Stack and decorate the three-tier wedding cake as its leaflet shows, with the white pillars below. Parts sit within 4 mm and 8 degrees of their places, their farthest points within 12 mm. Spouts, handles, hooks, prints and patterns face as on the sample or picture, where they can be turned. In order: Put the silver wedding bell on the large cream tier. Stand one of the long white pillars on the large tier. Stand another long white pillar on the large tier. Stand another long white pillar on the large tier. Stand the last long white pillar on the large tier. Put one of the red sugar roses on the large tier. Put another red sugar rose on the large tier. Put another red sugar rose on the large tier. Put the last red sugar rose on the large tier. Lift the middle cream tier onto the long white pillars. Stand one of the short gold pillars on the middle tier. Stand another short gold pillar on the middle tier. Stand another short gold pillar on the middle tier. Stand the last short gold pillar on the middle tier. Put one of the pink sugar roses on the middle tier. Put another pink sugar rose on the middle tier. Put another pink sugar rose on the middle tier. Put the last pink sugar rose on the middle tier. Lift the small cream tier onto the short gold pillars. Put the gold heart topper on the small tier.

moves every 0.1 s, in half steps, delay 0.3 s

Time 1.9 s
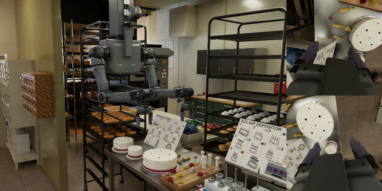C508 R504614675500600500418500442094e429571725 L588617725500600500418500442094e527571792

hold
B503501498
B510502493
B520504485
B530505477
B540507471
B548508466
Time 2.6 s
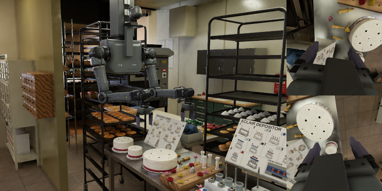C508 R505615673500600500418500443094e430571724 L589617721500600500417500444094e529571790

B554509461
B559510457
B563511454
B565511452
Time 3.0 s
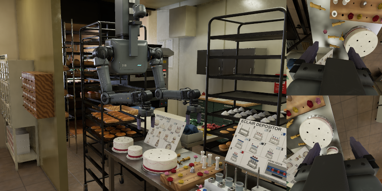C508 R507614655500600500413500451094e437571714 L596617695500600500412500452094e541571772

B565510452
B564510453
B562510455
B558509457
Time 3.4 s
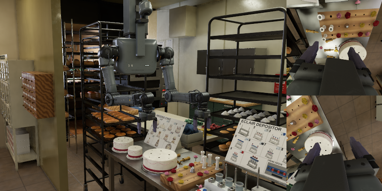C508 R508614628500600500406500465094e447571697 L602617655500600500406500465094e558571739

B552509461
B544508467
B536507473
B528505480
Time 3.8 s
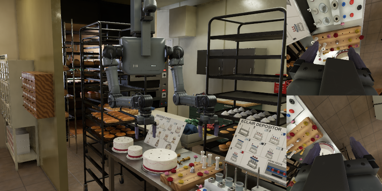C508 R505614602500600500403500478094e455571679 L601617616500600500402500478094e570571705

B518503487
B508501494
hold
hold
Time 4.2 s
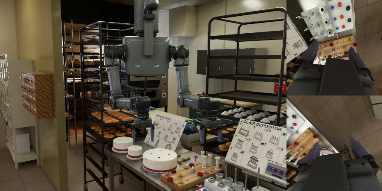C508 R502614587500600500401500486094e458571666 L599617593500600500401500486094e576571681

hold
hold
L497512512498494498460
L493528523496486498460
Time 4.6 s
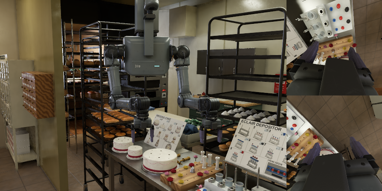C508 R502614587500600500401500486094e458571666 L599617593500600500401500486094e576571680

L489544541495478495460
L486554549491472493500
L485562557491468493465
L485564559489468493500
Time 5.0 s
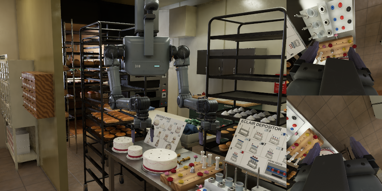C508 R502614587500600500401500486094e458571666 L598621597501600498402501479086e575572684

L485566559489468493500
L485566561491466493500
L485564559491466493500
L487564559489466493500
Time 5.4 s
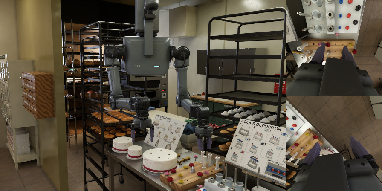C508 R502614587500600500401500486094e458571666 L594635609509599492410504456054e575574700

L487566561489466493500
L485564561491468493500
L485564559491468493500
L485564559491468493500
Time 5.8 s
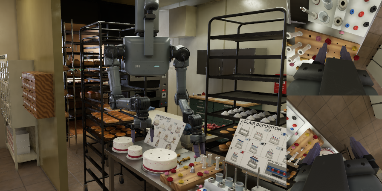C508 R502614587500600500401500486094e458571666 L591649622517598487426504433044e574573714

L485560559491468493500
L486554553491470493500
L491542541493478495500
L495528526496486498500
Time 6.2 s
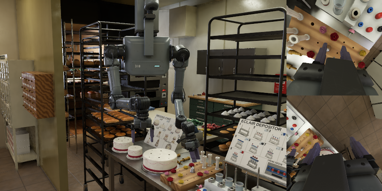C508 R502614587500600500401500486094e458571666 L588664636525596486445502417044e568572722

L499514512498494498500
hold
hold
hold
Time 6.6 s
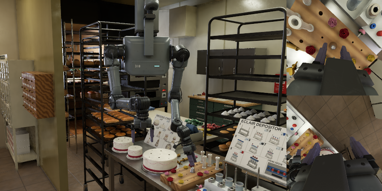C508 R502614587500600500401500486094e458571666 L586672644531594486458500409044e561571724

L498520500
L496540502
L498546500
L498540500500500500494
L500524500
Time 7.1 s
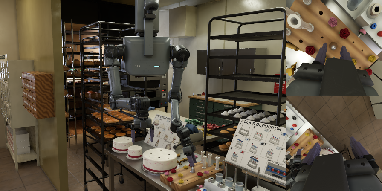C508 R502614587500600500401500486094e458571666 L586675644531594486458500409044e561571721

L500510500
hold
L500500500500500500494
hold
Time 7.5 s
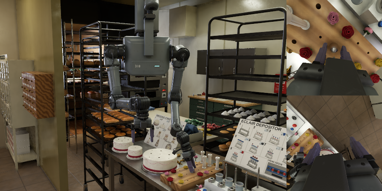C508 R502614587500600500401500486094e458571666 L586682644531594486458500409043e561572718

L500500500500500500494
hold
L500500500500500500494
hold
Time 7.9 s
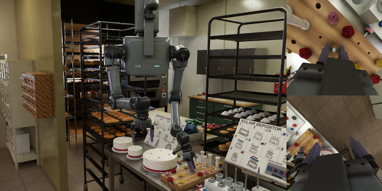C508 R502614587500600500401500486094e458571666 L586682644531594486458500409032e561572718

L500498500500500500494
hold
L500498500
L500482500
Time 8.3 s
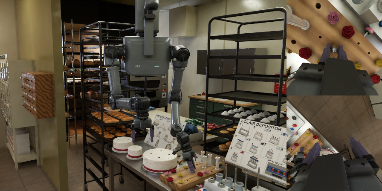C508 R502614587500600500401500486094e458571666 L586682644531594486458500409025e561572718

L498462502
L493442507500502500500
L482428514500504500500
L462434534500512500500
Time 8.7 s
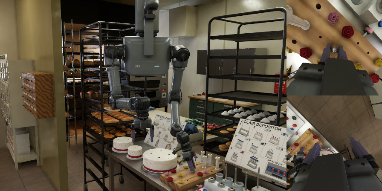C508 R502614587500600500401500486094e458571666 L586680644531594485458500409025e561572719

L442448549500518500500
L433454558500520500500e502470569
L431456558500520500500
L430462560500522500500
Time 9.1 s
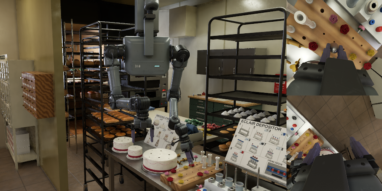C508 R502614587500600500401500486094e458571666 L581666647530594484454500411025e560568730

L426472562500522500500
L426482564500522498500
L424492563500522500500
L424502563500520500500
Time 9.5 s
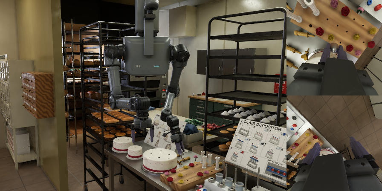C508 R502614587500600500401500486094e458571666 L564656662527594479439500421025e559559748

L426512564500520500500
L428516560500520500500
L437516553500518500500e496490514
L453512539502512502500e499494508
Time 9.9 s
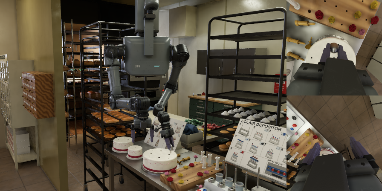C508 R502614587500600500401500486094e458571666 L549655675524594475428500431025e558554755

L471508527502508502500
L484504512500504500500
hold
hold
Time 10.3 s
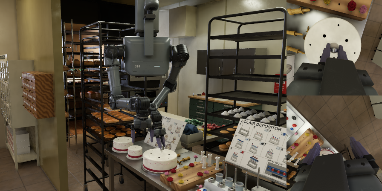C508 R502614587500600500401500486094e458572666 L536658686520594473420500440025e556552758

hold
L500510498
L500520498
L500522498
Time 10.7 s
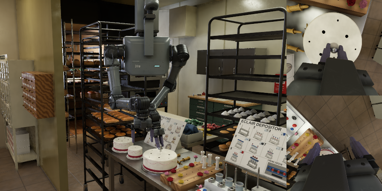C508 R502614587500600500401500486094e458571666 L534658688520594472419500442025e556551758

L500524502
L500528502
L502532498
L500524498500500498500
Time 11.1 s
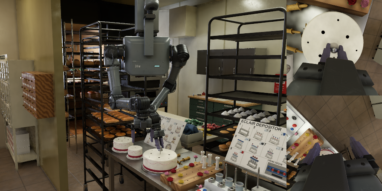C508 R502614587500600500401500486094e458571666 L534661687520594472419500442026e555552756

L500518500
L500510500
hold
hold
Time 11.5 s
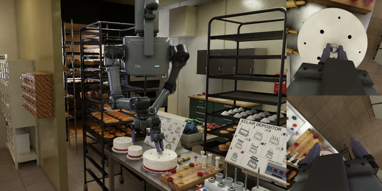C508 R502614587500600500401500486094e458571666 L534667687520594472419501442026e555555754

L502502498500500500511
L502500498
hold
hold
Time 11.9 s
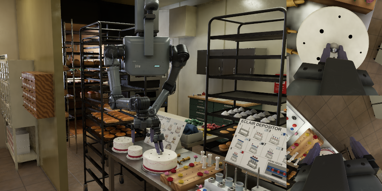C508 R502614587500600500401500486094e458571666 L534669688520594473419501442026e554555753

hold
L498500502
hold
hold
L500500500
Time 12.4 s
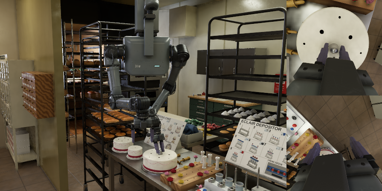C508 R502614587500600500401500486094e458571666 L534669687521594472419501442037e554555753

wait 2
L500482500
L500462500
L502454500
L506454499500500500505
L521464490500498500500
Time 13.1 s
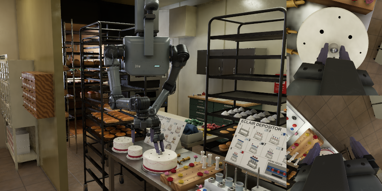C508 R502614587500600500401500486094e458571666 L534667687520594472419501442037e554554754

L538480486500496500500
L549494482500496500500
L549500482500496500500e530506498
L549502480498496500500
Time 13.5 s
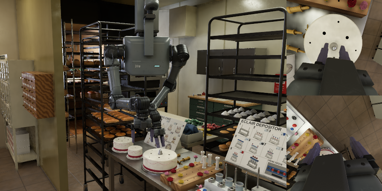C508 R502614587500600500401500486094e458571666 L536658687520594473419500441037e556551758

L551502480500494500500
L551502482500494500500
L549502482500496500500
L551502482500496500500
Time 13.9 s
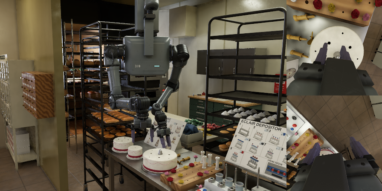C508 R502614587500600500401500486094e458571666 L547657683521594473421500439042e562552758

L549502482500494500500
L549504482500494500500
L551502482
L551502482500496500500
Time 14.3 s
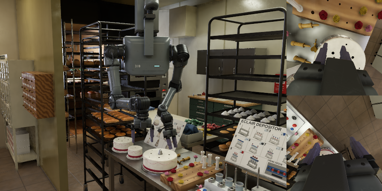C508 R502614587500600500401500486094e458571666 L558657678522594474423500436042e567553758

L549502482500494500500
L549502482500494500500
L551502482500496500500
L551502482500496500500
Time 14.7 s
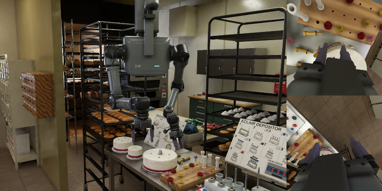C508 R502614587500600500401500486094e458571666 L569658675523594475426500433042e571554757

L549502482498496500500e523506491
L549502482500496500500
L551502482500494500500
L549502482500494500500
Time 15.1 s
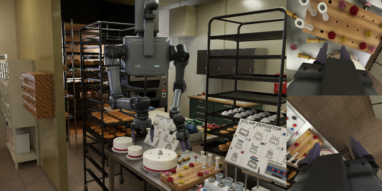C508 R502614587500600500401500486094e458571666 L580658670524594476428500430042e575555755

L549502482500496500500
L551502480500496500500
L551502482500496500500
L548502484500494500500
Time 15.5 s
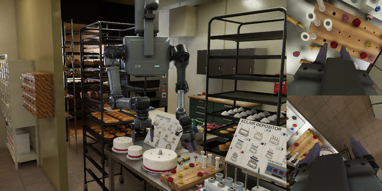C508 R502614587500600500401500486094e458571666 L591659666525594477431500427042e579556753

L549502482500494500500
L542502483
L534502488500498500500
L519500494
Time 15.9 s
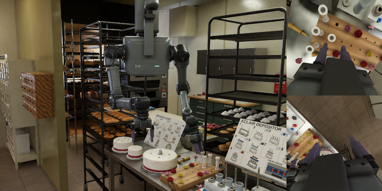C508 R502614587500600500401500486094e458571666 L602659662526594478434500425042e581558750

hold
L500500500
hold
L500504500
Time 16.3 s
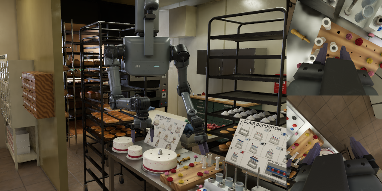C508 R502614587500600500401500486094e458571666 L609660660526594478435500424042e582560747

L500520498500498500500
L498538498
L498544500
L498540502498500500460
L500524500498500500460
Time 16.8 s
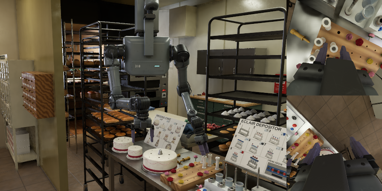C508 R502614587500600500401500486094e458571666 L609662659527594478436500423042e582560746

L500508500500500500460
hold
L500500500
L500500500500500500469
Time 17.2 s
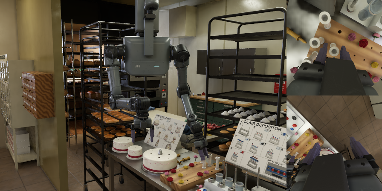C508 R502614587500600500401500486094e458571666 L609670659527594478436500423042e581563742

hold
hold
hold
hold
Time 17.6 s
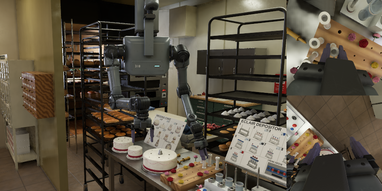C508 R502614587500600500401500486094e458571666 L609670659527594478436500423026e581563742

hold
L500482500e509494509
L500462500
L498438502
L487424507
L457436519
L428458530
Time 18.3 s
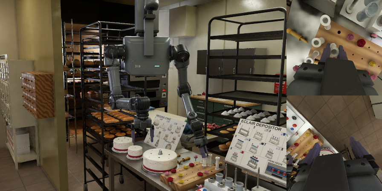C508 R502614587500600500401500486094e458571666 L609664659527594478436500423026e582562744

L413472536
L413474538
L413474540
L411474540
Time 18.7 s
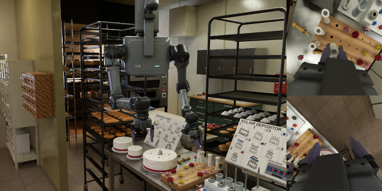C508 R502614587500600500401500486094e458571666 L598651664527594478436500423026e581556753

L411474538
L413474538e462488514
L413474538
L413476538
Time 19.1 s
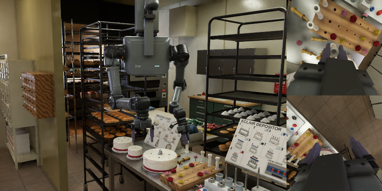C508 R502614587500600500401500486094e458571666 L578645673526594478436500423026e576551759

L419486535
L430498530
L458514517
L483526508
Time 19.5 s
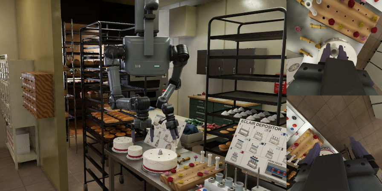C508 R502614587500600500401500486094e458571666 L559640681527594478436500423026e566548763

L496520502
hold
hold
hold
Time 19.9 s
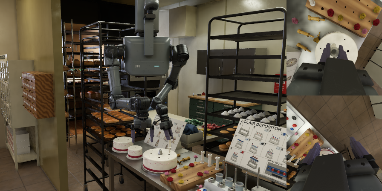C508 R502614587500600500401500486094e458571666 L551643685527594478436500423026e560547763

L502510498
L502520496
L502524498
L500526500
L500528500
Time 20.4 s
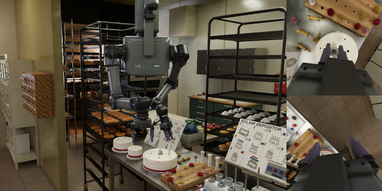C508 R502614587500600500401500486094e458571666 L551645684527594478436500423026e560548762

L500530500
L500534502
L500532502
L500526502
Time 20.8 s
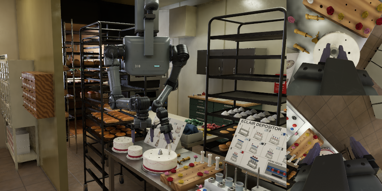C508 R502614587500600500401500486094e458571666 L551650684527594478436500423026e560550760

L500520500500498500511
L500510500
L500502500
hold
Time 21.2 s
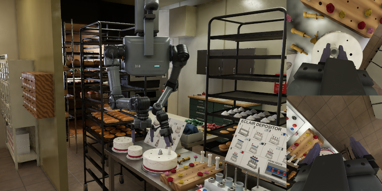C508 R502614587500600500401500486094e458571666 L551656684527594477436500423026e560551758

L500500500
hold
hold
hold
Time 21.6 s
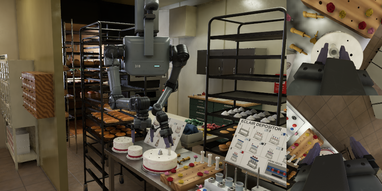C508 R502614587500600500401500486094e458571666 L551656684527594478437500422037e559552758

hold
L500482500e509496505
L500464500
L502456500
L506456501500500500505
L524470499500498500500
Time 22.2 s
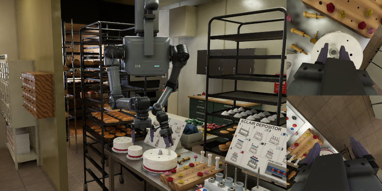C508 R502614587500600500401500486094e458571666 L551655684527594478437500422037e560551758

L543490497500496500500
L549506496500494500500
L551512498500492500500
L551512496500494500500
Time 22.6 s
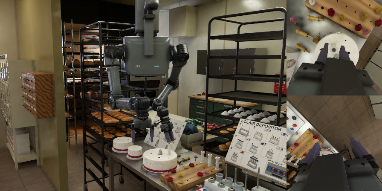C508 R502614587500600500401500486094e458571666 L553646684527594478437500422037e562548762

L551512496500494500500
L551512498500494500500
L549512498500494500500
L551512498500494500500
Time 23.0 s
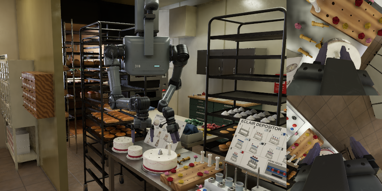C508 R502614587500600500401500486094e458571666 L565648683528594479441500419042e567548762

L551514496500494500500
L551514498500494500500e527502497
L549512498500494500500
L551512498500494500500
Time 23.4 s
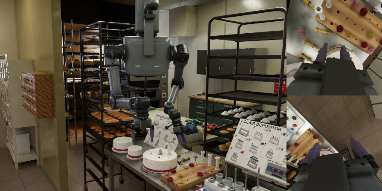C508 R502614587500600500401500486094e458571666 L576651683529594481445500416042e572548762

L549512496500494502500
L549512496500494502500
L551512498500494500500
L551512498500494500500
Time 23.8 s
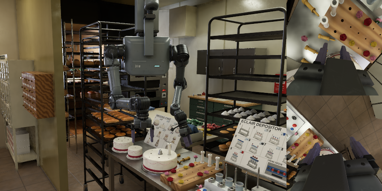C508 R502614587500600500401500486094e458571666 L587654682530594482449500414042e577549762

L549512496500494500500
L549512496500494500500
L549512498500494500500
L544510499500494500500
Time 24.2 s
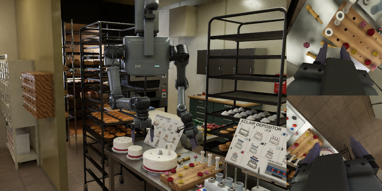C508 R502614587500600500401500486094e458571666 L598657682530594484453499412042e580549761

L534508498
L518504498500498500500
L506502501
hold
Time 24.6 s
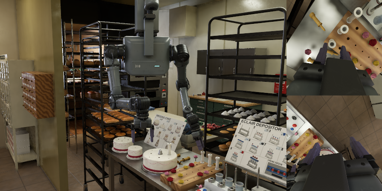C508 R502614587500600500401500486094e458571666 L609659681531594485458500409042e581551759

hold
L500520502e507508491
L500540504
L500544500
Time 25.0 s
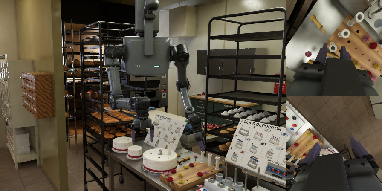C508 R502614587500600500401500486094e458571666 L611660681531594485458500409042e582551758

L498540500502500500460
L500524500502500500460
L502508500500500500460
L502502500500500500460
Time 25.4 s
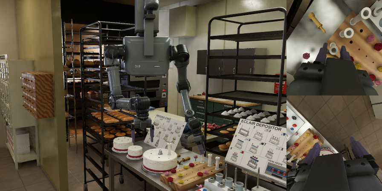C508 R502614587500600500401500486094e458572666 L611668681531594486458500409042e582554755

L500500500
hold
hold
hold
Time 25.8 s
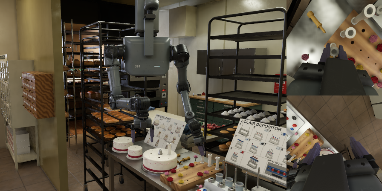C508 R502614587500600500401500486094e458572666 L611670681531594486458500409026e582556753

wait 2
L500482500
L500460500
L498438502
L487424505500502500500
L460430513500506500500e503458541
L431444520500508500500e500462536
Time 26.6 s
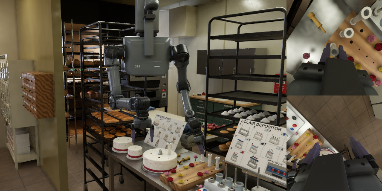C508 R502614587500600500401500486094e458572666 L611666681531594486458500409026e582554755

L415454524500508500500
L410458528500508500500
L410462528500510498500
L410466528500510498500
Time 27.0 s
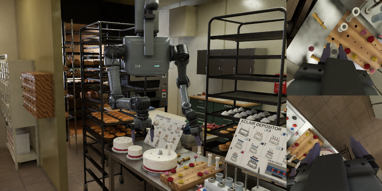C508 R502615587500600500401500486094e458571666 L600649684530594485454500411026e581544766

L408474527500508500500
L406482529500508500500
L404492527500510500500
L404500529500510500500
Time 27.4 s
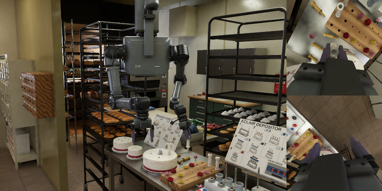C508 R502614587500600500401500486094e458571666 L583642690530594483449500414026e577540769

L406508529500508500500e472502497
L406512529500508500500e487512490
L412514526500510500500e492520485
L419516523502508502500e490520485
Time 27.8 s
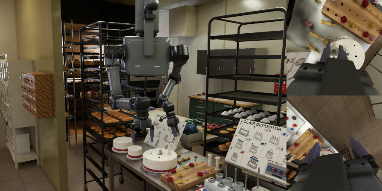C508 R502614587500600500401500486094e458571666 L562640696528594481443501418026e565537771

L442512517500506502500e485512488
L462508512e485504494
L483504506
L494500501
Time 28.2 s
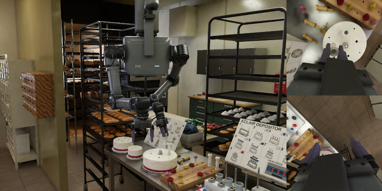C508 R502614587500600500401500486094e458571666 L542642702527594479438500422026e562541768

hold
hold
L502510500502502498500
L502522500
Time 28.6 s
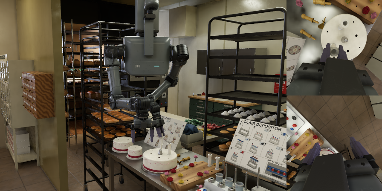C508 R502614587500600500401500486094e458571666 L537643703526594478437500423026e560542768

L500526500
L500526500
L502528500
L502532500
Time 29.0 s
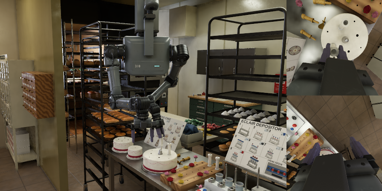C508 R502614587500600500401500486094e458571666 L537646704527594479436501423026e560543767

L502534500
L500532500
L502528500
L502522500500500500511
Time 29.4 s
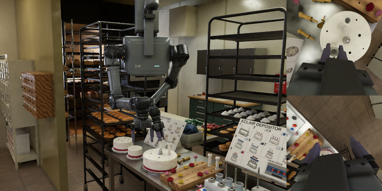C508 R502614587500600500401500486094e458571666 L537652703527594479436501423026e559545765

L502510500
L502502500
hold
L500500500
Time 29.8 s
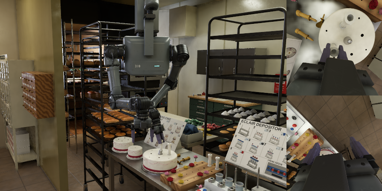C508 R502614587500600500401500486094e458571666 L537656703527594479436501423026e559547763

hold
hold
hold
hold
L500480500
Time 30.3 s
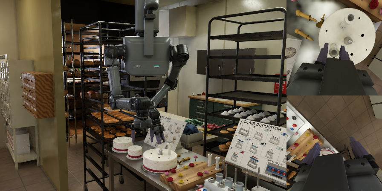C508 R502614587500600500401500486094e458571666 L537657704527594479436501423037e559547763

L502458498500500500505
L513438495
L528430487e525478523
L556456472
L580490455
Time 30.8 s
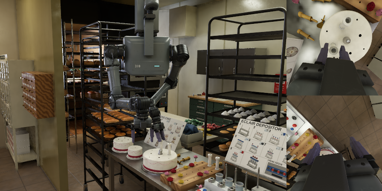C508 R502614587500600500401500486094e458571666 L538650703527594479436501423037e559545765

L593508449
L593512451
L590512452
L591512450
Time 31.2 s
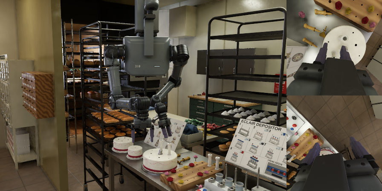C508 R502614587500600500401500486094e458571666 L551643696527594479436501423042e567543767

L591512450
L593512451e563506479
L593512451
L592512453
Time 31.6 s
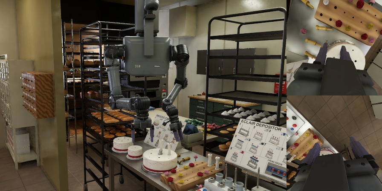C508 R502614587500600500401500486094e458571666 L572646685527594479436501423042e579546764

L590512452
L590512452
L590512452
L590512452e516520470
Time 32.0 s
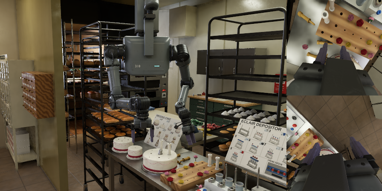C508 R502614587500600500401500486094e458571666 L592648674527594479436501423042e591548759

L589512450e516524464
L589514450e515528457
L582520455
L569528464
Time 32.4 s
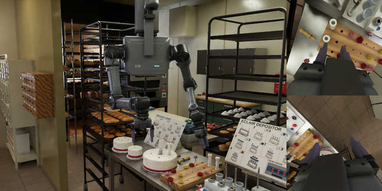C508 R502614587500600500401500486094e458571666 L613651664527594479436501423042e595551753

L541532479
L517532492
L504520498
hold
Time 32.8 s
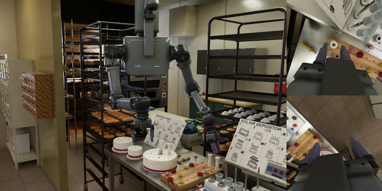C508 R502614587500600500401500486094e458571666 L629656655527594479436501423042e598558743

L498500500
hold
hold
hold
L498520500498502502500
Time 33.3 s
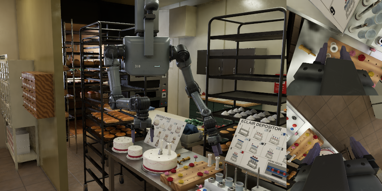C508 R502614587500600500401500486094e458571666 L630660654527594479436501423042e599559740

L496540500
L498544500
L500538498498498500460
L500524498500500500460
L500508500500500500460
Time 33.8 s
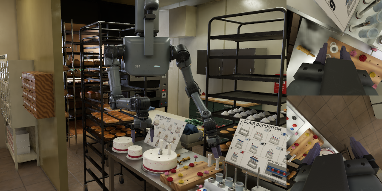C508 R502614587500600500401500486094e458571666 L630664654526594478435500424042e598560738

L502500500
L500500502500500500460
hold
hold
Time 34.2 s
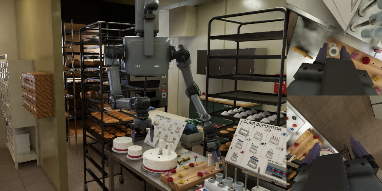C508 R502614587500600500401500486094e458571666 L630670654526594477436499424040e598562735

hold
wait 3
L500480500
L498454500
L490432503500502500500e508476537
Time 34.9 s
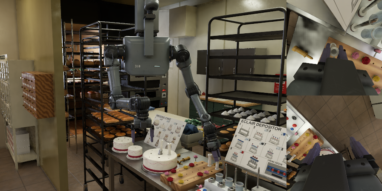C508 R502614587500600500401500486094e458571666 L630670654526594477435499424026e598562735

L473424505500506500500
L439442509500514500500
L406468515500522500500
L389482517500524500500
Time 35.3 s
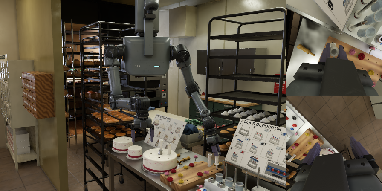C508 R502614587500600500401500486094e458571666 L628658654526594477435500424026e598559740

L391482519500524500500
L391482517500526500500e510482519
L391482517500526502500e511486511
L391482517500524502500
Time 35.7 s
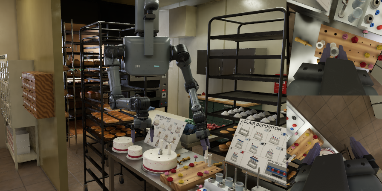C508 R502614587500600500401500486094e458571666 L608651658522594474423500436026e598553749

L391482517500524500500
L391482519500524500500
L391480517500524500500
L393480517500524500500
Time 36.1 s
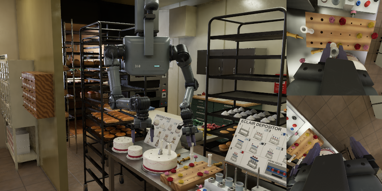C508 R502614587500600500401500486094e458571666 L584647661516594470413499452026e599550752

L391482517500524500500
L391482517500524500500
L393482517500524500500
L397490518500524500500
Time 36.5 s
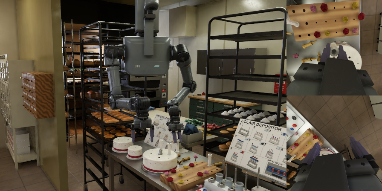C508 R502614587500600500401500486094e458571666 L559642666510594467405499469026e595553751

L410500515500522500500
L442516509500514500500
L475528505
L494520501
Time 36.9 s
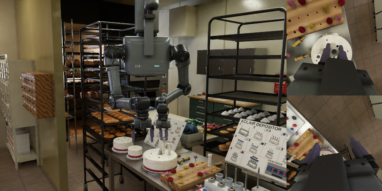C508 R502614587500600500401500486094e458571666 L536639669504594466401499487026e584557750

hold
hold
L502512500
L502522500502500498500
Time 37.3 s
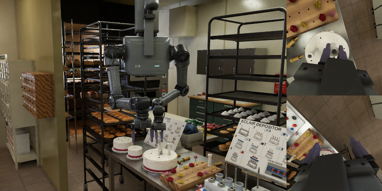C508 R502614587500600500401500486094e458571666 L530643670503594466400499491026e579559749

L500524498
L500526500500500500500
L500528500
L502532500e503508488
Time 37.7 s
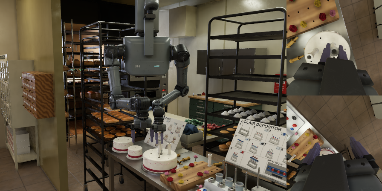C508 R502614587500600500401500486094e458571666 L531647670503594466400500491026e579560748

L502534500
L502532500
L502528502
L502522502500500500512
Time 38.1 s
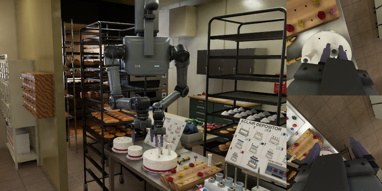C508 R502614587500600500401500486094e458571666 L531652670503594466400500491026e579561746

L500510502
L502504502
hold
hold
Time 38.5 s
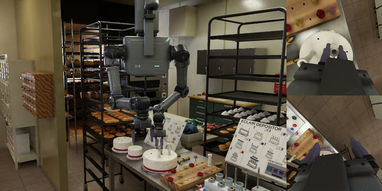C508 R502614587500600500401500486094e458571666 L531656670503594465400500491025e578561745

hold
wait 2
L498480500
L500462500500500500505
L504452500
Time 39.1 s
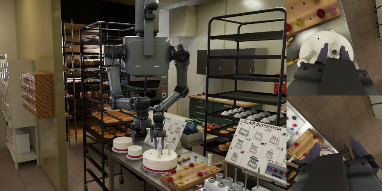C508 R502614587500600500401500486094e458571666 L531657670503594466400500491037e579562745

L510454499500496500500
L529472497500490500500
L547492498500486498500
L557504497500482498500
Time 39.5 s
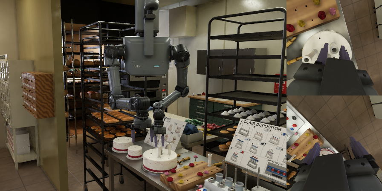C508 R502614587500600500401500486094e458571666 L531650670503594466400500491037e580560747

L553508498500482500500
L555510498500482500500
L557510499500482500500e524492503
L555508498500482500500e524492503
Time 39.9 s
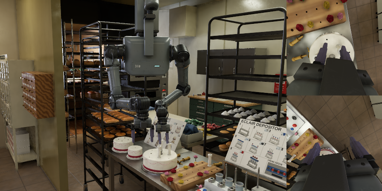C508 R502614587500600500401500486094e458571666 L540646670507594467402500480042e583558749

L555508498500482500500
L555510498500482500500
L555510498500482500500
L555508498500482500500
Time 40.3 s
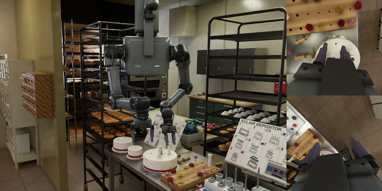C508 R502614587500600500401500486094e458571666 L552648670511594468406500467042e588556751

L555508498500482500500
L555510498500482500500
L555510498500482500500
L555510498500482500500
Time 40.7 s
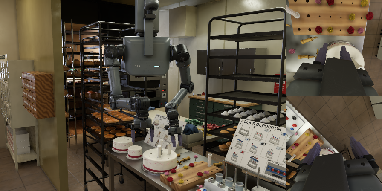C508 R502614587500600500401500486094e458571666 L564650669516594470411500454042e591554752

L555508498500482500500
L555508498500482500500e510496501
L555510498500482500500e508496499
L555510498500482500500e502498500
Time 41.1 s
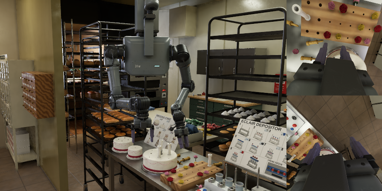C508 R502614587500600500401500486094e458571666 L576652669520594472418500442042e592553753

L554508500500482500500
L554508500500482498500
L555508498500482498500
L553510498500482500500
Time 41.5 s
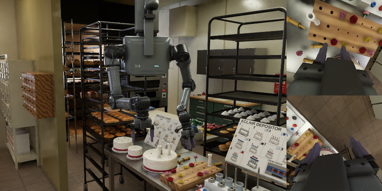C508 R502614587500600500401500486094e458571666 L589655668523594475427500431042e593552753

L554510500500482500500
L555508498500482500500
L555508498500482500500
L555508498500482500500e499508490
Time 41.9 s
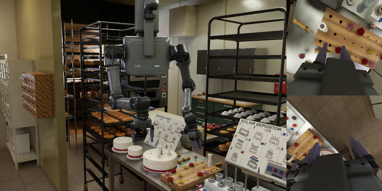C508 R502614587500600500401500486094e458571666 L601657668527594479438500422042e592553753

L552510500500482500500e499510488
L547508498500484500500e497510488
L536506498500488500500
L522502499
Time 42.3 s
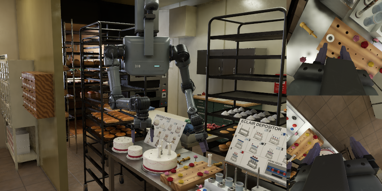C508 R502614587500600500401500486094e458571666 L613659668530594483449500414042e591555751

L506502501500498500500
L500500500
hold
L500502500
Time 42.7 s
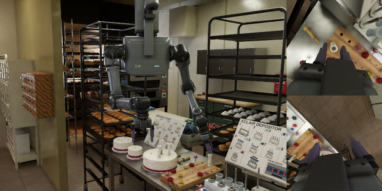C508 R502614587500600500401500486094e458571666 L621660668531594486457500410042e591556749

L498520498
L496536498
L496542498
L498538500500500500460
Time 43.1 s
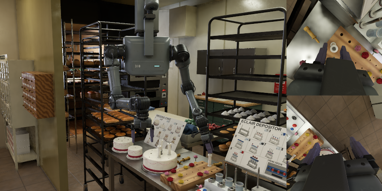C508 R502614587500600500401500486094e458571666 L621660668531594486458500409042e590556749

L500524500500500500460
L500510500500500500460
hold
hold
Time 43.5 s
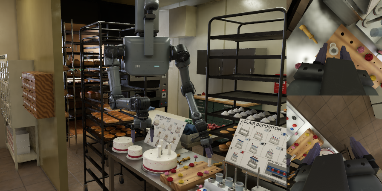C508 R502614587500600500401500486094e458571666 L621669668531594486458500409042e590560744

L500500500500500500467
hold
hold
hold
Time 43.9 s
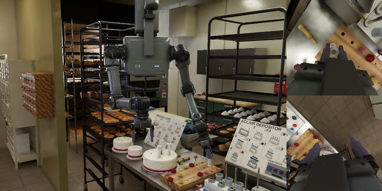C508 R502614587500600500401500486094e458571666 L621670668531594486458500409026e589560744

L500478500
L498454502
L494430503500502500500
L481412504500506500500e510464548
L455416509500514500500e518456551
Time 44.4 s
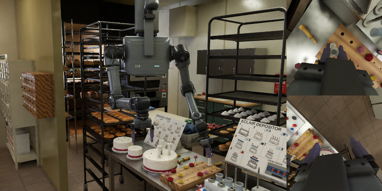C508 R502614587500600500401500486094e458571666 L620665668531594486458500409026e590558746

L428426514500524500500
L413432518500528500500
L413434518500528500500
L414434516500528500500
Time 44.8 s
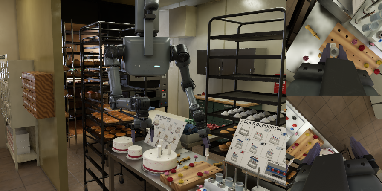C508 R502614587500600500401500486094e458571666 L613649669530594483451500413026e591552754

L411434518500528500500
L409438519500528500500
L407442519500528500500
L403450521500528498500
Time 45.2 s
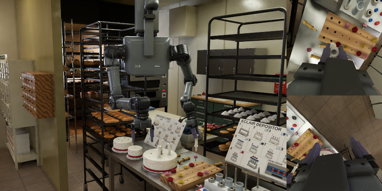C508 R502614587500600500401500486094e458571666 L594634673525594477433500426026e598542762

L399462522500530498500
L394476524500530500500
L393488521500530500500
L391504521500530500500
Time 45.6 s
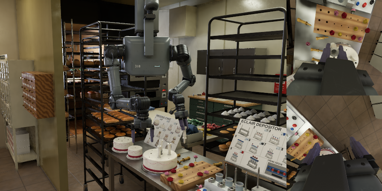C508 R502614587500600500401500486094e458571666 L573621677520594472419500442026e596541764

L390516523500530500500
L392522523500528500500
L394528524500528500500
L399536522500528500500e467516486
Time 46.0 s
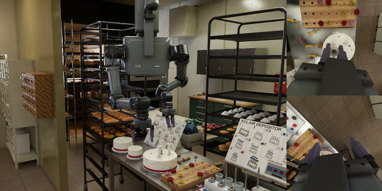C508 R502614587500600500401500486094e458571666 L549620682513594468408500462026e580543767

L405546521500526502500
L426564515500518502500
L450576510502512502500
L475566505
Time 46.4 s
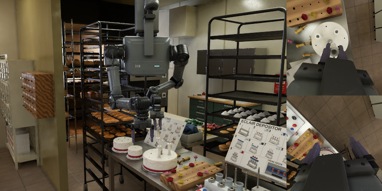C508 R502614587500600500401500486094e458571666 L526627687507594466402501482026e570545766

L494546503500502500500
L502522502500502500500
L502506500
hold
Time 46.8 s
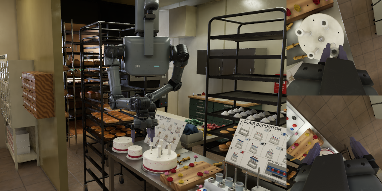C508 R502614587500600500401500486094e458571666 L517642689503594466401500490026e566550761

L500500500
L500502500
L500510500
L500520500502498500500
L500524500
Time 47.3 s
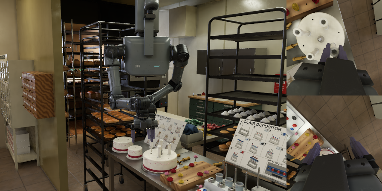C508 R502614587500600500401500486094e458571666 L517643689503594466400500491026e567551760

L498526500
L500528500
L500532500
L502536500
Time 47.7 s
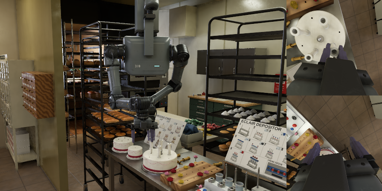C508 R502614587500600500401500486094e458571666 L517647689503594466401500490026e566552759

L502532500
L502528500
L500522500500500500512
L500510500
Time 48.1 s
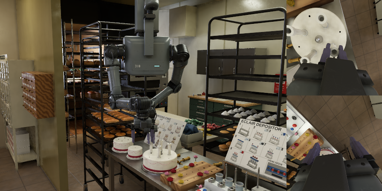C508 R502614587500600500401500486094e458571666 L517653689503594466401500490025e565554756

L502502500
hold
hold
hold
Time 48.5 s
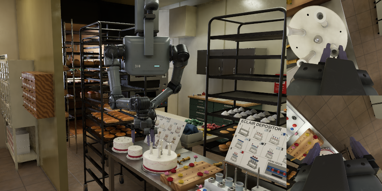C508 R502614587500600500401500486094e458571666 L517656689503594466401500490025e565555755

hold
hold
L500480500
L500460500500502500513
L502448496
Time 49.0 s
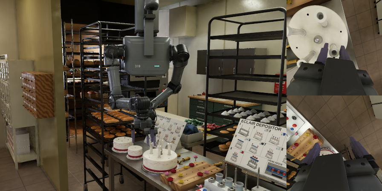C508 R502614587500600500401500486094e458571666 L517657689503594466401500490037e565555755

L510446487500506500500
L522460470500514500500e534504498
L534478454500518500500
L539486444500522500500
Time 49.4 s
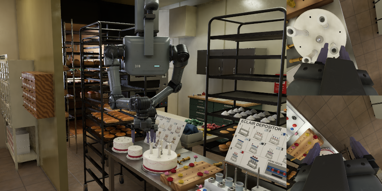C508 R502614587500600500401500486094e458571666 L517649689503594466400500491041e566552758

L537490446500522500500
L538494448500522500500
L538496448498522500500
L538500450500524500500
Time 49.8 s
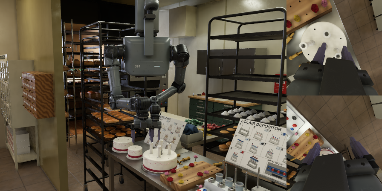C508 R502614587500600500401500486094e458572666 L524643680498594467400500504050e575554756

L536506450500524500500
L536514450500522500500
L534518454500522500500
L533524456500522502500
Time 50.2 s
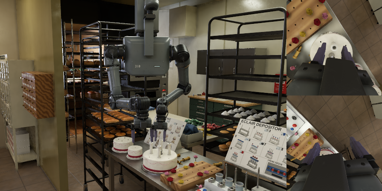C508 R502614587500600500401500486094e458572666 L532642669493594467402500521050e586557750

L533530456500522502500
L532534455500522500500
L531536457500522500500
L529540459500522500500
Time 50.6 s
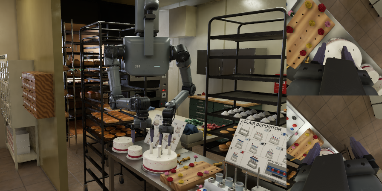C508 R502614587500600500401500486094e458571666 L540646658487594469407500538050e593559744

L529544461500522500500
L524548465500518502500
L521554472500514502500
L514560482500510500500
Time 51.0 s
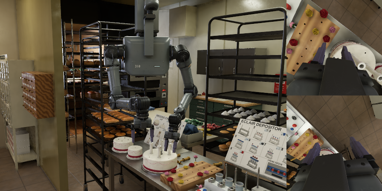C508 R502614587500600500401500486094e458572666 L547654648482594471415500553050e595563736

L510560487500508500500
L505550493
L502538496
L500520502
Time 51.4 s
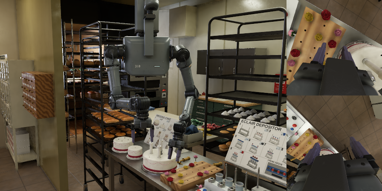C508 R502614587500600500401500486094e458572666 L552666642479594473422500562050e595567726

hold
L502500500
hold
L500504500
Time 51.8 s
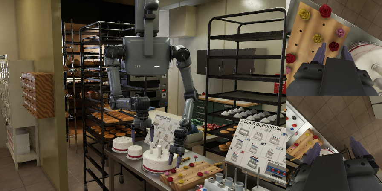C508 R502614587500600500401500486094e458572666 L552675641478594474423500564050e593569721

L498518500500502498500
L496532498500502498495
L496538498
L498536500
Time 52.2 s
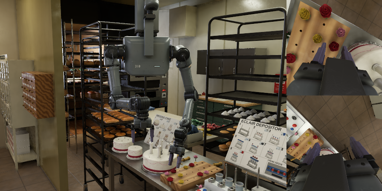C508 R502614587500600500401500486094e458571666 L553675641478594474423500564050e593569721

L500522502
L500508500500500500495
hold
L500500500500500500495
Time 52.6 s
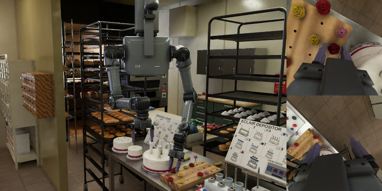C508 R502614587500600500401500486094e458571666 L552683641479594474423500564045e590570716

L500500500
L502500500500500500495
hold
L500500500
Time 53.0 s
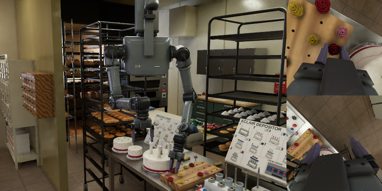C508 R502614587500600500401500486094e458571666 L552684641478594474423500564037e590571716

hold
L500500500500500500495
L500496500
L500480500
L500460502
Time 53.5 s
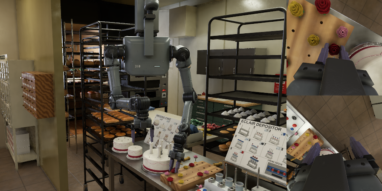C508 R502614587500600500401500486094e458571666 L552684641478594474423500564035e590571716

L499440508500508500500
L496432520500516500500
L494446530500526500500
L491464539500534502500
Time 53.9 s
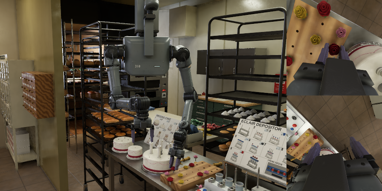C508 R502614587500600500401500486094e458571666 L552678641478594474424500565034e591570718

L489474543500536502500
L489474545500536500500
L491474545500536500500
L493474545502536500500
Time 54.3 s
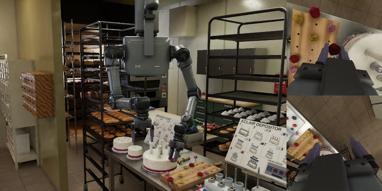C508 R502614587500600500401500486094e458572666 L551667648473594479439501580034e600565724

L491476545502538500500
L491476543500536500500
L493478541500534500500
L493484539500532500500
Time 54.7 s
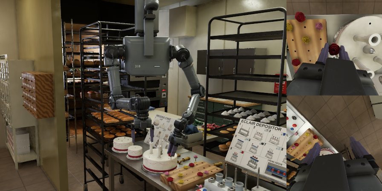C508 R502614587500600500401500486094e458571666 L548661658469594488464500593034e607561726

L495504526500522500500
L497524512502510500500
L498520504
L500506500500502500500
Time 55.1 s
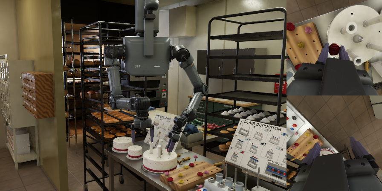C508 R502614587500600500401500486094e458571666 L547657667467594495488501599034e613558726

L502500500
hold
L500502500
L500510500500498500500
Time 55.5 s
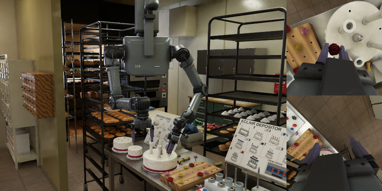C508 R502614587500600500401500486094e458571666 L547660668467594497491500600034e612559725

L498518500
L498522500500498502500
L500524500
L500526500
L500528500
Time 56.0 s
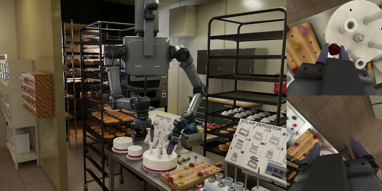C508 R502614587500600500401500486094e458571666 L546662668466594497491500600034e611560725

L500526500
L500520500500500500512
hold
L500502500
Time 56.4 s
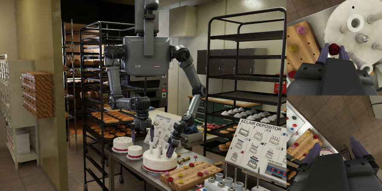C508 R502614587500600500401500486094e458571666 L546668668466594497490500600034e609561723

hold
hold
hold
hold
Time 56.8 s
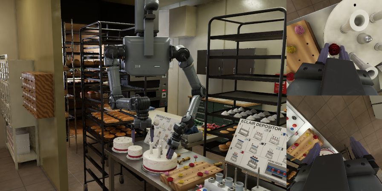C508 R502614587500600500401500486094e458571666 L546670668466594497490500599041e608562723

hold
L500478500
L502460496500500500504
L520458484
L540468471
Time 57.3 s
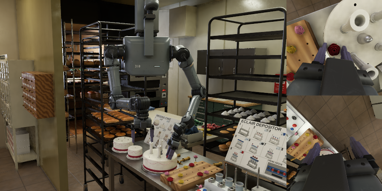C508 R502614587500600500401500486094e458572666 L546670668466594497490500599046e608562723

L558490455
L567512448
L569522444
L571524442
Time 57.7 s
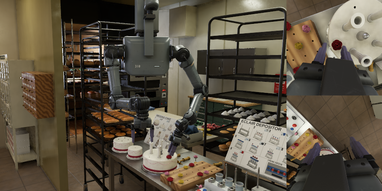C508 R502614587500600500401500486094e458572666 L551662665466594496490500599050e613559723

L571522442
L571522444
L571524444
L569524444
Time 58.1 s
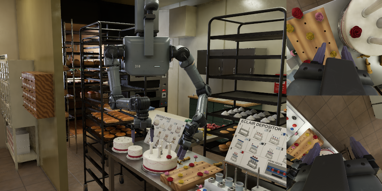C508 R502614587500600500401500486094e458572666 L566666653466594497490500600050e616560713

L569522444
L564520449
L551516460
L533510474
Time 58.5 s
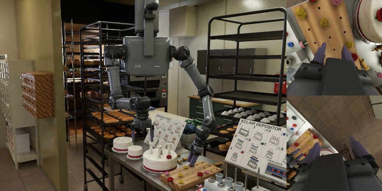C508 R502614587500600500401500486094e458572666 L582671640465594497490500600050e616560701

L516506488
hold
hold
hold
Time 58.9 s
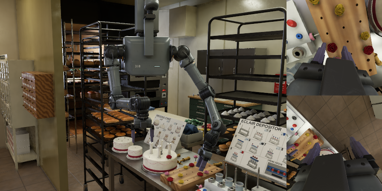C508 R502614587500600500401500486094e458572666 L593675631465594496490500599050e615560689

L500518500500502498500
L500534500500504498495
L498538498
L500534500
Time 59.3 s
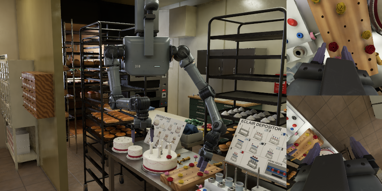C508 R502614587500600500401500486094e458571666 L594675631466594497490500600050e615560688

L500522500
L500510500500500500495
hold
L500500500500500500495
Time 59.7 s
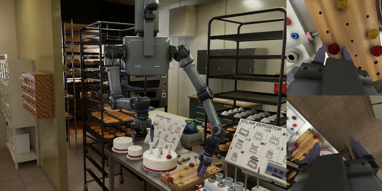C508 R502614587500600500401500486094e458572666 L594683631466594497492500600045e610562681

hold
L500500500500500500495
hold
hold
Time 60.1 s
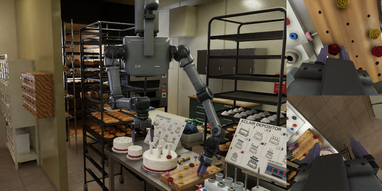C508 R502614587500600500401500486094e458571666 L593684631466594497492500600037e608562680

hold
L500478500500500500495
L500456504
L501440522
L497436544
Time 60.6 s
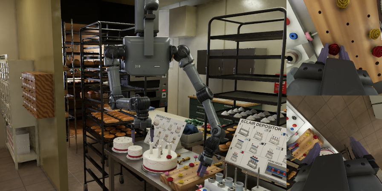C508 R502614587500600500401500486094e458571666 L593684631466594497492500600035e608562680

L495452574e541480598
L492472598e532476601
L489482609
L489482607500498500500
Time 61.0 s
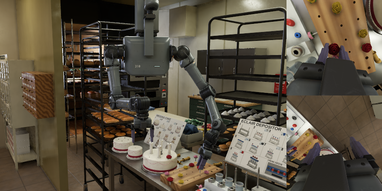C508 R502614587500600500401500486094e458571666 L593672635467594497492500600034e618559694

L481480605
L470480603
L456480596
L445480590
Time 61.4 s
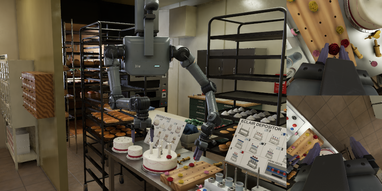C508 R502614587500600500401500486094e458571666 L591666658467594497491500600034e625552716

L432482581
L423482573
L416480566
L412482562
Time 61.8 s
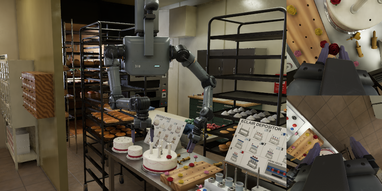C508 R502614587500600500401500486094e458571666 L582662679467594497491500600034e628543731

L415486556e467502544
L423492551e463504540
L450510534
L478524514
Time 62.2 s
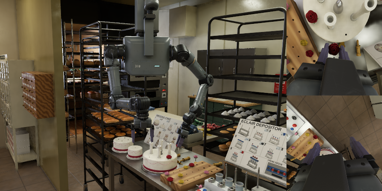C508 R502614587500600500401500486094e458571666 L564657694467594497491500600034e624541741

L494518503
hold
hold
hold
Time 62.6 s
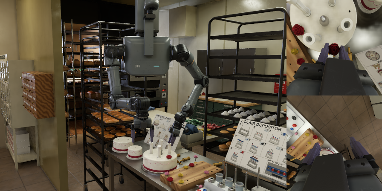C508 R502614587500600500401500486094e458571666 L552659702466594497491500600034e618543746

L500512500
L500522500500498502500
L498524500
L500524502
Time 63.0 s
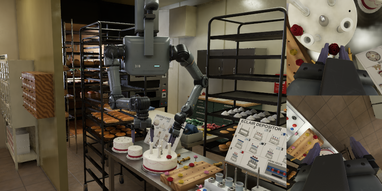C508 R502614587500600500401500486094e458571666 L552660702466594497491500600034e617544746

L500526500
L500530500
L500526500
L500518500500500500512
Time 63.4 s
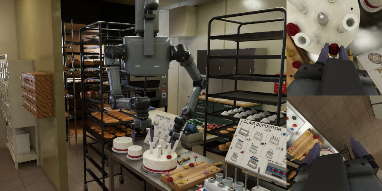C508 R502614587500600500401500486094e458571666 L552666702465594497490500600034e615546745

hold
hold
hold
hold
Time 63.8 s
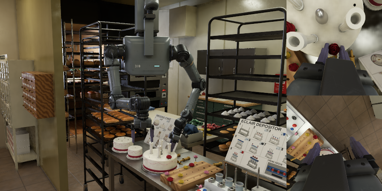C508 R502614587500600500401500486094e458571666 L552670702465594497490500600034e612549744

hold
hold
hold
hold
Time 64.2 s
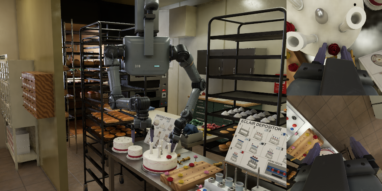C508 R502614587500600500401500486094e458571666 L552670702466594497490500600046e612549744

L500482500
L502462498500500500504
L516454486500498500500
L530458469500494500500
L546486451500490500500
L560518437500488500500
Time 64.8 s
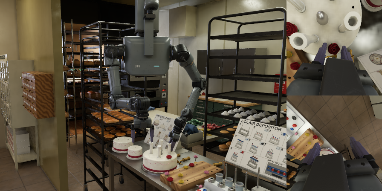C508 R502614587500600500401500486094e458571666 L552666702466594497490500600046e614547745

L565532429500486500500
L567532429500486500500
L567532431500486500500
L567530429500486500500
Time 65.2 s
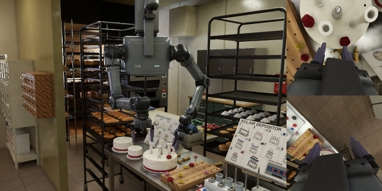C508 R502614587500600500401500486094e458571666 L562663692466594494483500599050e619545741

L562530435500486500500
L555526442500488500500
L541520459500492500500
L528512471500494498500
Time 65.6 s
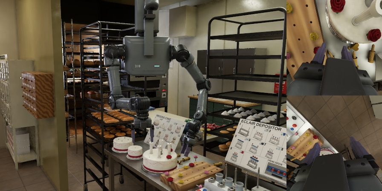C508 R502614587500600500401500486094e458571666 L577670677467594491473500596050e620550732

L514506488
hold
hold
hold
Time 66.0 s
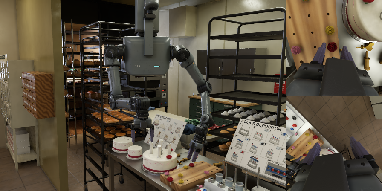C508 R502614587500600500401500486094e458571666 L586675667468594488466500594050e619554725

hold
L498518500
L498536500498500500495
L496540500
L500534500500500500500
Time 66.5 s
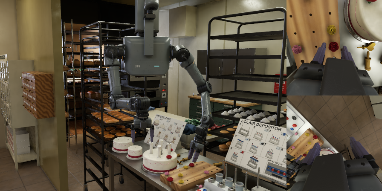C508 R502614587500600500401500486094e458571666 L587675666468594488466500594050e619554725

L500522498
L500508500500500500495
L500502502
L502500502500500500495
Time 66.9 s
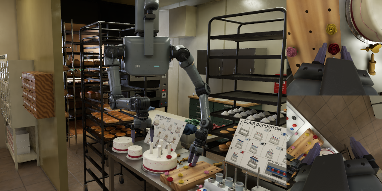C508 R502614587500600500401500486094e458571666 L586683666468594488466501594045e615558721

L500500500
L500500500500500500495
hold
hold
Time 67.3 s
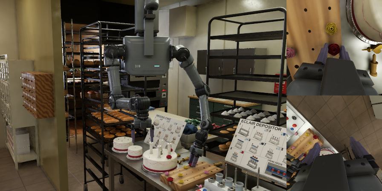C508 R502614587500600500401500486094e458571666 L587684666468594488466501594037e614559721

hold
L500480500500500500495
L498456502
L498430504e529466540
L494410503500498500500
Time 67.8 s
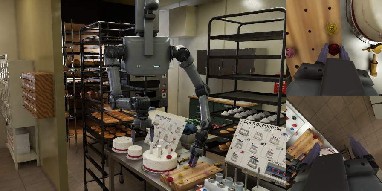C508 R502614587500600500401500486094e458571666 L587684666468594488466501594035e614559721

L478404512500492500500
L461408522500486502500
L444420534500480502500
L433432540500476500500
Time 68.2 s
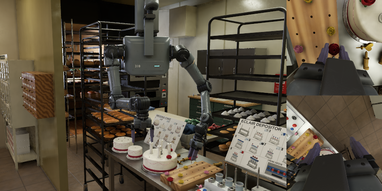C508 R502614587500600500401500486094e458571666 L586669667468594487465501594034e621551728

L424440545500472500500
L422444545500472502500
L420450547500472502500
L418456547498472500500
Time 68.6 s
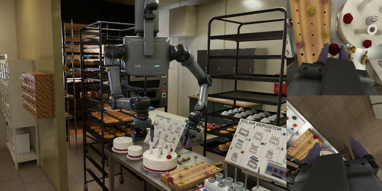C508 R502614587500600500401500486094e458571666 L574651674470594483452501588034e623542741

L415464550498472500500
L415472552500470500500e426486562
L413482552500470500500e439498539
L411490554500472498500e452514516
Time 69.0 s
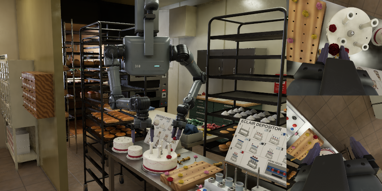C508 R502614587500600500401500486094e458571666 L557640684474594477434500576034e615536756

L413502554500472498500e453526504
L417518553500472500500e448536494
L428544546500476500500e445540489
L441566535500482500500e437538490
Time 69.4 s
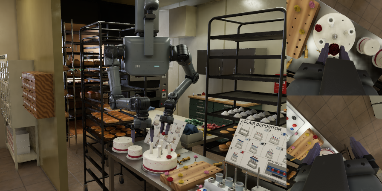C508 R502614587500600500401500486094e458571666 L535635697480594472418500557034e598537765

L461582522500490500500e445536485
L482586512500494500500
L498568504
L500546502
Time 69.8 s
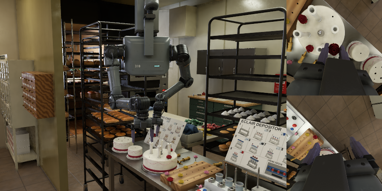C508 R502614587500600500401500486094e458571666 L521644706485594468410500544034e588544764

L502522500
L500506500
hold
hold
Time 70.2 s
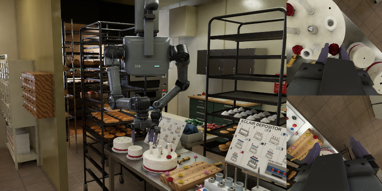C508 R502614587500600500401500486094e458571666 L518659707486594468409501541034e582550760

L500508500
L500518500
L500524498
L502524500
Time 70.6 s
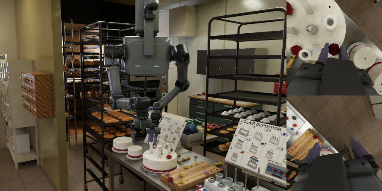C508 R502614587500600500401500486094e458571666 L518660707486594468409500542034e582550759

L502526500502500500500
L500528500
L500526500
L500518500500500500512
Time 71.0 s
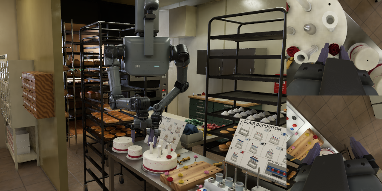C508 R502614587500600500401500486094e458571666 L518665707486594468409500542034e580552758

hold
hold
hold
hold
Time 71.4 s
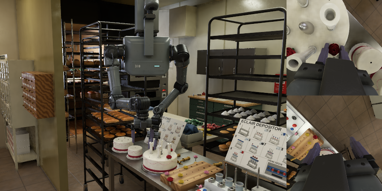C508 R502614587500600500401500486094e458571666 L519670707486594469409500541034e578554756

hold
hold
hold
hold
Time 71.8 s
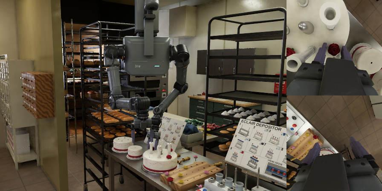C508 R502614587500600500401500486094e458571666 L519670707486594469409500542046e578554756

L500480500
L500454500500500500504
L502428496
L504412484500498500500
L510412463500496500500
L516424437500494500500
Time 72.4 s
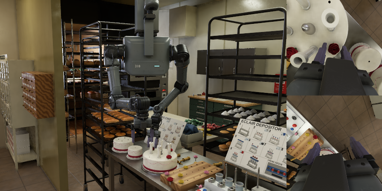C508 R502614587500600500401500486094e458571666 L519665707486594469409500542046e580552758

L522450414498490500500
L526474400498488500500
L527490394500488500500
L527500392500488500500
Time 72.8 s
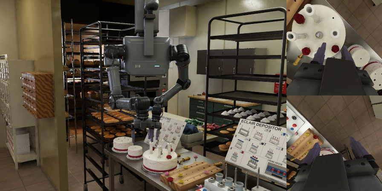C508 R502614587500600500401500486094e458571666 L521647699486594469408500539050e585547762

L529508395500488500500
L528514397500488500500
L528520397500488500500
L526526398500488500500
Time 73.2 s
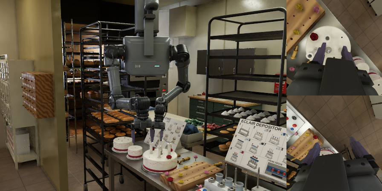C508 R502614587500600500401500486094e458571666 L527644677489594467405500531050e583554755

L528534401500488500500
L528540403500488500500
L526544404500488500500
L525546406500490500500
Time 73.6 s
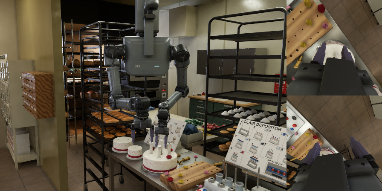C508 R502614587500600500401500486094e458571666 L533648654492594467402500522050e578563743

L525548408500490500500
L525548408500488500500
L522550416500490500500
L518554430500492500500
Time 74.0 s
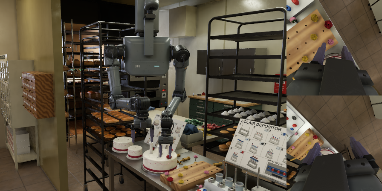C508 R502614587500600500401500486094e458571666 L539658632495594466401500513050e571570728

L513548459500494500500
L506538485
L502522500
L500506500
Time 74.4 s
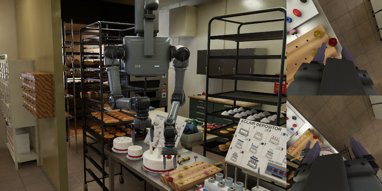C508 R502614587500600500401500486094e458571666 L544669614498594466400500505050e566574708

hold
hold
L500518502
L498536504500500500495
L498538502
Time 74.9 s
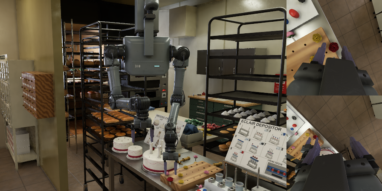C508 R502614587500600500401500486094e458571666 L544675612498594466400500504050e565574704

L498534500
L500522500
L502508498500498500495
L502502500
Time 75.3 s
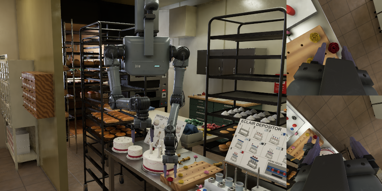C508 R502614587500600500401500486094e458571666 L544681612498594466400500504050e564574700

L500500500500500500495
hold
L500500500500500500495
hold
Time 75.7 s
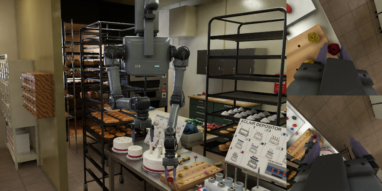C508 R502614587500600500401500486094e458571666 L544684612499594466400500504040e563574697

L500500500500500500495
hold
hold
L500480500500500500505
L500458502
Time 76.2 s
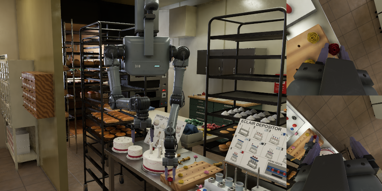C508 R502614587500600500401500486094e458571666 L544684612499594466400500504035e563574697

L494442515
L484432530498502500500
L469442559500504500500
L460460580500506500500
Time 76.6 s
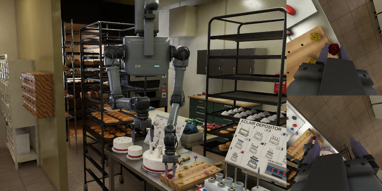C508 R502614587500600500401500486094e458571666 L544678613499594466400500504034e564574701

L453470589500506500500
L453472591500506500500
L453470591e514482564
L455470589500504498500e515480558
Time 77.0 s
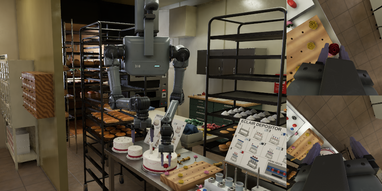C508 R502614587500600500401500486094e458571666 L537666626497594466400500507034e565572718

L455470589500506498500
L453470589500506500500
L455470589500506500500
L457474588500506500500
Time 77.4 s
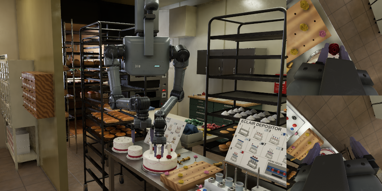C508 R502614587500600500401500486094e458571666 L527659646497594466401500511034e568568732

L460496580500504500500
L466520566500504500500
L477532538
L492532513
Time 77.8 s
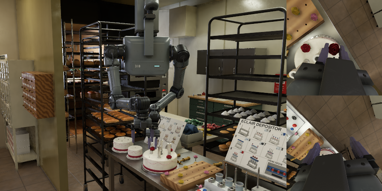C508 R502614587500600500401500486094e458571666 L517653666495594466401500515034e569563744

L500520500
L500506500
hold
L500500500
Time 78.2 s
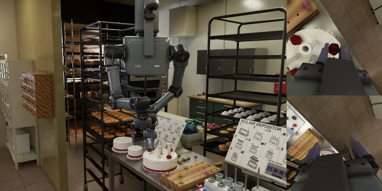C508 R502614587500600500401500486094e458571666 L513660673495594466401500517034e566562746

L500502498
L500510498
L500518498
L500522500
L500524500
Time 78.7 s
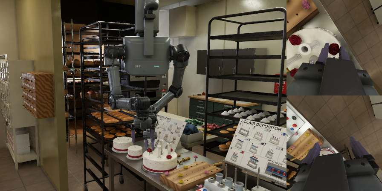C508 R502614587500600500401500486094e458571666 L513660673494594466401500517034e566562745

L500528500
L502530500
L502526500
L502520500500500498512
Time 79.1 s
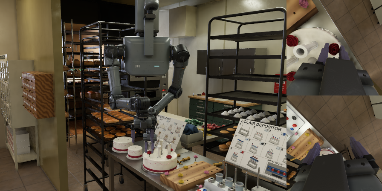C508 R502614587500600500401500486094e458571666 L513665673494594466401500517034e565563744

hold
hold
L500502500
hold
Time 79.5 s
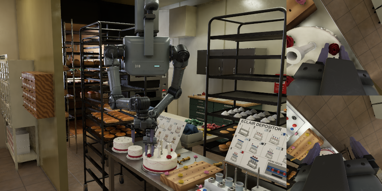C508 R502614587500600500401500486094e458571666 L513670673495594466401500517034e564564741

hold
hold
hold
hold
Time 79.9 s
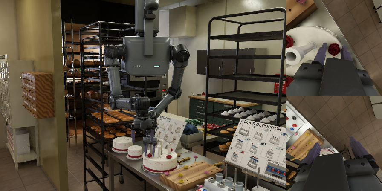C508 R502614587500600500401500486094e458571666 L513670673495594466401501517046e564564741

L500482500
L500464500
L500442502
L502424500
L502414500
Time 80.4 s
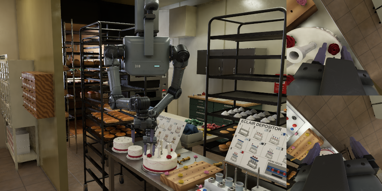C508 R502614587500600500401500486094e458571666 L513667673495594466401501517046e564564742

L500408500
L500406500500500500500
L500406500500500500540
L500412498500500500540e492490513
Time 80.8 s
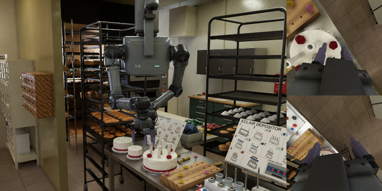C508 R502614587500600500401500486094e458571666 L513650673495594466401501517046e567560748

L500422500500500500540
L500442498500500498540
L498464500500500498535
L498484500
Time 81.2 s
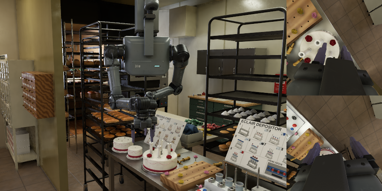C508 R502614587500600500401500486094e458571666 L513630673494594466401500517051e567557753

L500494500
hold
hold
hold
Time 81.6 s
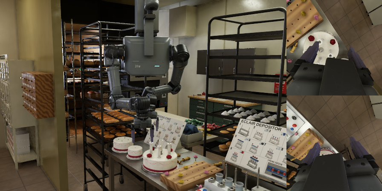C508 R502614587500600500401500486094e458571666 L513623673495594467401500517094e564555754

hold
B498498497
B492494487
B483488472
B474481458
B466476447
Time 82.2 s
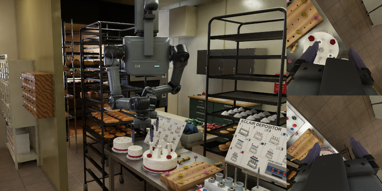C508 R500614587500600500401500487094e458571666 L512623673495594466402501518094e563555754

B461473438
B457471432
B456469429
B456470429
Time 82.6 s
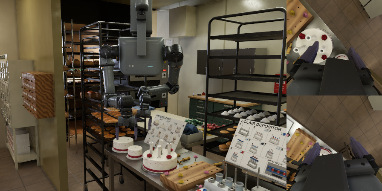C508 R474614601500600500400500500094e445571682 L498623684490594468405501531094e560555757

B458472433
B462474439
B468478449
B476483460
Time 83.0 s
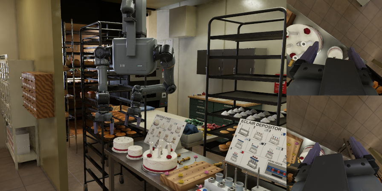C508 R437614629500600500402500522094e427571714 L479623705483594471414501551094e555555762

B484488474
B493494488
hold
hold
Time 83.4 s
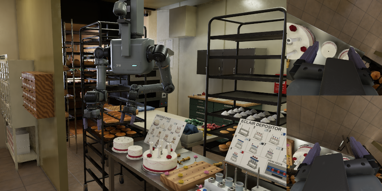C508 R417615652500600500407500536094e418571740 L469623722479594473422501563094e553555767

hold
hold
hold
hold
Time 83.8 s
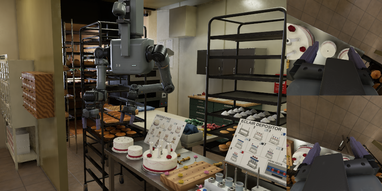C508 R416614653500600500407500537094e417571743 L468623722479594473423501564094e553555768

R498500500
R494502497498496502500
R487504494493490505500
R479506491489484509500
R471506488486480512500
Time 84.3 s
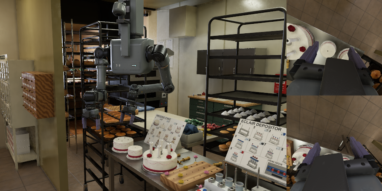C508 R415614653500600500407500537094e417571743 L468623722479594474423501564094e553555767

R467506486484474516500
R462508483482466518500
R460508483480460520500
R462504483477454523500
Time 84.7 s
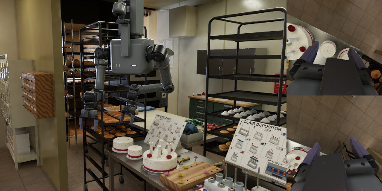C508 R410616651493599490403495524094e413572746 L468623722479594474423501564094e553555768

R465502486477448525500e441494541
R471502490479442528500e440492545
R481502494478436530500e434486547
R486502500478430532500e428478550
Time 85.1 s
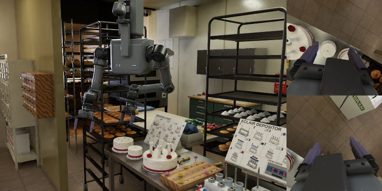C508 R402617647482594471402480494094e401572752 L468623722479594474423501564094e553555768

R499504510480426532500e425470552
R511506524482424532500e423464551
R522506537482420530500e423458551
R532510554485418528500
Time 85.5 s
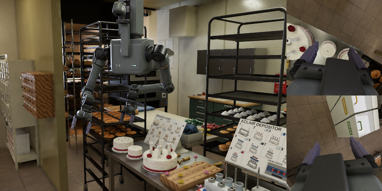C508 R398617647483583447424455453094e387568762 L468623722479594474423501564094e553555768

R540512571485418524500
R544512588487416521500
R546510606488418517500e430426544
R546508622488420513500e435420541
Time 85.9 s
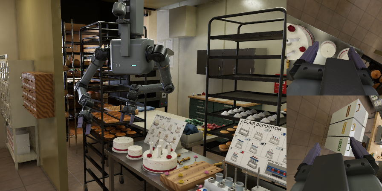C508 R404619657503573432475435428094e370559774 L468623722479594474423501564094e553556768

R542502636489424509500e443418538
R539494644488428503500e450418534
R535486649490432497500e454416529
R528476650491438491500e461416524
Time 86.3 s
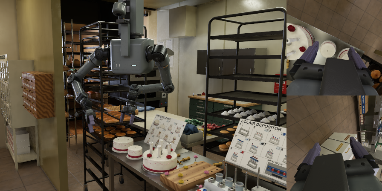C508 R414621682536569438528428436094e355543784 L468623722479594474423501564094e553555767

R521466646491446487500e467416520
R515458641492454485500e472418515
R511450630492460485500
R506444618492464483500
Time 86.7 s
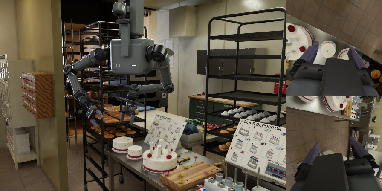C508 R420617715565563457551423463094e344524791 L468623722479594474423501564094e553555767

R506442603494470481500
R503444589494478481500
R501448577496482483500
R499452562496486485500
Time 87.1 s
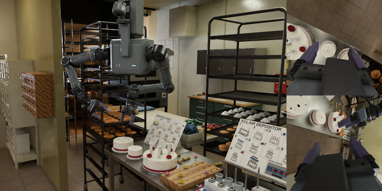C508 R422606743582552475550415483094e339506794 L468623722479594474423501564094e553556768

R498458548495490487500
R500468536497494492500
R501476524499496494500
R501486512
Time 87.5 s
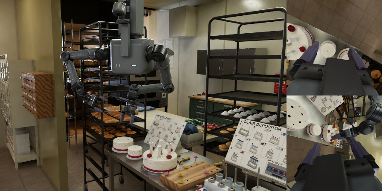C508 R422594759590541484541409492094e338494794 L468623722479594474423501564094e553556768

R500496504500498498500
hold
hold
hold
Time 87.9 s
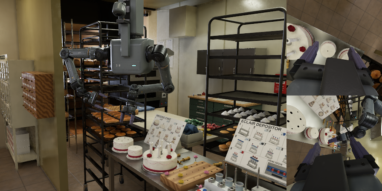C508 R422590763591538486537407494094e337489794 L468623722479594474423501564094e553556768

R500504500 L500504500
R500514500e502516502 L500516500e500516500
R500532500e502532502 L500532500e500534500
R500544500e500544500 L500544500e500542500
R500550500e500550500 L500550500e502542496
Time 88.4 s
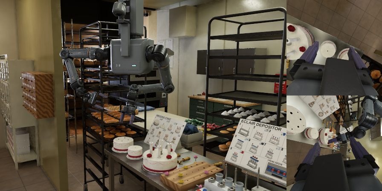C508 R422590763592538486537407494094e337490794 L468623722479594474423501564094e553556767

R500548500e500548500 L500548500e502542496
R500542500e500542500 L500540500e500540500
R498536500e500536500 L500536500e500538502
R500526500e500526500 L500526500e497536506
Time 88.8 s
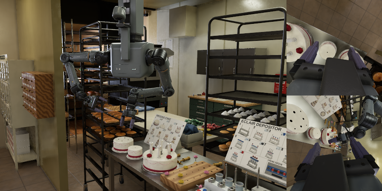C508 R422599763592538486537407494094e338499794 L468633722479594474423501564094e553564767

Le498522504
hold
R498500500
hold
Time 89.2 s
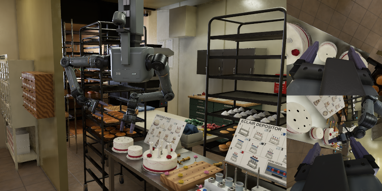C508 R422607763592537486537407494094e338507794 L468641722479594473423501564094e553573767

hold
R505520509 L500502500
R512540518
R521562527
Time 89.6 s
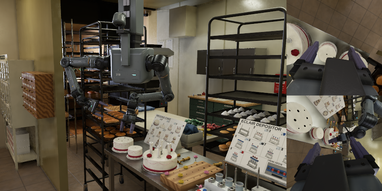C508 R422607763592538486537407494094e338507794 L468641722479594474423501564094e553573767

R524582535
R528592540
R529596540500502500500
R529596540
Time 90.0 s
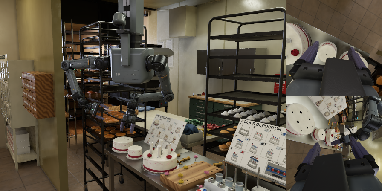C508 R425616767592537486537407494094e338515795 L468641722479594474423501564094e553573767

R528594540
R524592537
R519588528
R510568515
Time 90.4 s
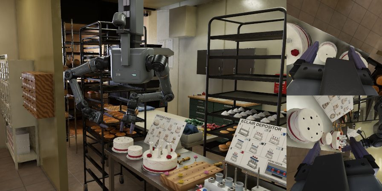C508 R431637776592537485536407494094e344535797 L468641722479594474423501564094e553573767

R503544506
R498522502
hold
hold
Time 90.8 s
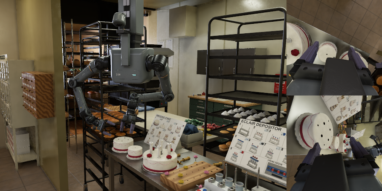C508 R435655782592537485536407494094e352551797 L468641722479594474423501564094e553573767

R500500500
hold
L498502500496506500500
L490504497486520498500
L481508494474540497500e518506482
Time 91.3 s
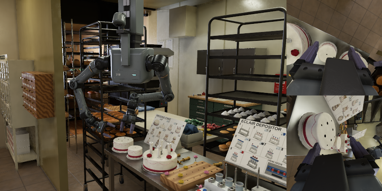C508 R435658782592537486537407494094e354553797 L468641722479594474423501564094e553573767

L470512496462560495500e527508473
L461514505450576496500e537510462
L455514523440590497500e546512453
L454516547434600500500e551510444
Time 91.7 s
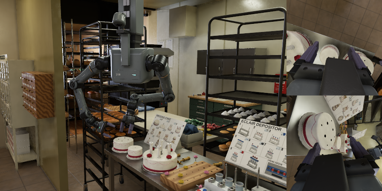C508 R435658782592537486537407494094e354553797 L466642722475591467434509575094e555574765

L463520574431606502500e554508436
L484526601433608506500e554504432
L512530620436606511500e555498430
L545534630444598515500e552494432
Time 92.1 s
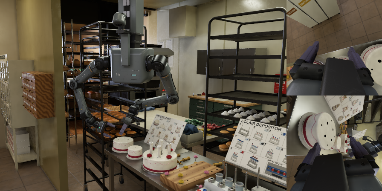C508 R435658782592537486537407494094e354553797 L456645727451574455492548587094e563577755

L571534627454588517500e546492435
L589530613462576518500e541490440
L594524592472562517500e534488450
L582518568482546514500e525490461
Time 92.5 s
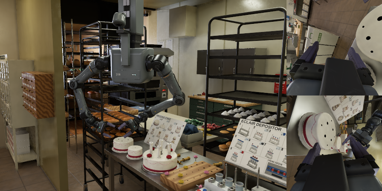C508 R435658782592537486537407494094e354553797 L458651751417551477540583539094e575577741

L561510544489532509500e515492472
L534504522495516505500
L511502507500506502500
L500502502
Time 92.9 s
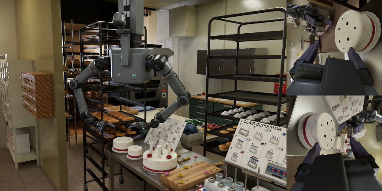C508 R435658782592537486537407494094e354553797 L477657772408539508539592499094e582574731

hold
L500500500
R500506500 L500504500
R500522500 L500520500
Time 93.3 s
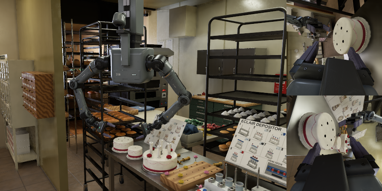C508 R435658782592537486537407494094e354553797 L482658775408537515537593494094e583574729

R502540498 L498540500
R502562498 L498562498
R500574498 L498576498
R502572498 L498572498
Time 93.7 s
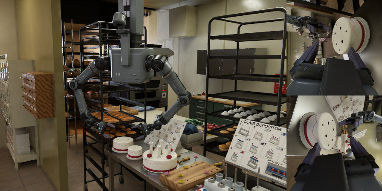C508 R435660782592537486537407494094e355555796 L482660775408537515537593494094e582574729

R502562498 L498562500
R504550498 L498550500498500498500
R504538498 L496538500
R504526500 L496526502
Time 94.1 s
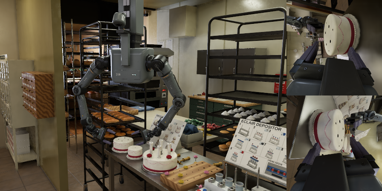C508 R435674782592537485536407494094e364567791 L481674775408537515536593494094e571580733

R504518500 L496516502
L498508500
hold
hold
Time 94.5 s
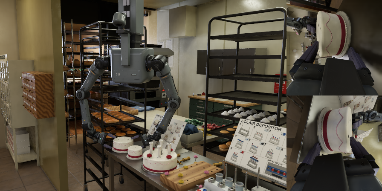C508 R436683781592537485536407494094e371575786 L481683775408537514537593494094e563584737

R506502499 L494500499
R512500497 L490498501
R514500498 L486498500
R518498498498500496500 L492496501502500502500
R514490498498500486500 L494486503503500512500
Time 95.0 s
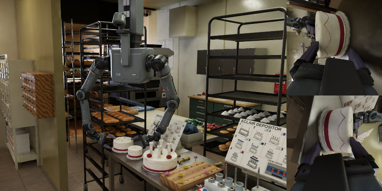C508 R436684782592537485537407494093e372575786 L480684775409538514538592494093e561584737

R508484499497500475500 L494478503503498523500
R508478499496502467500 L491474505504498521500
R510476499496502465500 L487476507
R517480494495500473500 L483478506501500508500
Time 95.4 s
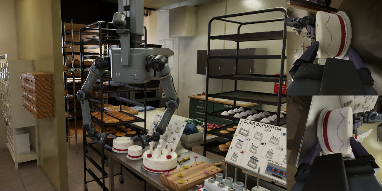C508 R438684781592535485535406495094e373576785 L479684775408536515535593494094e560585737

R523486493 L483480504503500512500
R523490497500502498500 L488484503505500525500
R518490500503502506500 L490484503506500533500
R514488500502500504500 L483484506505500527500
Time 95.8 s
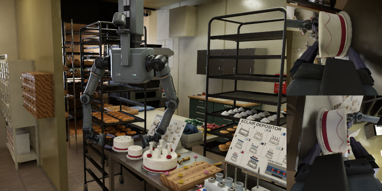C508 R437681781597518484517402497094e382583778 L480681775406530514529595495094e560585738

L477484507502500516500
R515490496 L477486505
R515490496 L479486504
R510486499499500492500 L481484504500500498500
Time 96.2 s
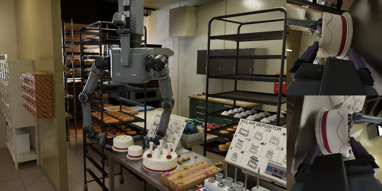C508 R439681781596523485523403496094e377580781 L480680775402516515516599498094e550587741

R506482499 L485484506499500492500
R508486499 L491484505500500496500
L491488505
R504492500
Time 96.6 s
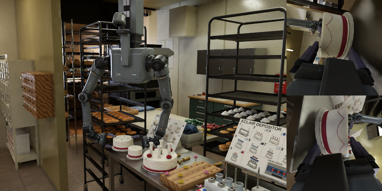C508 R439680781596522485522402497094e376579781 L478679775403519515518598497094e554586739

hold
hold
R506480499 L494480503
R504464498 L494464503
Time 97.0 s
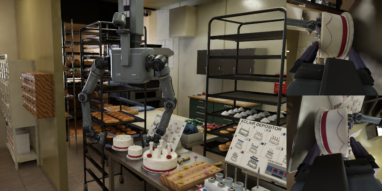C508 R439680781596521485521402497094e376579781 L478679775403521515521598497094e556586739

R506446499 L494444501
R506430497 L496426500
R510418485 L499416490
R513414475 L504412480
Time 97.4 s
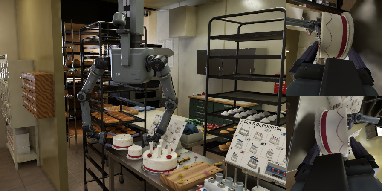C508 R439677781597521485521402497094e373577783 L478676775403521515521598497094e559585737

R518418464 L510416467
R524426454e470460519 L515422457
R527436445e481474510 L519434446
R530446435e488486501 L521444438
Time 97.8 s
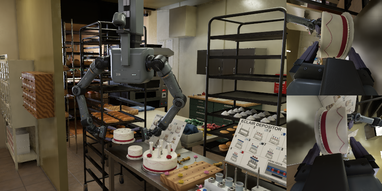C508 R440661778597521485521402497094e361565790 L479661772403521515521598497094e575579729

R533456427500500496500 L524454432
R535464426 L527462429500498504500
R535470424 L527468427
R536474422498500496500 L527470425
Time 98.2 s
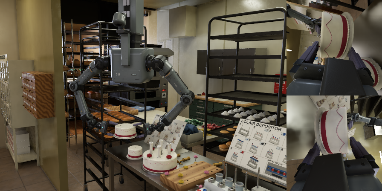C508 R446648765597521485521402497094e355558792 L485648759403521515521598497094e590569715

R538474422 L529470425
R541474424 L533472427
R545472427500498496500 L536472432
R547472429 L538470432
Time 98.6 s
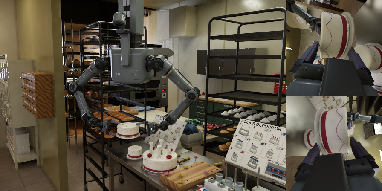C508 R452643750597520485520402497094e356560789 L491643744403521514521598497094e595562708

R551472428498500498500 L543472431
R554472432 L546472435
R556472434 L550472437
R560472437 L552472440500498504500
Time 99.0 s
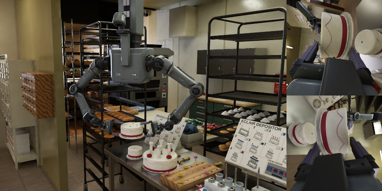C508 R461638735597520486520402497094e359566782 L500639729403521514521598497094e601553701

R562472437 L555472442
R565472441498498496500 L559472447
R567472444 L560472449
R571472448 L562472449
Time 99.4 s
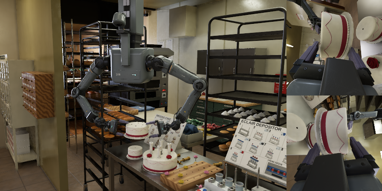C508 R472634721597520486520402497094e364572775 L512634715403521514521598497094e605543696

R572474450 L564474453
R572474452500500498500 L566474455
R572472450 L566472455
R572472450 L566474453
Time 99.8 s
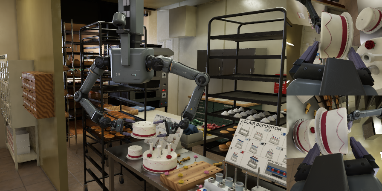C508 R486629709597520487520402498094e372579766 L526630704403521513521598497094e608533692

R572476452 L564478453500500502500
R570484454 L562484457
R557502462 L550502466
R540520472 L533522476
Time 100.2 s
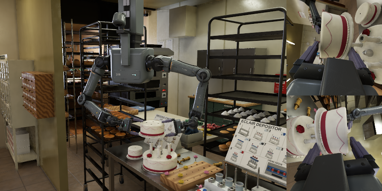C508 R501625699597520488520402498094e383584757 L541626694403521513521598497094e609526691

R520528486 L514530488
R509526493 L500526496
R506514497 L498514498
hold
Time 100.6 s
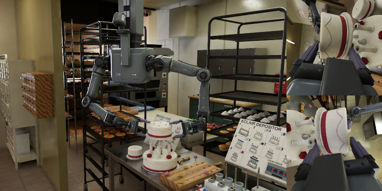C508 R513627691597520487520402498094e393587749 L552628686403521513521598497094e609528692

R504494498
hold
hold
R504500497498498496500 L496498500498498502500
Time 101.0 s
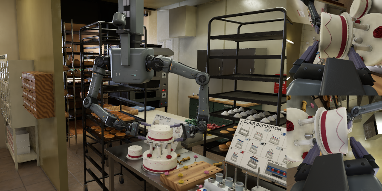C508 R514631691597520487520402498094e396587747 L553632686403521513521598498094e608533693

R504510497 L498506500
R504514497499498494500 L498510500498500500500
R504514497 L496512500
R504512497 L496510498500500502500
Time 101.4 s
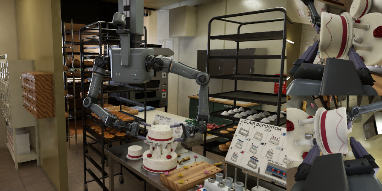C508 R514632691597520488520402498094e396587747 L553633686403522512521598497094e608533693

R504510498 L496510500
R504510498 L496510500
R504508497 L496508500
R502506498 L498504500
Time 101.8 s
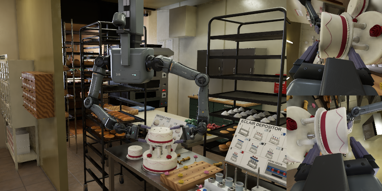C508 R514637690598518489518402499094e398587745 L553636686403523512523597497094e607536694

R500506500500500500500 L498500498500500502500
R498504500 L498498498
R498504500
hold
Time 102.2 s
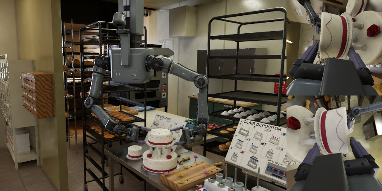C508 R514640690598518489518402499094e399587744 L553639686403523512523597497094e606539694

hold
hold
hold
R488500501 L512496497
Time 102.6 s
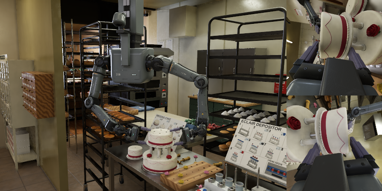C508 R514640690598518489518402499094e399587744 L553640686403523512523597497094e606540695

R475500503 L525496497500500500500
R470500502 L533496496
R473496503 L537496494
R469492504 L532494498
R469490504 L526492499
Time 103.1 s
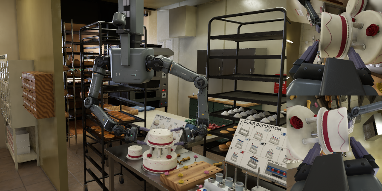C508 R511640691598518489518402499094e397587745 L555639686403522512522597497094e606540695

R482494502 L518494498
hold
hold
hold
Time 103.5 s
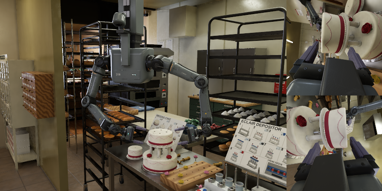C508 R504639692598518489518402498094e392586747 L562638685403523512523597497094e607539697

R492488501 L506488499
R486476502 L514476498500500500495
R488472501 L512470497
R494474501 L506474499
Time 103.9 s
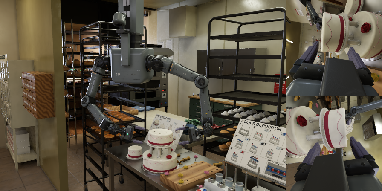C508 R504639692598518489518402499094e391586747 L563638685403523512523597497094e607539697

R498482502 L502484500
hold
L500500500500498500495
hold
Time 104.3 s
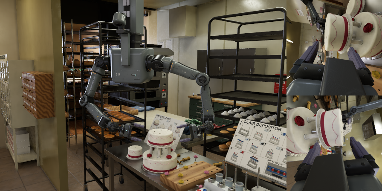C508 R501633692598518489518402499094e387585749 L565632684403523512523597497094e609534697

L500500500500500500495
hold
L500498500500500500495
hold
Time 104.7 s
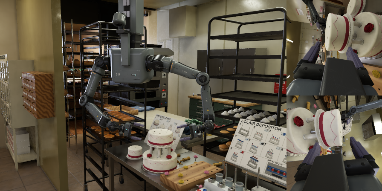C508 R501632692598518489518402499094e387585749 L565632684403523511523597497084e609534697

L500500500498500500495
hold
L500500500500500500495
hold
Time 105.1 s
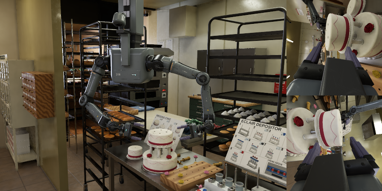C508 R501632692598518489518402499094e387585749 L565632684403523511523597498074e609534697

L506508503497502496495
L511518505491502489500
L517528506486502482495
L523536511483502478500
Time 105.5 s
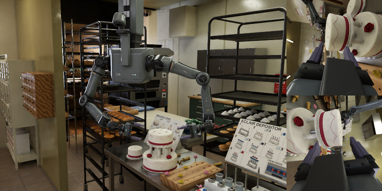C508 R501632692598518489518402499094e387585749 L565632684403523511523597497064e609534697

L527542511481502474495
L529544512481504474500
L529542512479504473495
L531542512479502471500
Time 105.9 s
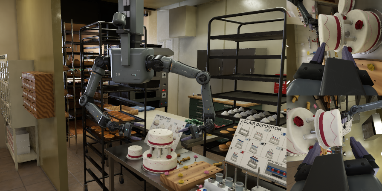C508 R501632692598518489518402499094e387585749 L569637686407536509535593487054e609531695

R500500500 L533542512479504471500
L531542512479504471500
L529542510479502471500
L531542510479502471500
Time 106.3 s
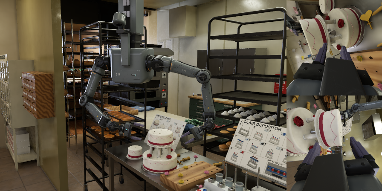C508 R501632692598518489518402499094e387585749 L575647688417555504552581472044e610529693

L531542510479504471500
L531542510479504473500
L529540510479502473500
L531540510479502471500
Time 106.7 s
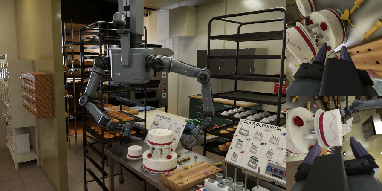C508 R501632692598518489518402499094e387585749 L582657691431572496567562459044e610529694

L531540510479504471500
L531538510479504471500
L531538508479502473500
L531540508479502473500
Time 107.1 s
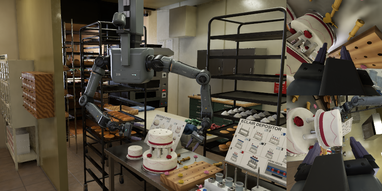C508 R501632692598518489518402499094e387585749 L589666693447584485577539449044e610532696

L529544508481502474500
L523548507484502478500
L514544504490502487500e481548522
L506536503495500493500
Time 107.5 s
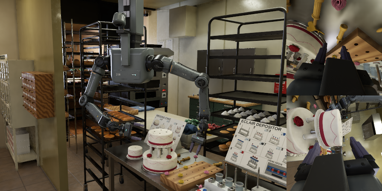C508 R501632692598518489518402499094e387585749 L596675695465589472581514443044e609539701

L502520498
hold
hold
hold
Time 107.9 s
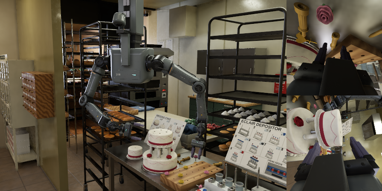C508 R501632692598518489518402499094e387585749 L600684696475590465581500441044e605548707

L498520500502502500500
L500540500502504500500
L498546500
L500540502500500500460
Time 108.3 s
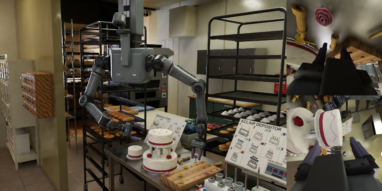C508 R501632692598518489518402499094e387585749 L600685696475590465581499441044e604549707

L502526500500500500460
L502510500500500500460
hold
L500500500500500500470
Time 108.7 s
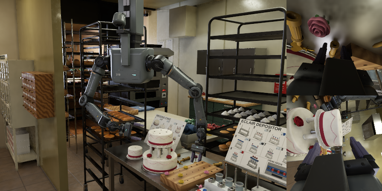C508 R501632692598518489518402499094e387585749 L600694696474590466580500440044e599558711

hold
hold
hold
hold
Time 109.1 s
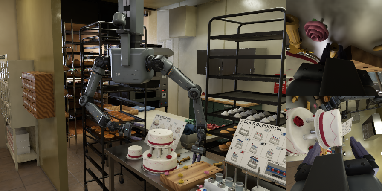C508 R501632692598518489518402499094e387585749 L600695696474590466580500440025e598560712

L498480502
L498456502
L502428498502498500500
L496410500506496501500
L490400501514492502500
L482402502520486504500
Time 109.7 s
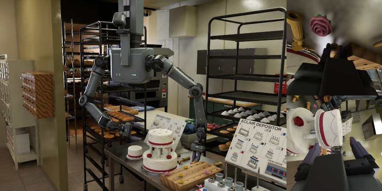C508 R501632692598518489518402499094e387585749 L599690696474590466580500440025e601554709

L475416503526482505500
L471430507530482506500
L471440505530480506500
L471444505530480506500
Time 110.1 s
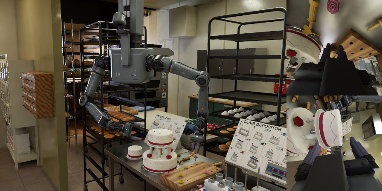C508 R501632692598518489518402499094e387585750 L598669696476593472584506446025e610532698

L471446505530480504500
L471446505530480504500
L471444505530480504500
L471444505530480504500
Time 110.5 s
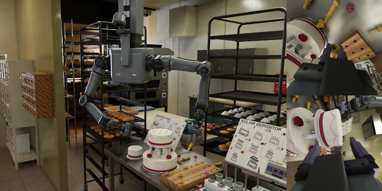C508 R501632692598518489518402499094e387585750 L591655697475596490591519462025e611514689

L471446505530480506500
L471446505530480506500
L471444505530480504500
L471442503530480504500
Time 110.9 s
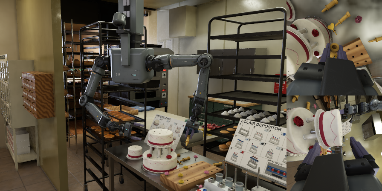C508 R501632692598518489518402499094e387585750 L585643698473596508594528482025e609500684

L470442502530480504500
L469444504530480504500
L467444504530480506500
L468446502530480506500
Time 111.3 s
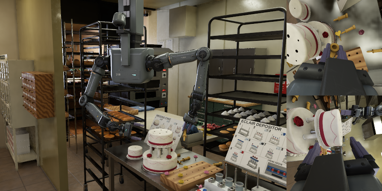C508 R501632692598518489518402499094e387585749 L579630699468591524595532504025e606490681

L464450502530480504500
L459454503530480504500
L455458503530480504500
L452462500530480504500
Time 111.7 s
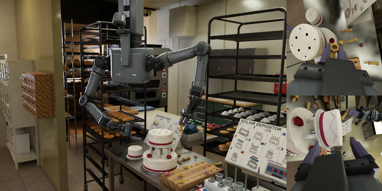C508 R501632692598518489518402499094e387585749 L572618700460583539591532526025e603482680

L450468500530480506500
L445472502530480506500
L442476499530480504500
L438478499530480504500
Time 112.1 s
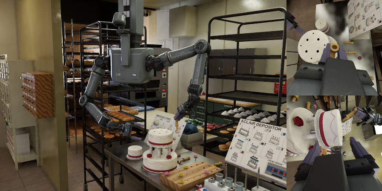C508 R501632692598518489518402499094e387585749 L562608700452572550585525546025e603480680

L436478498530480506500
L438480499530480506500
L440488499528482503500
L446500498524484503500
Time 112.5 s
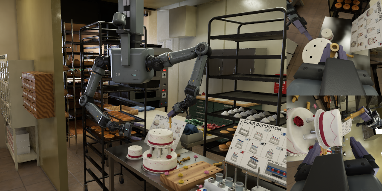C508 R501632692598518489518402499094e387585749 L549602700441558556576515564025e605485681

L466516498516488502500
L486528498
L498522500502498500500
L500508500
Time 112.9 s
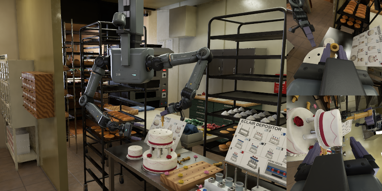C508 R501632692598518489518402499094e387585749 L536600700432544558566502575025e607495682

hold
hold
L500510500
L502522498500502498500
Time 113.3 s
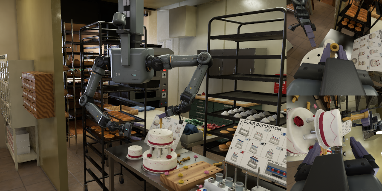C508 R501632692598518489518402499094e387585749 L534604700430542558564500577025e608501682

L502528500
L500530500
L500532500
L500534500
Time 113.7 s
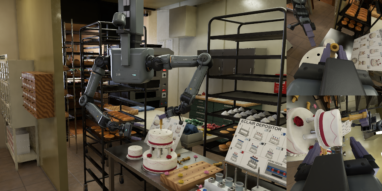C508 R501632692598518489518402499094e387585749 L534606700430542558564500577025e608504682

L498534502
L498532502
L498528500
L500520500498500498512
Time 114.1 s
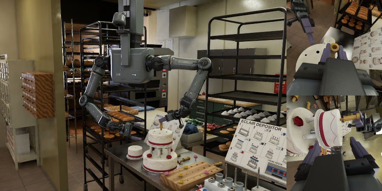C508 R501632692598518489518402499094e387585749 L534612700431542559564499577025e609512683

L500508502
L500496502
L500492500
L500496500
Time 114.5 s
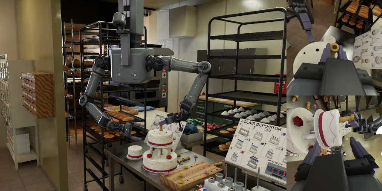C508 R501632692598518489518402499094e387585749 L534617700431542559564499577025e609517684

hold
hold
hold
hold
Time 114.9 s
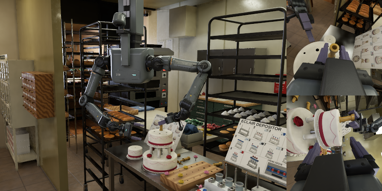C508 R501632692598518489518402499094e387585749 L534617700431543558564499577037e609516684

L500480500
L502460502
L511450509498494496500
L519452522499490490500
L532476538498484482500
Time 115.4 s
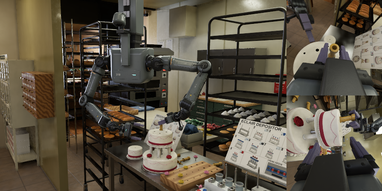C508 R501632692598518489518402499094e387585749 L534615700431543558564499577037e609514684

L538502549497478475500
L542516551497476473500
L541522547497478473500
L537532543497478473500
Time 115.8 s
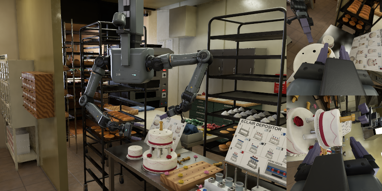C508 R501632692598518489518402499094e387585749 L538606705431550553558495581037e607495682

L534540538497478473500
L528552532497478473500
L525560525497478471500
L522566521497478471500
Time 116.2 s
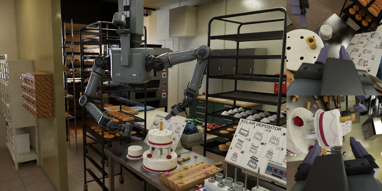C508 R501632692598518489518402499094e387585749 L547611715434564540541487590037e606489682

L522570519497478473500
L522570519495478473500
L520570518495478473500
L522570519497478471500
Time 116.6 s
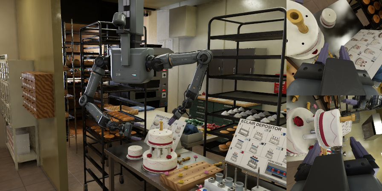C508 R501632692598518489518402499094e387585749 L553624721444578528522482596037e609497684

L522570519497478471500
L522568519497478473500
L522568519497478473500
L524568519495478471500
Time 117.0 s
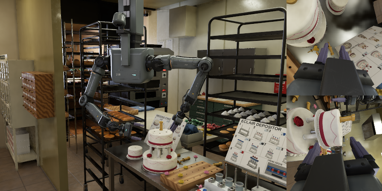C508 R501632692598518489518402499094e387585749 L558640725457589517501482598037e611511688

L524570521495478471500
L522578521497478473500
L520586517497480475500
L515590512498486482500
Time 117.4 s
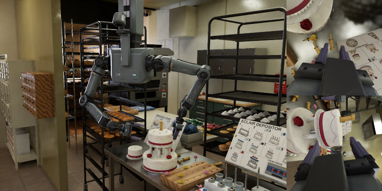C508 R501632692598518489518402499094e387585749 L563655730474596509481486597037e611525693

L509586509499490490500e473572525
L506566503499496494500e476554515
L502544500
L502520500
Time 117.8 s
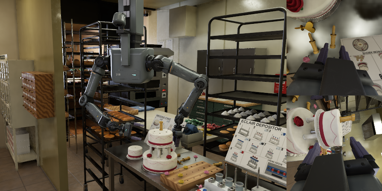C508 R501632692598518489518402499094e387585749 L567674734490599504465493593037e607542701

hold
L498500498
L498500500
hold
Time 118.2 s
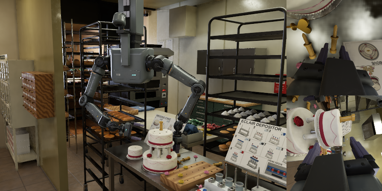C508 R501632692598518489518402499094e387585749 L568685734493600503463494593037e603550704

hold
L500502500
L500508500
L498510500
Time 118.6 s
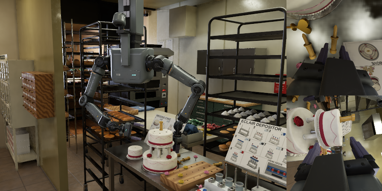C508 R501632692598518489518402499094e387585749 L568685734493600503463494593037e603551704

L498510500
L500512500
L500512502
L498510502
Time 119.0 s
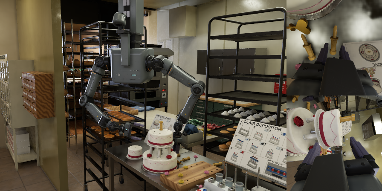C508 R501632692598518489518402499094e387585750 L567686734493600503463494593037e603552704

L500510500
L500512500
L500512500
L500510500
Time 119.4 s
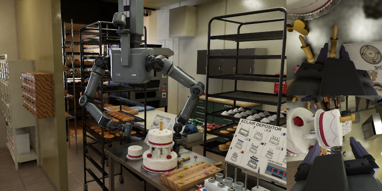C508 R501632692598518489518402499094e387585749 L567689734493600503463494593037e601553705

L500510500
L500512500
L500512500
L500510500
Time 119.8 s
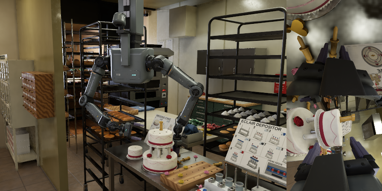C508 R501632692598518489518402499094e387585749 L567691734493600503463494593037e600555706

L500510500
L500508500
L500504500
hold
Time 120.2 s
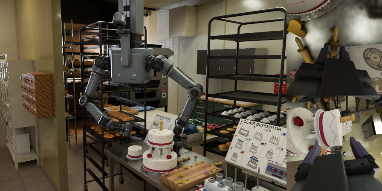C508 R501632692598518489518402499094e387585749 L567694734493600503463494593037e599557707

hold
L500500502500500500463
hold
hold
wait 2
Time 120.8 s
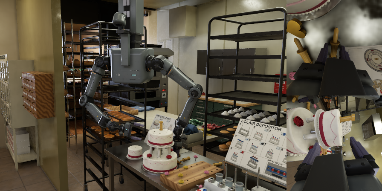C508 R501632692598518489518402499094e387585749 L567695734493600503463494593037e599558707

hold
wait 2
L500480500
L500454500502498500500
L502428500506494499500
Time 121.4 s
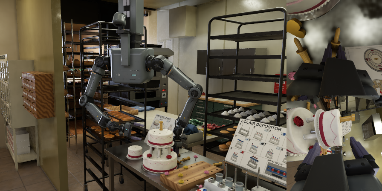C508 R501632692598518489518402499094e387585749 L567695735493600503463494593018e599558707

L500412502512488499500
L500414504520482500500
L499426506526476499500
L499434506528474499500
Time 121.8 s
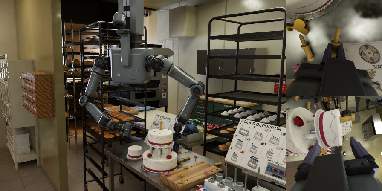C508 R501632692598518489518402499094e387585750 L567685735493600505461492592018e603551704

L499434506528476499500
L499434506528476499500
L497436506528476499500
L497436508528476499500
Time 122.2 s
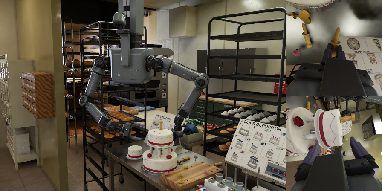C508 R501632692598518489518402499094e387585750 L567668736492597521447477581018e608536696

L497434506528474499500
L497434506529474497500
L497434506529476497500
L496436502528476499500
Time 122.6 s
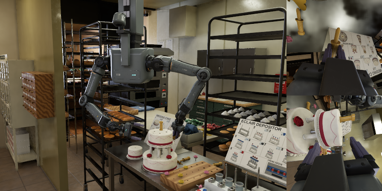C508 R501632692598518489518402499094e387585750 L567653737487591540433462564018e610525691

L496438500528476499500
L494442497528476499500
L491444495528476499500
L491448491528476499500
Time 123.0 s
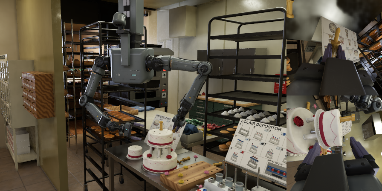C508 R501632692598518489518402499094e387585750 L566639738479581555422452540018e610514687

L491452487528474499500
L490456483528474499500
L488460480526476499500
L485462476526476499500
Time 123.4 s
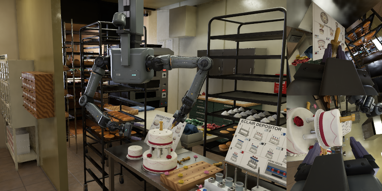C508 R501632692598518489518402499094e387585750 L564626737468568566416447514018e610506685

L485466474528476499500
L485470470528476499500
L484474466526476499500
L482478462526476499500
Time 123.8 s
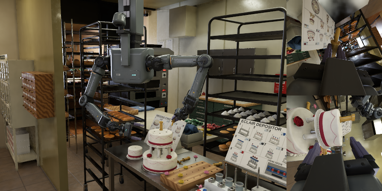C508 R501632692598518489518402499094e387585750 L562617732456554571416448487018e609503684

L481482459528474499500
L479484455528474499500
L478488451528476499500
L478492449529476497500
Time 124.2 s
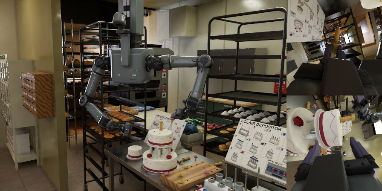C508 R501632692598518489518402499094e387585750 L558611725443539572420455461018e609505684

L476496447527476497500
L477500443526476499500
L475504439526474499500
L475504437526474499500
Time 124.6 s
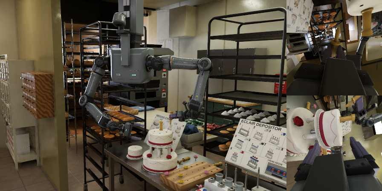C508 R501632692598518489518402499094e387585750 L554608714430525567429467438018e609511685

L475504437526476499500
L477506439526476499500
L478506445524478499500
L485504458518484498500
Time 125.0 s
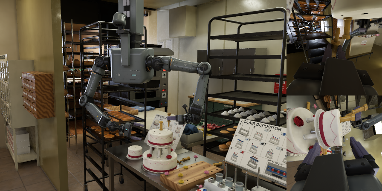C508 R501632692598518489518402499094e387585750 L548608701418513556443482420018e609519685

L491502471512488499500
L496502485
hold
hold
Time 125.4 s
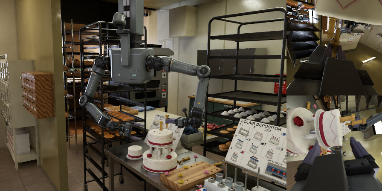C508 R501632692598518489518402499094e387585750 L544609689410505544456498410018e608524685

hold
L502512500500500498500
L502524500498500496500
L500526500
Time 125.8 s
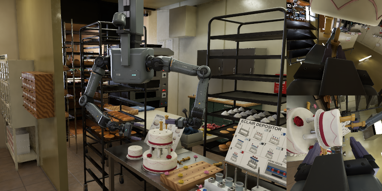C508 R501632692598518489518402499094e387585749 L543609687409504542458500409018e608524686

L502524500
L500526500
L500528500
L500532500500502498500
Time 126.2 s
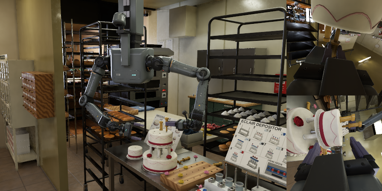C508 R501632692598518489518402499094e387585749 L543614687409506542458500409018e607528686

L500534502
L500532502
L500528500
L500524500
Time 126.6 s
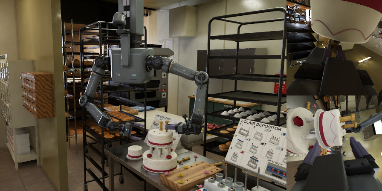C508 R501632692598518489518402499094e387585750 L543620687409505542458500409018e604534684

L502520502
hold
hold
hold
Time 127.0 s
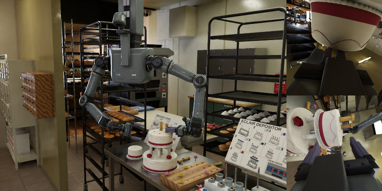C508 R501632692598518489518402499094e387585750 L543624687409505542458500409019e601539682

L500496500500500498519
L500490500
L502490500
hold
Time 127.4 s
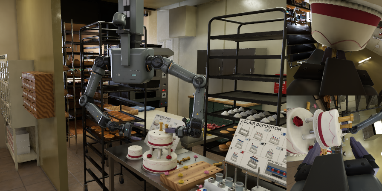C508 R501632692598518489518402499094e387585750 L543625687409505542458500409018e601540682

hold
L500500500
hold
hold
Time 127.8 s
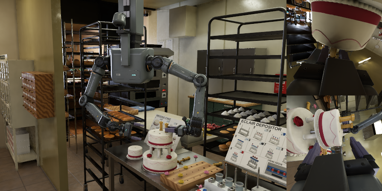C508 R501632692598518489518402499094e387585750 L543624687410506542458501409038e602538682

L500494500
L500488500
L500486500
L500486500
L500488502
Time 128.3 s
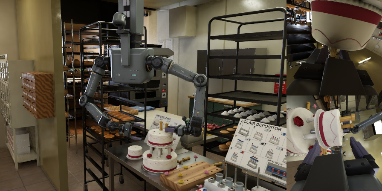C508 R501632692598518489518402499094e387585749 L543623687409506542458501409037e602538683

L500488500
L500486500
L500486500
L500486500
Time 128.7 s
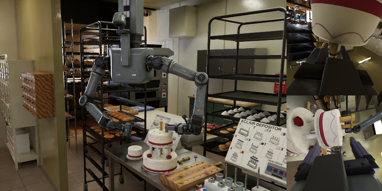C508 R501632692598518489518402499094e387585749 L543620687410506542458501409037e604535684

L500486500
L500486500
L500486500500500500504
L500486500
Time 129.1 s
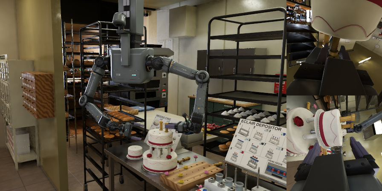C508 R501632692598518489518402499094e387585749 L543617687410506542458501409037e605532685

L502486500
L500488500e503494508
L500488502498500500500e505492511
L502488504498502500500
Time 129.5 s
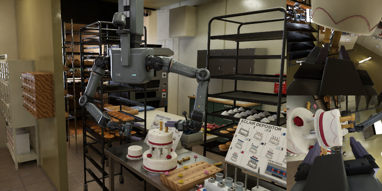C508 R501632692598518489518402499094e387585749 L543614687410506542458501409037e607529686

L504486502498502500500
L504486502498502502500
L505490505496502500500
L503492504496502500500
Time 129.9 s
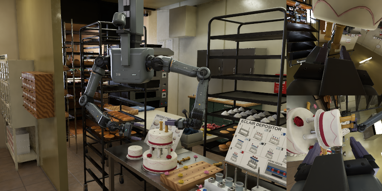C508 R501632692598518489518402499094e387585749 L544611687410507543457500410041e608527687

L503492504496502500500
L504496502496502500500
L505498505496504500500
L505498505
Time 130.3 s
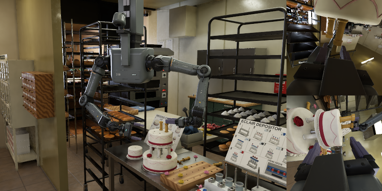C508 R501632692598518489518402499094e387585749 L545609688411508544456497410041e609523687

L503498504498502500500
L505498505496502500500
L503500504496504500500
L503500504496504500500
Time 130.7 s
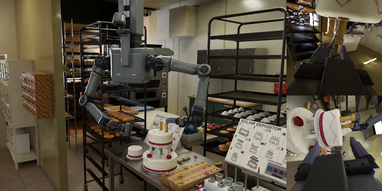C508 R501632692598518489518402499094e387585749 L546608689411509546454495411041e609521686

L503500504496502500500
L505500505496502500500
L505500505496502500500
L503498504496504500500
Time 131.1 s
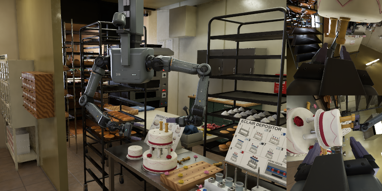C508 R501632692598518489518402499094e387585749 L546608690413511547452493413041e609521686

L503498504
L504500502496502500500
L505500505496502500500
L505500505496504500500
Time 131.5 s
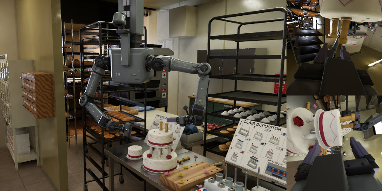C508 R501632692598518489518402499094e387585749 L548608691414513549450490414041e609519685

L503500504
L503500504496502500500
L505500505496502500500
L505498505496504500500
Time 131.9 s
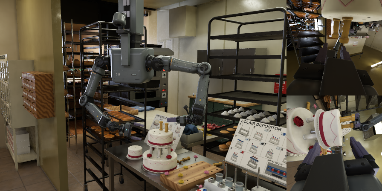C508 R501632692598518489518402499094e387585749 L549608692415515550448488415041e609518685

L503500504
L503500504496502500500
L505500505496502500500
L506498503496504500500
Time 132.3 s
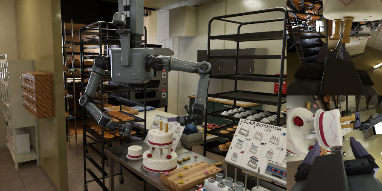C508 R501632692598518489518402499094e387585749 L550608693416516552446486417041e609517685

L504500502
L503500504496502500500
L505500505496502500500
L505498505496504500500
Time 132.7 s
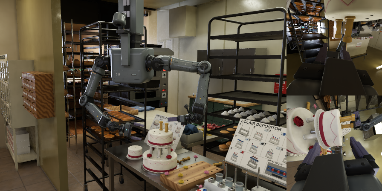C508 R501632692598518489518402499094e387585749 L551608694417518553444484418041e609516685

L503500504
L503500504496502500500
L503500504496502500500
L505500505496504500500
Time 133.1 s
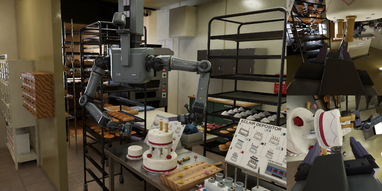C508 R501632692598518489518402499094e387585749 L552608695418520554443482420041e609515684

L505500505
L504498502496502500500
L503498504496502500500
L505500505496502500500
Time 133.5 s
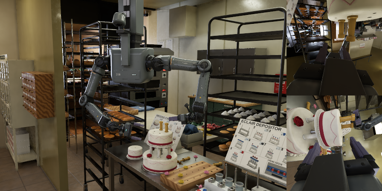C508 R501632692598518489518402499094e387585749 L553608696419521555441479422041e609514684

L505500505496504500500
L505500505
L503500504496502500500
L503500504496502500500
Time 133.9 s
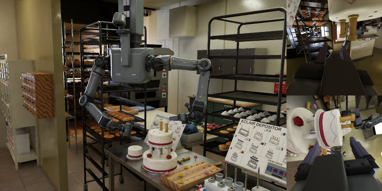C508 R501632692598518489518402499094e387585749 L554608697420523556440477423041e609512684

L505500505496504500500
hold
L504500502496502500500
L505500505496502500500
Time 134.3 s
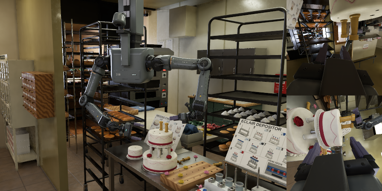C508 R501632692598518489518402499094e387585749 L555608698422525557438475425041e609510683

L505498505496502500500
L503498504496504500500
L504500502
L504500502496502500500
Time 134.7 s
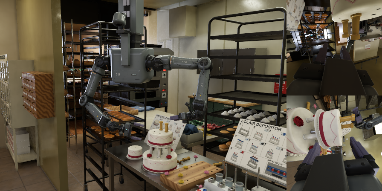C508 R501632692598518489518402499094e387585749 L556608699423527558437473427041e609509683

L505500505496502500500
L505500505496504500500
L503500504
L502500502
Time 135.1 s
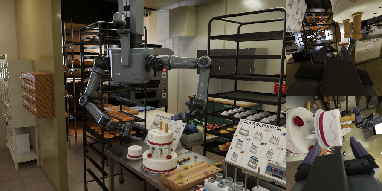C508 R501632692598518489518402499094e387585749 L557607700424529558435472430041e609508683

L502500500498500500500
hold
hold
L502500502500502500500
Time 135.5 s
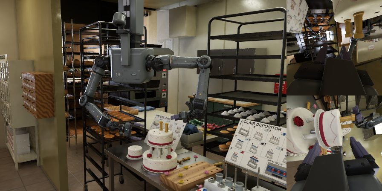C508 R501632692598518489518402499094e387585749 L557607700425530559434471431041e609507683

L503500504498502500500
L503502504496502500500
L504500502496502500500
L503500504496504500500
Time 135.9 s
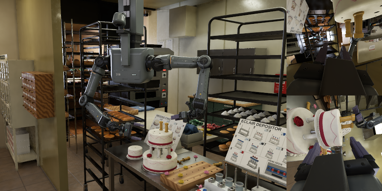C508 R501632692598518489518402499094e387585749 L558607700426531559433470432041e609506683

L505500505496504500500
L506500503496502500500
L506502503496502500500
L503502504496502500500
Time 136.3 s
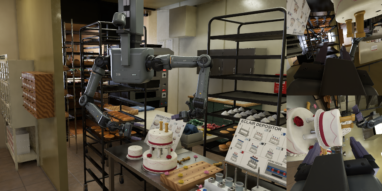C508 R501632692598518489518402499094e387585749 L558608701427533560432468434041e608505682

L503500504496502500500
L504500502496504500500
L504500502
L503502504498502500500
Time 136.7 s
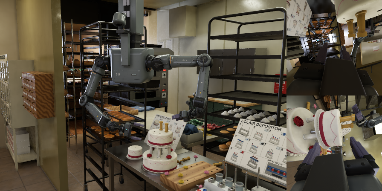C508 R501632692598518489518402499094e387585749 L560608702428535560431467436041e608503682

L505502505496502500500
L504500502496504500500
L504500502496504500500
L503502504496502500500
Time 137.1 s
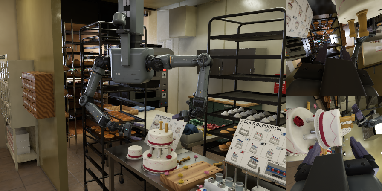C508 R501632692598518489518402499094e387585749 L560608703429536561429465439041e608503682

L505502505496502500500
L504502502496502500500
L504502502496502500500
L504502502496504500500
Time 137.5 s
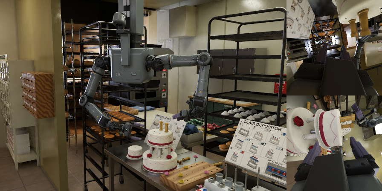C508 R501632692598518489518402499094e387585749 L561608704431539561428464441041e608501682

L503500504
L503500504496502500500
L506502503496502500500
L504502502496502498500
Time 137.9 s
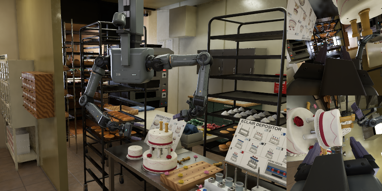C508 R501632692598518489518402499094e387585749 L562609704433541562426462444041e608500681

L504502502496504498500
L504502502496504500500
L504502502
L503502504496502500500
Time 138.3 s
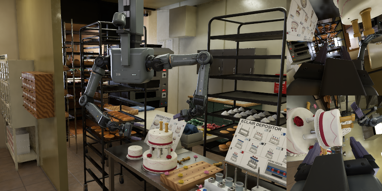C508 R501632692598518489518402499094e387585749 L563609705434543562425461447041e607499681

L503502504496502500500
L504502502496502500500
L504502502496504500500
L504502502496504500500
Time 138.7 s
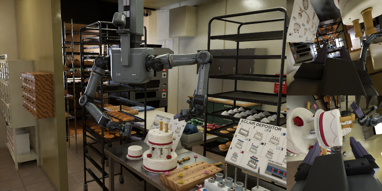C508 R501632692598518489518402499094e387585749 L564609706435545562424460449041e607498681

L504502502
L503502504496502500500
L504502502496504500500
L504502502496504500500
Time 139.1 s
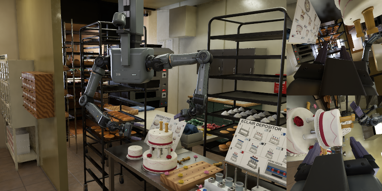C508 R501632692598518489518402499094e387585749 L565610706437547562422459452041e607497681

L504504502496502500500
L504504502496502500500
L504502502496502500500
L504502502496502500500
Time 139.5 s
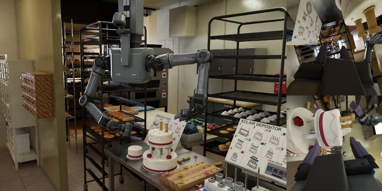C508 R501632692598518489518402499094e387585749 L566610707439549562421458455041e607496681

L504504502496502500500
L503504504496504500500
L503502504
L504502502498502500500
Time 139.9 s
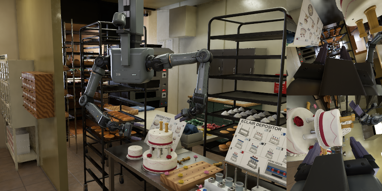C508 R501632692598518489518402499094e387585749 L566611708440551561420457458041e607496681

L504502502496502500500
L504502502496504500500
L504504502496504500500
L502504502496502500500
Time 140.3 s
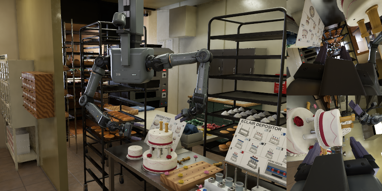C508 R501632692598518489518402499094e387585749 L567612708441553561419456460041e607495680

L504504502496502500500
L504504500496502500500
L504504502496502500500
L504504502496504500500
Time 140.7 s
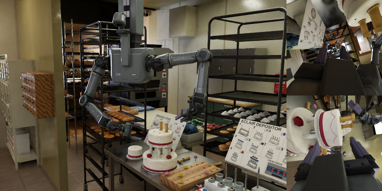C508 R501632692598518489518402499094e387585749 L568612709443555561418455464041e607495680

L504504502
L502502502496502500500
L502502502496502500500
L504504502496502500500
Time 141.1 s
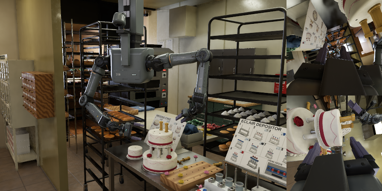C508 R501632692598518489518402499094e387585749 L569613709444557561417454467041e606494680

L504506502496504500500
L504504502496504500500
L502504502496502500500
L502504502496502500500
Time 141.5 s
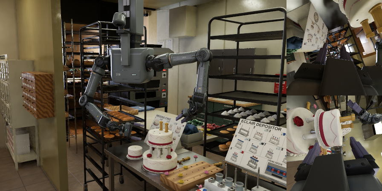C508 R501632692598518489518402499094e387585749 L569614710445559560417454469041e606494680

L504504502
L504504502496502500500
L504504502496504500500
L502504502496504500500
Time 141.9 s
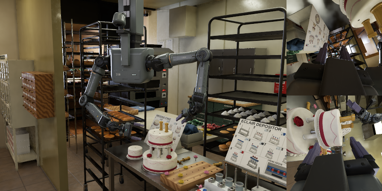C508 R501632692598518489518402499094e387585749 L570615710447560559416453473041e606493680

L502504502496502500500
L504504502496502500500
L504504500
L504504502498502500500
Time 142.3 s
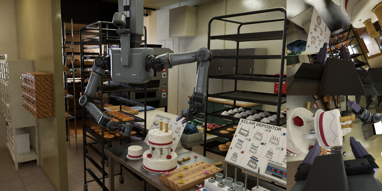C508 R501632692598518489518402499094e387585749 L571616711448562559415453476041e606493680

L504506502496504500500
L504506502496504500500
L502504502496502500500
hold
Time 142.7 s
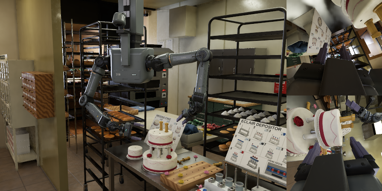C508 R501632692598518489518402499094e387585749 L571617711449564558415452478041e606493680

hold
hold
L502502500498502500500
L502504500496504500500
L502506502
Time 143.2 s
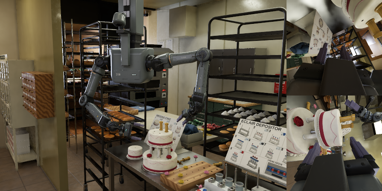C508 R501632692598518489518402499094e387585749 L572618712450565558414452481041e606493680

L504506502496502500500
L504506502496502500500
L502504502496502500500
L502504502496504500500
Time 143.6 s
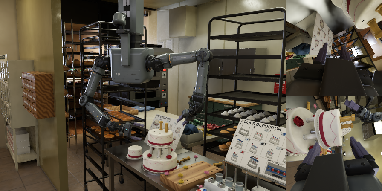C508 R501632692598518489518402499094e387585749 L572619712452566557414452483041e606493680

L504506500496504500500
L502506500496502500500
L502506502496502500500
L504504502
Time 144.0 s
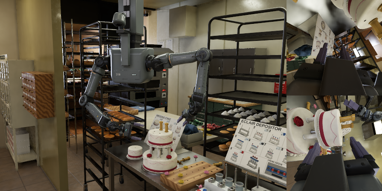C508 R501632692598518489518402499094e387585749 L573620713453568556413452487041e606493680

L504504502498502500500
L502506500496504500500
L502506502496504500500
L502506502496502500500
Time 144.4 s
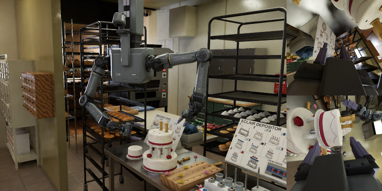C508 R501632692598518489518402499094e387585749 L574621713454570555413452489041e606493680

L504506502496502500500
L502506500496502500500
L502506500496502500500
L502504500496504500500
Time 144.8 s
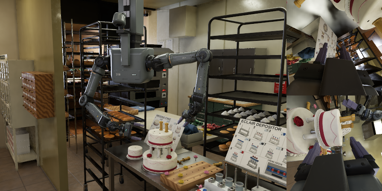C508 R501632692598518489518402499094e387585749 L574622713456572554413452493041e606494680

L504504502496504500500
L504506502496502500500
L502506502496502498500
L502506500496502498500
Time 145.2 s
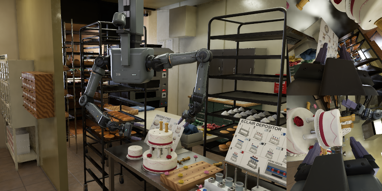C508 R501632692598518489518402499094e387585749 L575623713457573553413452497041e606494680

L502506500496502500500
L504506502496504500500
L504504502
L502504500496502500500
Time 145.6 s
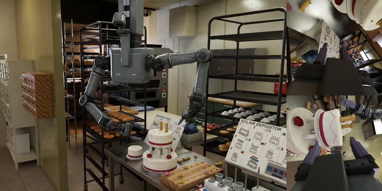C508 R501632692598518489518402499094e387585749 L575625714459575551412453499041e607494681

L502506500496502500500
L502506502496502500500
L502506502496504500500
L504504502496504500500
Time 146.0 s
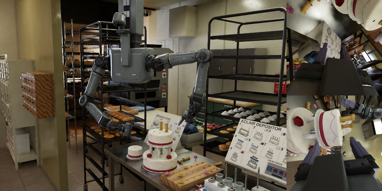C508 R501632692598518489518402499094e387585749 L576626714460577550412453503041e607494681

L502504502
L502504502496502500500
L502506500
L504506500496504500500
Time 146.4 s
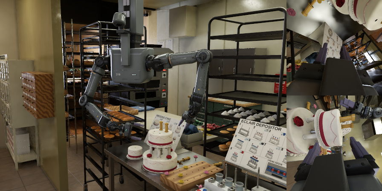C508 R501632692598518489518402499094e387585749 L576627714462578549412453506041e607495681

L504506500496504500500
L502504502496502500500
L502506502496502500500
L504506502496502500500
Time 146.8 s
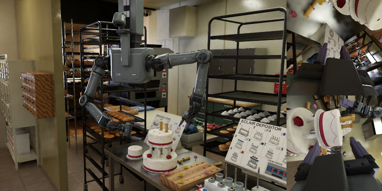C508 R501632692598518489518402499094e387585749 L577628715463580547412454509041e607495681

L504506502496502500500
L502504500496504500500
L502504500
L502506500496502500500
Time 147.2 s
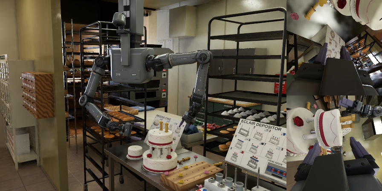C508 R501632692598518489518402499094e387585749 L577630715464581545412454512041e607496681

L502506502496502500500
L502504502496504500500
L502506500
L504506500496502500500
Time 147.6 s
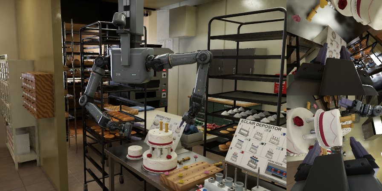C508 R501632692598518489518402499094e387585749 L578631715465583544412455515041e607496681

L504506502496502500500
L502504502496502500500
L502504500496504500500
L502506500496504500500
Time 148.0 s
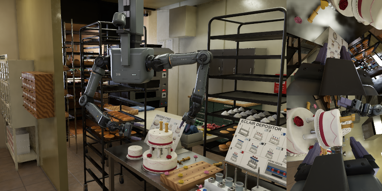C508 R501632692598518489518402499094e387585749 L579632716466584542412456518041e607497681

L502506502496502500500
L502506502496502500500
L504504502
L504504500496502500500
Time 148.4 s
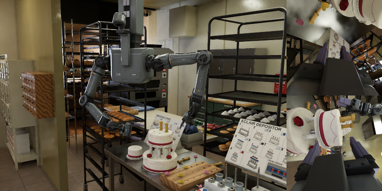C508 R501632692598518489518402499094e387585749 L579633716468585541413457522041e607497681

L502506500496504500500
L502506502496504500500
L502506500496502500500
L504504500496502500500
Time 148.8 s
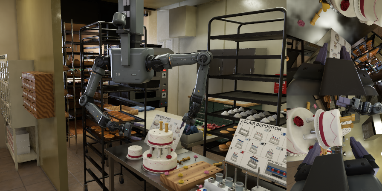C508 R501632692598518489518402499094e387585749 L580634716469587539413457524041e608498682

L504504502496502500500
L502506502496502500500
L502506502496504500500
L504504502
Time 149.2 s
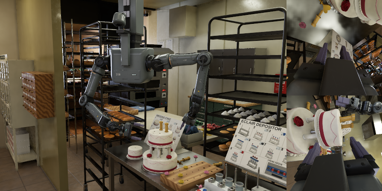C508 R501632692598518489518402499094e387585749 L580635716470588537413458527041e608498682

L502504502498502500500
L502506500496502500500
L502506500496504500500
L502506500496504500500
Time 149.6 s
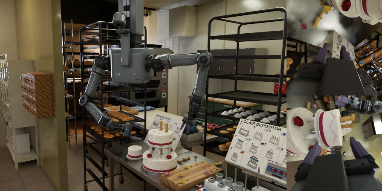C508 R501632692598518489518402499094e387585749 L581637717471589535414459530041e608499682

L502506500496502500500
L502504502496502500500
L502504502496502500500
L502506500496502500500
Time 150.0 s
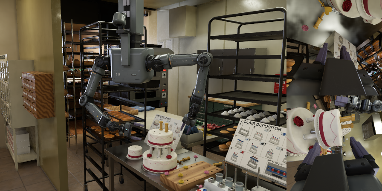C508 R501632692598518489518402499094e387585749 L581638717472590533414461533041e608500682

L504506500496502500500
L502502500498502500500
hold
L500500500
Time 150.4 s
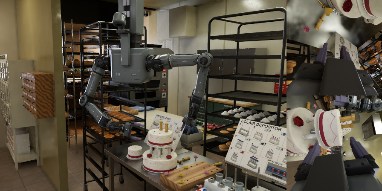C508 R501632692598518489518402499094e387585749 L582639717472591531415462536041e608501683

hold
hold
L500502500498502500500
L502504500
L502506502496502500500
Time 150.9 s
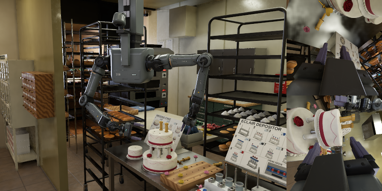C508 R501632692598518489518402499094e387585749 L582639718473591531415462537041e608501683

L502506502496502500500
L502504502496502500500
L504506500496504500500
L504506500496504500500
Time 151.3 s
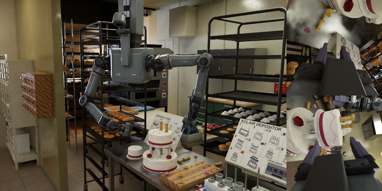C508 R501632692598518489518402499094e387585749 L582640718474592529416463539041e609502683

L502504500496502500500
L502504502496502500500
L502506502496502500500
L504506502496502500500
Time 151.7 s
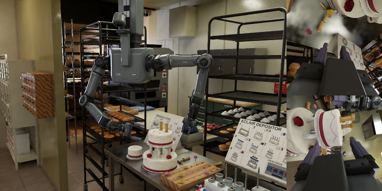C508 R501632692598518489518402499094e387585749 L583641718474593527416465542041e609502683

L504504500496504500500
L502504500
L502506500498502500500
L502506502496502500500
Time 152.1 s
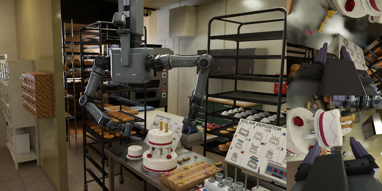C508 R501632692598518489518402499094e387585749 L583642718475594525417466544041e609503684

L502504502496502500500
L502504500496504500500
L502506500496504500500
L502506502496502500500
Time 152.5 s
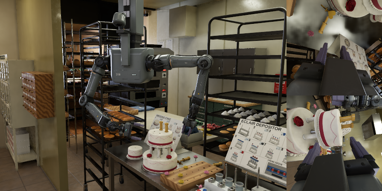C508 R501632692598518489518402499094e387585749 L584644719476594523418468547041e609504684

L502506502496502500500
L504504500496502500500
L504504500496502500500
L504506502496504500500
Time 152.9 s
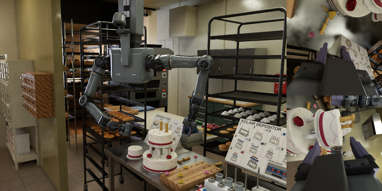C508 R501632692598518489518402499094e387585749 L584645719477595521419469550041e610506685

L502506502
L502504500496502500500
L502504500496502500500
L502506502496502500500
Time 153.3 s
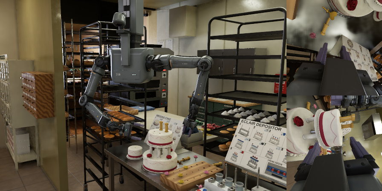C508 R501632692598518489518402499094e387585749 L585646719477596518420471552041e610507685

L502506500496504500500
L502504500496504500500
L504504500496502500500
L504506502496502500500
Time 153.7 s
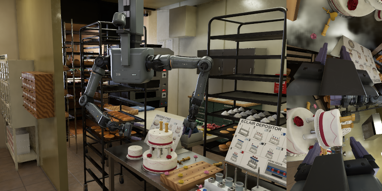C508 R501632692598518489518402499094e387585749 L585647719478596516421473554041e610508686

L502506502496502500500
L500504502496502500500
L502504500496502500500
L502506500496504500500
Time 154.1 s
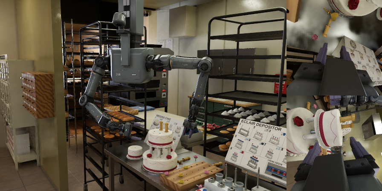C508 R501632692598518489518402499094e387585749 L586648720479597514422475557041e610509687

L502506502
L504504502496502498500
L504504500496502498500
L502506500496502500500
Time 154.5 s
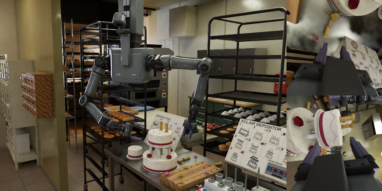C508 R501632692598518489518402499094e387585749 L586649720479597511423477560041e611510687

L502506500496504502500
L502504502496504500500
L502504500496502500500
L502506502496502500500
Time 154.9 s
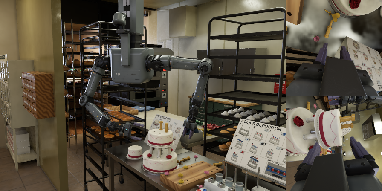C508 R501632692598518489518402499094e387585749 L587651720480598509424479561041e611512688

hold
L502504500496502500500
L502506500496504500500
L502506502496504500500
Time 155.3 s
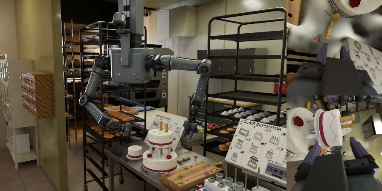C508 R501632692598518489518402499094e387585749 L588652721481598507425481564041e611513689

L502506500496502500500
L504506500496502500500
L504504502
L502504502496502500500
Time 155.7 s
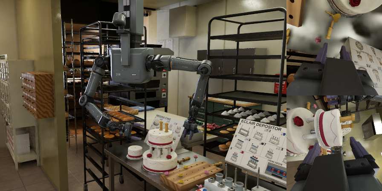C508 R501632692598518489518402499094e387585749 L588653721481598504427483566041e611514690

L500506500496504500500
L502508502496504500500
L502508500496502500500
L504506500496502500500
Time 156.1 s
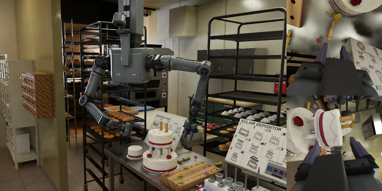C508 R501632692598518489518402499094e387585749 L589654721481598502428485568041e611516691

L504506500496504500500
L502508502
L500510502496502500500
L502510500496502500500
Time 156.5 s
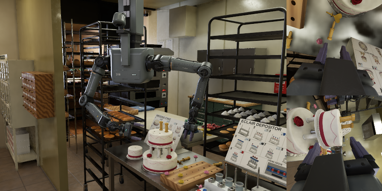C508 R501632692598518489518402499094e387585749 L589655721482598499429487570041e611518692

L504508502496502500500
L502508500496502500500
L502510500496504500500
L502512500496504500500
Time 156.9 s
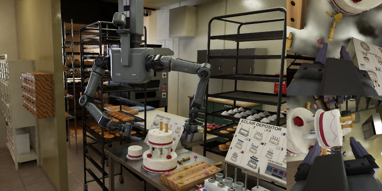C508 R501632692598518489518402499094e387585749 L590658721482598497431489571041e612520693

L502512502496502500500
L502512502496502500500
L502512500
L504512500498502500500
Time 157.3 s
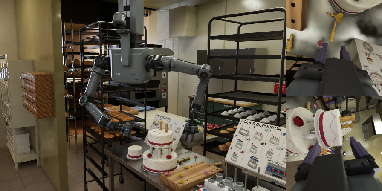C508 R501632692598518489518402499094e387585749 L590660722482598494432492573041e612522695

L502514500496502500500
L502514502496502500500
L502514502496502500500
L502512500
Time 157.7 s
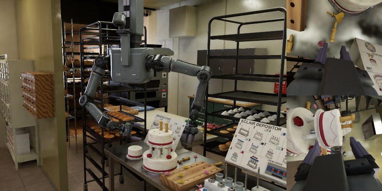C508 R501632692598518489518402499094e387585749 L591663722482598492433494574041e612525697

L500512500498502500500
hold
L500502500
hold
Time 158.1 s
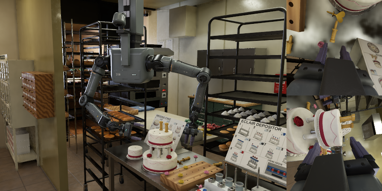C508 R501632692598518489518402499094e387585749 L591666722482598490434496575041e611528699

hold
L502506500
L502512500498502500500
L500514500
L500514502498502500500
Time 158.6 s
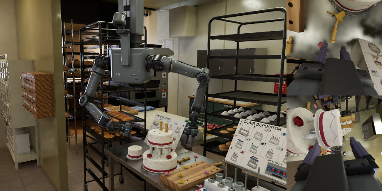C508 R501632692598518489518402499094e387585749 L591666722482598490435496576041e611529699

L502514500
L500512500498500500500
L500512500
L502514500498502498500
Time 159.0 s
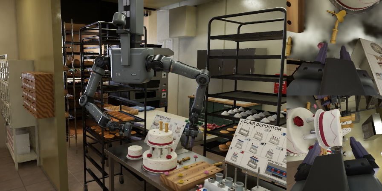C508 R501632692598518489518402499094e387585749 L591669722482598489436497577041e611532701

L500514500
L500514500
L502512500
L500512500498502500500
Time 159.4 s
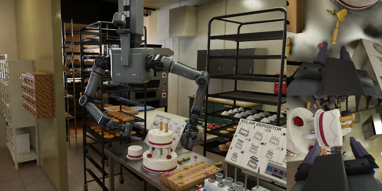C508 R501632692598518489518402499094e387585749 L591672722483598488437499577041e610534702

L500514500
L500514500
L502514500
L502514500
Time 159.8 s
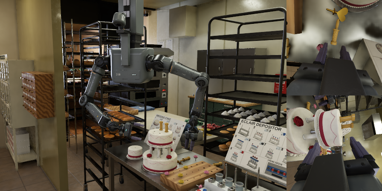C508 R501632692598518489518402499094e387585749 L591675722483598487437500578041e610537704

L500512502
L500512500
L500514500
L500514500
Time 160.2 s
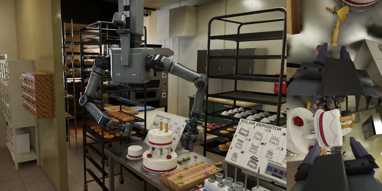C508 R501632692598518489518402499094e387585749 L591679722483598487437499578041e609540705

L500514500498500500500
L500512500
L500514502
L500514500
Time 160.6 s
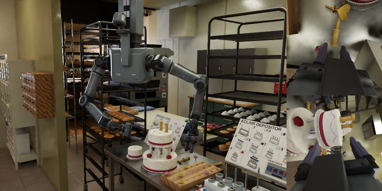C508 R501632692598518489518402499094e387585749 L592682722483598487437500578041e608542707

L500512500
L502510500
L500508500
hold
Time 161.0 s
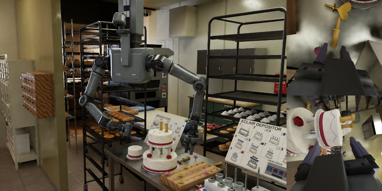C508 R501632692598518489518402499094e387585749 L592685723483598486437500578041e607545708

hold
hold
hold
L498518500
L498538500502502502500e483534508
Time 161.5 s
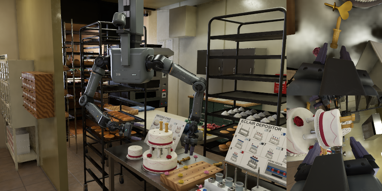C508 R501632692598518489518402499094e387585749 L592686723483598486437500578041e606546709

L496544502e479540510
L500538500500500500460
L500524502500500498460
L500510500500500498460
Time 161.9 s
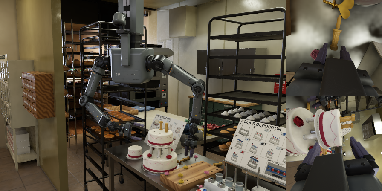C508 R501632692598518489518402499094e387585749 L591691722482597487438499578041e604550710

hold
hold
L500500500500500500472
hold
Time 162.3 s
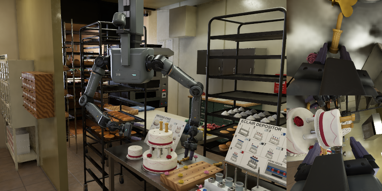C508 R501632692598518489518402499094e387585749 L591696723483598487438500578035e601555712

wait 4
L500480500
L498456498
L499430490506494501500
L496414479514490502500
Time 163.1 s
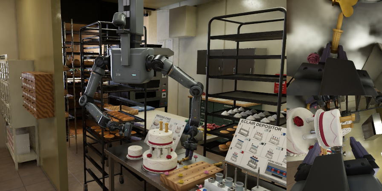C508 R501632692598518489518402499094e387585749 L591696723483598487438500578025e602555712

L494420469520484500500
L490432463526480501500
L487440460530478502500
L489440456530478502500
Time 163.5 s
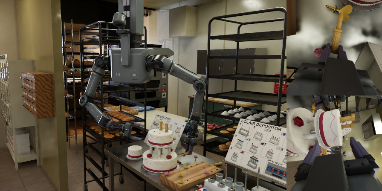C508 R501632692598518489518402499094e387585750 L591681720483598491435496576025e608541704

L489440458530478500500
L489442460530478500500
L487442458528478499500
L489440458528478499500
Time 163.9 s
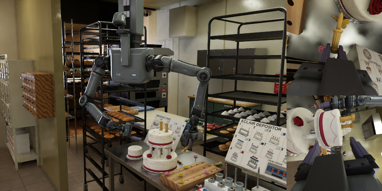C508 R501632692598518489518402499094e387585750 L588667711483598509423481562025e610525692

L487438458530478502500
L485440460530478502500
L480440463530478500500
L478440467530478500500
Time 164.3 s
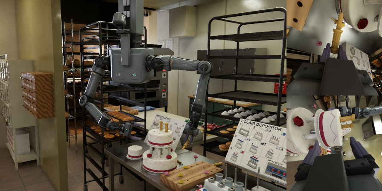C508 R501632692598518489518402499094e387585750 L586654702481594527414471542025e610513686

L474440469528478501500
L471440472528478501500
L467442476530480500500
L462442477530480500500
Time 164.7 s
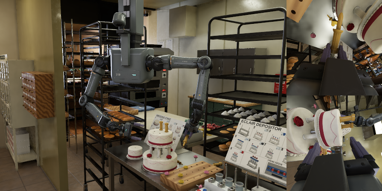C508 R501632692598518489518402499094e387585749 L582640694475586544409463519025e609507684

L458440479528478501500
L458440483528478501500
L453442486530478502500
L449442488530478502500
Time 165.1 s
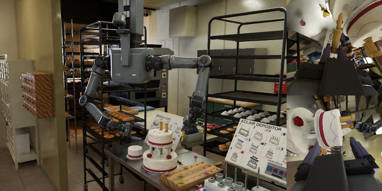C508 R501632692598518489518402499094e387585749 L575626688467575557408462496025e609507683

L445442489530478500500
L445442491528478499500
L442442493528478501500
L445440491530478502500
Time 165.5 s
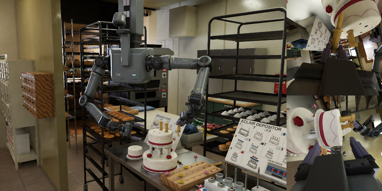C508 R501632692598518489518402499094e387585749 L564613685456562565410465472025e608508682

L443440491530478502500
L443442491528478501500
L445444489528478501500
L445450489528478499500
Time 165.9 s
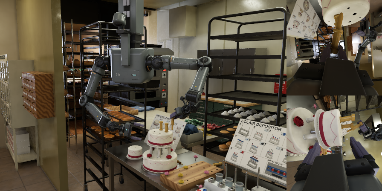C508 R501632692598518489518402499094e387585749 L552600683445547569417475450025e608509682

L445472489528476499500
L447502490528478501500
L461544491522484501500
L477574493512490499500
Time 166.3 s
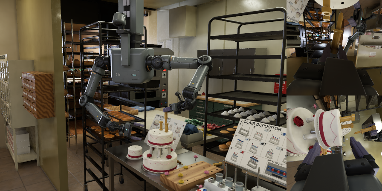C508 R501632692598518489518402499094e387585749 L539587681433532567427488433025e608507682

L488570499
L496548502500498500500
L500524500
hold
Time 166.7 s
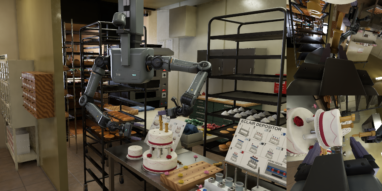C508 R501632692598518489518402499094e387585749 L530597679425520563436499423025e606523681

hold
hold
hold
L502512498
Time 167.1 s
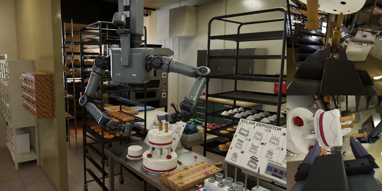C508 R501632692598518489518402499094e387585749 L530601679424521562436499423025e605526681

L502524496502500498500
L498526498
L498524500
L500526500
L502528500
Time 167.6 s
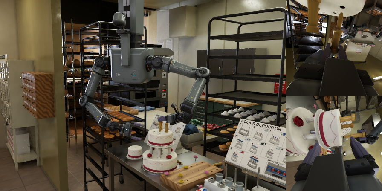C508 R501632692598518489518402499094e387585749 L531604678425521562436500423025e604529680

L500532500e485522488
L500536500
L500532500
L500526500
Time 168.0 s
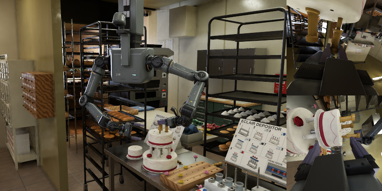C508 R501632692598518489518402499094e387585749 L530609678425520562436501423025e602534679

L500522500e493508491
L500520500498500500512e493504489
L500508500
L500496500498500498500
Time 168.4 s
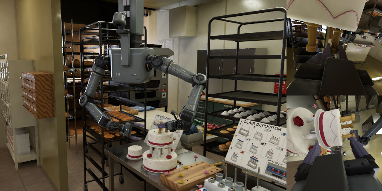C508 R501632692598518489518402499094e387584749 L530615678425520563436501423025e599539677

L500492500
hold
hold
hold
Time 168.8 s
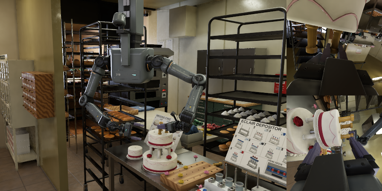C508 R501632692598518489518402499094e387585749 L530617678425520563436501423032e598539676

hold
hold
R500500500500500500460 L500488500
R500500500500500500460 L500474500
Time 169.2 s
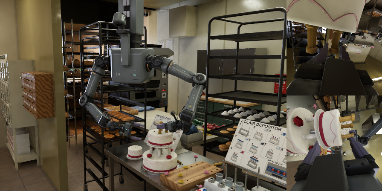C508 R501632692598518489518402499094e387585749 L530616678425521563436500423037e599538677

R500500500500500500460 L502460500
R500500500 L500454500
R500500500500500500460 L500460500
L500472500
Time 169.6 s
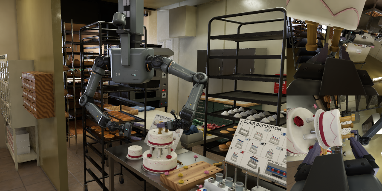C508 R501632692598518489518402499094e387585749 L530613678425521562436500423037e600536677

L500486500
hold
L500500500
hold
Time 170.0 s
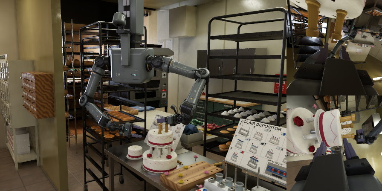C508 R501632692598518489518402499054e387585749 L530605678425521563436500423037e604528679

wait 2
L498496500
L488474499499502508500
L472436499500504520500
L458396501500508530500
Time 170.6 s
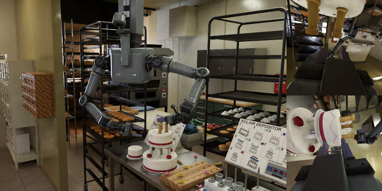C508 R501632692598518489518402499042e387585749 L530604678425521562436500423037e604528679

L455362509501514540500
L459338521502518547500
L470328535502524547500
L484338548503528543500
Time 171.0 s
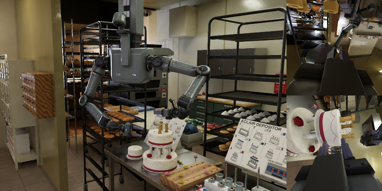C508 R501632692598518489518402499042e387585749 L523587679425508566434489426037e605524679

L496358552506526535500
L506386549507524527500
L510422537504520519500
L504458521503510512500
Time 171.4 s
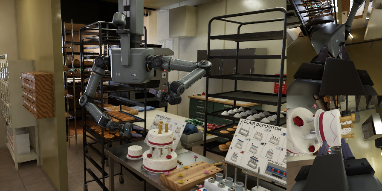C508 R501632692598518489518402499042e387585750 L518551687440484579428467439037e606516679

L501486508
hold
L500500500
hold
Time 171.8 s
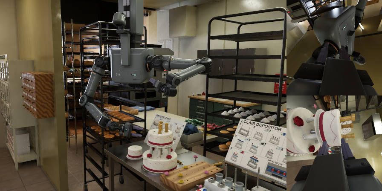C508 R501632692598518489518402499042e387585750 L519537694452476584426460446037e607510680

R500498500 L500498500
R500488500e500488502 L500488500e498496498
R500472500e502472500 L500472500500502500500e498482496
R500458498e498462502 L498458500e502456502
R500452498e496460502 L498450500e505438509
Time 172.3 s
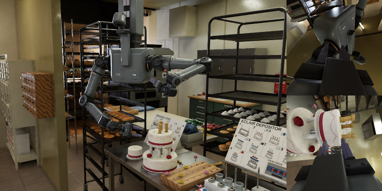C508 R501632692598518489518402499042e387585750 L519537694452475584426460446037e607509681

R500456500e498460502 L500456500e503446506
R500462500e500462502 L500462500e500458502
R500464500e500462500 L500464500e500464500
R502466500e502462500 L500466500e498470498
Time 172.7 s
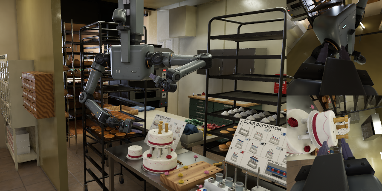C508 R501624692598518489518402499042e386577750 L519528694453475585426460447037e608501681

R500476500e504462498 L500476500e495488491
Re504478498 Le495500493
L500500500500500500500
hold
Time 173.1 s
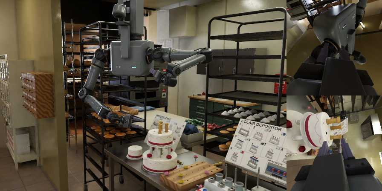C508 R501615692598518489518402499042e386569750 L519520694453475585426460447037e608492681

hold
hold
hold
R500502496504502502500
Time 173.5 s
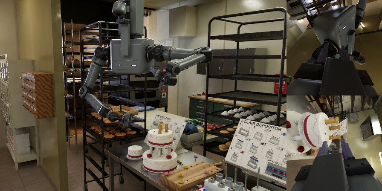C508 R501614692598518489518402499042e387567749 L519519694452475584426460446037e607492680

R501506490510508503500
R500514480515514506500
R499520472523518509500
R497526461531526512500e513504506
R493532455539534513500e515504508
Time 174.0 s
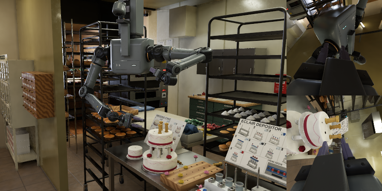C508 R501615691597520487519402495042e387567750 L519519694452475584426460446037e607492680

R488538450547540512500e521508513
R478542447553548510500e524512517
R468546448557556511500e524510519
R458548451562564507500e526510521
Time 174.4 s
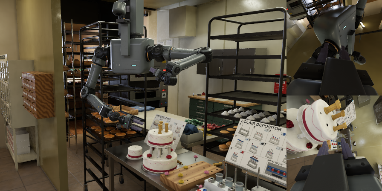C508 R500621683591532475523408468042e390568752 L519519694452475584426460446037e607493680

R447552457564572506500e529510524
R439554469564578504500e531510524
R432552480564584500500e531508524
R428550495563588497500e531508524
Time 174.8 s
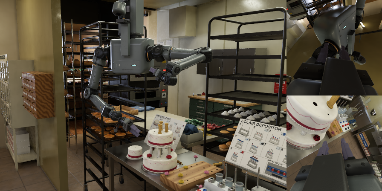C508 R494631671574553458506433426042e396570756 L519519694452475584426460446037e607493680

R426548511561590499500e531506524
R429546524557590499500e532506522
R433540534553586498500e530504520
R438534545548582500500e526502519
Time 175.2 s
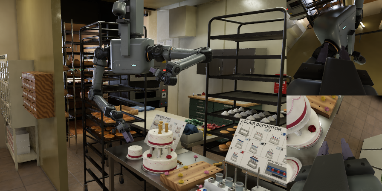C508 R479642667545576453453475415042e403572761 L519519694452475584426460446037e607493680

R448526550542576501500e524502517
R458522551536568502500e520502515
R464516546532558504500e519502510
R473510541526548505500e515500508
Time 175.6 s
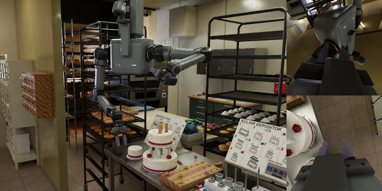C508 R464651674518593468409504459042e409573766 L519519694452475584426460446037e607493680

R480506532520536504500e509500505
R489504523514524504500
R495502511506512501500
hold
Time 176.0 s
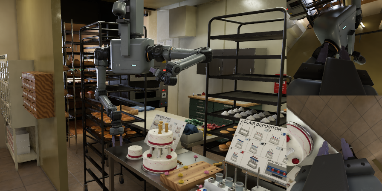C508 R456655684505599486400506505042e413573769 L519519694452475584426460446037e607493680

R500500500500500500500
R500500498
hold
B501500501
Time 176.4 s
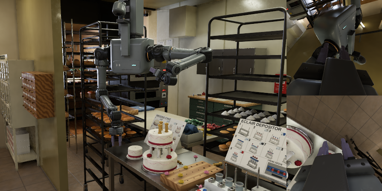C508 R454656688503600492402505517042e414573770 L519519694452475584426460446037e607493680

B502500504
B504500509
B506499514
B509498520
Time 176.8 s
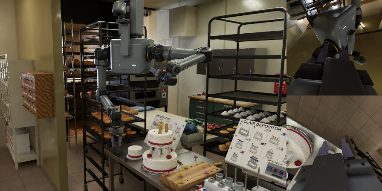C508 R454656687503600492402504517042e414573770 L519519694452475584426460446037e607493680

B511498525
B513498530
B516498535
B518498540
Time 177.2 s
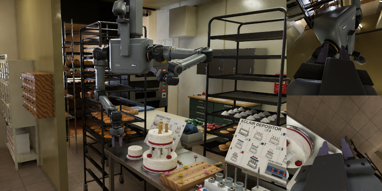C508 R456656684503600492401504512042e412573765 L521519693448475582429460442037e609492683

B520498544
B522497549
B524497553
B525497557
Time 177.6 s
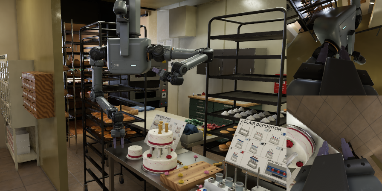C508 R460656675504600492400504501042e408573751 L523519692439475575436460435037e612492691

B527497561
B529497565
B530497568
B531497571
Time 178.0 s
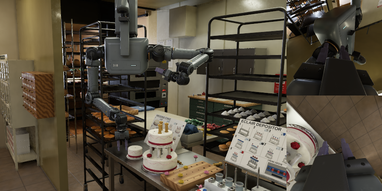C508 R468656663505600493401504484042e404573731 L528519691427475564448460425037e615492704

B533497573
B534497575
B535497578
B536497580
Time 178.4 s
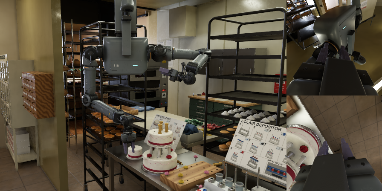C508 R481656651507600494407504463042e404573704 L534519690415475547465460415037e616492722

B536496582
B537496583
B537497584
B538497584
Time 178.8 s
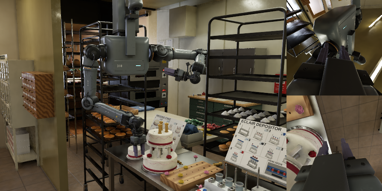C508 R499656640508600496419504442042e411573673 L540519691406475525486460409037e613492741

B538497584
B538497584
B537497584
B536496583
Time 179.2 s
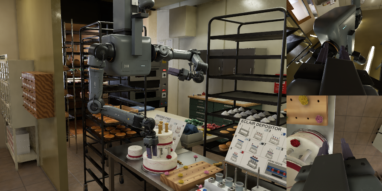C508 R520656634509600498437504423042e427573643 L547519694403475500510460409037e604492761

B536496582
B536497580
B535497578
B534497576
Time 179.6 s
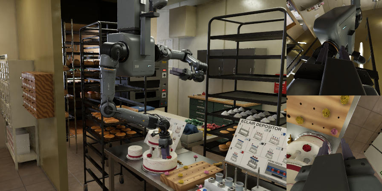C508 R542656633509600501458504409042e449573618 L552519698406475475533460415037e590492778

B533497574
B532497571
B531496568
B529496565
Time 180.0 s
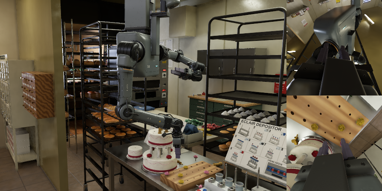C508 R562656638508600503481504402042e476573601 L557519703415475453553460425037e574492790

B527497562
B525498558
B524497553
B522497549
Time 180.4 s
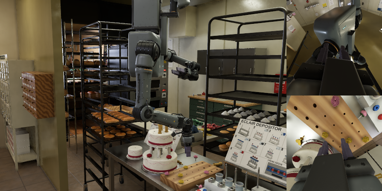C508 R579656647508600505505504400042e508573590 L559519709428475435569460439037e554492798

B520497545
B518498541
B516498536
B514498530
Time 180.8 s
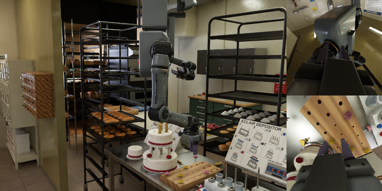C508 R589656654507600506518504402042e524573588 L560519713438475426576460449037e544492800

B511498525
B509499521
B507499516
B504499510
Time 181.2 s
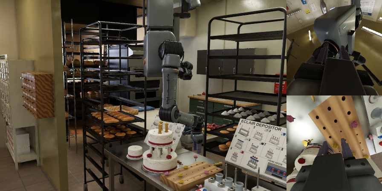C508 R595656660506600506529504404042e538573588 L561519716446475420581460458037e534492800

B502500504
B504504505
B511511515
B521520530
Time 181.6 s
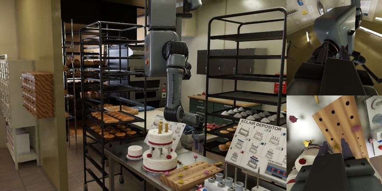C508 R598656663506600507533504406042e545573588 L560519717449475417583460461037e530492800

B530529542
B537537551
B541541557
B542543559
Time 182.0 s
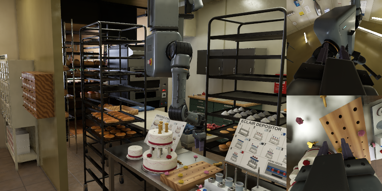C508 R602656674505600507539504408042e552573594 L562519725455475414585460466037e527493805

B540541557
B536537552
B530530543
B522522532
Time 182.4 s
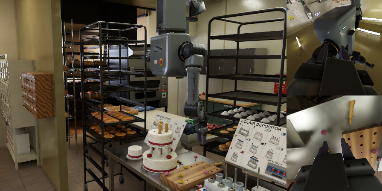C508 R613656707504600508554504416042e576573619 L564519751470475408590460482037e516492823

B513513518
hold
hold
hold
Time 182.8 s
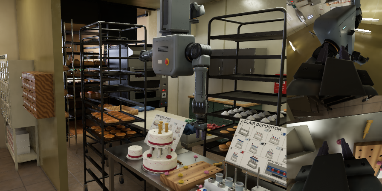C508 R616656731503600508564504423042e592573641 L562519768482476405591460493037e505492835

hold
hold
hold
hold
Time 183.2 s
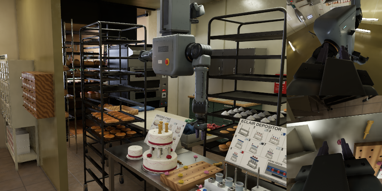C508 R616656731503600508564504423042e593573643 L562519768482475405591460493037e504492836

R506506497
R528520485496504500500
R556542466492508499500
R579562445490510501500e525500509
R591574426490514503500e533500508
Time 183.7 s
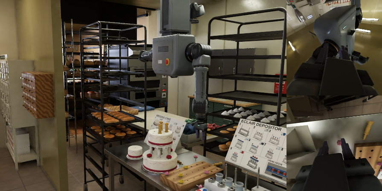C508 R617657730503600508564504423042e593573643 L562519768482475405591460493037e504493836

R593576412489518505500e535498510
R577572409491520509500e535498512
R559562414495522511500e533498512
R541550428497520512500e527498509
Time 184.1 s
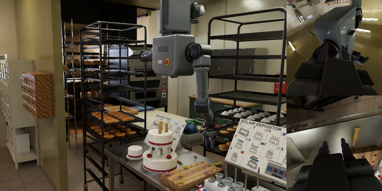C508 R635671717502600500556498417042e598573645 L562519768482475405591460493037e504492836

R523536446499514510500e521498509
R510520469499508506500
R504508486
hold
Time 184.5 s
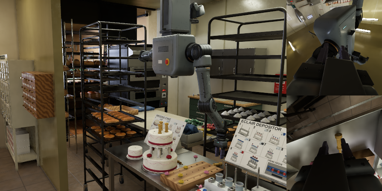C508 R647684700493600496543499410042e605573647 L562519768482475405591460493037e504492836

R500500500500500500500
hold
hold
hold
R500518502
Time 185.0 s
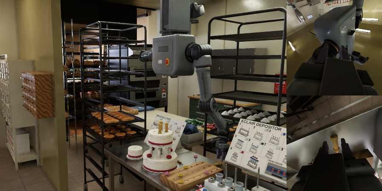C508 R647686697491600496541500409042e607572648 L562519768482475405591460493037e504493836

R500538502
R500544502
R500538500500500500460
R500522498500502500460
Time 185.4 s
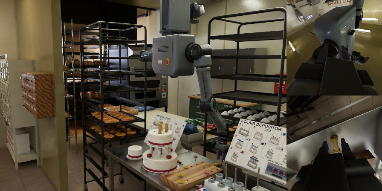C508 R647689697491600496541500409042e608572649 L562519768482475405591460493037e504493836

R500508500500500500460
hold
hold
R500500500500500500471
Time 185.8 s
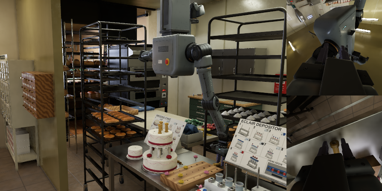C508 R647696697491600496540500408042e613571657 L562519768482475405591460493037e504493836

hold
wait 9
R500480500
R500458500
R494434497
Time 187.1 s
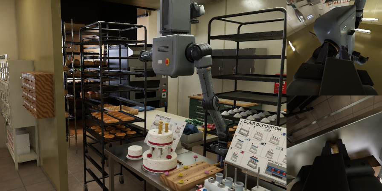C508 R647696697491600496541500409025e613571658 L562519768482475405591460493037e504493836

R488412499502498496500
R476402499507496493500
R466402498509496491500
R458406497511494489500
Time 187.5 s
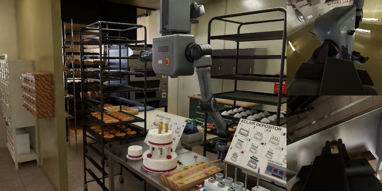C508 R647687697491600496541500409025e607572649 L562519768482475405591460493037e504493836

R450410498514490486500
R440416497516488484500e457470402
R436418498518488482500
R434420500520488482500
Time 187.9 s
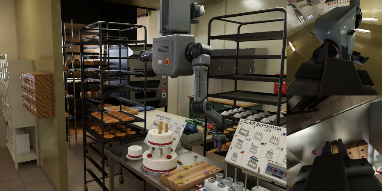C508 R640665697498600503544503410025e591572632 L562519769482475405591460493037e504493836

R431420502520488482500
R431420502520490480500
R432418500520490480500
R430418498518488482500
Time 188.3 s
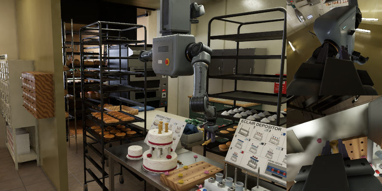C508 R625645696512598518554509416025e587561604 L562519768482475405591460493037e504492836

R430420498518488482500
R430422496518488480500
R430424494518490480500
R426426495518490480500
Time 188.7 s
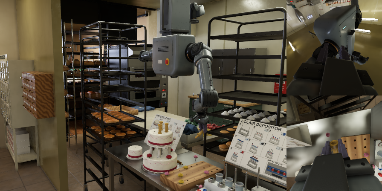C508 R611629696522592532561512422025e594553594 L562519768482475405591460493037e504492836

R422428497519488478500
R418434496519488478500
R414440496518488480500
R408444495518488480500
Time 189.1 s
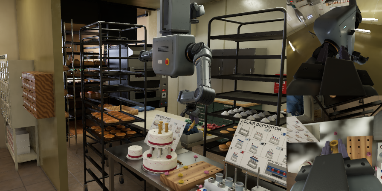C508 R595612695531583547569514429025e585548588 L562519768482475405591460493037e504493836

R406448495520488480500
R404454497520488480500
R402460496518488480500
R400464496518490482500
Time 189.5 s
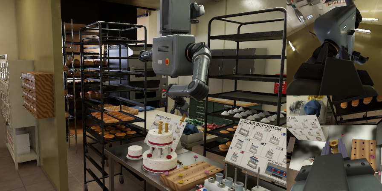C508 R576598694538570561578512438025e575540583 L562519768482475405591460493037e504493836

R398468494520490482500
R398474494520488480500
R398482494518488480500
R404508495518488484500
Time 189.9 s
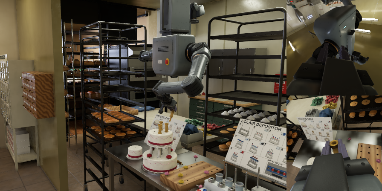C508 R555589693541555573584508446025e567535582 L562519768482475405591460493037e504493836

R414540494516490486500
R442566497509494489500
R466578498505496495500e471526543
R488568499
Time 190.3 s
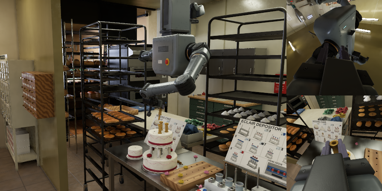C508 R532586691541537583589503455025e558534587 L562519768482475405591460493037e504493836

R498546500
R498522500
R500508500
hold
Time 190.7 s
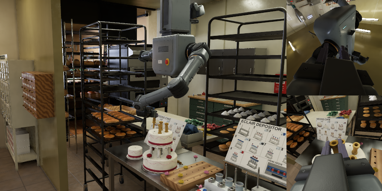C508 R523600691540530587591501458025e550539596 L562519768482475405591460493037e504493836

hold
R500500500506500497500
R502500502513500491500
R502500504522500488500
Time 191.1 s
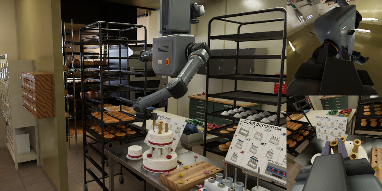C508 R523603691540530586591501458025e550540597 L562519768482475405591460493037e504492836

R501500506524500489500
R500504504519498490500
R500510502513498493500
R500520500506500497500
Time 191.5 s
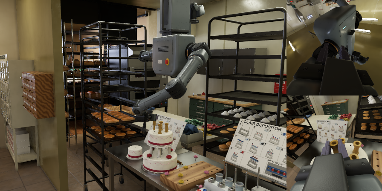C508 R523603691541520589591500458025e548541600 L562519768482475405591460493037e504492836

R500528500
R500532500
R502536500
R502538500
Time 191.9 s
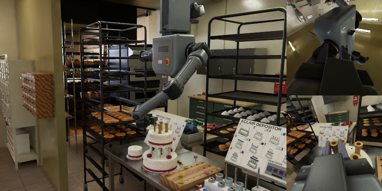C508 R523606692541508591591500458025e544543606 L562519768482475405591460493037e504492836

R502534500
R502528500
R502522498498500500512
R502508498
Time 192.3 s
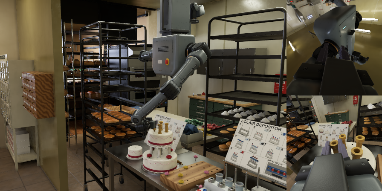C508 R523613692541507591591500458025e541544612 L562519768482475405591460493037e504492836

R502496500
hold
R500496498
hold
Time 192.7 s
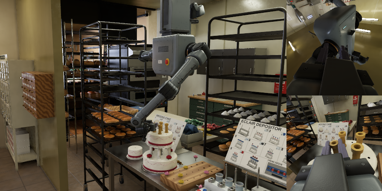C508 R523616692542507591591500458025e539545615 L562519769482475405591460493037e504493836

hold
hold
hold
R500480502
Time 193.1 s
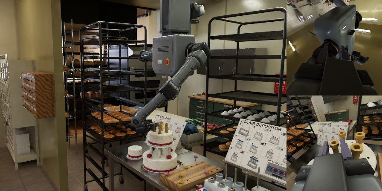C508 R523615691541508591591500458037e540544613 L562519768482475405591460493037e504492836

R502458498500500500507
R509448479494498503500
R515448457485496504500
R524474430477494507500e571478414
R528504415471494511500e572474422
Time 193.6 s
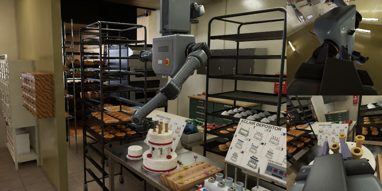C508 R523611692542508591591499458037e542544609 L562519769482475405591460493037e504492836

R533526411467494510500
R528538417467494510500
R525554426467494510500
R522568436467492510500
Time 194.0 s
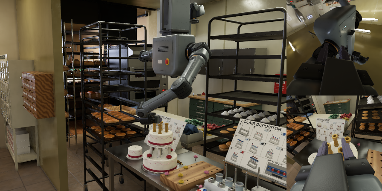C508 R528605678537526589593498462044e557539590 L562519768482475405591460493037e504492836

R519582444465492510500
R516594450465494510500
R512598453466494512500
R512596453466492512500
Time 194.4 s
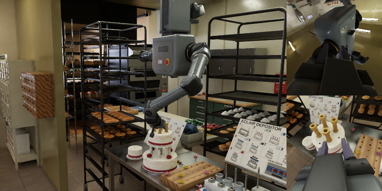C508 R534617661529551581595496468044e568534581 L562519768482475405591460493037e504492836

R514596451465492510500e525522509
R514596451465492510500
R514596451464492512500
R512596451464494512500
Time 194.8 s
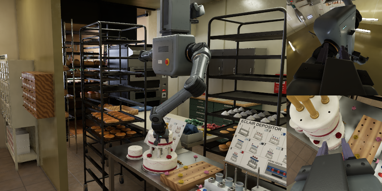C508 R537638650520572566597497474044e572536581 L562519768482475405591460493037e504492836

R511592457469494510500
R508586465475494509500
R507568479485496504500
R503546492494498501500
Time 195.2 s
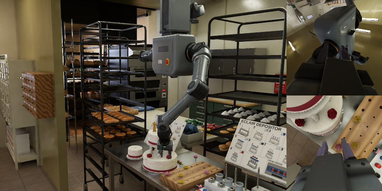C508 R540659639511588545598498480044e576541584 L562519768482475405591460493037e504493836

R498522498498500502500
hold
hold
hold
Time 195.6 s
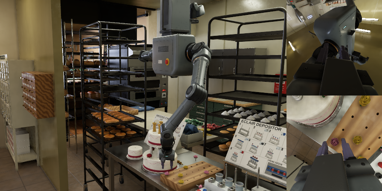C508 R541675634506594534599500483044e575548590 L562519768482475405591460493037e504493836

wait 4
R498500498
hold
R500500500
hold
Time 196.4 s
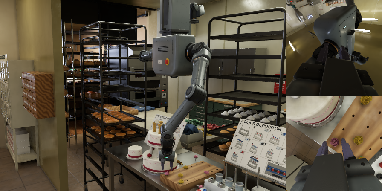C508 R541675634506594534599500483044e575548591 L562519768482475405591460493037e504493836

R500508502
R500524504498500500500
R499536506498502500495
R500536504
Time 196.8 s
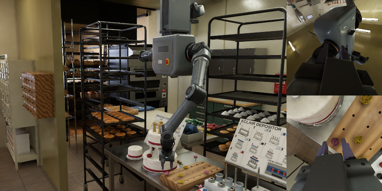C508 R541675634506594534599500483044e575548591 L562519768482475405591460493037e504493836

R500528500500500500500
R502514498
R500504498500500500495
hold
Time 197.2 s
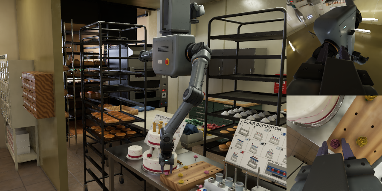C508 R541682635506594534598500482044e572552596 L562519769482475405591460493037e504493836

R500500500500500500495
hold
R500500500500500500495
hold
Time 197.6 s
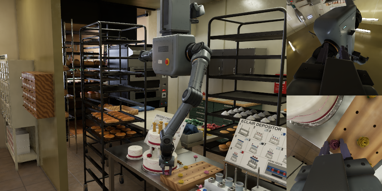C508 R541684634506594534598500483034e571553597 L562519768482475405591460493037e504493836

R500500500500500500495
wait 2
R500480500
R500456502
R500432504500496500500
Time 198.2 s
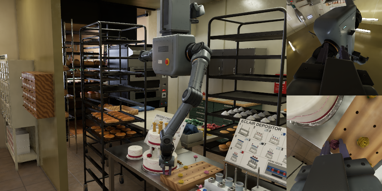C508 R541684634506594534598500483029e571553597 L562519768482475405591460493037e504493836

R500414514500490500500e541460446
R501406528500480500500
R503406541502472500500
R502406549502468500500
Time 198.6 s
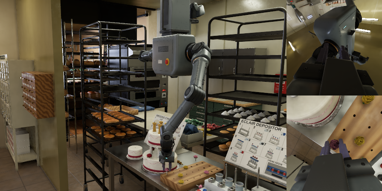C508 R541675635506594533599500484029e575548590 L562519768482475405591460493037e504493836

R500406548500468500500
R500406548500468500500
R500408550502468498500
R502410555502466498500
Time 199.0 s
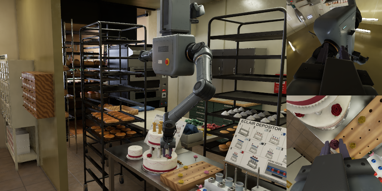C508 R541654643499594534600500503029e585539581 L562519768482475405591460493037e504492836

R503414561500466500500
R504422569500468500500
R503428575500468500500
R503438575500470500500e475534525
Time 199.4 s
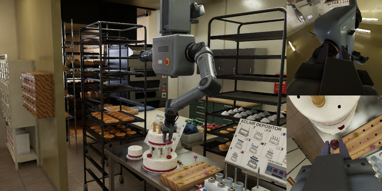C508 R541633654491594533596500528029e590535577 L562519768482475405591460493037e504493836

R504454569500472500500
R501488544500482500500
R500518520500492500500
R501520506
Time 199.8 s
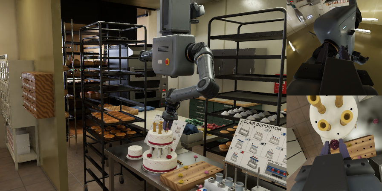C508 R542617669483594529587500550029e587539580 L562519768482475405591460493037e504493836

hold
hold
R500500498
R500502498
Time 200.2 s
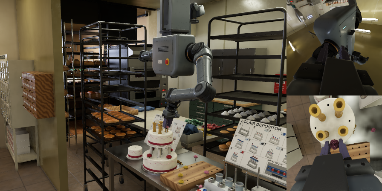C508 R543617676480594527582500558029e585544584 L562519768482475405591460493037e504493836

R498510500502500498500
R498520500
R498522498
R500524498
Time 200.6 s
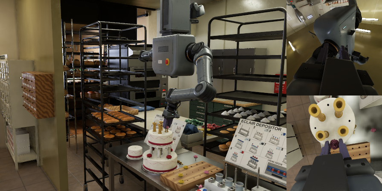C508 R543618676480594528582500557029e586544584 L562519768482475405591460493037e504492836

R500528500
R500530500
R500526500500498502500
R500518500500498500511
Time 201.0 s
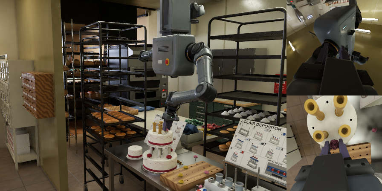C508 R542623675481594529582499557029e587544584 L562519768482475405591460493037e504492836

R498510500500500500500
R498502500
hold
hold
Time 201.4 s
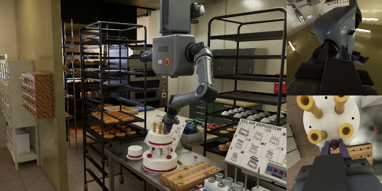C508 R542627675481594528581499558029e588545585 L562519768482475405591460493037e504493836

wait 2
R500480500
R504460498500500500504
R520458488500504500500
R539472476500510500500
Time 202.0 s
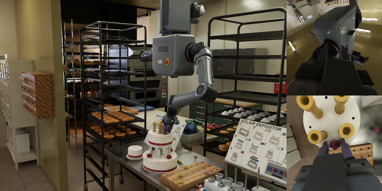C508 R542627675481594528582499558040e588545585 L562519768482475405591460493037e504492836

R558512467500514500500
R569552462500516500500
R575570461500518500500
R573570458500518500500
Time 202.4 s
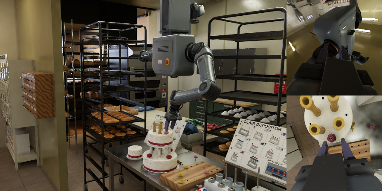C508 R548620672482594529584500554044e591541581 L562519768482475405591460493037e504492836

R571570458500516500500
R573570458500516500500
R573570458500518500500
R573568458500518500500
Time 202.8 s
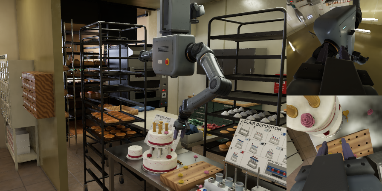C508 R564635663486594531591499542044e604535578 L562519768482475405591460493037e504492836

R573568458500518500500
R573570458500516500500
R571570458500516500500
R571568460500518500500
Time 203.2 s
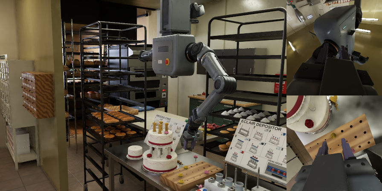C508 R581651654491594533596499530044e611534578 L562519768482475405591460493037e504492836

R569566462500516500500
R563560465500514500500
R548546471500512500500
R530530481498508500500
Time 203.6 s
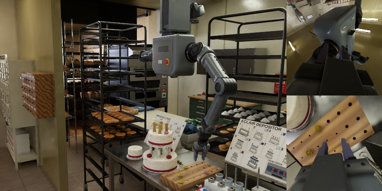C508 R597666645495594534599499517044e612536581 L562519768482475405591460493037e504492836

R515514490
hold
R500500500500500500500
hold
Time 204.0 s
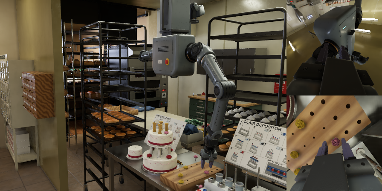C508 R606675639497594534600499509044e612541584 L562519768482475405591460493037e504492836

R500502500
R500516502
R500532502500500502495e500524520
R500536502
R502532502
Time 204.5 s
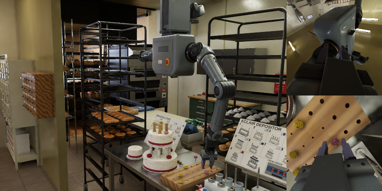C508 R606676639497594534600499509044e612541584 L562519768482475405591460493037e504493836

R498520500
R500508500
R502502498500502500495
hold
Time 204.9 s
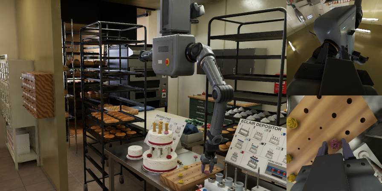C508 R606683640496594534600500509040e611546589 L562519768482475405591460493037e504492836

R498500500500500500495
hold
R500500500500500500495
hold
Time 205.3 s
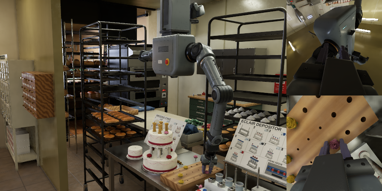C508 R606684640497594534600500508031e611547589 L562519768482475405591460493037e504492836

R500500500500500500495
hold
R500496500
R500480500
R500458500
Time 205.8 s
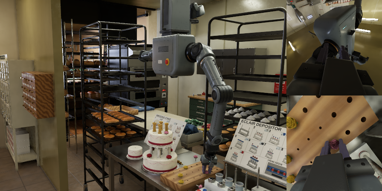C508 R606684640497594534600500509029e611547589 L562519768482475405591460493037e504492836

R496432498
R486416496500502500500
R463416490500508500500
R437424484502514500500
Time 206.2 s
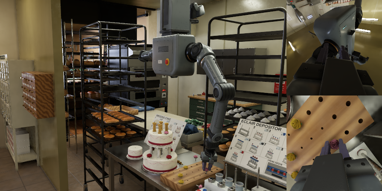C508 R606677640497594534600500509029e612544586 L562519769482475405591460493037e504492836

R420436480502518500500
R414446478500520498500
R410452475500520498500
R408452475500520500500
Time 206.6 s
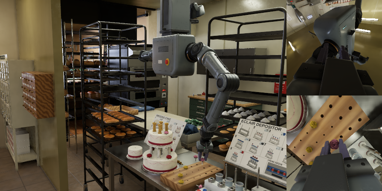C508 R596659637499594534600501501029e614530577 L562519768482475405591460493037e504492836

R412450477500520500500
R412450481500520500500
R411450487500522500500
R409448499500522500500e442500497
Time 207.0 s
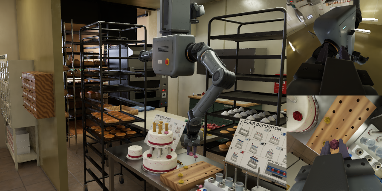C508 R577648632505594534599500486029e606525572 L562519768482475405591460493037e504492836

R412448514500522498500e433506502
R416450528500524498500e428514510
R420454545500524500500e425522517
R428456560500524500500e424530525
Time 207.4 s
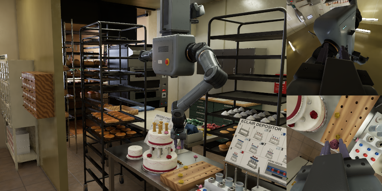C508 R557637630510594533595500470029e595523570 L562519768482475405591460493037e504492836

R437460571500524500500e423536535
R446464580500522500500
R453468587500520500500
R455470589500520500500
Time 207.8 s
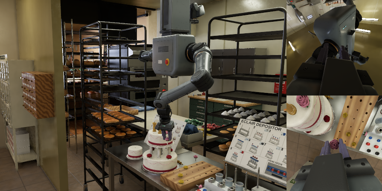C508 R540626641516594530588500453029e579527574 L562519768482475405591460493037e504492836

R457470590500520498500
R457470590500520498500
R460474586500518500500
R464484578500516500500
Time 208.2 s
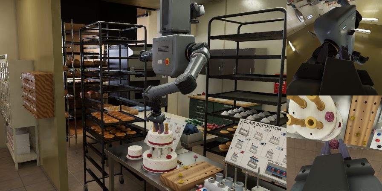C508 R529619660521594527579500439029e560532584 L562519768482475405591460493037e504493836

R476504551502510500500
R489522523502506500500
R500518504
R500506502
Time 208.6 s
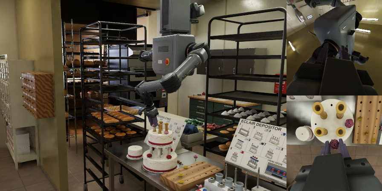C508 R521614678525594524571500429029e541533599 L562519768482475405591460493037e504493836

hold
hold
R500510500
R500520500500498502500
R502524500
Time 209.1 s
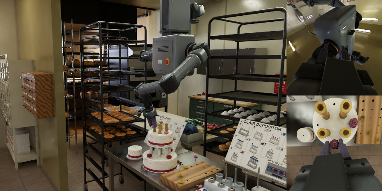C508 R520617679525594524570500428029e539534602 L562519768482475405591460493037e504493836

R500524498
R500526500
R500530500
R500526500
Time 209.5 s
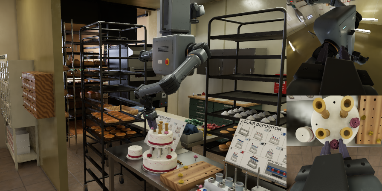C508 R520621679524594525570501429029e540535602 L562519768482475405591460493037e504492836

R500518500500500500511
hold
hold
hold
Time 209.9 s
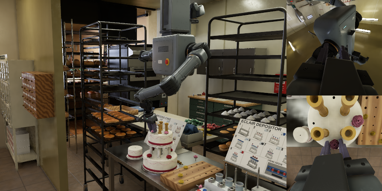C508 R520627679524594525570501429029e540537604 L562519768482475405591460493037e504492836

hold
hold
hold
hold
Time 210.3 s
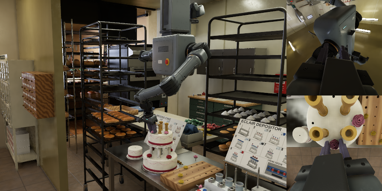C508 R520627679524594525570501429037e540538604 L562519768482475405591460493037e504493836

hold
R500488500 L500500500500500500510
R500476500
R500466498
R500460498
R500466500
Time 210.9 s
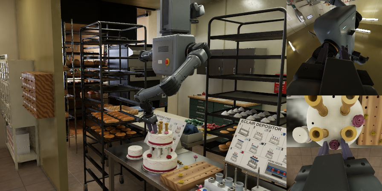C508 R520627679524594525570501429040e540537604 L562519768482475405591460493037e504492836

R500476500
R500488500
hold
hold
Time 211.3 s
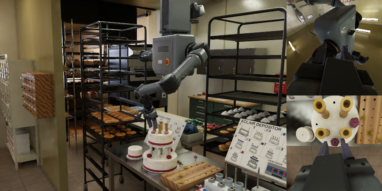C508 R520619679524594525570501429040e539534602 L562519768482475405591460493047e504493836

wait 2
B498498498
B494494491
B487489481
B480483470
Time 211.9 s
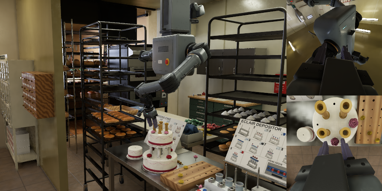C508 R520617679524594525570501429040e539533601 L562519768482475405591460493047e504493836

B474477461
B468472453
B462469446
B457465439
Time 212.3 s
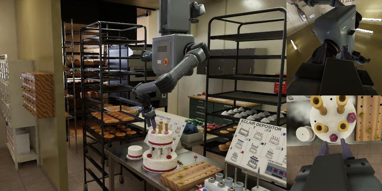C508 R517617675525594523566501425040e531533596 L563519762477475406591460488047e509493832

B454462433
B451460429
B448459426
B447458424
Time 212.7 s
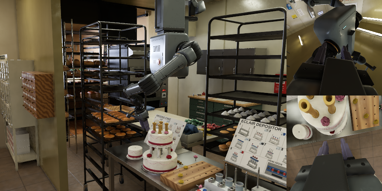C508 R505617662529594519553501415040e506533582 L565519740461475411588460473047e523493819

B447457423
B447458424
B449459427
B452461430
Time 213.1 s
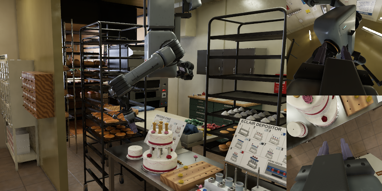C508 R485617648532594512532501405040e468533570 L561519711442475422579460454047e538493797

B455463434
B459466441
B464470448
B470475455
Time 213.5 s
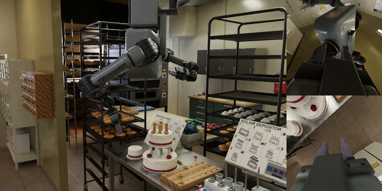C508 R463617639534594504510501401040e429533567 L551519683426475437567460437047e548493772

B476480464
B482484473
B489490483
hold
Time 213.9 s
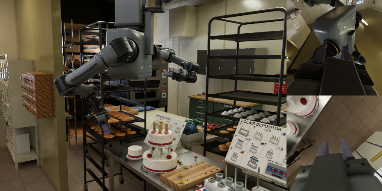C508 R446617636534594498493501400040e400533571 L540519665417475451555460427047e552493753

R504500502 B508502499
B523507499
B536511497
B542513496
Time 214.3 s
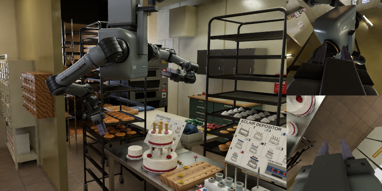C508 R440617636534594496488501401040e391533573 L535519659414475455551460424047e553493746

B539512496
B528508497
B512503499
hold
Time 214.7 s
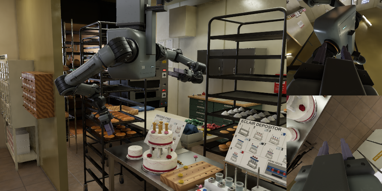C508 R455617635534594496487501401040e405533572 L550519657414475456551460424047e568492744

hold
hold
hold
hold
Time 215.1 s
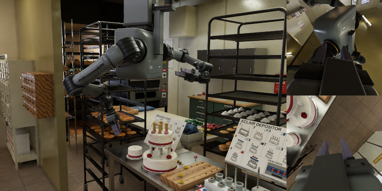C508 R462617634534594496487501401040e412533572 L558519656414475456550460423047e576493743

L500502500
L502506496498498496500
L505518491495496491500
L508530485491494487500
L511544477490492481500
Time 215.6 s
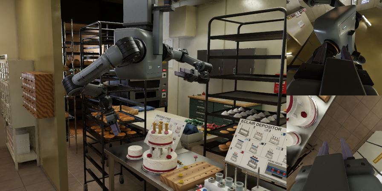C508 R462617634534594496487501401040e412533572 L558519656414475456550460423047e576493743

L516556470487488474500
L521568462484486468500
L528582455482484464500
L534592448483484458500
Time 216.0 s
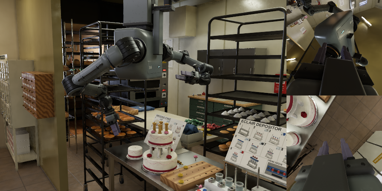C508 R462617634534594496487501401040e412533572 L560525652413482454549451428047e577496742

L539602440481482453500
L544610435482480449500e509560475
L551618430484480446500e508564471
L557626424485480442500e506566466
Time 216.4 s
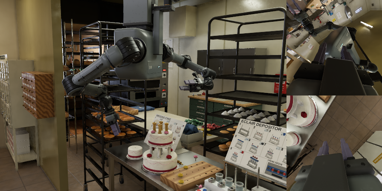C508 R462617634534594496487501401040e412533572 L567546641417501444537427443047e582509736

L564630423489480440500e505566462
L565634425493480439500e499568460
L567638429499482437500e493568457
L566640435505486438500e492570451
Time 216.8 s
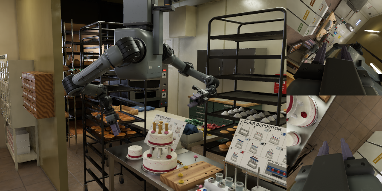C508 R462617634534594496487501401040e412533572 L577569627429522433514411457047e583520730

L563640443511488441500e488568448
L556638452515490443500e482566448
L547634463523494446500e476562445
L537630474528498451500e475560443
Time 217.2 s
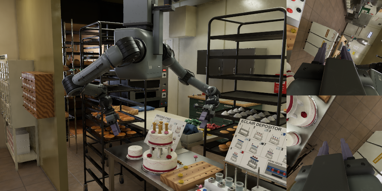C508 R462617634534594496487501401040e412533572 L591599611454547425478412458047e582536720

L526624483532500455500e472554444
L513616493535504462500e470550444
L502604502538506468500e468546444
L493594509539508474500e468540446
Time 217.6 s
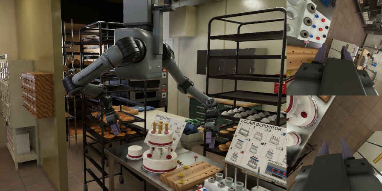C508 R462617634534594496486501401040e412533572 L602629602481571433448434445047e578550707

L482582514539512478500e468534448
L474570515538514484500e467530452
L470558517535512490500e471526456
L470546517531512494500e474520461
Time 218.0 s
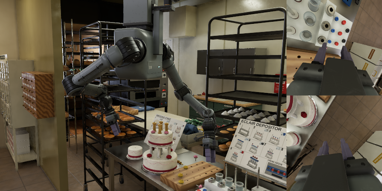C508 R462617634534594496487501401040e412533572 L602653602498589455432466435047e572560695

L468536518529512495500e476516465
L470528515525510497500e479514471
L475520511518508498500e485510476
L483514508514506500500e488506482
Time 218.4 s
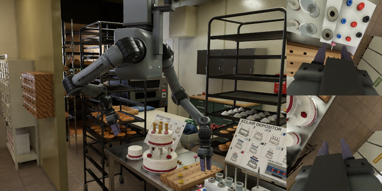C508 R462617634534594496487501401040e412533572 L596666606502598480424489437047e565566685

L489508507510506501500e491504487
L494504503
hold
hold
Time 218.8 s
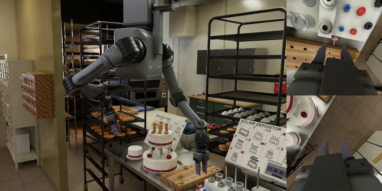C508 R462617634534594496487501401040e412533572 L591671609503600495419499441047e561568679

hold
L500512500
L498528500
L498540500
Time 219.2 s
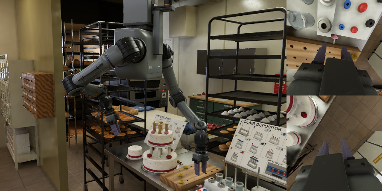C508 R462617634534594496487501401040e412533572 L590672609502600497418500442047e561568679

L498544500
L500538500500500498500
L500532500
L498528500
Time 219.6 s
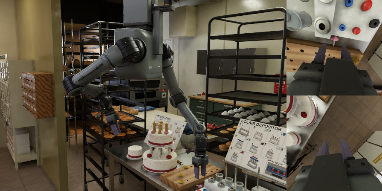C508 R462617634534594496487501401040e412533572 L589679609502600497418500442047e561569676

L500522500
L500512500
hold
hold
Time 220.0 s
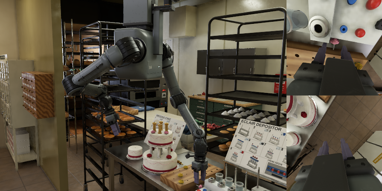C508 R462617634534594496487501401040e412533572 L589686609503600497419501442047e562569670

hold
L500502500
L500508500
L500510500
L500510500
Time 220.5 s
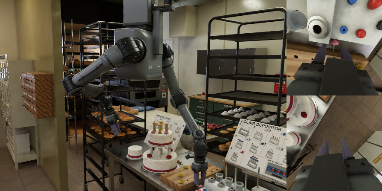C508 R462617634534594496487501401040e412533572 L589687609503600497419501442047e562569668

L500510500
L500510498
L500510500
L502510500
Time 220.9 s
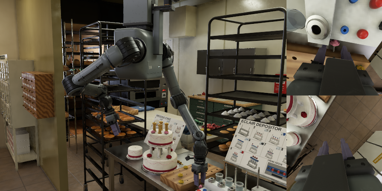C508 R462617634534594496487501401040e412533572 L589689609503600497419501442047e562569666

L500512500
L500512500
L500512500
L500510500
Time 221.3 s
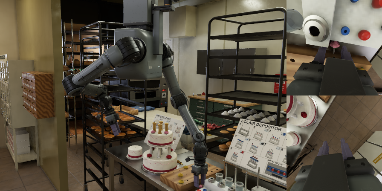C508 R462617634534594496487501401040e412533572 L589691609503600497419501442047e562569663

L500510498
L500510500
L500506500
hold
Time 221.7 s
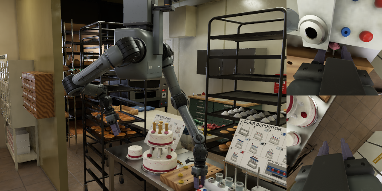C508 R462617634534594496487501401040e412533572 L589694609503600497419501442047e562568660

L500502500
hold
hold
hold
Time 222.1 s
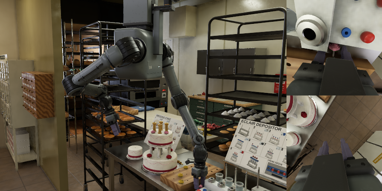C508 R462617634534594496487501401040e412533572 L589695609503600497419501442047e562568657

L500500502500500500495
hold
hold
hold
L500500500500500500495
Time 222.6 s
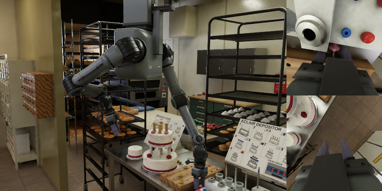C508 R462617634534594496487501401040e412533572 L589695609503600497419501442047e562568657

hold
L500500500500500500495
hold
L500500500500500500495
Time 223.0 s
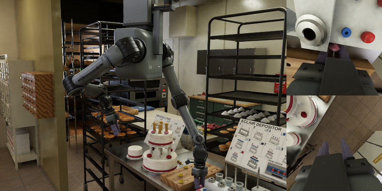C508 R462617634534594496487501401040e412533572 L589695609503600497419501442037e562568657

hold
hold
hold
L500500500500500500495
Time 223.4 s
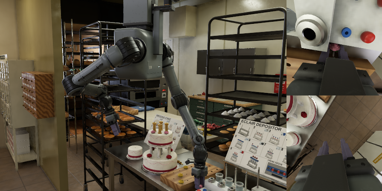C508 R462617634534594496487501401040e412533572 L589695609503600497419501442030e562568657

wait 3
L500488498
L500476500
L502472500
L500472502
L500472502
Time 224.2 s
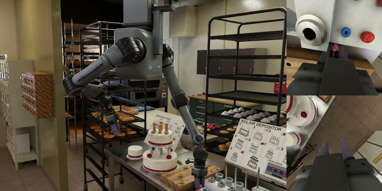C508 R462617634534594496487501401040e412533572 L589694609503600497419501442029e562568658

L500472504500502500500
L499474506
L499474508
L501472510500502500500
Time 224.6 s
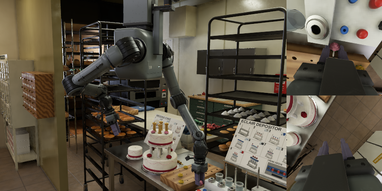C508 R462617634534594496487501401040e412533572 L589688609503600497419501442029e561569667

L502470518500506500500e508494537
L501464538500510500500
L505462561500514502500
L504476585498520502500
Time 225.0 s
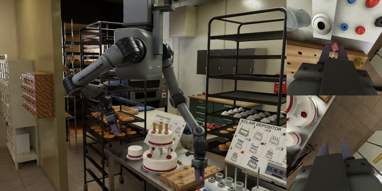C508 R462617634534594496487501401040e412533572 L589682611503600497418501443029e561569675

L502492599498524500500
L502504605500526500500
L504510605498526500500
L504512603498526500500
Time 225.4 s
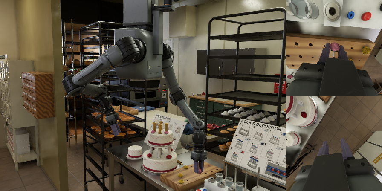C508 R462617634534594496487501401040e412533572 L590675624503600496412501453029e562566690

L504512605498526500500
L504510603498526502500
L504510605500524500500
L506510605500524500500
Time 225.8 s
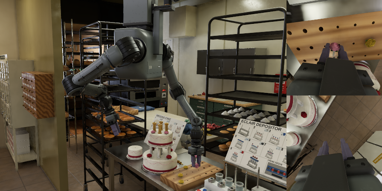C508 R462617634534594496487501401040e412533572 L591676647502600495404501471029e564559706

L502512605498526500500
L504510605498526500500
L504510605498526500500
L506510603498526500500
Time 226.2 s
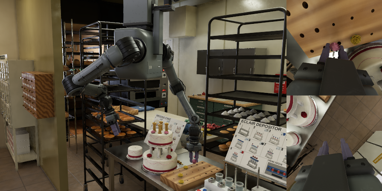C508 R462617634534594496487501401040e412533572 L591678670500600494400500490029e565551717

L502512603500524500500
L503518597500522500500
L502526583500520500500
L502532549500512500500
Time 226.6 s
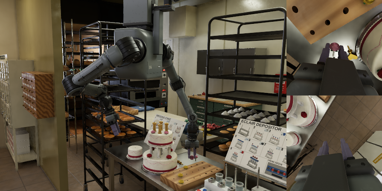C508 R462617634534594496487501401040e412533572 L592681694499600492401500511029e565545724

L502532518500506500500
L500522502
hold
hold
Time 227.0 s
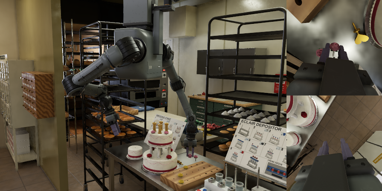C508 R462617634534594496487501401040e412533572 L593686711498600492403500525029e566547722

hold
L500512500
L500524500
L500530498
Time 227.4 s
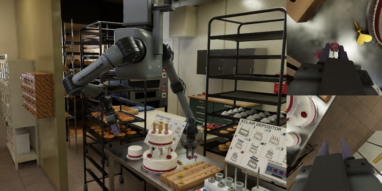C508 R462617634534594496487501401040e412533572 L593689712498600492403500526029e566549719

L500526500500500500521
L500514500
hold
hold
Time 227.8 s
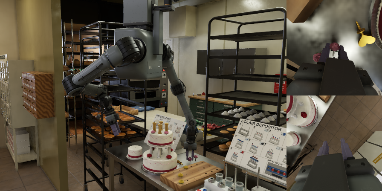C508 R462617634534594496487501401040e412533572 L593693712498600492403500526029e566554713

hold
hold
hold
hold
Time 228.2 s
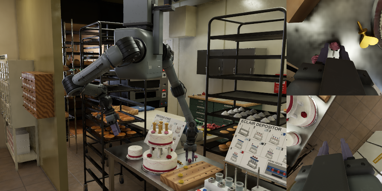C508 R462617634534594496487501401040e412533572 L593695712498600492403500526043e566556710

hold
hold
hold
hold
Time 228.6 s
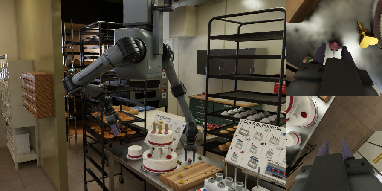C508 R462617634534594496487501401040e412533572 L593695712498600492403500526050e566556710

hold
hold
hold
hold
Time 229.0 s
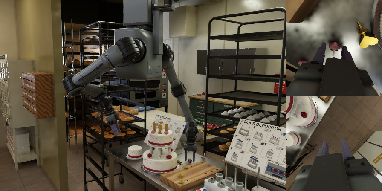C508 R462617634534594496487501401040e412533572 L593695712498600492403500526050e566556710

hold
hold
hold
hold
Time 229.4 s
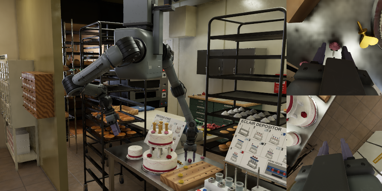C508 R462617634534594496487501401040e412533572 L593695712498600492403500526050e566556710

hold
hold
hold
hold
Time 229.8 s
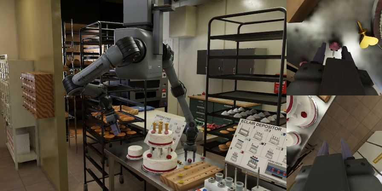C508 R462617634534594496487501401040e412533572 L593695712498600492403500526050e566556710

hold
hold
hold
hold
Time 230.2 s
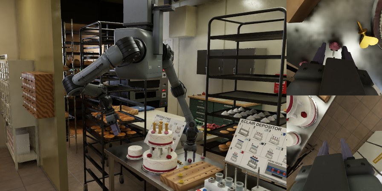C508 R462617634534594496487501401040e412533572 L593695712498600492403500526050e566556710

L500482500
L500462500502500498495
L502450504508498497500
L498452496515498496500e506452553
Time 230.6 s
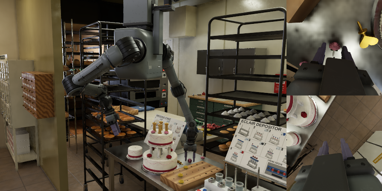C508 R462617634534594496487501401040e412533572 L593695712498600492403500526050e566556710

L499474492525498495500e507476523
L499496494531498494497
L497506490533498494500
L497506494535496492500
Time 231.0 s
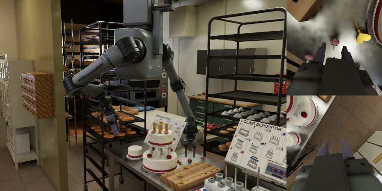C508 R462617634534594496487501401040e412533572 L592685711500600498403500525047e566546723

L499504494535496492500
L499504492533498492500
L501502494531498492500
L499502494529498493500
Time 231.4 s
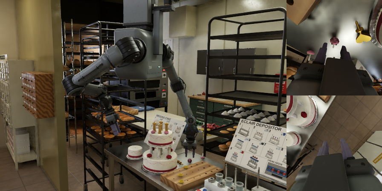C508 R462617634534594496487501401040e412533572 L592685710505597523403500523044e566549720

L498502496523498495500
L498500496517498496500
L500498500508500499500
hold
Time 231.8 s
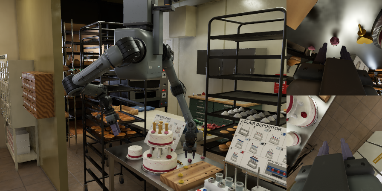C508 R462617634534594496487501401040e412533572 L592686709510588546402500521044e566555711

hold
hold
L498518498
L498536498500500500495
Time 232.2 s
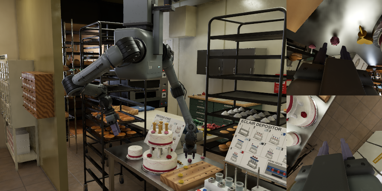C508 R462617634534594496487501401040e412533572 L592686708511585552402500520044e565557708

L497540496
L498534500
L500520502
L500508500500502500495
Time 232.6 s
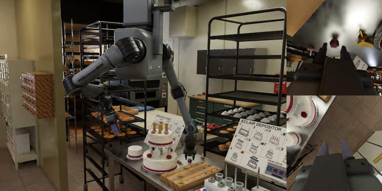C508 R462617634534594496487501401040e412533572 L592691708511585552402500520044e565561701

hold
L500500500500500500495
hold
L500500500500500500495
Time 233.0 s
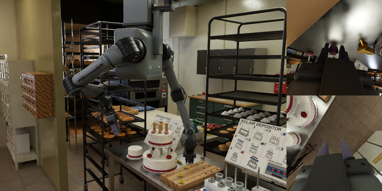C508 R462617634534594496487501401040e412533572 L591695708511585552402500521034e564563697

hold
L500500500500500500495
hold
hold
L500480500
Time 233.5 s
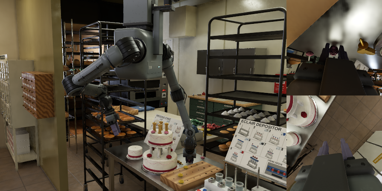C508 R462617634534594496487501401040e412533572 L591695708511585552402500521029e564563697

L500458500498500500500
L498436504496502503500
L490420499489506507500
L485420494482508512500
L479430493476512517500
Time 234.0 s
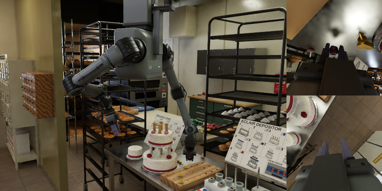C508 R462617634534594496487501401040e412533572 L591689708511585551402500521029e565560703

L475438489474514519500
L473440491474514519500
L473440491474514519500
L473440491472512519500
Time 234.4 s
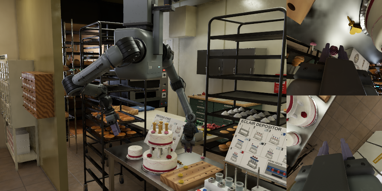C508 R462617634534594496487501401040e412533572 L588672706506593537405494529029e566546723

L473442491472512519500
L473440491474514519500
L475440491474514517500
L475440491474514517500
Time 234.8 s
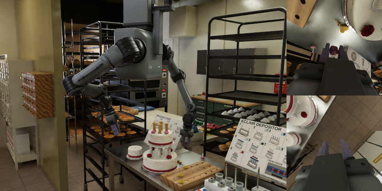C508 R462617634534594496487501401040e412533572 L582658704496598518409489541029e568531735

L471440490472514519500
L471440490472514519500
L469442492474514519500
L465444492474512519500
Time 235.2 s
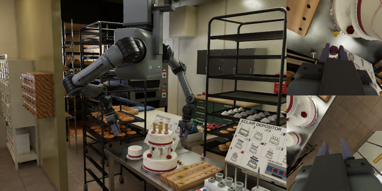C508 R462617634534594496487501401040e412533572 L576645702484599499416487553029e570516741

L463450490474512519500
L459454491474514517500
L453456490474514517500
L451460492474514519500
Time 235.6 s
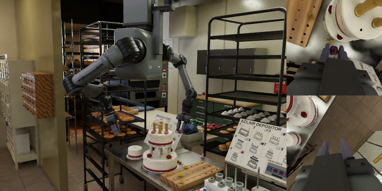C508 R462617634534594496487501401040e412533572 L568632700469593482424487564029e571502744

L447464490472514519500
L445468489474512517500
L445474491476512515500
L447478492478512516500
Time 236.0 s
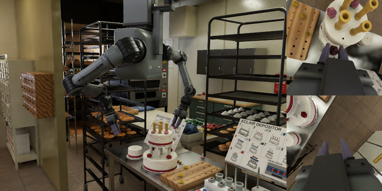C508 R462617634534594496487501401040e412533572 L558622698454583468433492574029e572495745

L459486493482508512500
L472492495489506509500
L486496498
hold
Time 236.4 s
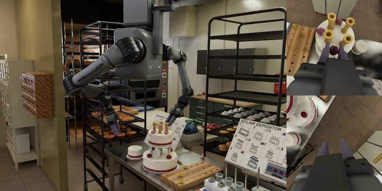C508 R462617634534594496487501401040e412533572 L546617696442570459441498580029e571495745

hold
L502502502496500503500
L504502502493500509500
L506500503490500515500
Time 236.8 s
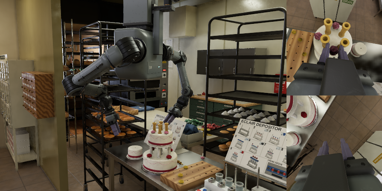C508 R462617634534594496487501401040e412533572 L544616696439567457442500582029e571496745

L507502505488502517500
L505506505490500513500
L504512500493500507500
L502518500498500504500
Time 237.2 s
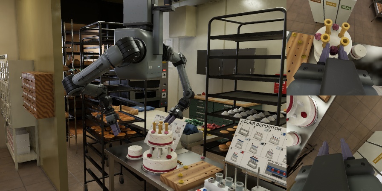C508 R462617634534594496487501401040e412533572 L545616696434559453442500582029e571501745

L500522500
L500526500
L500530500
L498528500
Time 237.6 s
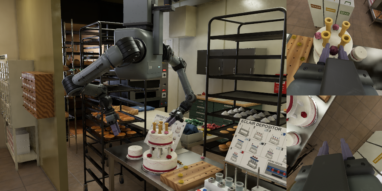C508 R462617634534594496487501401040e412533572 L545619697431554451442500582029e570509743

L498520500
L498512500
hold
hold
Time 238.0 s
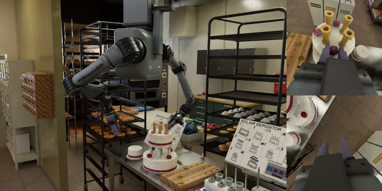C508 R462617634534594496487501401040e412533572 L545625697431554451442500582029e569515742

hold
L498500500500500500511
hold
hold
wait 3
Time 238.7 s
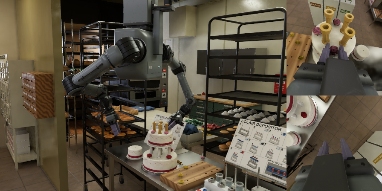C508 R462617634534594496487501401040e412533572 L545626697431554451442501582029e569516741

hold
hold
L502482498
L502462498
L500442502
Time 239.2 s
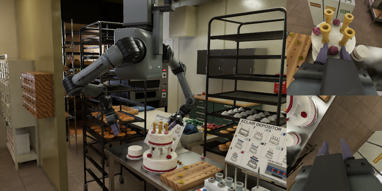C508 R462617634534594496487501401040e412533572 L545626697431554451442500582040e569516741

L498426502
L500412500
L502406500
L500406500
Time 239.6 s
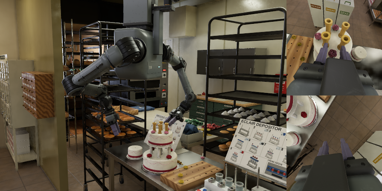C508 R462617634534594496487501401040e412533572 L545616697431554451442500582040e570508743

L498408500500500502506e500404496
L500412500e495410493
L500422500e491420491
L500444500498500500500
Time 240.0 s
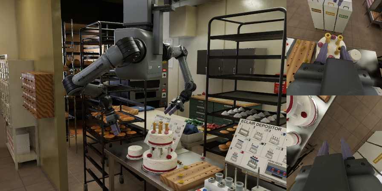C508 R462617634534594496487501401040e412533572 L545595697431554452442500582040e573486745

L500464500
L500482500
hold
hold
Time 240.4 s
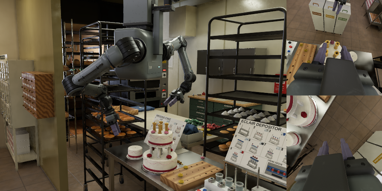C508 R462617634534594496487501401040e412533572 L545580697431554451442500582046e571468743

hold
L500500500
hold
hold
B502504499
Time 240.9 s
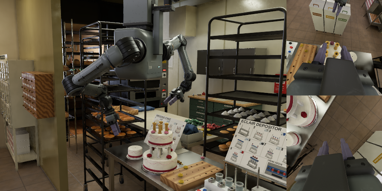C508 R462617634534594496487501401040e412533572 L545579697431554451442501582046e570466742

B507514497
B515528495
B521539493
B523544492
B522543492
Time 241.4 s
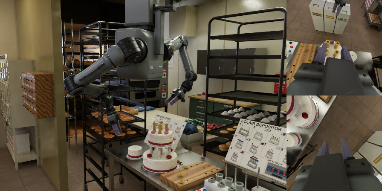C508 R465617636534594496486501401040e414533574 L549579699431554452443501582046e573466744

B519536493
B512523495
B505508498
hold
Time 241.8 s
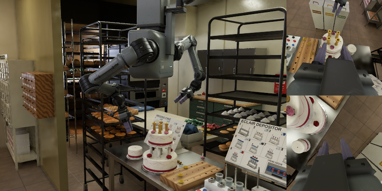C508 R483617651534594495484501401040e429533588 L568579711430554453445500583046e592466754

hold
hold
hold
hold
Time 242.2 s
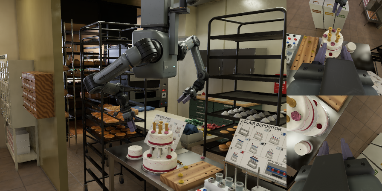C508 R486617653534594495483500401040e434533593 L572579713429554454445501584046e599466758

L506514501504498497500
L514530504511496491500
L522548505518492488500
L529560508522490484500
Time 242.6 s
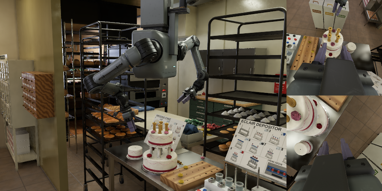C508 R486617653534594495483501401040e434533593 L572579713430554454445500584046e599466757

L533568508526490481500
L533572508529490479500
L533572510527490479500
L535572510527488479500
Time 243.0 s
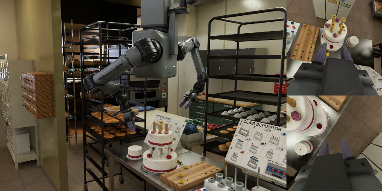C508 R487617653534594495483501401040e434533593 L577591714439567458440494580046e599470759

L535570510528488481500
L535570508526490481500
L535570510527490479500
L535570512529488479500
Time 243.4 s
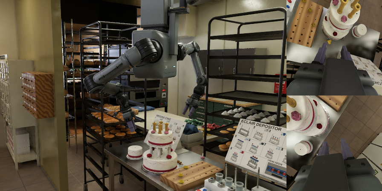C508 R487617653534594495483501401040e434533593 L585607716453583470432488572046e599477760

L535568512529488479500
L535568510527490479500
L533568510526490481500
L533566510528490481500
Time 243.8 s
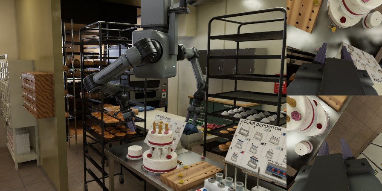C508 R487617653534594495483501401040e434533593 L593623719468594485424484563046e600489760

L535566512529490479500
L535566512527490479500
L533566512527488479500
L533566512529488479500
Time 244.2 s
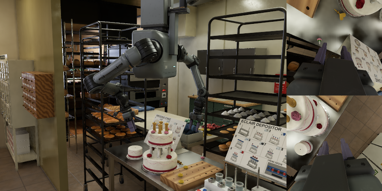C508 R487617653534594495483501401040e434533593 L600638721483598503417484553046e600504759

L533566512528490481500
L533564512526490481500
L535562512527490479500
L533564512529490479500
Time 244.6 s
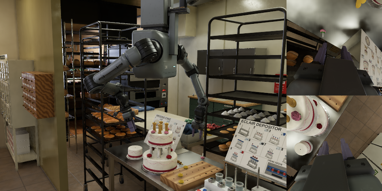C508 R487617653534594495483501401040e434533593 L608653724497597523410487543046e599521754

L533564512528488481500
L533562512526488481500
L529564512524492481500
L523566509520494484500
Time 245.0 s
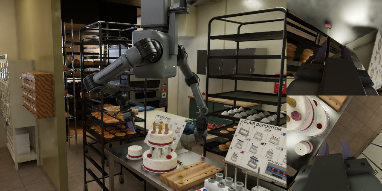C508 R486617653534594495483501401040e434533593 L616669727509588546405493531046e596543740

L514556504511496491500
L508538501504498497500
L504520502502500498500
hold
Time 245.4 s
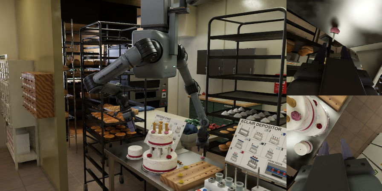C508 R486617653534594495483501401040e434533593 L621681729515580558403499526046e595554727

hold
hold
hold
hold
L498500500
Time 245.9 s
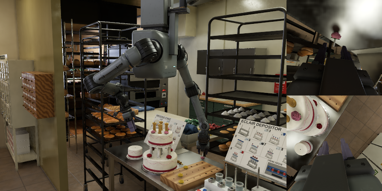C508 R487617653534594495483501401040e434533593 L622685729516579560403500525046e594558721

hold
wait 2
L500518500
L502534500500500500495
L500538496
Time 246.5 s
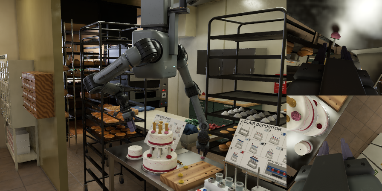C508 R487617653534594495483501401040e434533593 L621685729516579560403500525046e594558721

L500534498
L500520500
L500508498
L502500502500500500495
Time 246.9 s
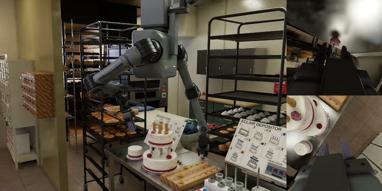C508 R487617653534594495483501401040e434533593 L622691729515579560403500525046e593562713

hold
L500500500500500500495
hold
L500500500500500500495
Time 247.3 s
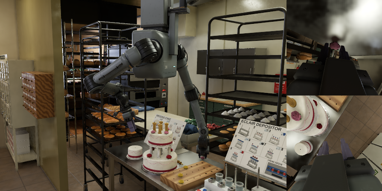C508 R487617653534594495483501401040e434533593 L622693729516579560403500525036e592564708

hold
hold
hold
L498484500498500500495
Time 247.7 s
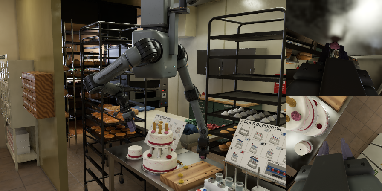C508 R487617653534594495483501401040e434533593 L622693729516579560403500525030e592564708

L496466498496498500500
L492468497488496501500
L484484486477492503500
L476496481471490503500e504472551
L476502481470490502500
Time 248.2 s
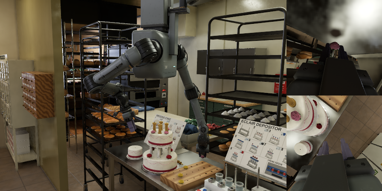C508 R486617653534594495483501401040e434533593 L621690729516580559403500525029e593561715

L478504481468490502500
L478504479468490502500
L476504479467490504500
L476504479467488504500
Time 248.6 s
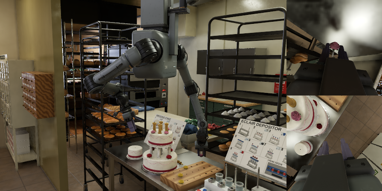C508 R487617653534594495483501401040e434534593 L617688725511590543402503518029e593555727

L478502479468488502500
L476502479468490502500
L476502479468490502500
L478502479468490502500
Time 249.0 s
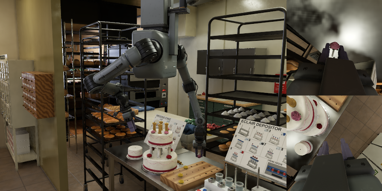C508 R487617653534594495483501401040e434533593 L612689720506598520400504509029e591551735

L478500479468490502500
L478500479468490502500
L478500479470490502500
L480500482473490503500
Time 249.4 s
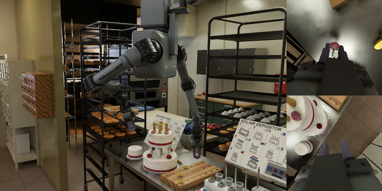C508 R487617653534594495483501401040e434533593 L607689716504600496400504500029e588548739

L486498486480494502500
L491498491486496500500
hold
hold
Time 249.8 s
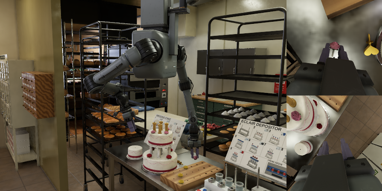C508 R487617653534594495483501401040e434533593 L602689711503596473400501491029e584549741

hold
L500514500
L500526500
L498528498
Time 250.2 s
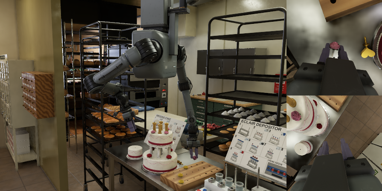C508 R487617653534594495483501401040e434533593 L601689710503594467401500490029e583549741

L500524500500500500520
L502514500
hold
hold
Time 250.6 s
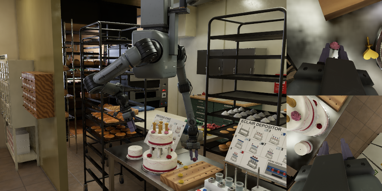C508 R487617653534594495483501401040e434533593 L601693710503594467401500490029e582553737

L500500502
hold
hold
hold
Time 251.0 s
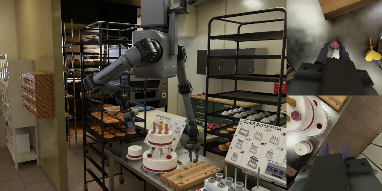C508 R487617653534594495483501401040e434533593 L601695710503594467401500490044e582555735

L500482500
L500462500502500500495
L502452502508500501500
L500452496514500502500
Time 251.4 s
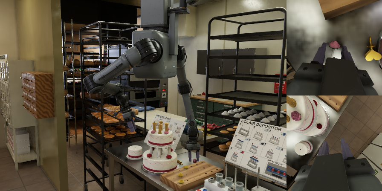C508 R487617653534594495483501401040e434533593 L601695710503594467401500490049e582555735

L499472494524500503500
L501496494532502504500
L501506492534502502500
L501504494534502502500
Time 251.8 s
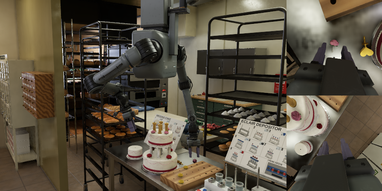C508 R487617653534594495483501401040e434533593 L601686710503596473401500489049e584546744

L498504496534500504500
L501504494536500504500
L501504494536502502500
L501502494534502502500
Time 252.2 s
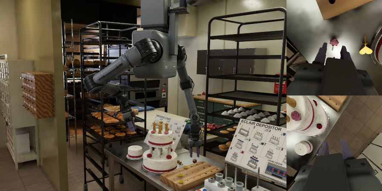C508 R487617653534594495483501401040e434533593 L601685709501600498400500491044e586547741

L500502496534500504500
L500502496534500504500
L501502494532502502500
L501500494530502502500
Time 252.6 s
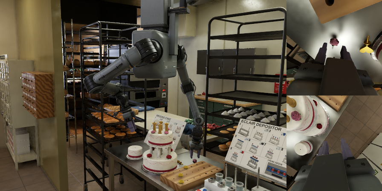C508 R487617653534594495483501401040e434533593 L601686708498597524400500492044e588554733

L500500496524500503500
L500500498516500502500
hold
L500500500
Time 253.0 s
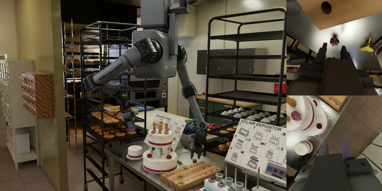C508 R486617653534594495483501401040e434533593 L601686707497589546400500493044e588561720

hold
hold
L500516498
L500532498500502500495
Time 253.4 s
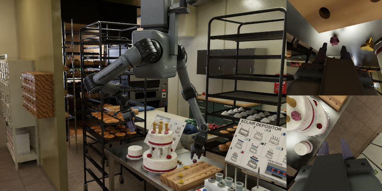C508 R487617653534594495483501401040e434533593 L601686706496585553400500493044e588563715

L500536496
L500532498
L500520500
L500508500
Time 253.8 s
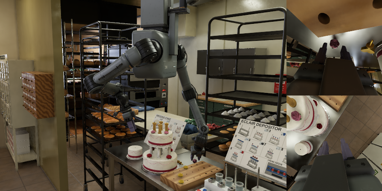C508 R487617653534594495483501401040e434533593 L601690706496585553400500493044e588564712

L500502502500500500495
hold
L500500500500500500495
hold
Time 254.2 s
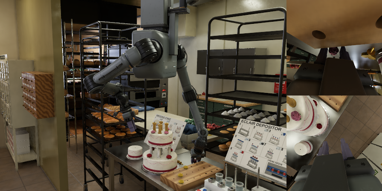C508 R487617653534594495483501401040e434533593 L601695706496585553400500493039e587566706

L500500500500500500495
hold
L500500500500500500495
hold
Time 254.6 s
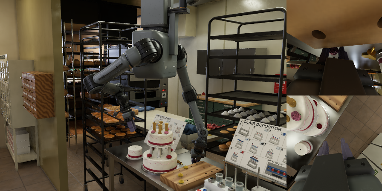C508 R487617653534594495483501401040e434533593 L601695706496585553400500493031e587566706

L500496500
L498480500
L493464505e506482547
L474452519490498497500e500466587
L452448533481496494500
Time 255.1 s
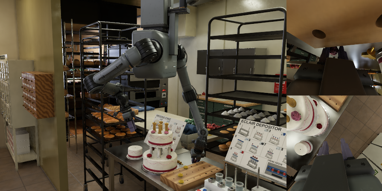C508 R487617653534594495483501401040e434533593 L601694706496585553400500494029e587566707

L432448546475494493500
L426452544470492494500
L426452544470492494500
L426452546471494492500
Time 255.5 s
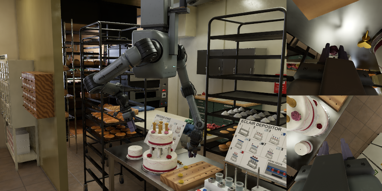C508 R486617653534594495483501401040e434533593 L594683711499590544400503491029e587559725

L424452545471494492500
L424452545471494492500
L426452544471494492500
L426450544469492492500
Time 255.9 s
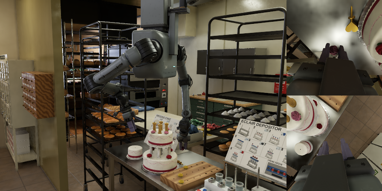C508 R487617653534594495483501401040e434533593 L577672720502597524401505485029e585541747

L427446540469492490500
L428442534469494490500
L429438518467494490500
L435434502467492490500
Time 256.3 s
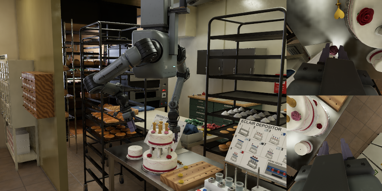C508 R487617653534594495483501401040e434533593 L561661730506600501403506478029e582526758

L439430485467492490500
L445428471465492490500
L449426454467492490500
L455424440467492492500
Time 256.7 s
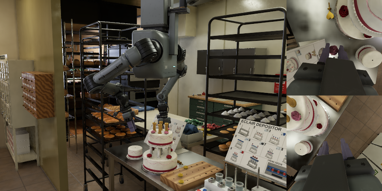C508 R487617653534594495483501401040e434533593 L546646733514597478405507471029e577519763

L462424431469492492500
L466426428471492490500e476508501
L467428424469492492500
L469432424469494492500
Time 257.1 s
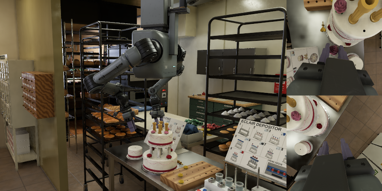C508 R487617653534594495483501401040e434533593 L535629722522587456407505464029e571517765

L470450430473494493500
L473478436475494493500
L485508460485496494500
L494526485494498497500
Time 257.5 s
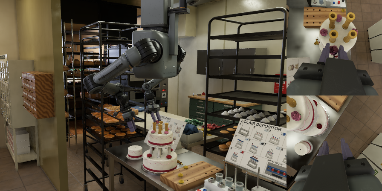C508 R487617653534594495483501401040e434534593 L528614706529574439409502458029e565518765

L500520498
hold
L500502500
hold
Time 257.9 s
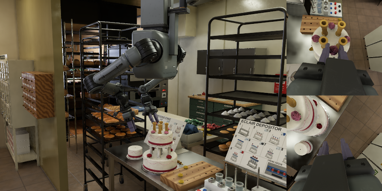C508 R487617653534594495483501401040e434534593 L525616698534566433411500455029e557524763

hold
L500500502494500497500
L499502506489500495500
L497502508485500494500
L495504507481500492500
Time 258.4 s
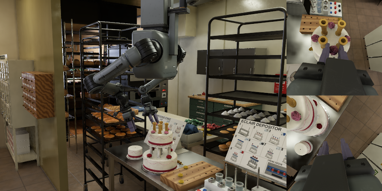C508 R487617653534594495483501401040e434534593 L525616698534566433410500455029e557524763

L495508505485502492500e467510492
L498510504491502495500e472506495
L500516504494500497500
L502522502
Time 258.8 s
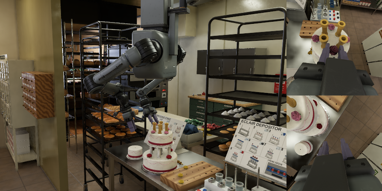C508 R487617653534594495483501401040e434534593 L524617700537555425410500456029e553527762

L500528500
L500532500
L500528498
L500522498
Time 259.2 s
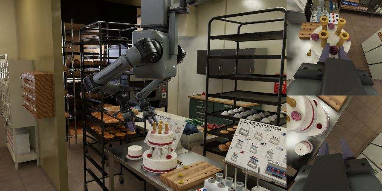C508 R487617653534594495483501401040e434533593 L524621701537552423410500456029e548529760

hold
hold
hold
L500502498502500500511
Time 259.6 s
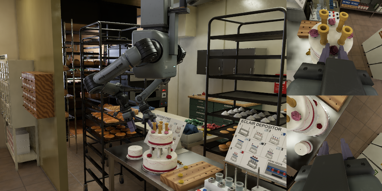C508 R487617653534594495483501401040e434533593 L524626700538552423410500456029e545532758

hold
hold
L500500500
hold
hold
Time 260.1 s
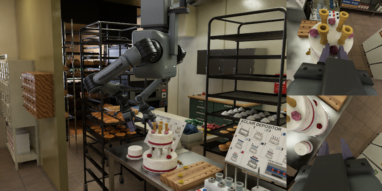C508 R487617653534594495483501401040e434533593 L524626700538552423410500456029e545532758

L500500500
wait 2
R500500500500500500540 L500482500
R500500500500500500540 L500458500
R500500500500500500540 L500434502
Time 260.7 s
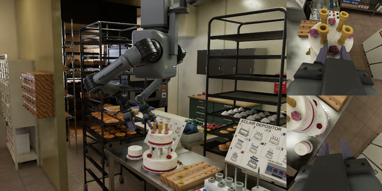C508 R487617653534594495483501401040e434533593 L524626700538552424410500456040e546532758

R500500500500500500540 L500416500498500500540
R500500500500500500540 L500410500498500500540
R500500500500500500540 L500414500500500500540
R500500500500500500529 L500434500500500500540
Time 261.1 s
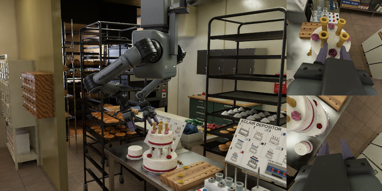C508 R486617653534594495483501401040e434533593 L524617700537553424410500456040e549527761

L500456500498500500540
L500478498498500500540
L500494500498500500528
hold
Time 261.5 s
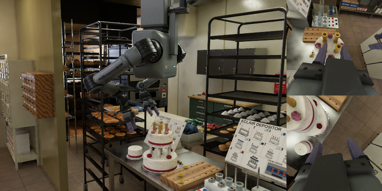C508 R486617653534594495483501401080e434533593 L524600700537553424410500456051e556518766

hold
hold
hold
L502500498
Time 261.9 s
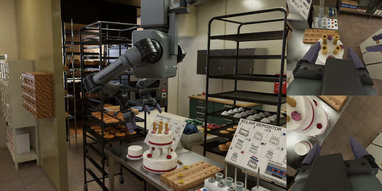C508 R486617653534594495483501401094e434533593 L524597700537552423410499456093e557516766

L506502497498500502500
L517508492493502507500
L532512486486502512500
L545514481482504518500
L553516478477506523500
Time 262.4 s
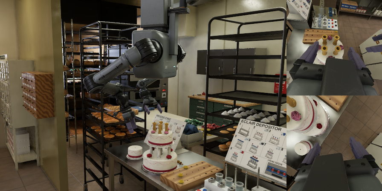C508 R486617653534594495483501401094e434533593 L525597700537552423410499456094e558517766

L565514476476508529500
L574508475476510535500e579480493
L581500475477512540500e586470490
L585494478483512544500
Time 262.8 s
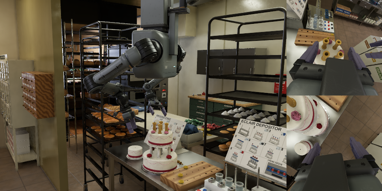C508 R486617653534594495483501401094e434533593 L534600696528545415410481460094e567516766

L587486482486514547500
L584474486490514549500
L582464490496514550500
L579458495502512549500
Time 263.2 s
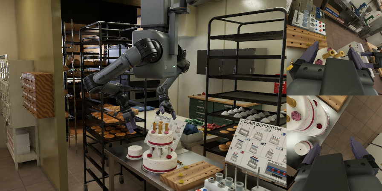C508 R486617653534594495483501401094e434533593 L552601691509536407418449473094e585509764

Re500500500 L572452501508510547500e529416489
L562450505513508546500e511416493
L553448508515506544500e501420494
L543450509515504540500e493430495
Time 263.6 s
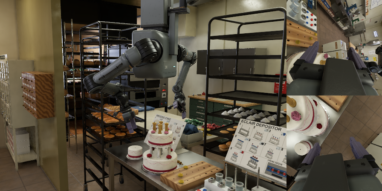C508 R487617653534594495483501401094e434533593 L570593688487531406441421482094e597493762

L537454510514502532500
L529458510513500526500
L521466509512498522500e488460497
L511476505508498515500e486474500
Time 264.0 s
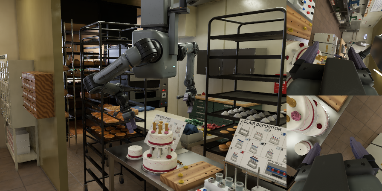C508 R487617653534594495483501401094e434533593 L582582690471535411469408475094e598475760

L506488503505500509500e490486501
L502496500
L502498500
hold
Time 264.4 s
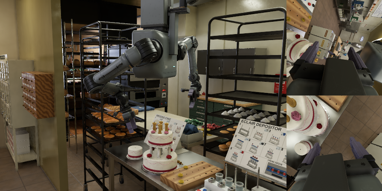C508 R486617653534594495483501401094e434533593 L587574692466537414485407466094e595466759

hold
hold
B495500500
B486500501
B476501503
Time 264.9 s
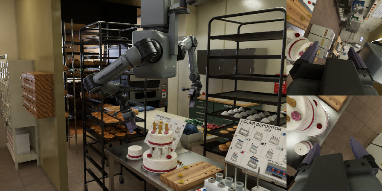C508 R486617653534594495483501401094e434533593 L587574692465538414486407465094e595465759

B467502504
B458502504
B450502504
B444502505
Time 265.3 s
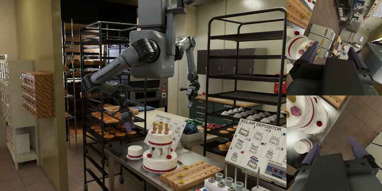C508 R482617655534594495483501401094e429533595 L582574695465537414486407465094e589465762

B439503506
B436503506
B434503506
B434503506
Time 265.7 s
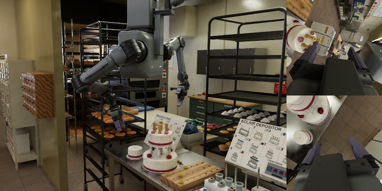C508 R463617665534594496485501401094e411533604 L563574706467538414486407465094e569465773

B435503506
B439503506
B444503506
B449502505
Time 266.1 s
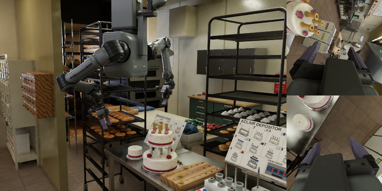C508 R436617678534594496487501401094e386533616 L536574721468538413487407465094e541465788

B456502504
B465502503
B474501502
B484501502
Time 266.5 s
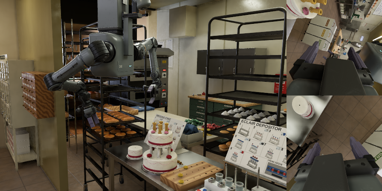C508 R413617689534594497488501401094e364533626 L512574734470538412488407465094e516465801

hold
hold
hold
hold
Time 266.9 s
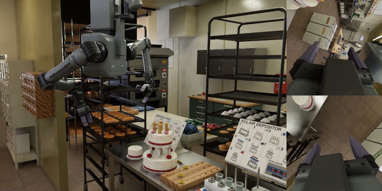C508 R402617694534594497489501401094e354533631 L500574739471537412488407464094e504465807

hold
hold
R500504500 L500504500
R500512500e500512500 L500512500e500512500
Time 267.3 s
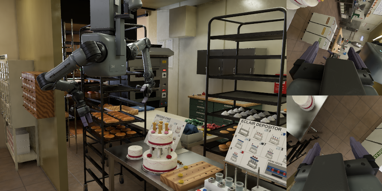C508 R402617694534594497489501401094e354533631 L501574739471538412488407464094e504465807

R500524500e500526500 L500524500e500524500
R500536500e500536500 L500536500e500536500
R500548500e502542500 L500546500e502548502
R500548500e502542500 L500548500e502548502
R500540500e500540500 L500542500e500542500
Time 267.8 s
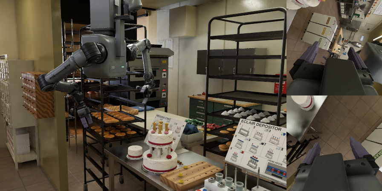C508 R402620694534594497489501401094e354536631 L500577739471538412488407464094e504469807

R500540500e500540500 L500542500e500542500
R500538500e500540500 L500538500e500538500
R500538500e500538500 L500536500e500536500
R500540500e500538500 L500538500e500538500
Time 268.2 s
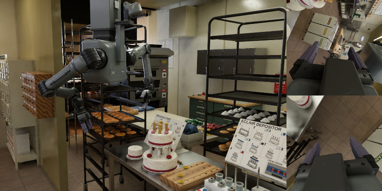C508 R402630694534594497489501401094e354546631 L500587740471538412488407464094e504479808

R500540500e500538500 L500540498e500540500
R500536500e500538500 L500538500e500538500
R500534500e498538500 L500534500e500534500
R500538500e498540500 L500536500e500536500
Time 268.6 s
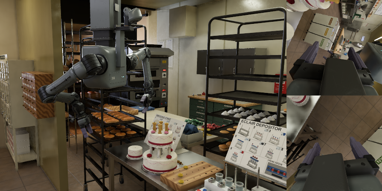C508 R402639694534594497489501401094e354554631 L500596740471538412488407464094e504487808

R500542500e500540500 L500540500e500540500
R500536500e500538500 L500538500e500538500
R500526500e496534500 L500526500e496526498
Re496520500 L500512500
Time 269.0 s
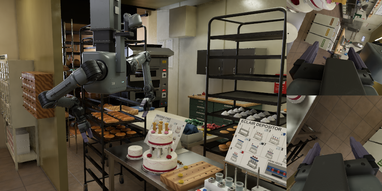C508 R402648694534594497489501401094e354563631 L500604739471538412488407464094e504496808

R500502500
hold
hold
hold
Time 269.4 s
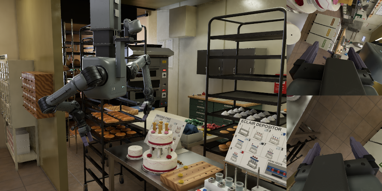C508 R402654694534594497489501401094e354570631 L500610739471537412488407465094e503502807

L496520503
L491542509
L486564512
L484582516
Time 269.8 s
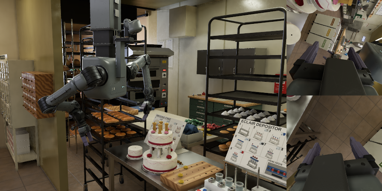C508 R402654694534594497489501401094e354570631 L500610739471537412488407465094e503502807

L480594520
L480598520
L480598520
L480598520
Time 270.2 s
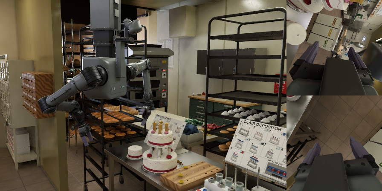C508 R402654694534594497489501401094e354570631 L498623742471537412488407465094e506514809

L484594518
L486586512
L491566507
L498542504
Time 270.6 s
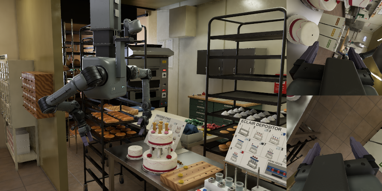C508 R402654694534594497489501401094e354570631 L493645747471537412488407465094e506535809

L502520502
hold
hold
hold
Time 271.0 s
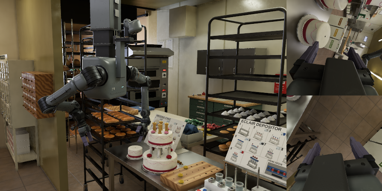C508 R402654694534594497489501401094e354570631 L491660749471537412488407465094e505549807

hold
hold
L502500500
hold
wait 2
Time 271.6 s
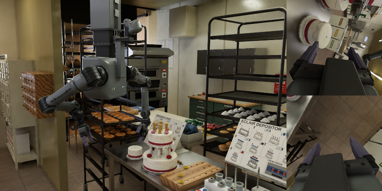C508 R402654694534594497489501401094e354570631 L491660749471538412488407464094e505550806

R502502500
R512506503502502496500
R529512512507504493500
R548518518514504488500
R566524524520506482500
R583528530526508481500
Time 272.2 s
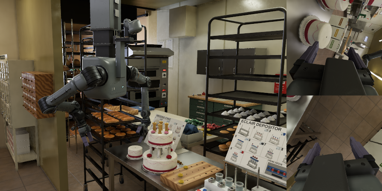C508 R403654694535594497489502401094e354570631 L492660749471538412488407464094e505550806

R596528536531508479500
R608526541537506476500
R613522546541504477500
R615516546545502481500
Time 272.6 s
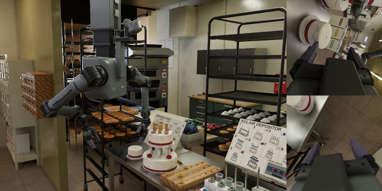C508 R417659700546588509485517403094e359577629 L491660749471537412488407464094e505550806

R613508546548498484500
R608504543550494488500
R598498540549490494500
R589494535546486499500
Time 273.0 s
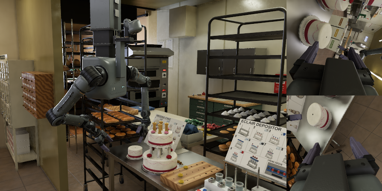C508 R442664709560574531486547413094e369589624 L492660749471538412488407464094e505550806

R575490527544482503500
R562488518539480509500e577534461
R551490510533480512500e577530461
R542490503527480513500
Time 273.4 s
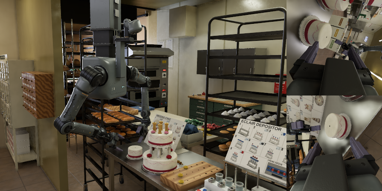C508 R464664718561554558494576435094e384599618 L492660749471538412488407464094e505550806

R532492498522480517500
R525492493516480516500
R520494488512484514500
R513496490509486513500
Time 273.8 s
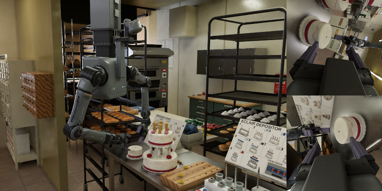C508 R476662721548541578495589455094e399606611 L492660749471537412488407464094e505550806

R507498491505490511500
R507496495503494506500
hold
R500500500
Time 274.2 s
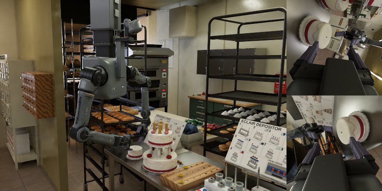C508 R480660719533538587490593464094e410608606 L492660749471538412488407464094e505550806

hold
hold
hold
hold
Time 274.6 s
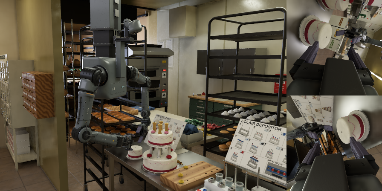C508 R481660718529537588488593465094e412608605 L492660749471538412488407464094e505550806

hold
R502500500
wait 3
R500516500e508500499 L500516500
R500534502e513502506 L500534500
R498556502498502500500e514504516 L498554498
R498568502 L498568500500502500500
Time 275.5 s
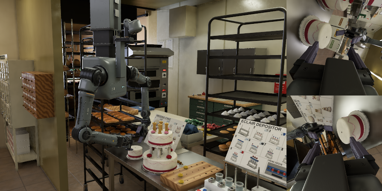C508 R481660718529537588488593465094e412608605 L492660749471538412488407464094e505550806

R498566502 L498566500
R500556502 L500556498
R500546504 L498546498
R500536504 L497536496
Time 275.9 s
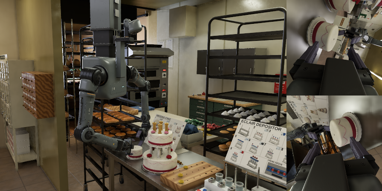C508 R481671719530538588488593464094e415609608 L491671749470537412488407465094e503561802

R502526504 L498526496
R502518502 L498518496
R502508502500502500500
L500502500
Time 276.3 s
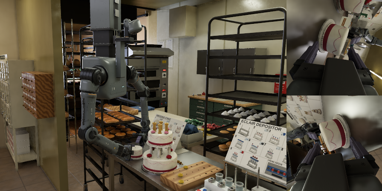C508 R481682719530538588488593464094e420610613 L491682748470537412488407465094e501571797

L500502500
hold
R500502502
R501500506 L498500496
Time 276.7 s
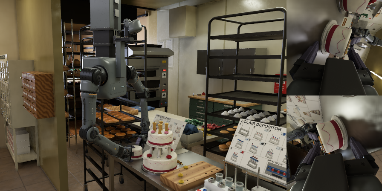C508 R481684720531538587488593464093e421610615 L491684747470537412488407465093e501573796

R503500510 L497500492
R503498512 L495500489
R503498508502500498500 L495498489498500502500
R502492502511500495500 L497492494489500505500
R500484498519500494500 L502486502481500508500
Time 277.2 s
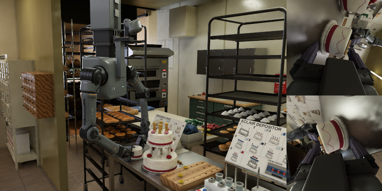C508 R482684721531538587488592464094e421610615 L491684747470538412488407464093e501573796

R502480500515500496500 L502484504473500509500
R502482504 L502486502471500509500
R502486504504500498500 L497488494479500508500
R500490504508500497500 L495492487489500505500
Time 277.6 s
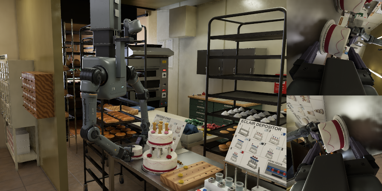C508 R481682721532530590490595472094e422610616 L491682747468528409491404473094e500576794

R502490500517500492500 L497496488502500500500
R500490500525500491500 L497496490508500497500
R502492504521500492500 L499494494506500497500
R505494511511500495500
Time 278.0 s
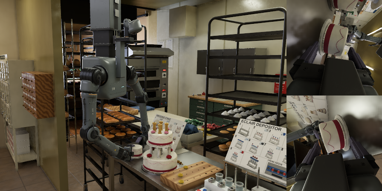C508 R481681720532526591492597476094e422610615 L490681746468517407495401484094e498582789

R505494513
R503494512 L500496498
R503492510496500503500 L502490500496500502500
R503492506489500505500 L502488500
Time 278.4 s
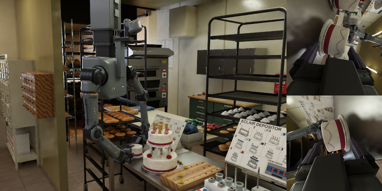C508 R481680721533514593496599486094e426610617 L490681745468523408493403479094e499578792

R502492504492500503500 L500492500
R502496502 L500496500
hold
hold
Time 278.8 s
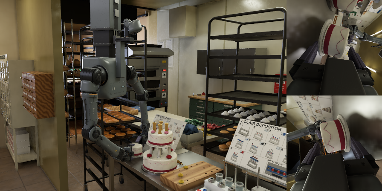C508 R482679722533520592493598481094e424610617 L490679745468521408493402480094e499578793

R502494500 L500494500
R500482502 L500482500
R500468502 L500468500
R500448502 L500448500
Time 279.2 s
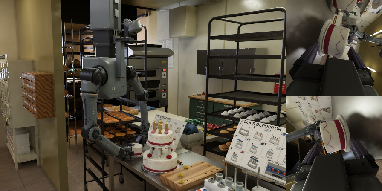C508 R482679722533521592493598481094e423610617 L490679745468521408493402480094e499577793

R500432502e470496468 L500432500
R502422502 L502422502
R502418500 L502418500
R500416502 L500416502
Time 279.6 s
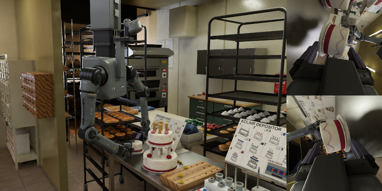C508 R482670722533521592493598480094e419610614 L490670745468521408493402480094e501570798

R500418502 L500418502
R500418502 L502418502
R502416500 L502416500
R504416498 L502416498
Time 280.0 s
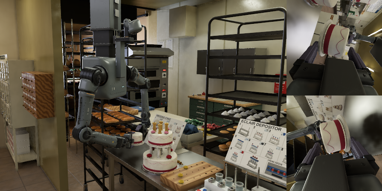C508 R482652722533521592493598480094e412608607 L490653745468521408493402480094e503553806

R504418497 L504418497
R509418493 L509420491
R516420488e512500483 L514420488e502428500
R522422483502498498500e522500481 L520422482
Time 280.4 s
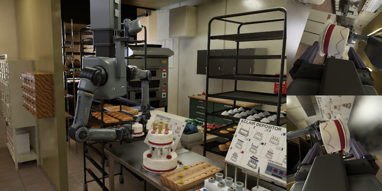C508 R482634722533521592493598480094e408607604 L490634745468521408493402480094e506535809

R527426477 L527426475
R534430472 L530430471
R538436466 L536436466
R545440461500498500500 L541442461498498502500
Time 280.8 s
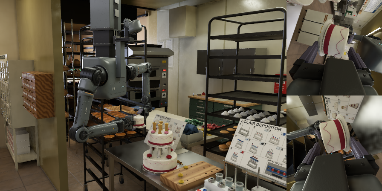C508 R485617718532521592493598480094e409607601 L494617742468521408493402480094e507519809

R550448456 L546448455
R554456452 L550454452498498500500
R554462450502498498500 L552460450
R557466448 L553466448
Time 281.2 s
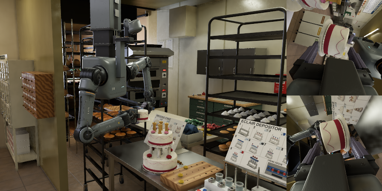C508 R494603710531521593493598480094e417607596 L502604734468521407494402480094e505507808

R559468449 L555470446498498500500
R559470447502498500500 L555472446
R559472447 L555472446500498500500
R559472447 L555472446500498500500
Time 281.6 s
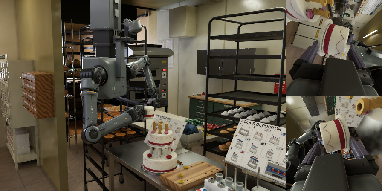C508 R506595699530521593494598480094e429605589 L514596723469521407494402480094e504505808

R559472449 L555472446
R559478449500498500500 L555478446498498500500
R556486450 L552486450
R545508461 L539508460498498500500
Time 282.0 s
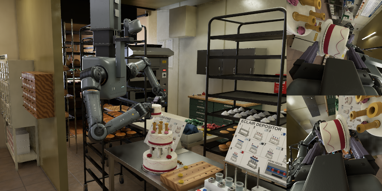C508 R518589687529521593494598480094e440601582 L526590711470521407494402480094e504509809

R527528475 L525528475
R513534490502500498500 L511532489
R506528497 L504526497
R502514500 L500516498
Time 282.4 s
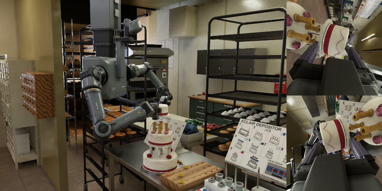C508 R529589677528521594494598480094e447596577 L536590701471521406494402480094e508520809

R500504502
R502500502 L500498500
hold
L500500500
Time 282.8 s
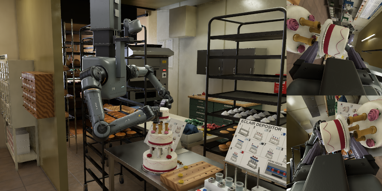C508 R529594676528521594494598480094e446597577 L537595700472520406494402480094e510526808

R502506502 L500506498500500500500
R502514502 L502514498
R502518502502502500500 L502516500500502500500
R500518502 L500516500
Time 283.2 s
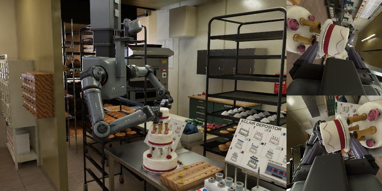C508 R530594676528521594494598480094e446597577 L537595700472521406494402480094e510526808

R500516500 L500514498
R502514500 L500514498
R502514500 L500514498
R500510502 L500512500
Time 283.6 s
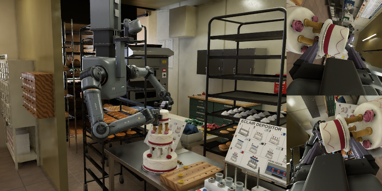C508 R529599676529520594494598481094e444597578 L537599700471521407494402480094e511529807

R500506500 L500508500
R502504500
hold
hold
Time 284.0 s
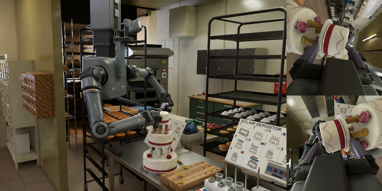C508 R529602676529520594494598481094e444598578 L537602700471521407494402480094e511532807

R497498490 L505500513
R493498477 L507500523
R491500471 L509498529
R489498471 L509498529
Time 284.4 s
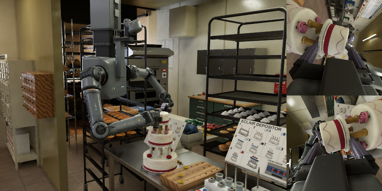C508 R530602676529520594494598481094e443598578 L537602700471521407494402480094e512532807

R489494471 L510494531
R491492473 L509492527502500500500
R496496483 L504494517
R498498496
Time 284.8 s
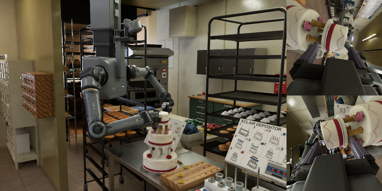C508 R528601670529520594494598481094e440597575 L539602707471521407494402480094e511529807

hold
hold
R496488485 L506488515
R490478467 L512478534
R483474442 L519474557
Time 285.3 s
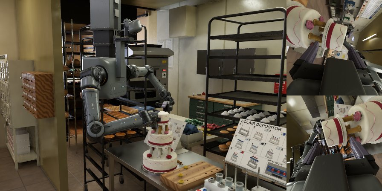C508 R527600667529520594494598481094e439596572 L540601710471522407494402479094e510526808

R475472422 L523472575500500500495
R474474416 L526472584
R475476422 L525476579
R481480441 L519482561
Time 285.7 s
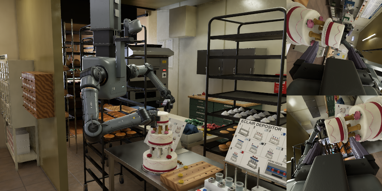C508 R525596660529520594494598481094e435593568 L543597717471522407494402479094e508521809

R489488460 L512488538
R494494481 L506494519498500500495
hold
R500500500 L500500500500500500495
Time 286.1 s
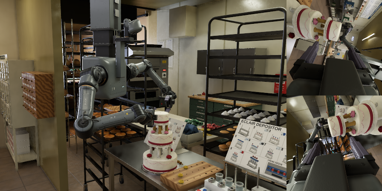C508 R519591643529520593494598481094e427586558 L548591734471522407494402479088e506514809

hold
L500500498500500500495
hold
L500500500500500500495
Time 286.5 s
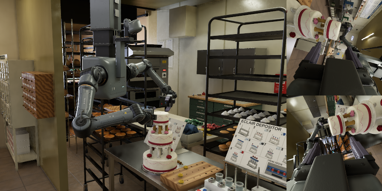C508 R519590640529520594494598481094e426584557 L548590736471521407493402480078e505513809

hold
L500500500500500500495
L500500500 B501500500
L500500500500500500495 B507496497
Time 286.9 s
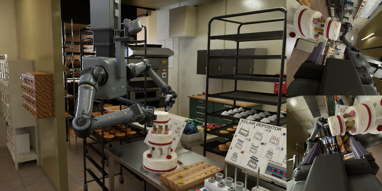C508 R519590640529520594494598481094e426584557 L548591736471521407493402480068e505513809

B517489491
L503500494500500500495 B528482485
L503500494 B537476480
L502500498500500500495 B544471477
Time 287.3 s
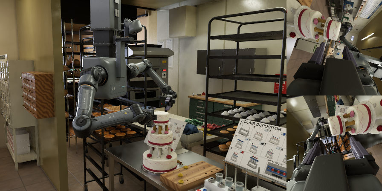C508 R519591640529520594494598481094e426584556 L549591735471522407494402479058e507513808

B549468475
L500500498500500500495 B551467473
B549467474
L498500500500500500495 B545470476
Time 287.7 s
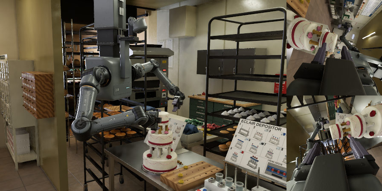C508 R527591620535520592493598481094e429584542 L562591713466522409492402480048e524513789

B538475480
L500500502500500500495 B529482485
B518488490
L500500504500500500495 B507495496
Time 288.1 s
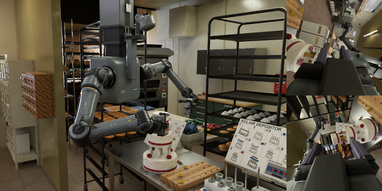C508 R536590591542520589491598482094e433584521 L579591681458522412491402481038e546513760

hold
L500500504500500500495
hold
L500500498500500500497
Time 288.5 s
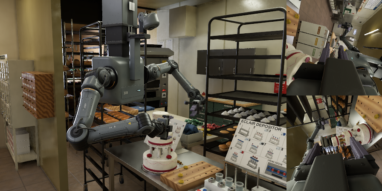C508 R539590578545520587491598482094e433584513 L585591667455521413490402481028e555513747

hold
hold
hold
L500502498
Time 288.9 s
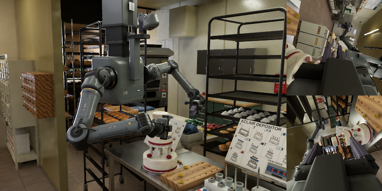C508 R539590579545520587491598482094e433584513 L585591668455521413490402481020e555514748

L501506494502498498500
L501516488506496497500
L500528482511494495500
L499542476515492492500
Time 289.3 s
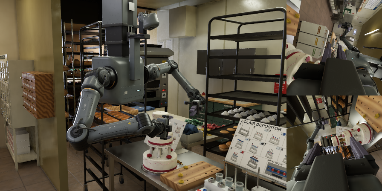C508 R539590579545520587491598482094e433584513 L585591668456522413490402481020e555514748

L497554473522492488500e502510500
L493564477526494485500
L486572482530498481500
L477578493537504478500
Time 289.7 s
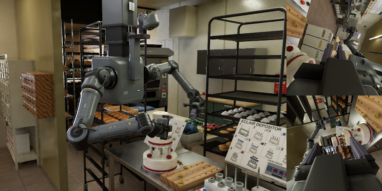C508 R539590579545520587491598482094e433584513 L585598663461532414486405471020e556514747

L473580507541508477500
L469578521544514473500
L468570532544522471500
L469560543546528471500
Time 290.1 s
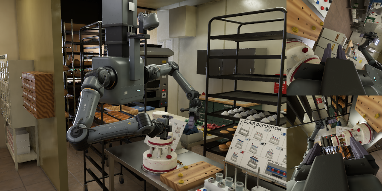C508 R539590579545520587491598482094e433584513 L581615661468558425473418449020e557517747

L474548551544530471500
L481538556540534472500
L489526557535534474500
L494516550531532478500
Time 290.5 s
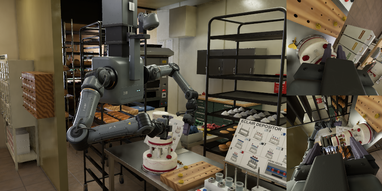C508 R539590579545520587491598482094e433584513 L574629668473585454447447433020e559520746

L499508542526530481500
L500504532520524486500
L501500524513516491500
L503500512507508495500
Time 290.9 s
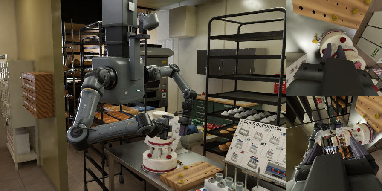C508 R539590579545520587491598482094e433584513 L572635680482597483424476440020e559522745

L502500504
L500500500502500500500
hold
hold
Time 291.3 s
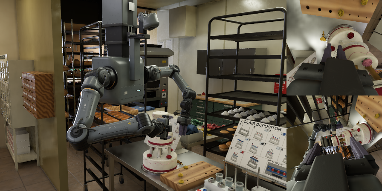C508 R539590579545520587491598482094e433584513 L572635684487599493416486447020e560523745

L502518504
L503540510
L504564517
L508582521
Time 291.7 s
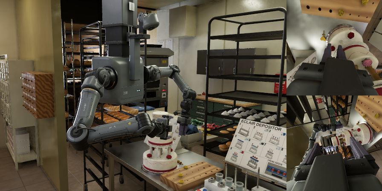C508 R539590579545520587491598482094e433584513 L572635684487599494416486447020e560524745

L507592523
L509596523
L509598525
L509596525
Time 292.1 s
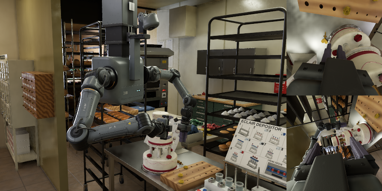C508 R539590579545520587491598482094e433584513 L573651688486599494417485447020e560532745

L507592523e496558483
L506584517
L505562507
L502540504
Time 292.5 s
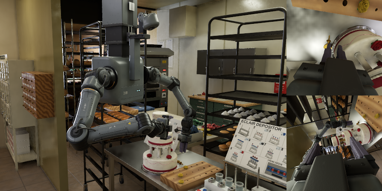C508 R539590579545520587491598482094e433584513 L575675695486599494417485447020e559550741

L502520502
hold
hold
hold
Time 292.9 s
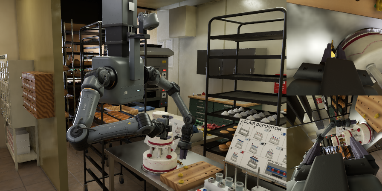C508 R539590579545520587491598482094e433584513 L576685696487599494417485447020e558557738

hold
hold
hold
L500500502
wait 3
L500514498
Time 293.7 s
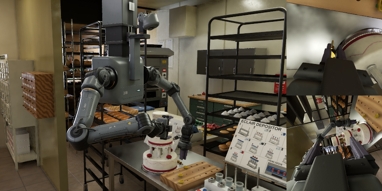C508 R539590579545520587491598482094e433584513 L576685696487599494417486447020e558558738

L500530498
L498534498
L500530498
L500528500
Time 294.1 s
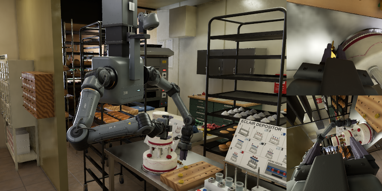C508 R539590579545520587491598482094e433584513 L576687696487599494417486447020e558559738

L500524500500500500493
L500516500
hold
hold
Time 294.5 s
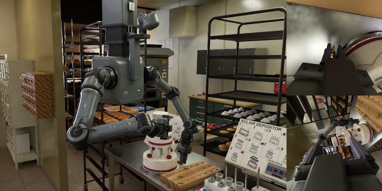C508 R539590579545520587491598482094e433584513 L576694695487599494417485447020e557564735

L500500500
L500500500500500500495
hold
L500500500500500500497
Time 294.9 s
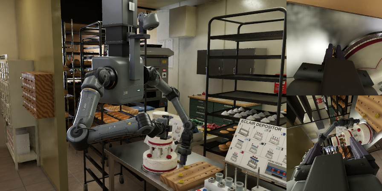C508 R539590579545520587491598482094e433584513 L576695696487599494417485447013e557566734

hold
hold
L500484500
L506468501500500498500
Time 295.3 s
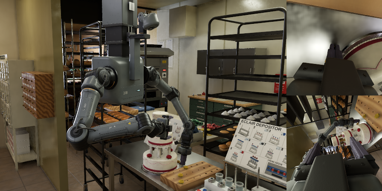C508 R539590579545520587491598482094e433584513 L576695696487599494417485447005e557566734

L536468506501498490504
L565476510504498480500
L587486512507496475500
L597496514507494473500
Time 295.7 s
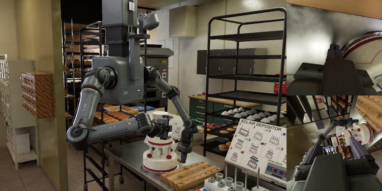C508 R539590579545520587491598482094e433584513 L578691696489599494416487447005e557563736

L595500513507496473500
L583500512507496477500
L561498509504496482500
L539498507503498488500
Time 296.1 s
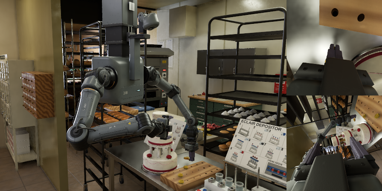C508 R539590579545520587491598482094e433584513 L597689699507600499418505444005e559561736

L520500504
L504500500500500498500
hold
hold
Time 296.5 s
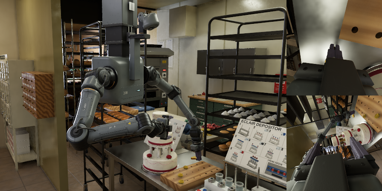C508 R539590579545520587491598482094e433584513 L609688701519598502420517443005e559563734

L500514500
L500526498
L498528498
L500524500500500500518
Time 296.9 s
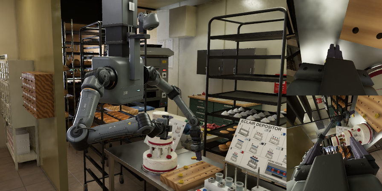C508 R539590579545520587491598482094e433584513 L609689701519598502420517443005e559563734

L500514502
L500504500
hold
hold
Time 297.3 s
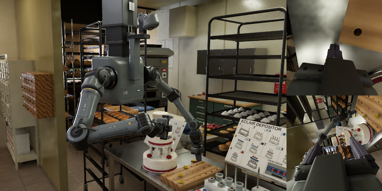C508 R539590579545520587491598482094e433584513 L609694701519598502420517442005e559568731

hold
hold
hold
L500480500
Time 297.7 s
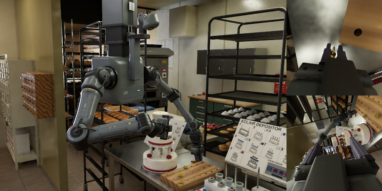C508 R539590579545520587491598482094e433584513 L609695700519598502420517442023e559568731

L498460502498500500537
L492452515492502501500
L483456526484502502500
L473476537475502503500
L469498541471504505500
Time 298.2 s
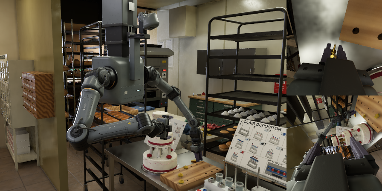C508 R539590579545520587491598482094e433584513 L609689701519598501420516442023e559565733

L474506533475504503500
L485502522484502502500
L493500511492502501500
hold
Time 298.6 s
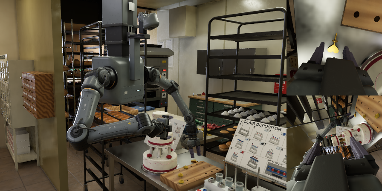C508 R539590579545520587491598482094e433584513 L602685710516597481418503443060e556553742

hold
hold
hold
L500516500500498500500
L500532500
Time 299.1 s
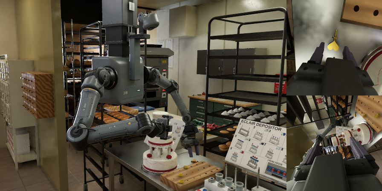C508 R539590579545520587491598482094e433584513 L601685711516596477418500443060e556552743

L500536500500498502500
L502530500
L502528500
L498526500500500500493
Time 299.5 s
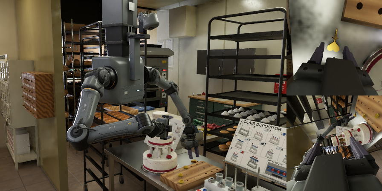C508 R539590579545520587491598482094e433584513 L601690711516596477418500442060e555556741

L498516500
L500506500
hold
hold
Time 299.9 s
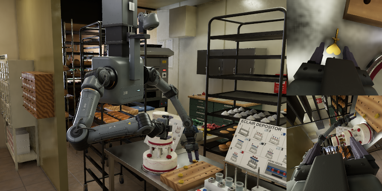C508 R539590579545520587491598482094e433584513 L601695711515596477419499442060e554562739

L500500500500500500493
hold
L502500500500500500493
hold
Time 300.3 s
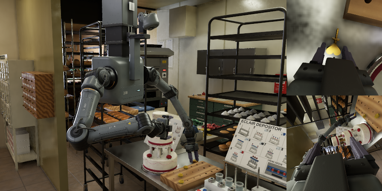C508 R539590579545520587491598482094e433584513 L601696711515596477419499442047e554563738

L500500500500500498493
L500500500500500500504
L500500500500500500500
L500496500
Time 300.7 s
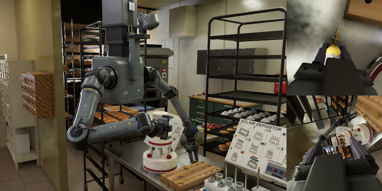C508 R539590579545520587491598482094e433584513 L602696711516596477419500442045e554563738

L498478500
L500456500
L498430500500498504500
L492410499501496508500
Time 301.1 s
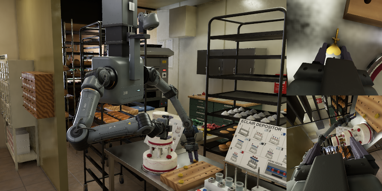C508 R539590579545520587491598482094e433584513 L601695711516596478419500442045e554563738

L482398496503492512500
L473398493502488518500
L465408492503484527500
L459416491504482531500
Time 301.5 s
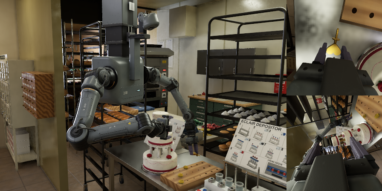C508 R539590579545520587491598482094e433584513 L600678711513597479420498440045e556549744

L457424489504482531500
L455430489504480531500
L457432487504480533500
L457430487506480533500e496474502
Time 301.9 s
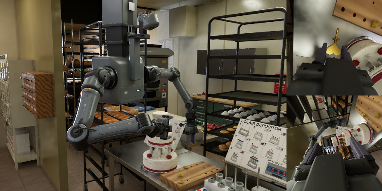C508 R539590579545520587491598482094e433584513 L592658709497598483430485430045e559529745

L457430487506480531500e496474500
L457430487504480531500e496472500
L457430489504480533500
L457428487504480533500
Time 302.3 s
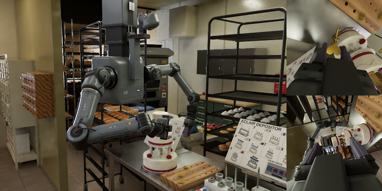C508 R539590579545520587491598482094e433584513 L583642706477596485446474420045e559519745

L457430485504480533500
L457430487504480531500
L459428487504480531500
L457426485504480531500
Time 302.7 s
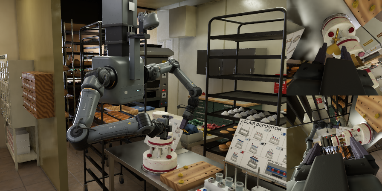C508 R539590579545520587491598482094e433584513 L573626703457589483466467412045e558512745

L457428485504480533500
L459428485504482533500
L461428485504482531500e495464491
L459428485504480531500e494450485
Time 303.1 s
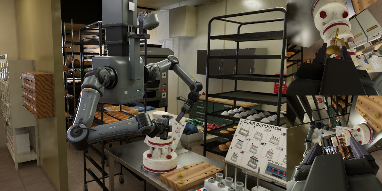C508 R539590579545520587491598482094e433584513 L564610700441578478488465407045e557506745

L459426485504480531500e494444479
L461426485504480531500e490450485
L461426485504480531500e485464492
L459426485504480531500e478470497
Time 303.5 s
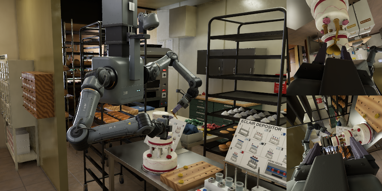C508 R539590579545520587491598482094e433584513 L555594697428563471510468406045e555498743

L462426483504480531500e479458489
L464428484504480531500e480456485
L464428484504480531500
L462434483504480531500
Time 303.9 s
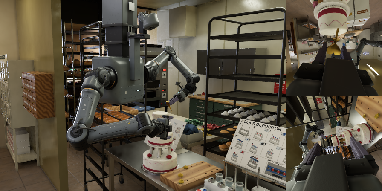C508 R539590579545520587491598482094e433584513 L546578694420547461531477408045e551488741

L463456486504482533500
L465484486504482531500
L473530487503486523500
L483568492502490514500
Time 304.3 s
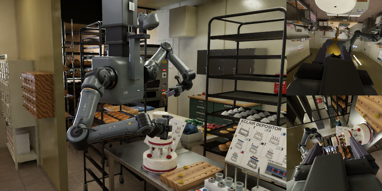C508 R539590579545520587491598482094e433584513 L538563690418530450549490413045e544480740

L493568495
L498548500
L502524502
L502508500500500500500
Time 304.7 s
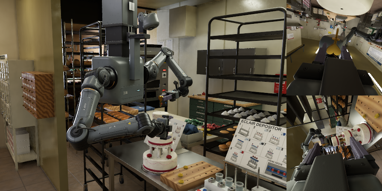C508 R539590579545520587491598482094e433584513 L533571688420517443558500418045e544490746

hold
hold
L498510500
L498522500498500500500
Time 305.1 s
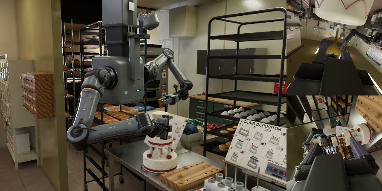C508 R539590579545520587491598482094e433584513 L533576688420518443558500418045e547495747

L498526500
L500524500
L500526502
L500530502
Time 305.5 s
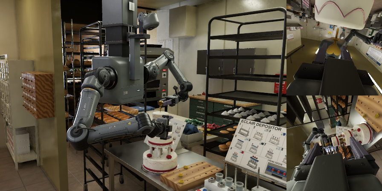C508 R539590579545520587491598482094e433584513 L533579688420517443558500418045e548497747

L500530500
L498526500
L498522500
L500518500
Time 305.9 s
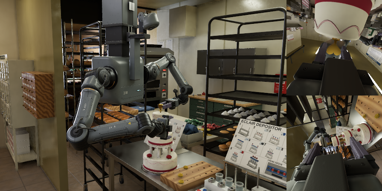C508 R539590579545520587491598482094e433584513 L533584688420517443558499418045e551502747

L498514500
hold
hold
hold
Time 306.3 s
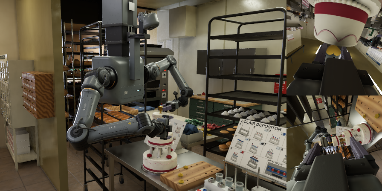C508 R539590579545520587491598482094e433584513 L533588688419516443558499418045e553506747

L500496500500500498510
L500490500
L500490500
hold
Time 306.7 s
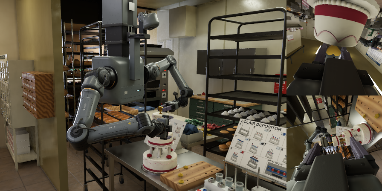C508 R539590579545520587491598482094e433584513 L533589688420517443558500418045e553506747

hold
hold
hold
hold
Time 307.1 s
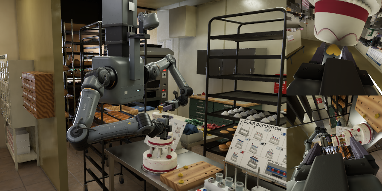C508 R539590579545520587491598482094e433584513 L532587688420517443558499418055e552504747

L500480500
L500456500
L502430502
L500412500
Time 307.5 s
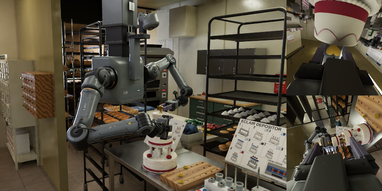C508 R539590579545520587491598482094e433584513 L532587688420517443558499418055e552504747

L500404500
L500408500
L500428500
L500452498
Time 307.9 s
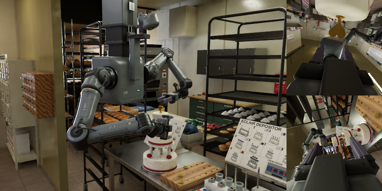C508 R539590579545520587491598482094e433584513 L533570688420518443558499418055e545493747

L500476498
hold
hold
hold
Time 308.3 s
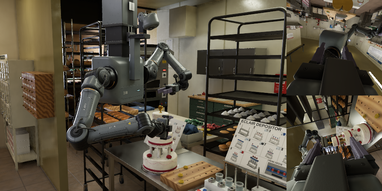C508 R539590579545520587491598482094e433584513 L533556688420518443558499418055e538481744

hold
hold
hold
hold
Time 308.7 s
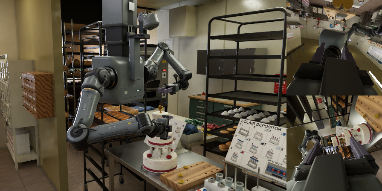C508 R539590579545520587491598482094e433584513 L533556688420517443558499418055e538480743

hold
hold
hold
hold
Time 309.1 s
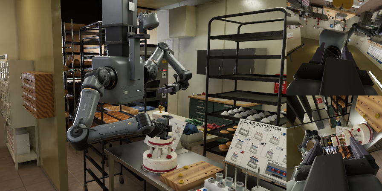C508 R539590579545520587491598482094e433584513 L533556688420517443558499418055e538480743

hold
hold
hold
hold
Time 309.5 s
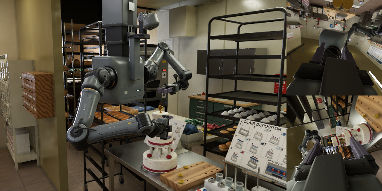C508 R539590579545520587491598482094e433584513 L533556688420517443558499418055e538480743

done
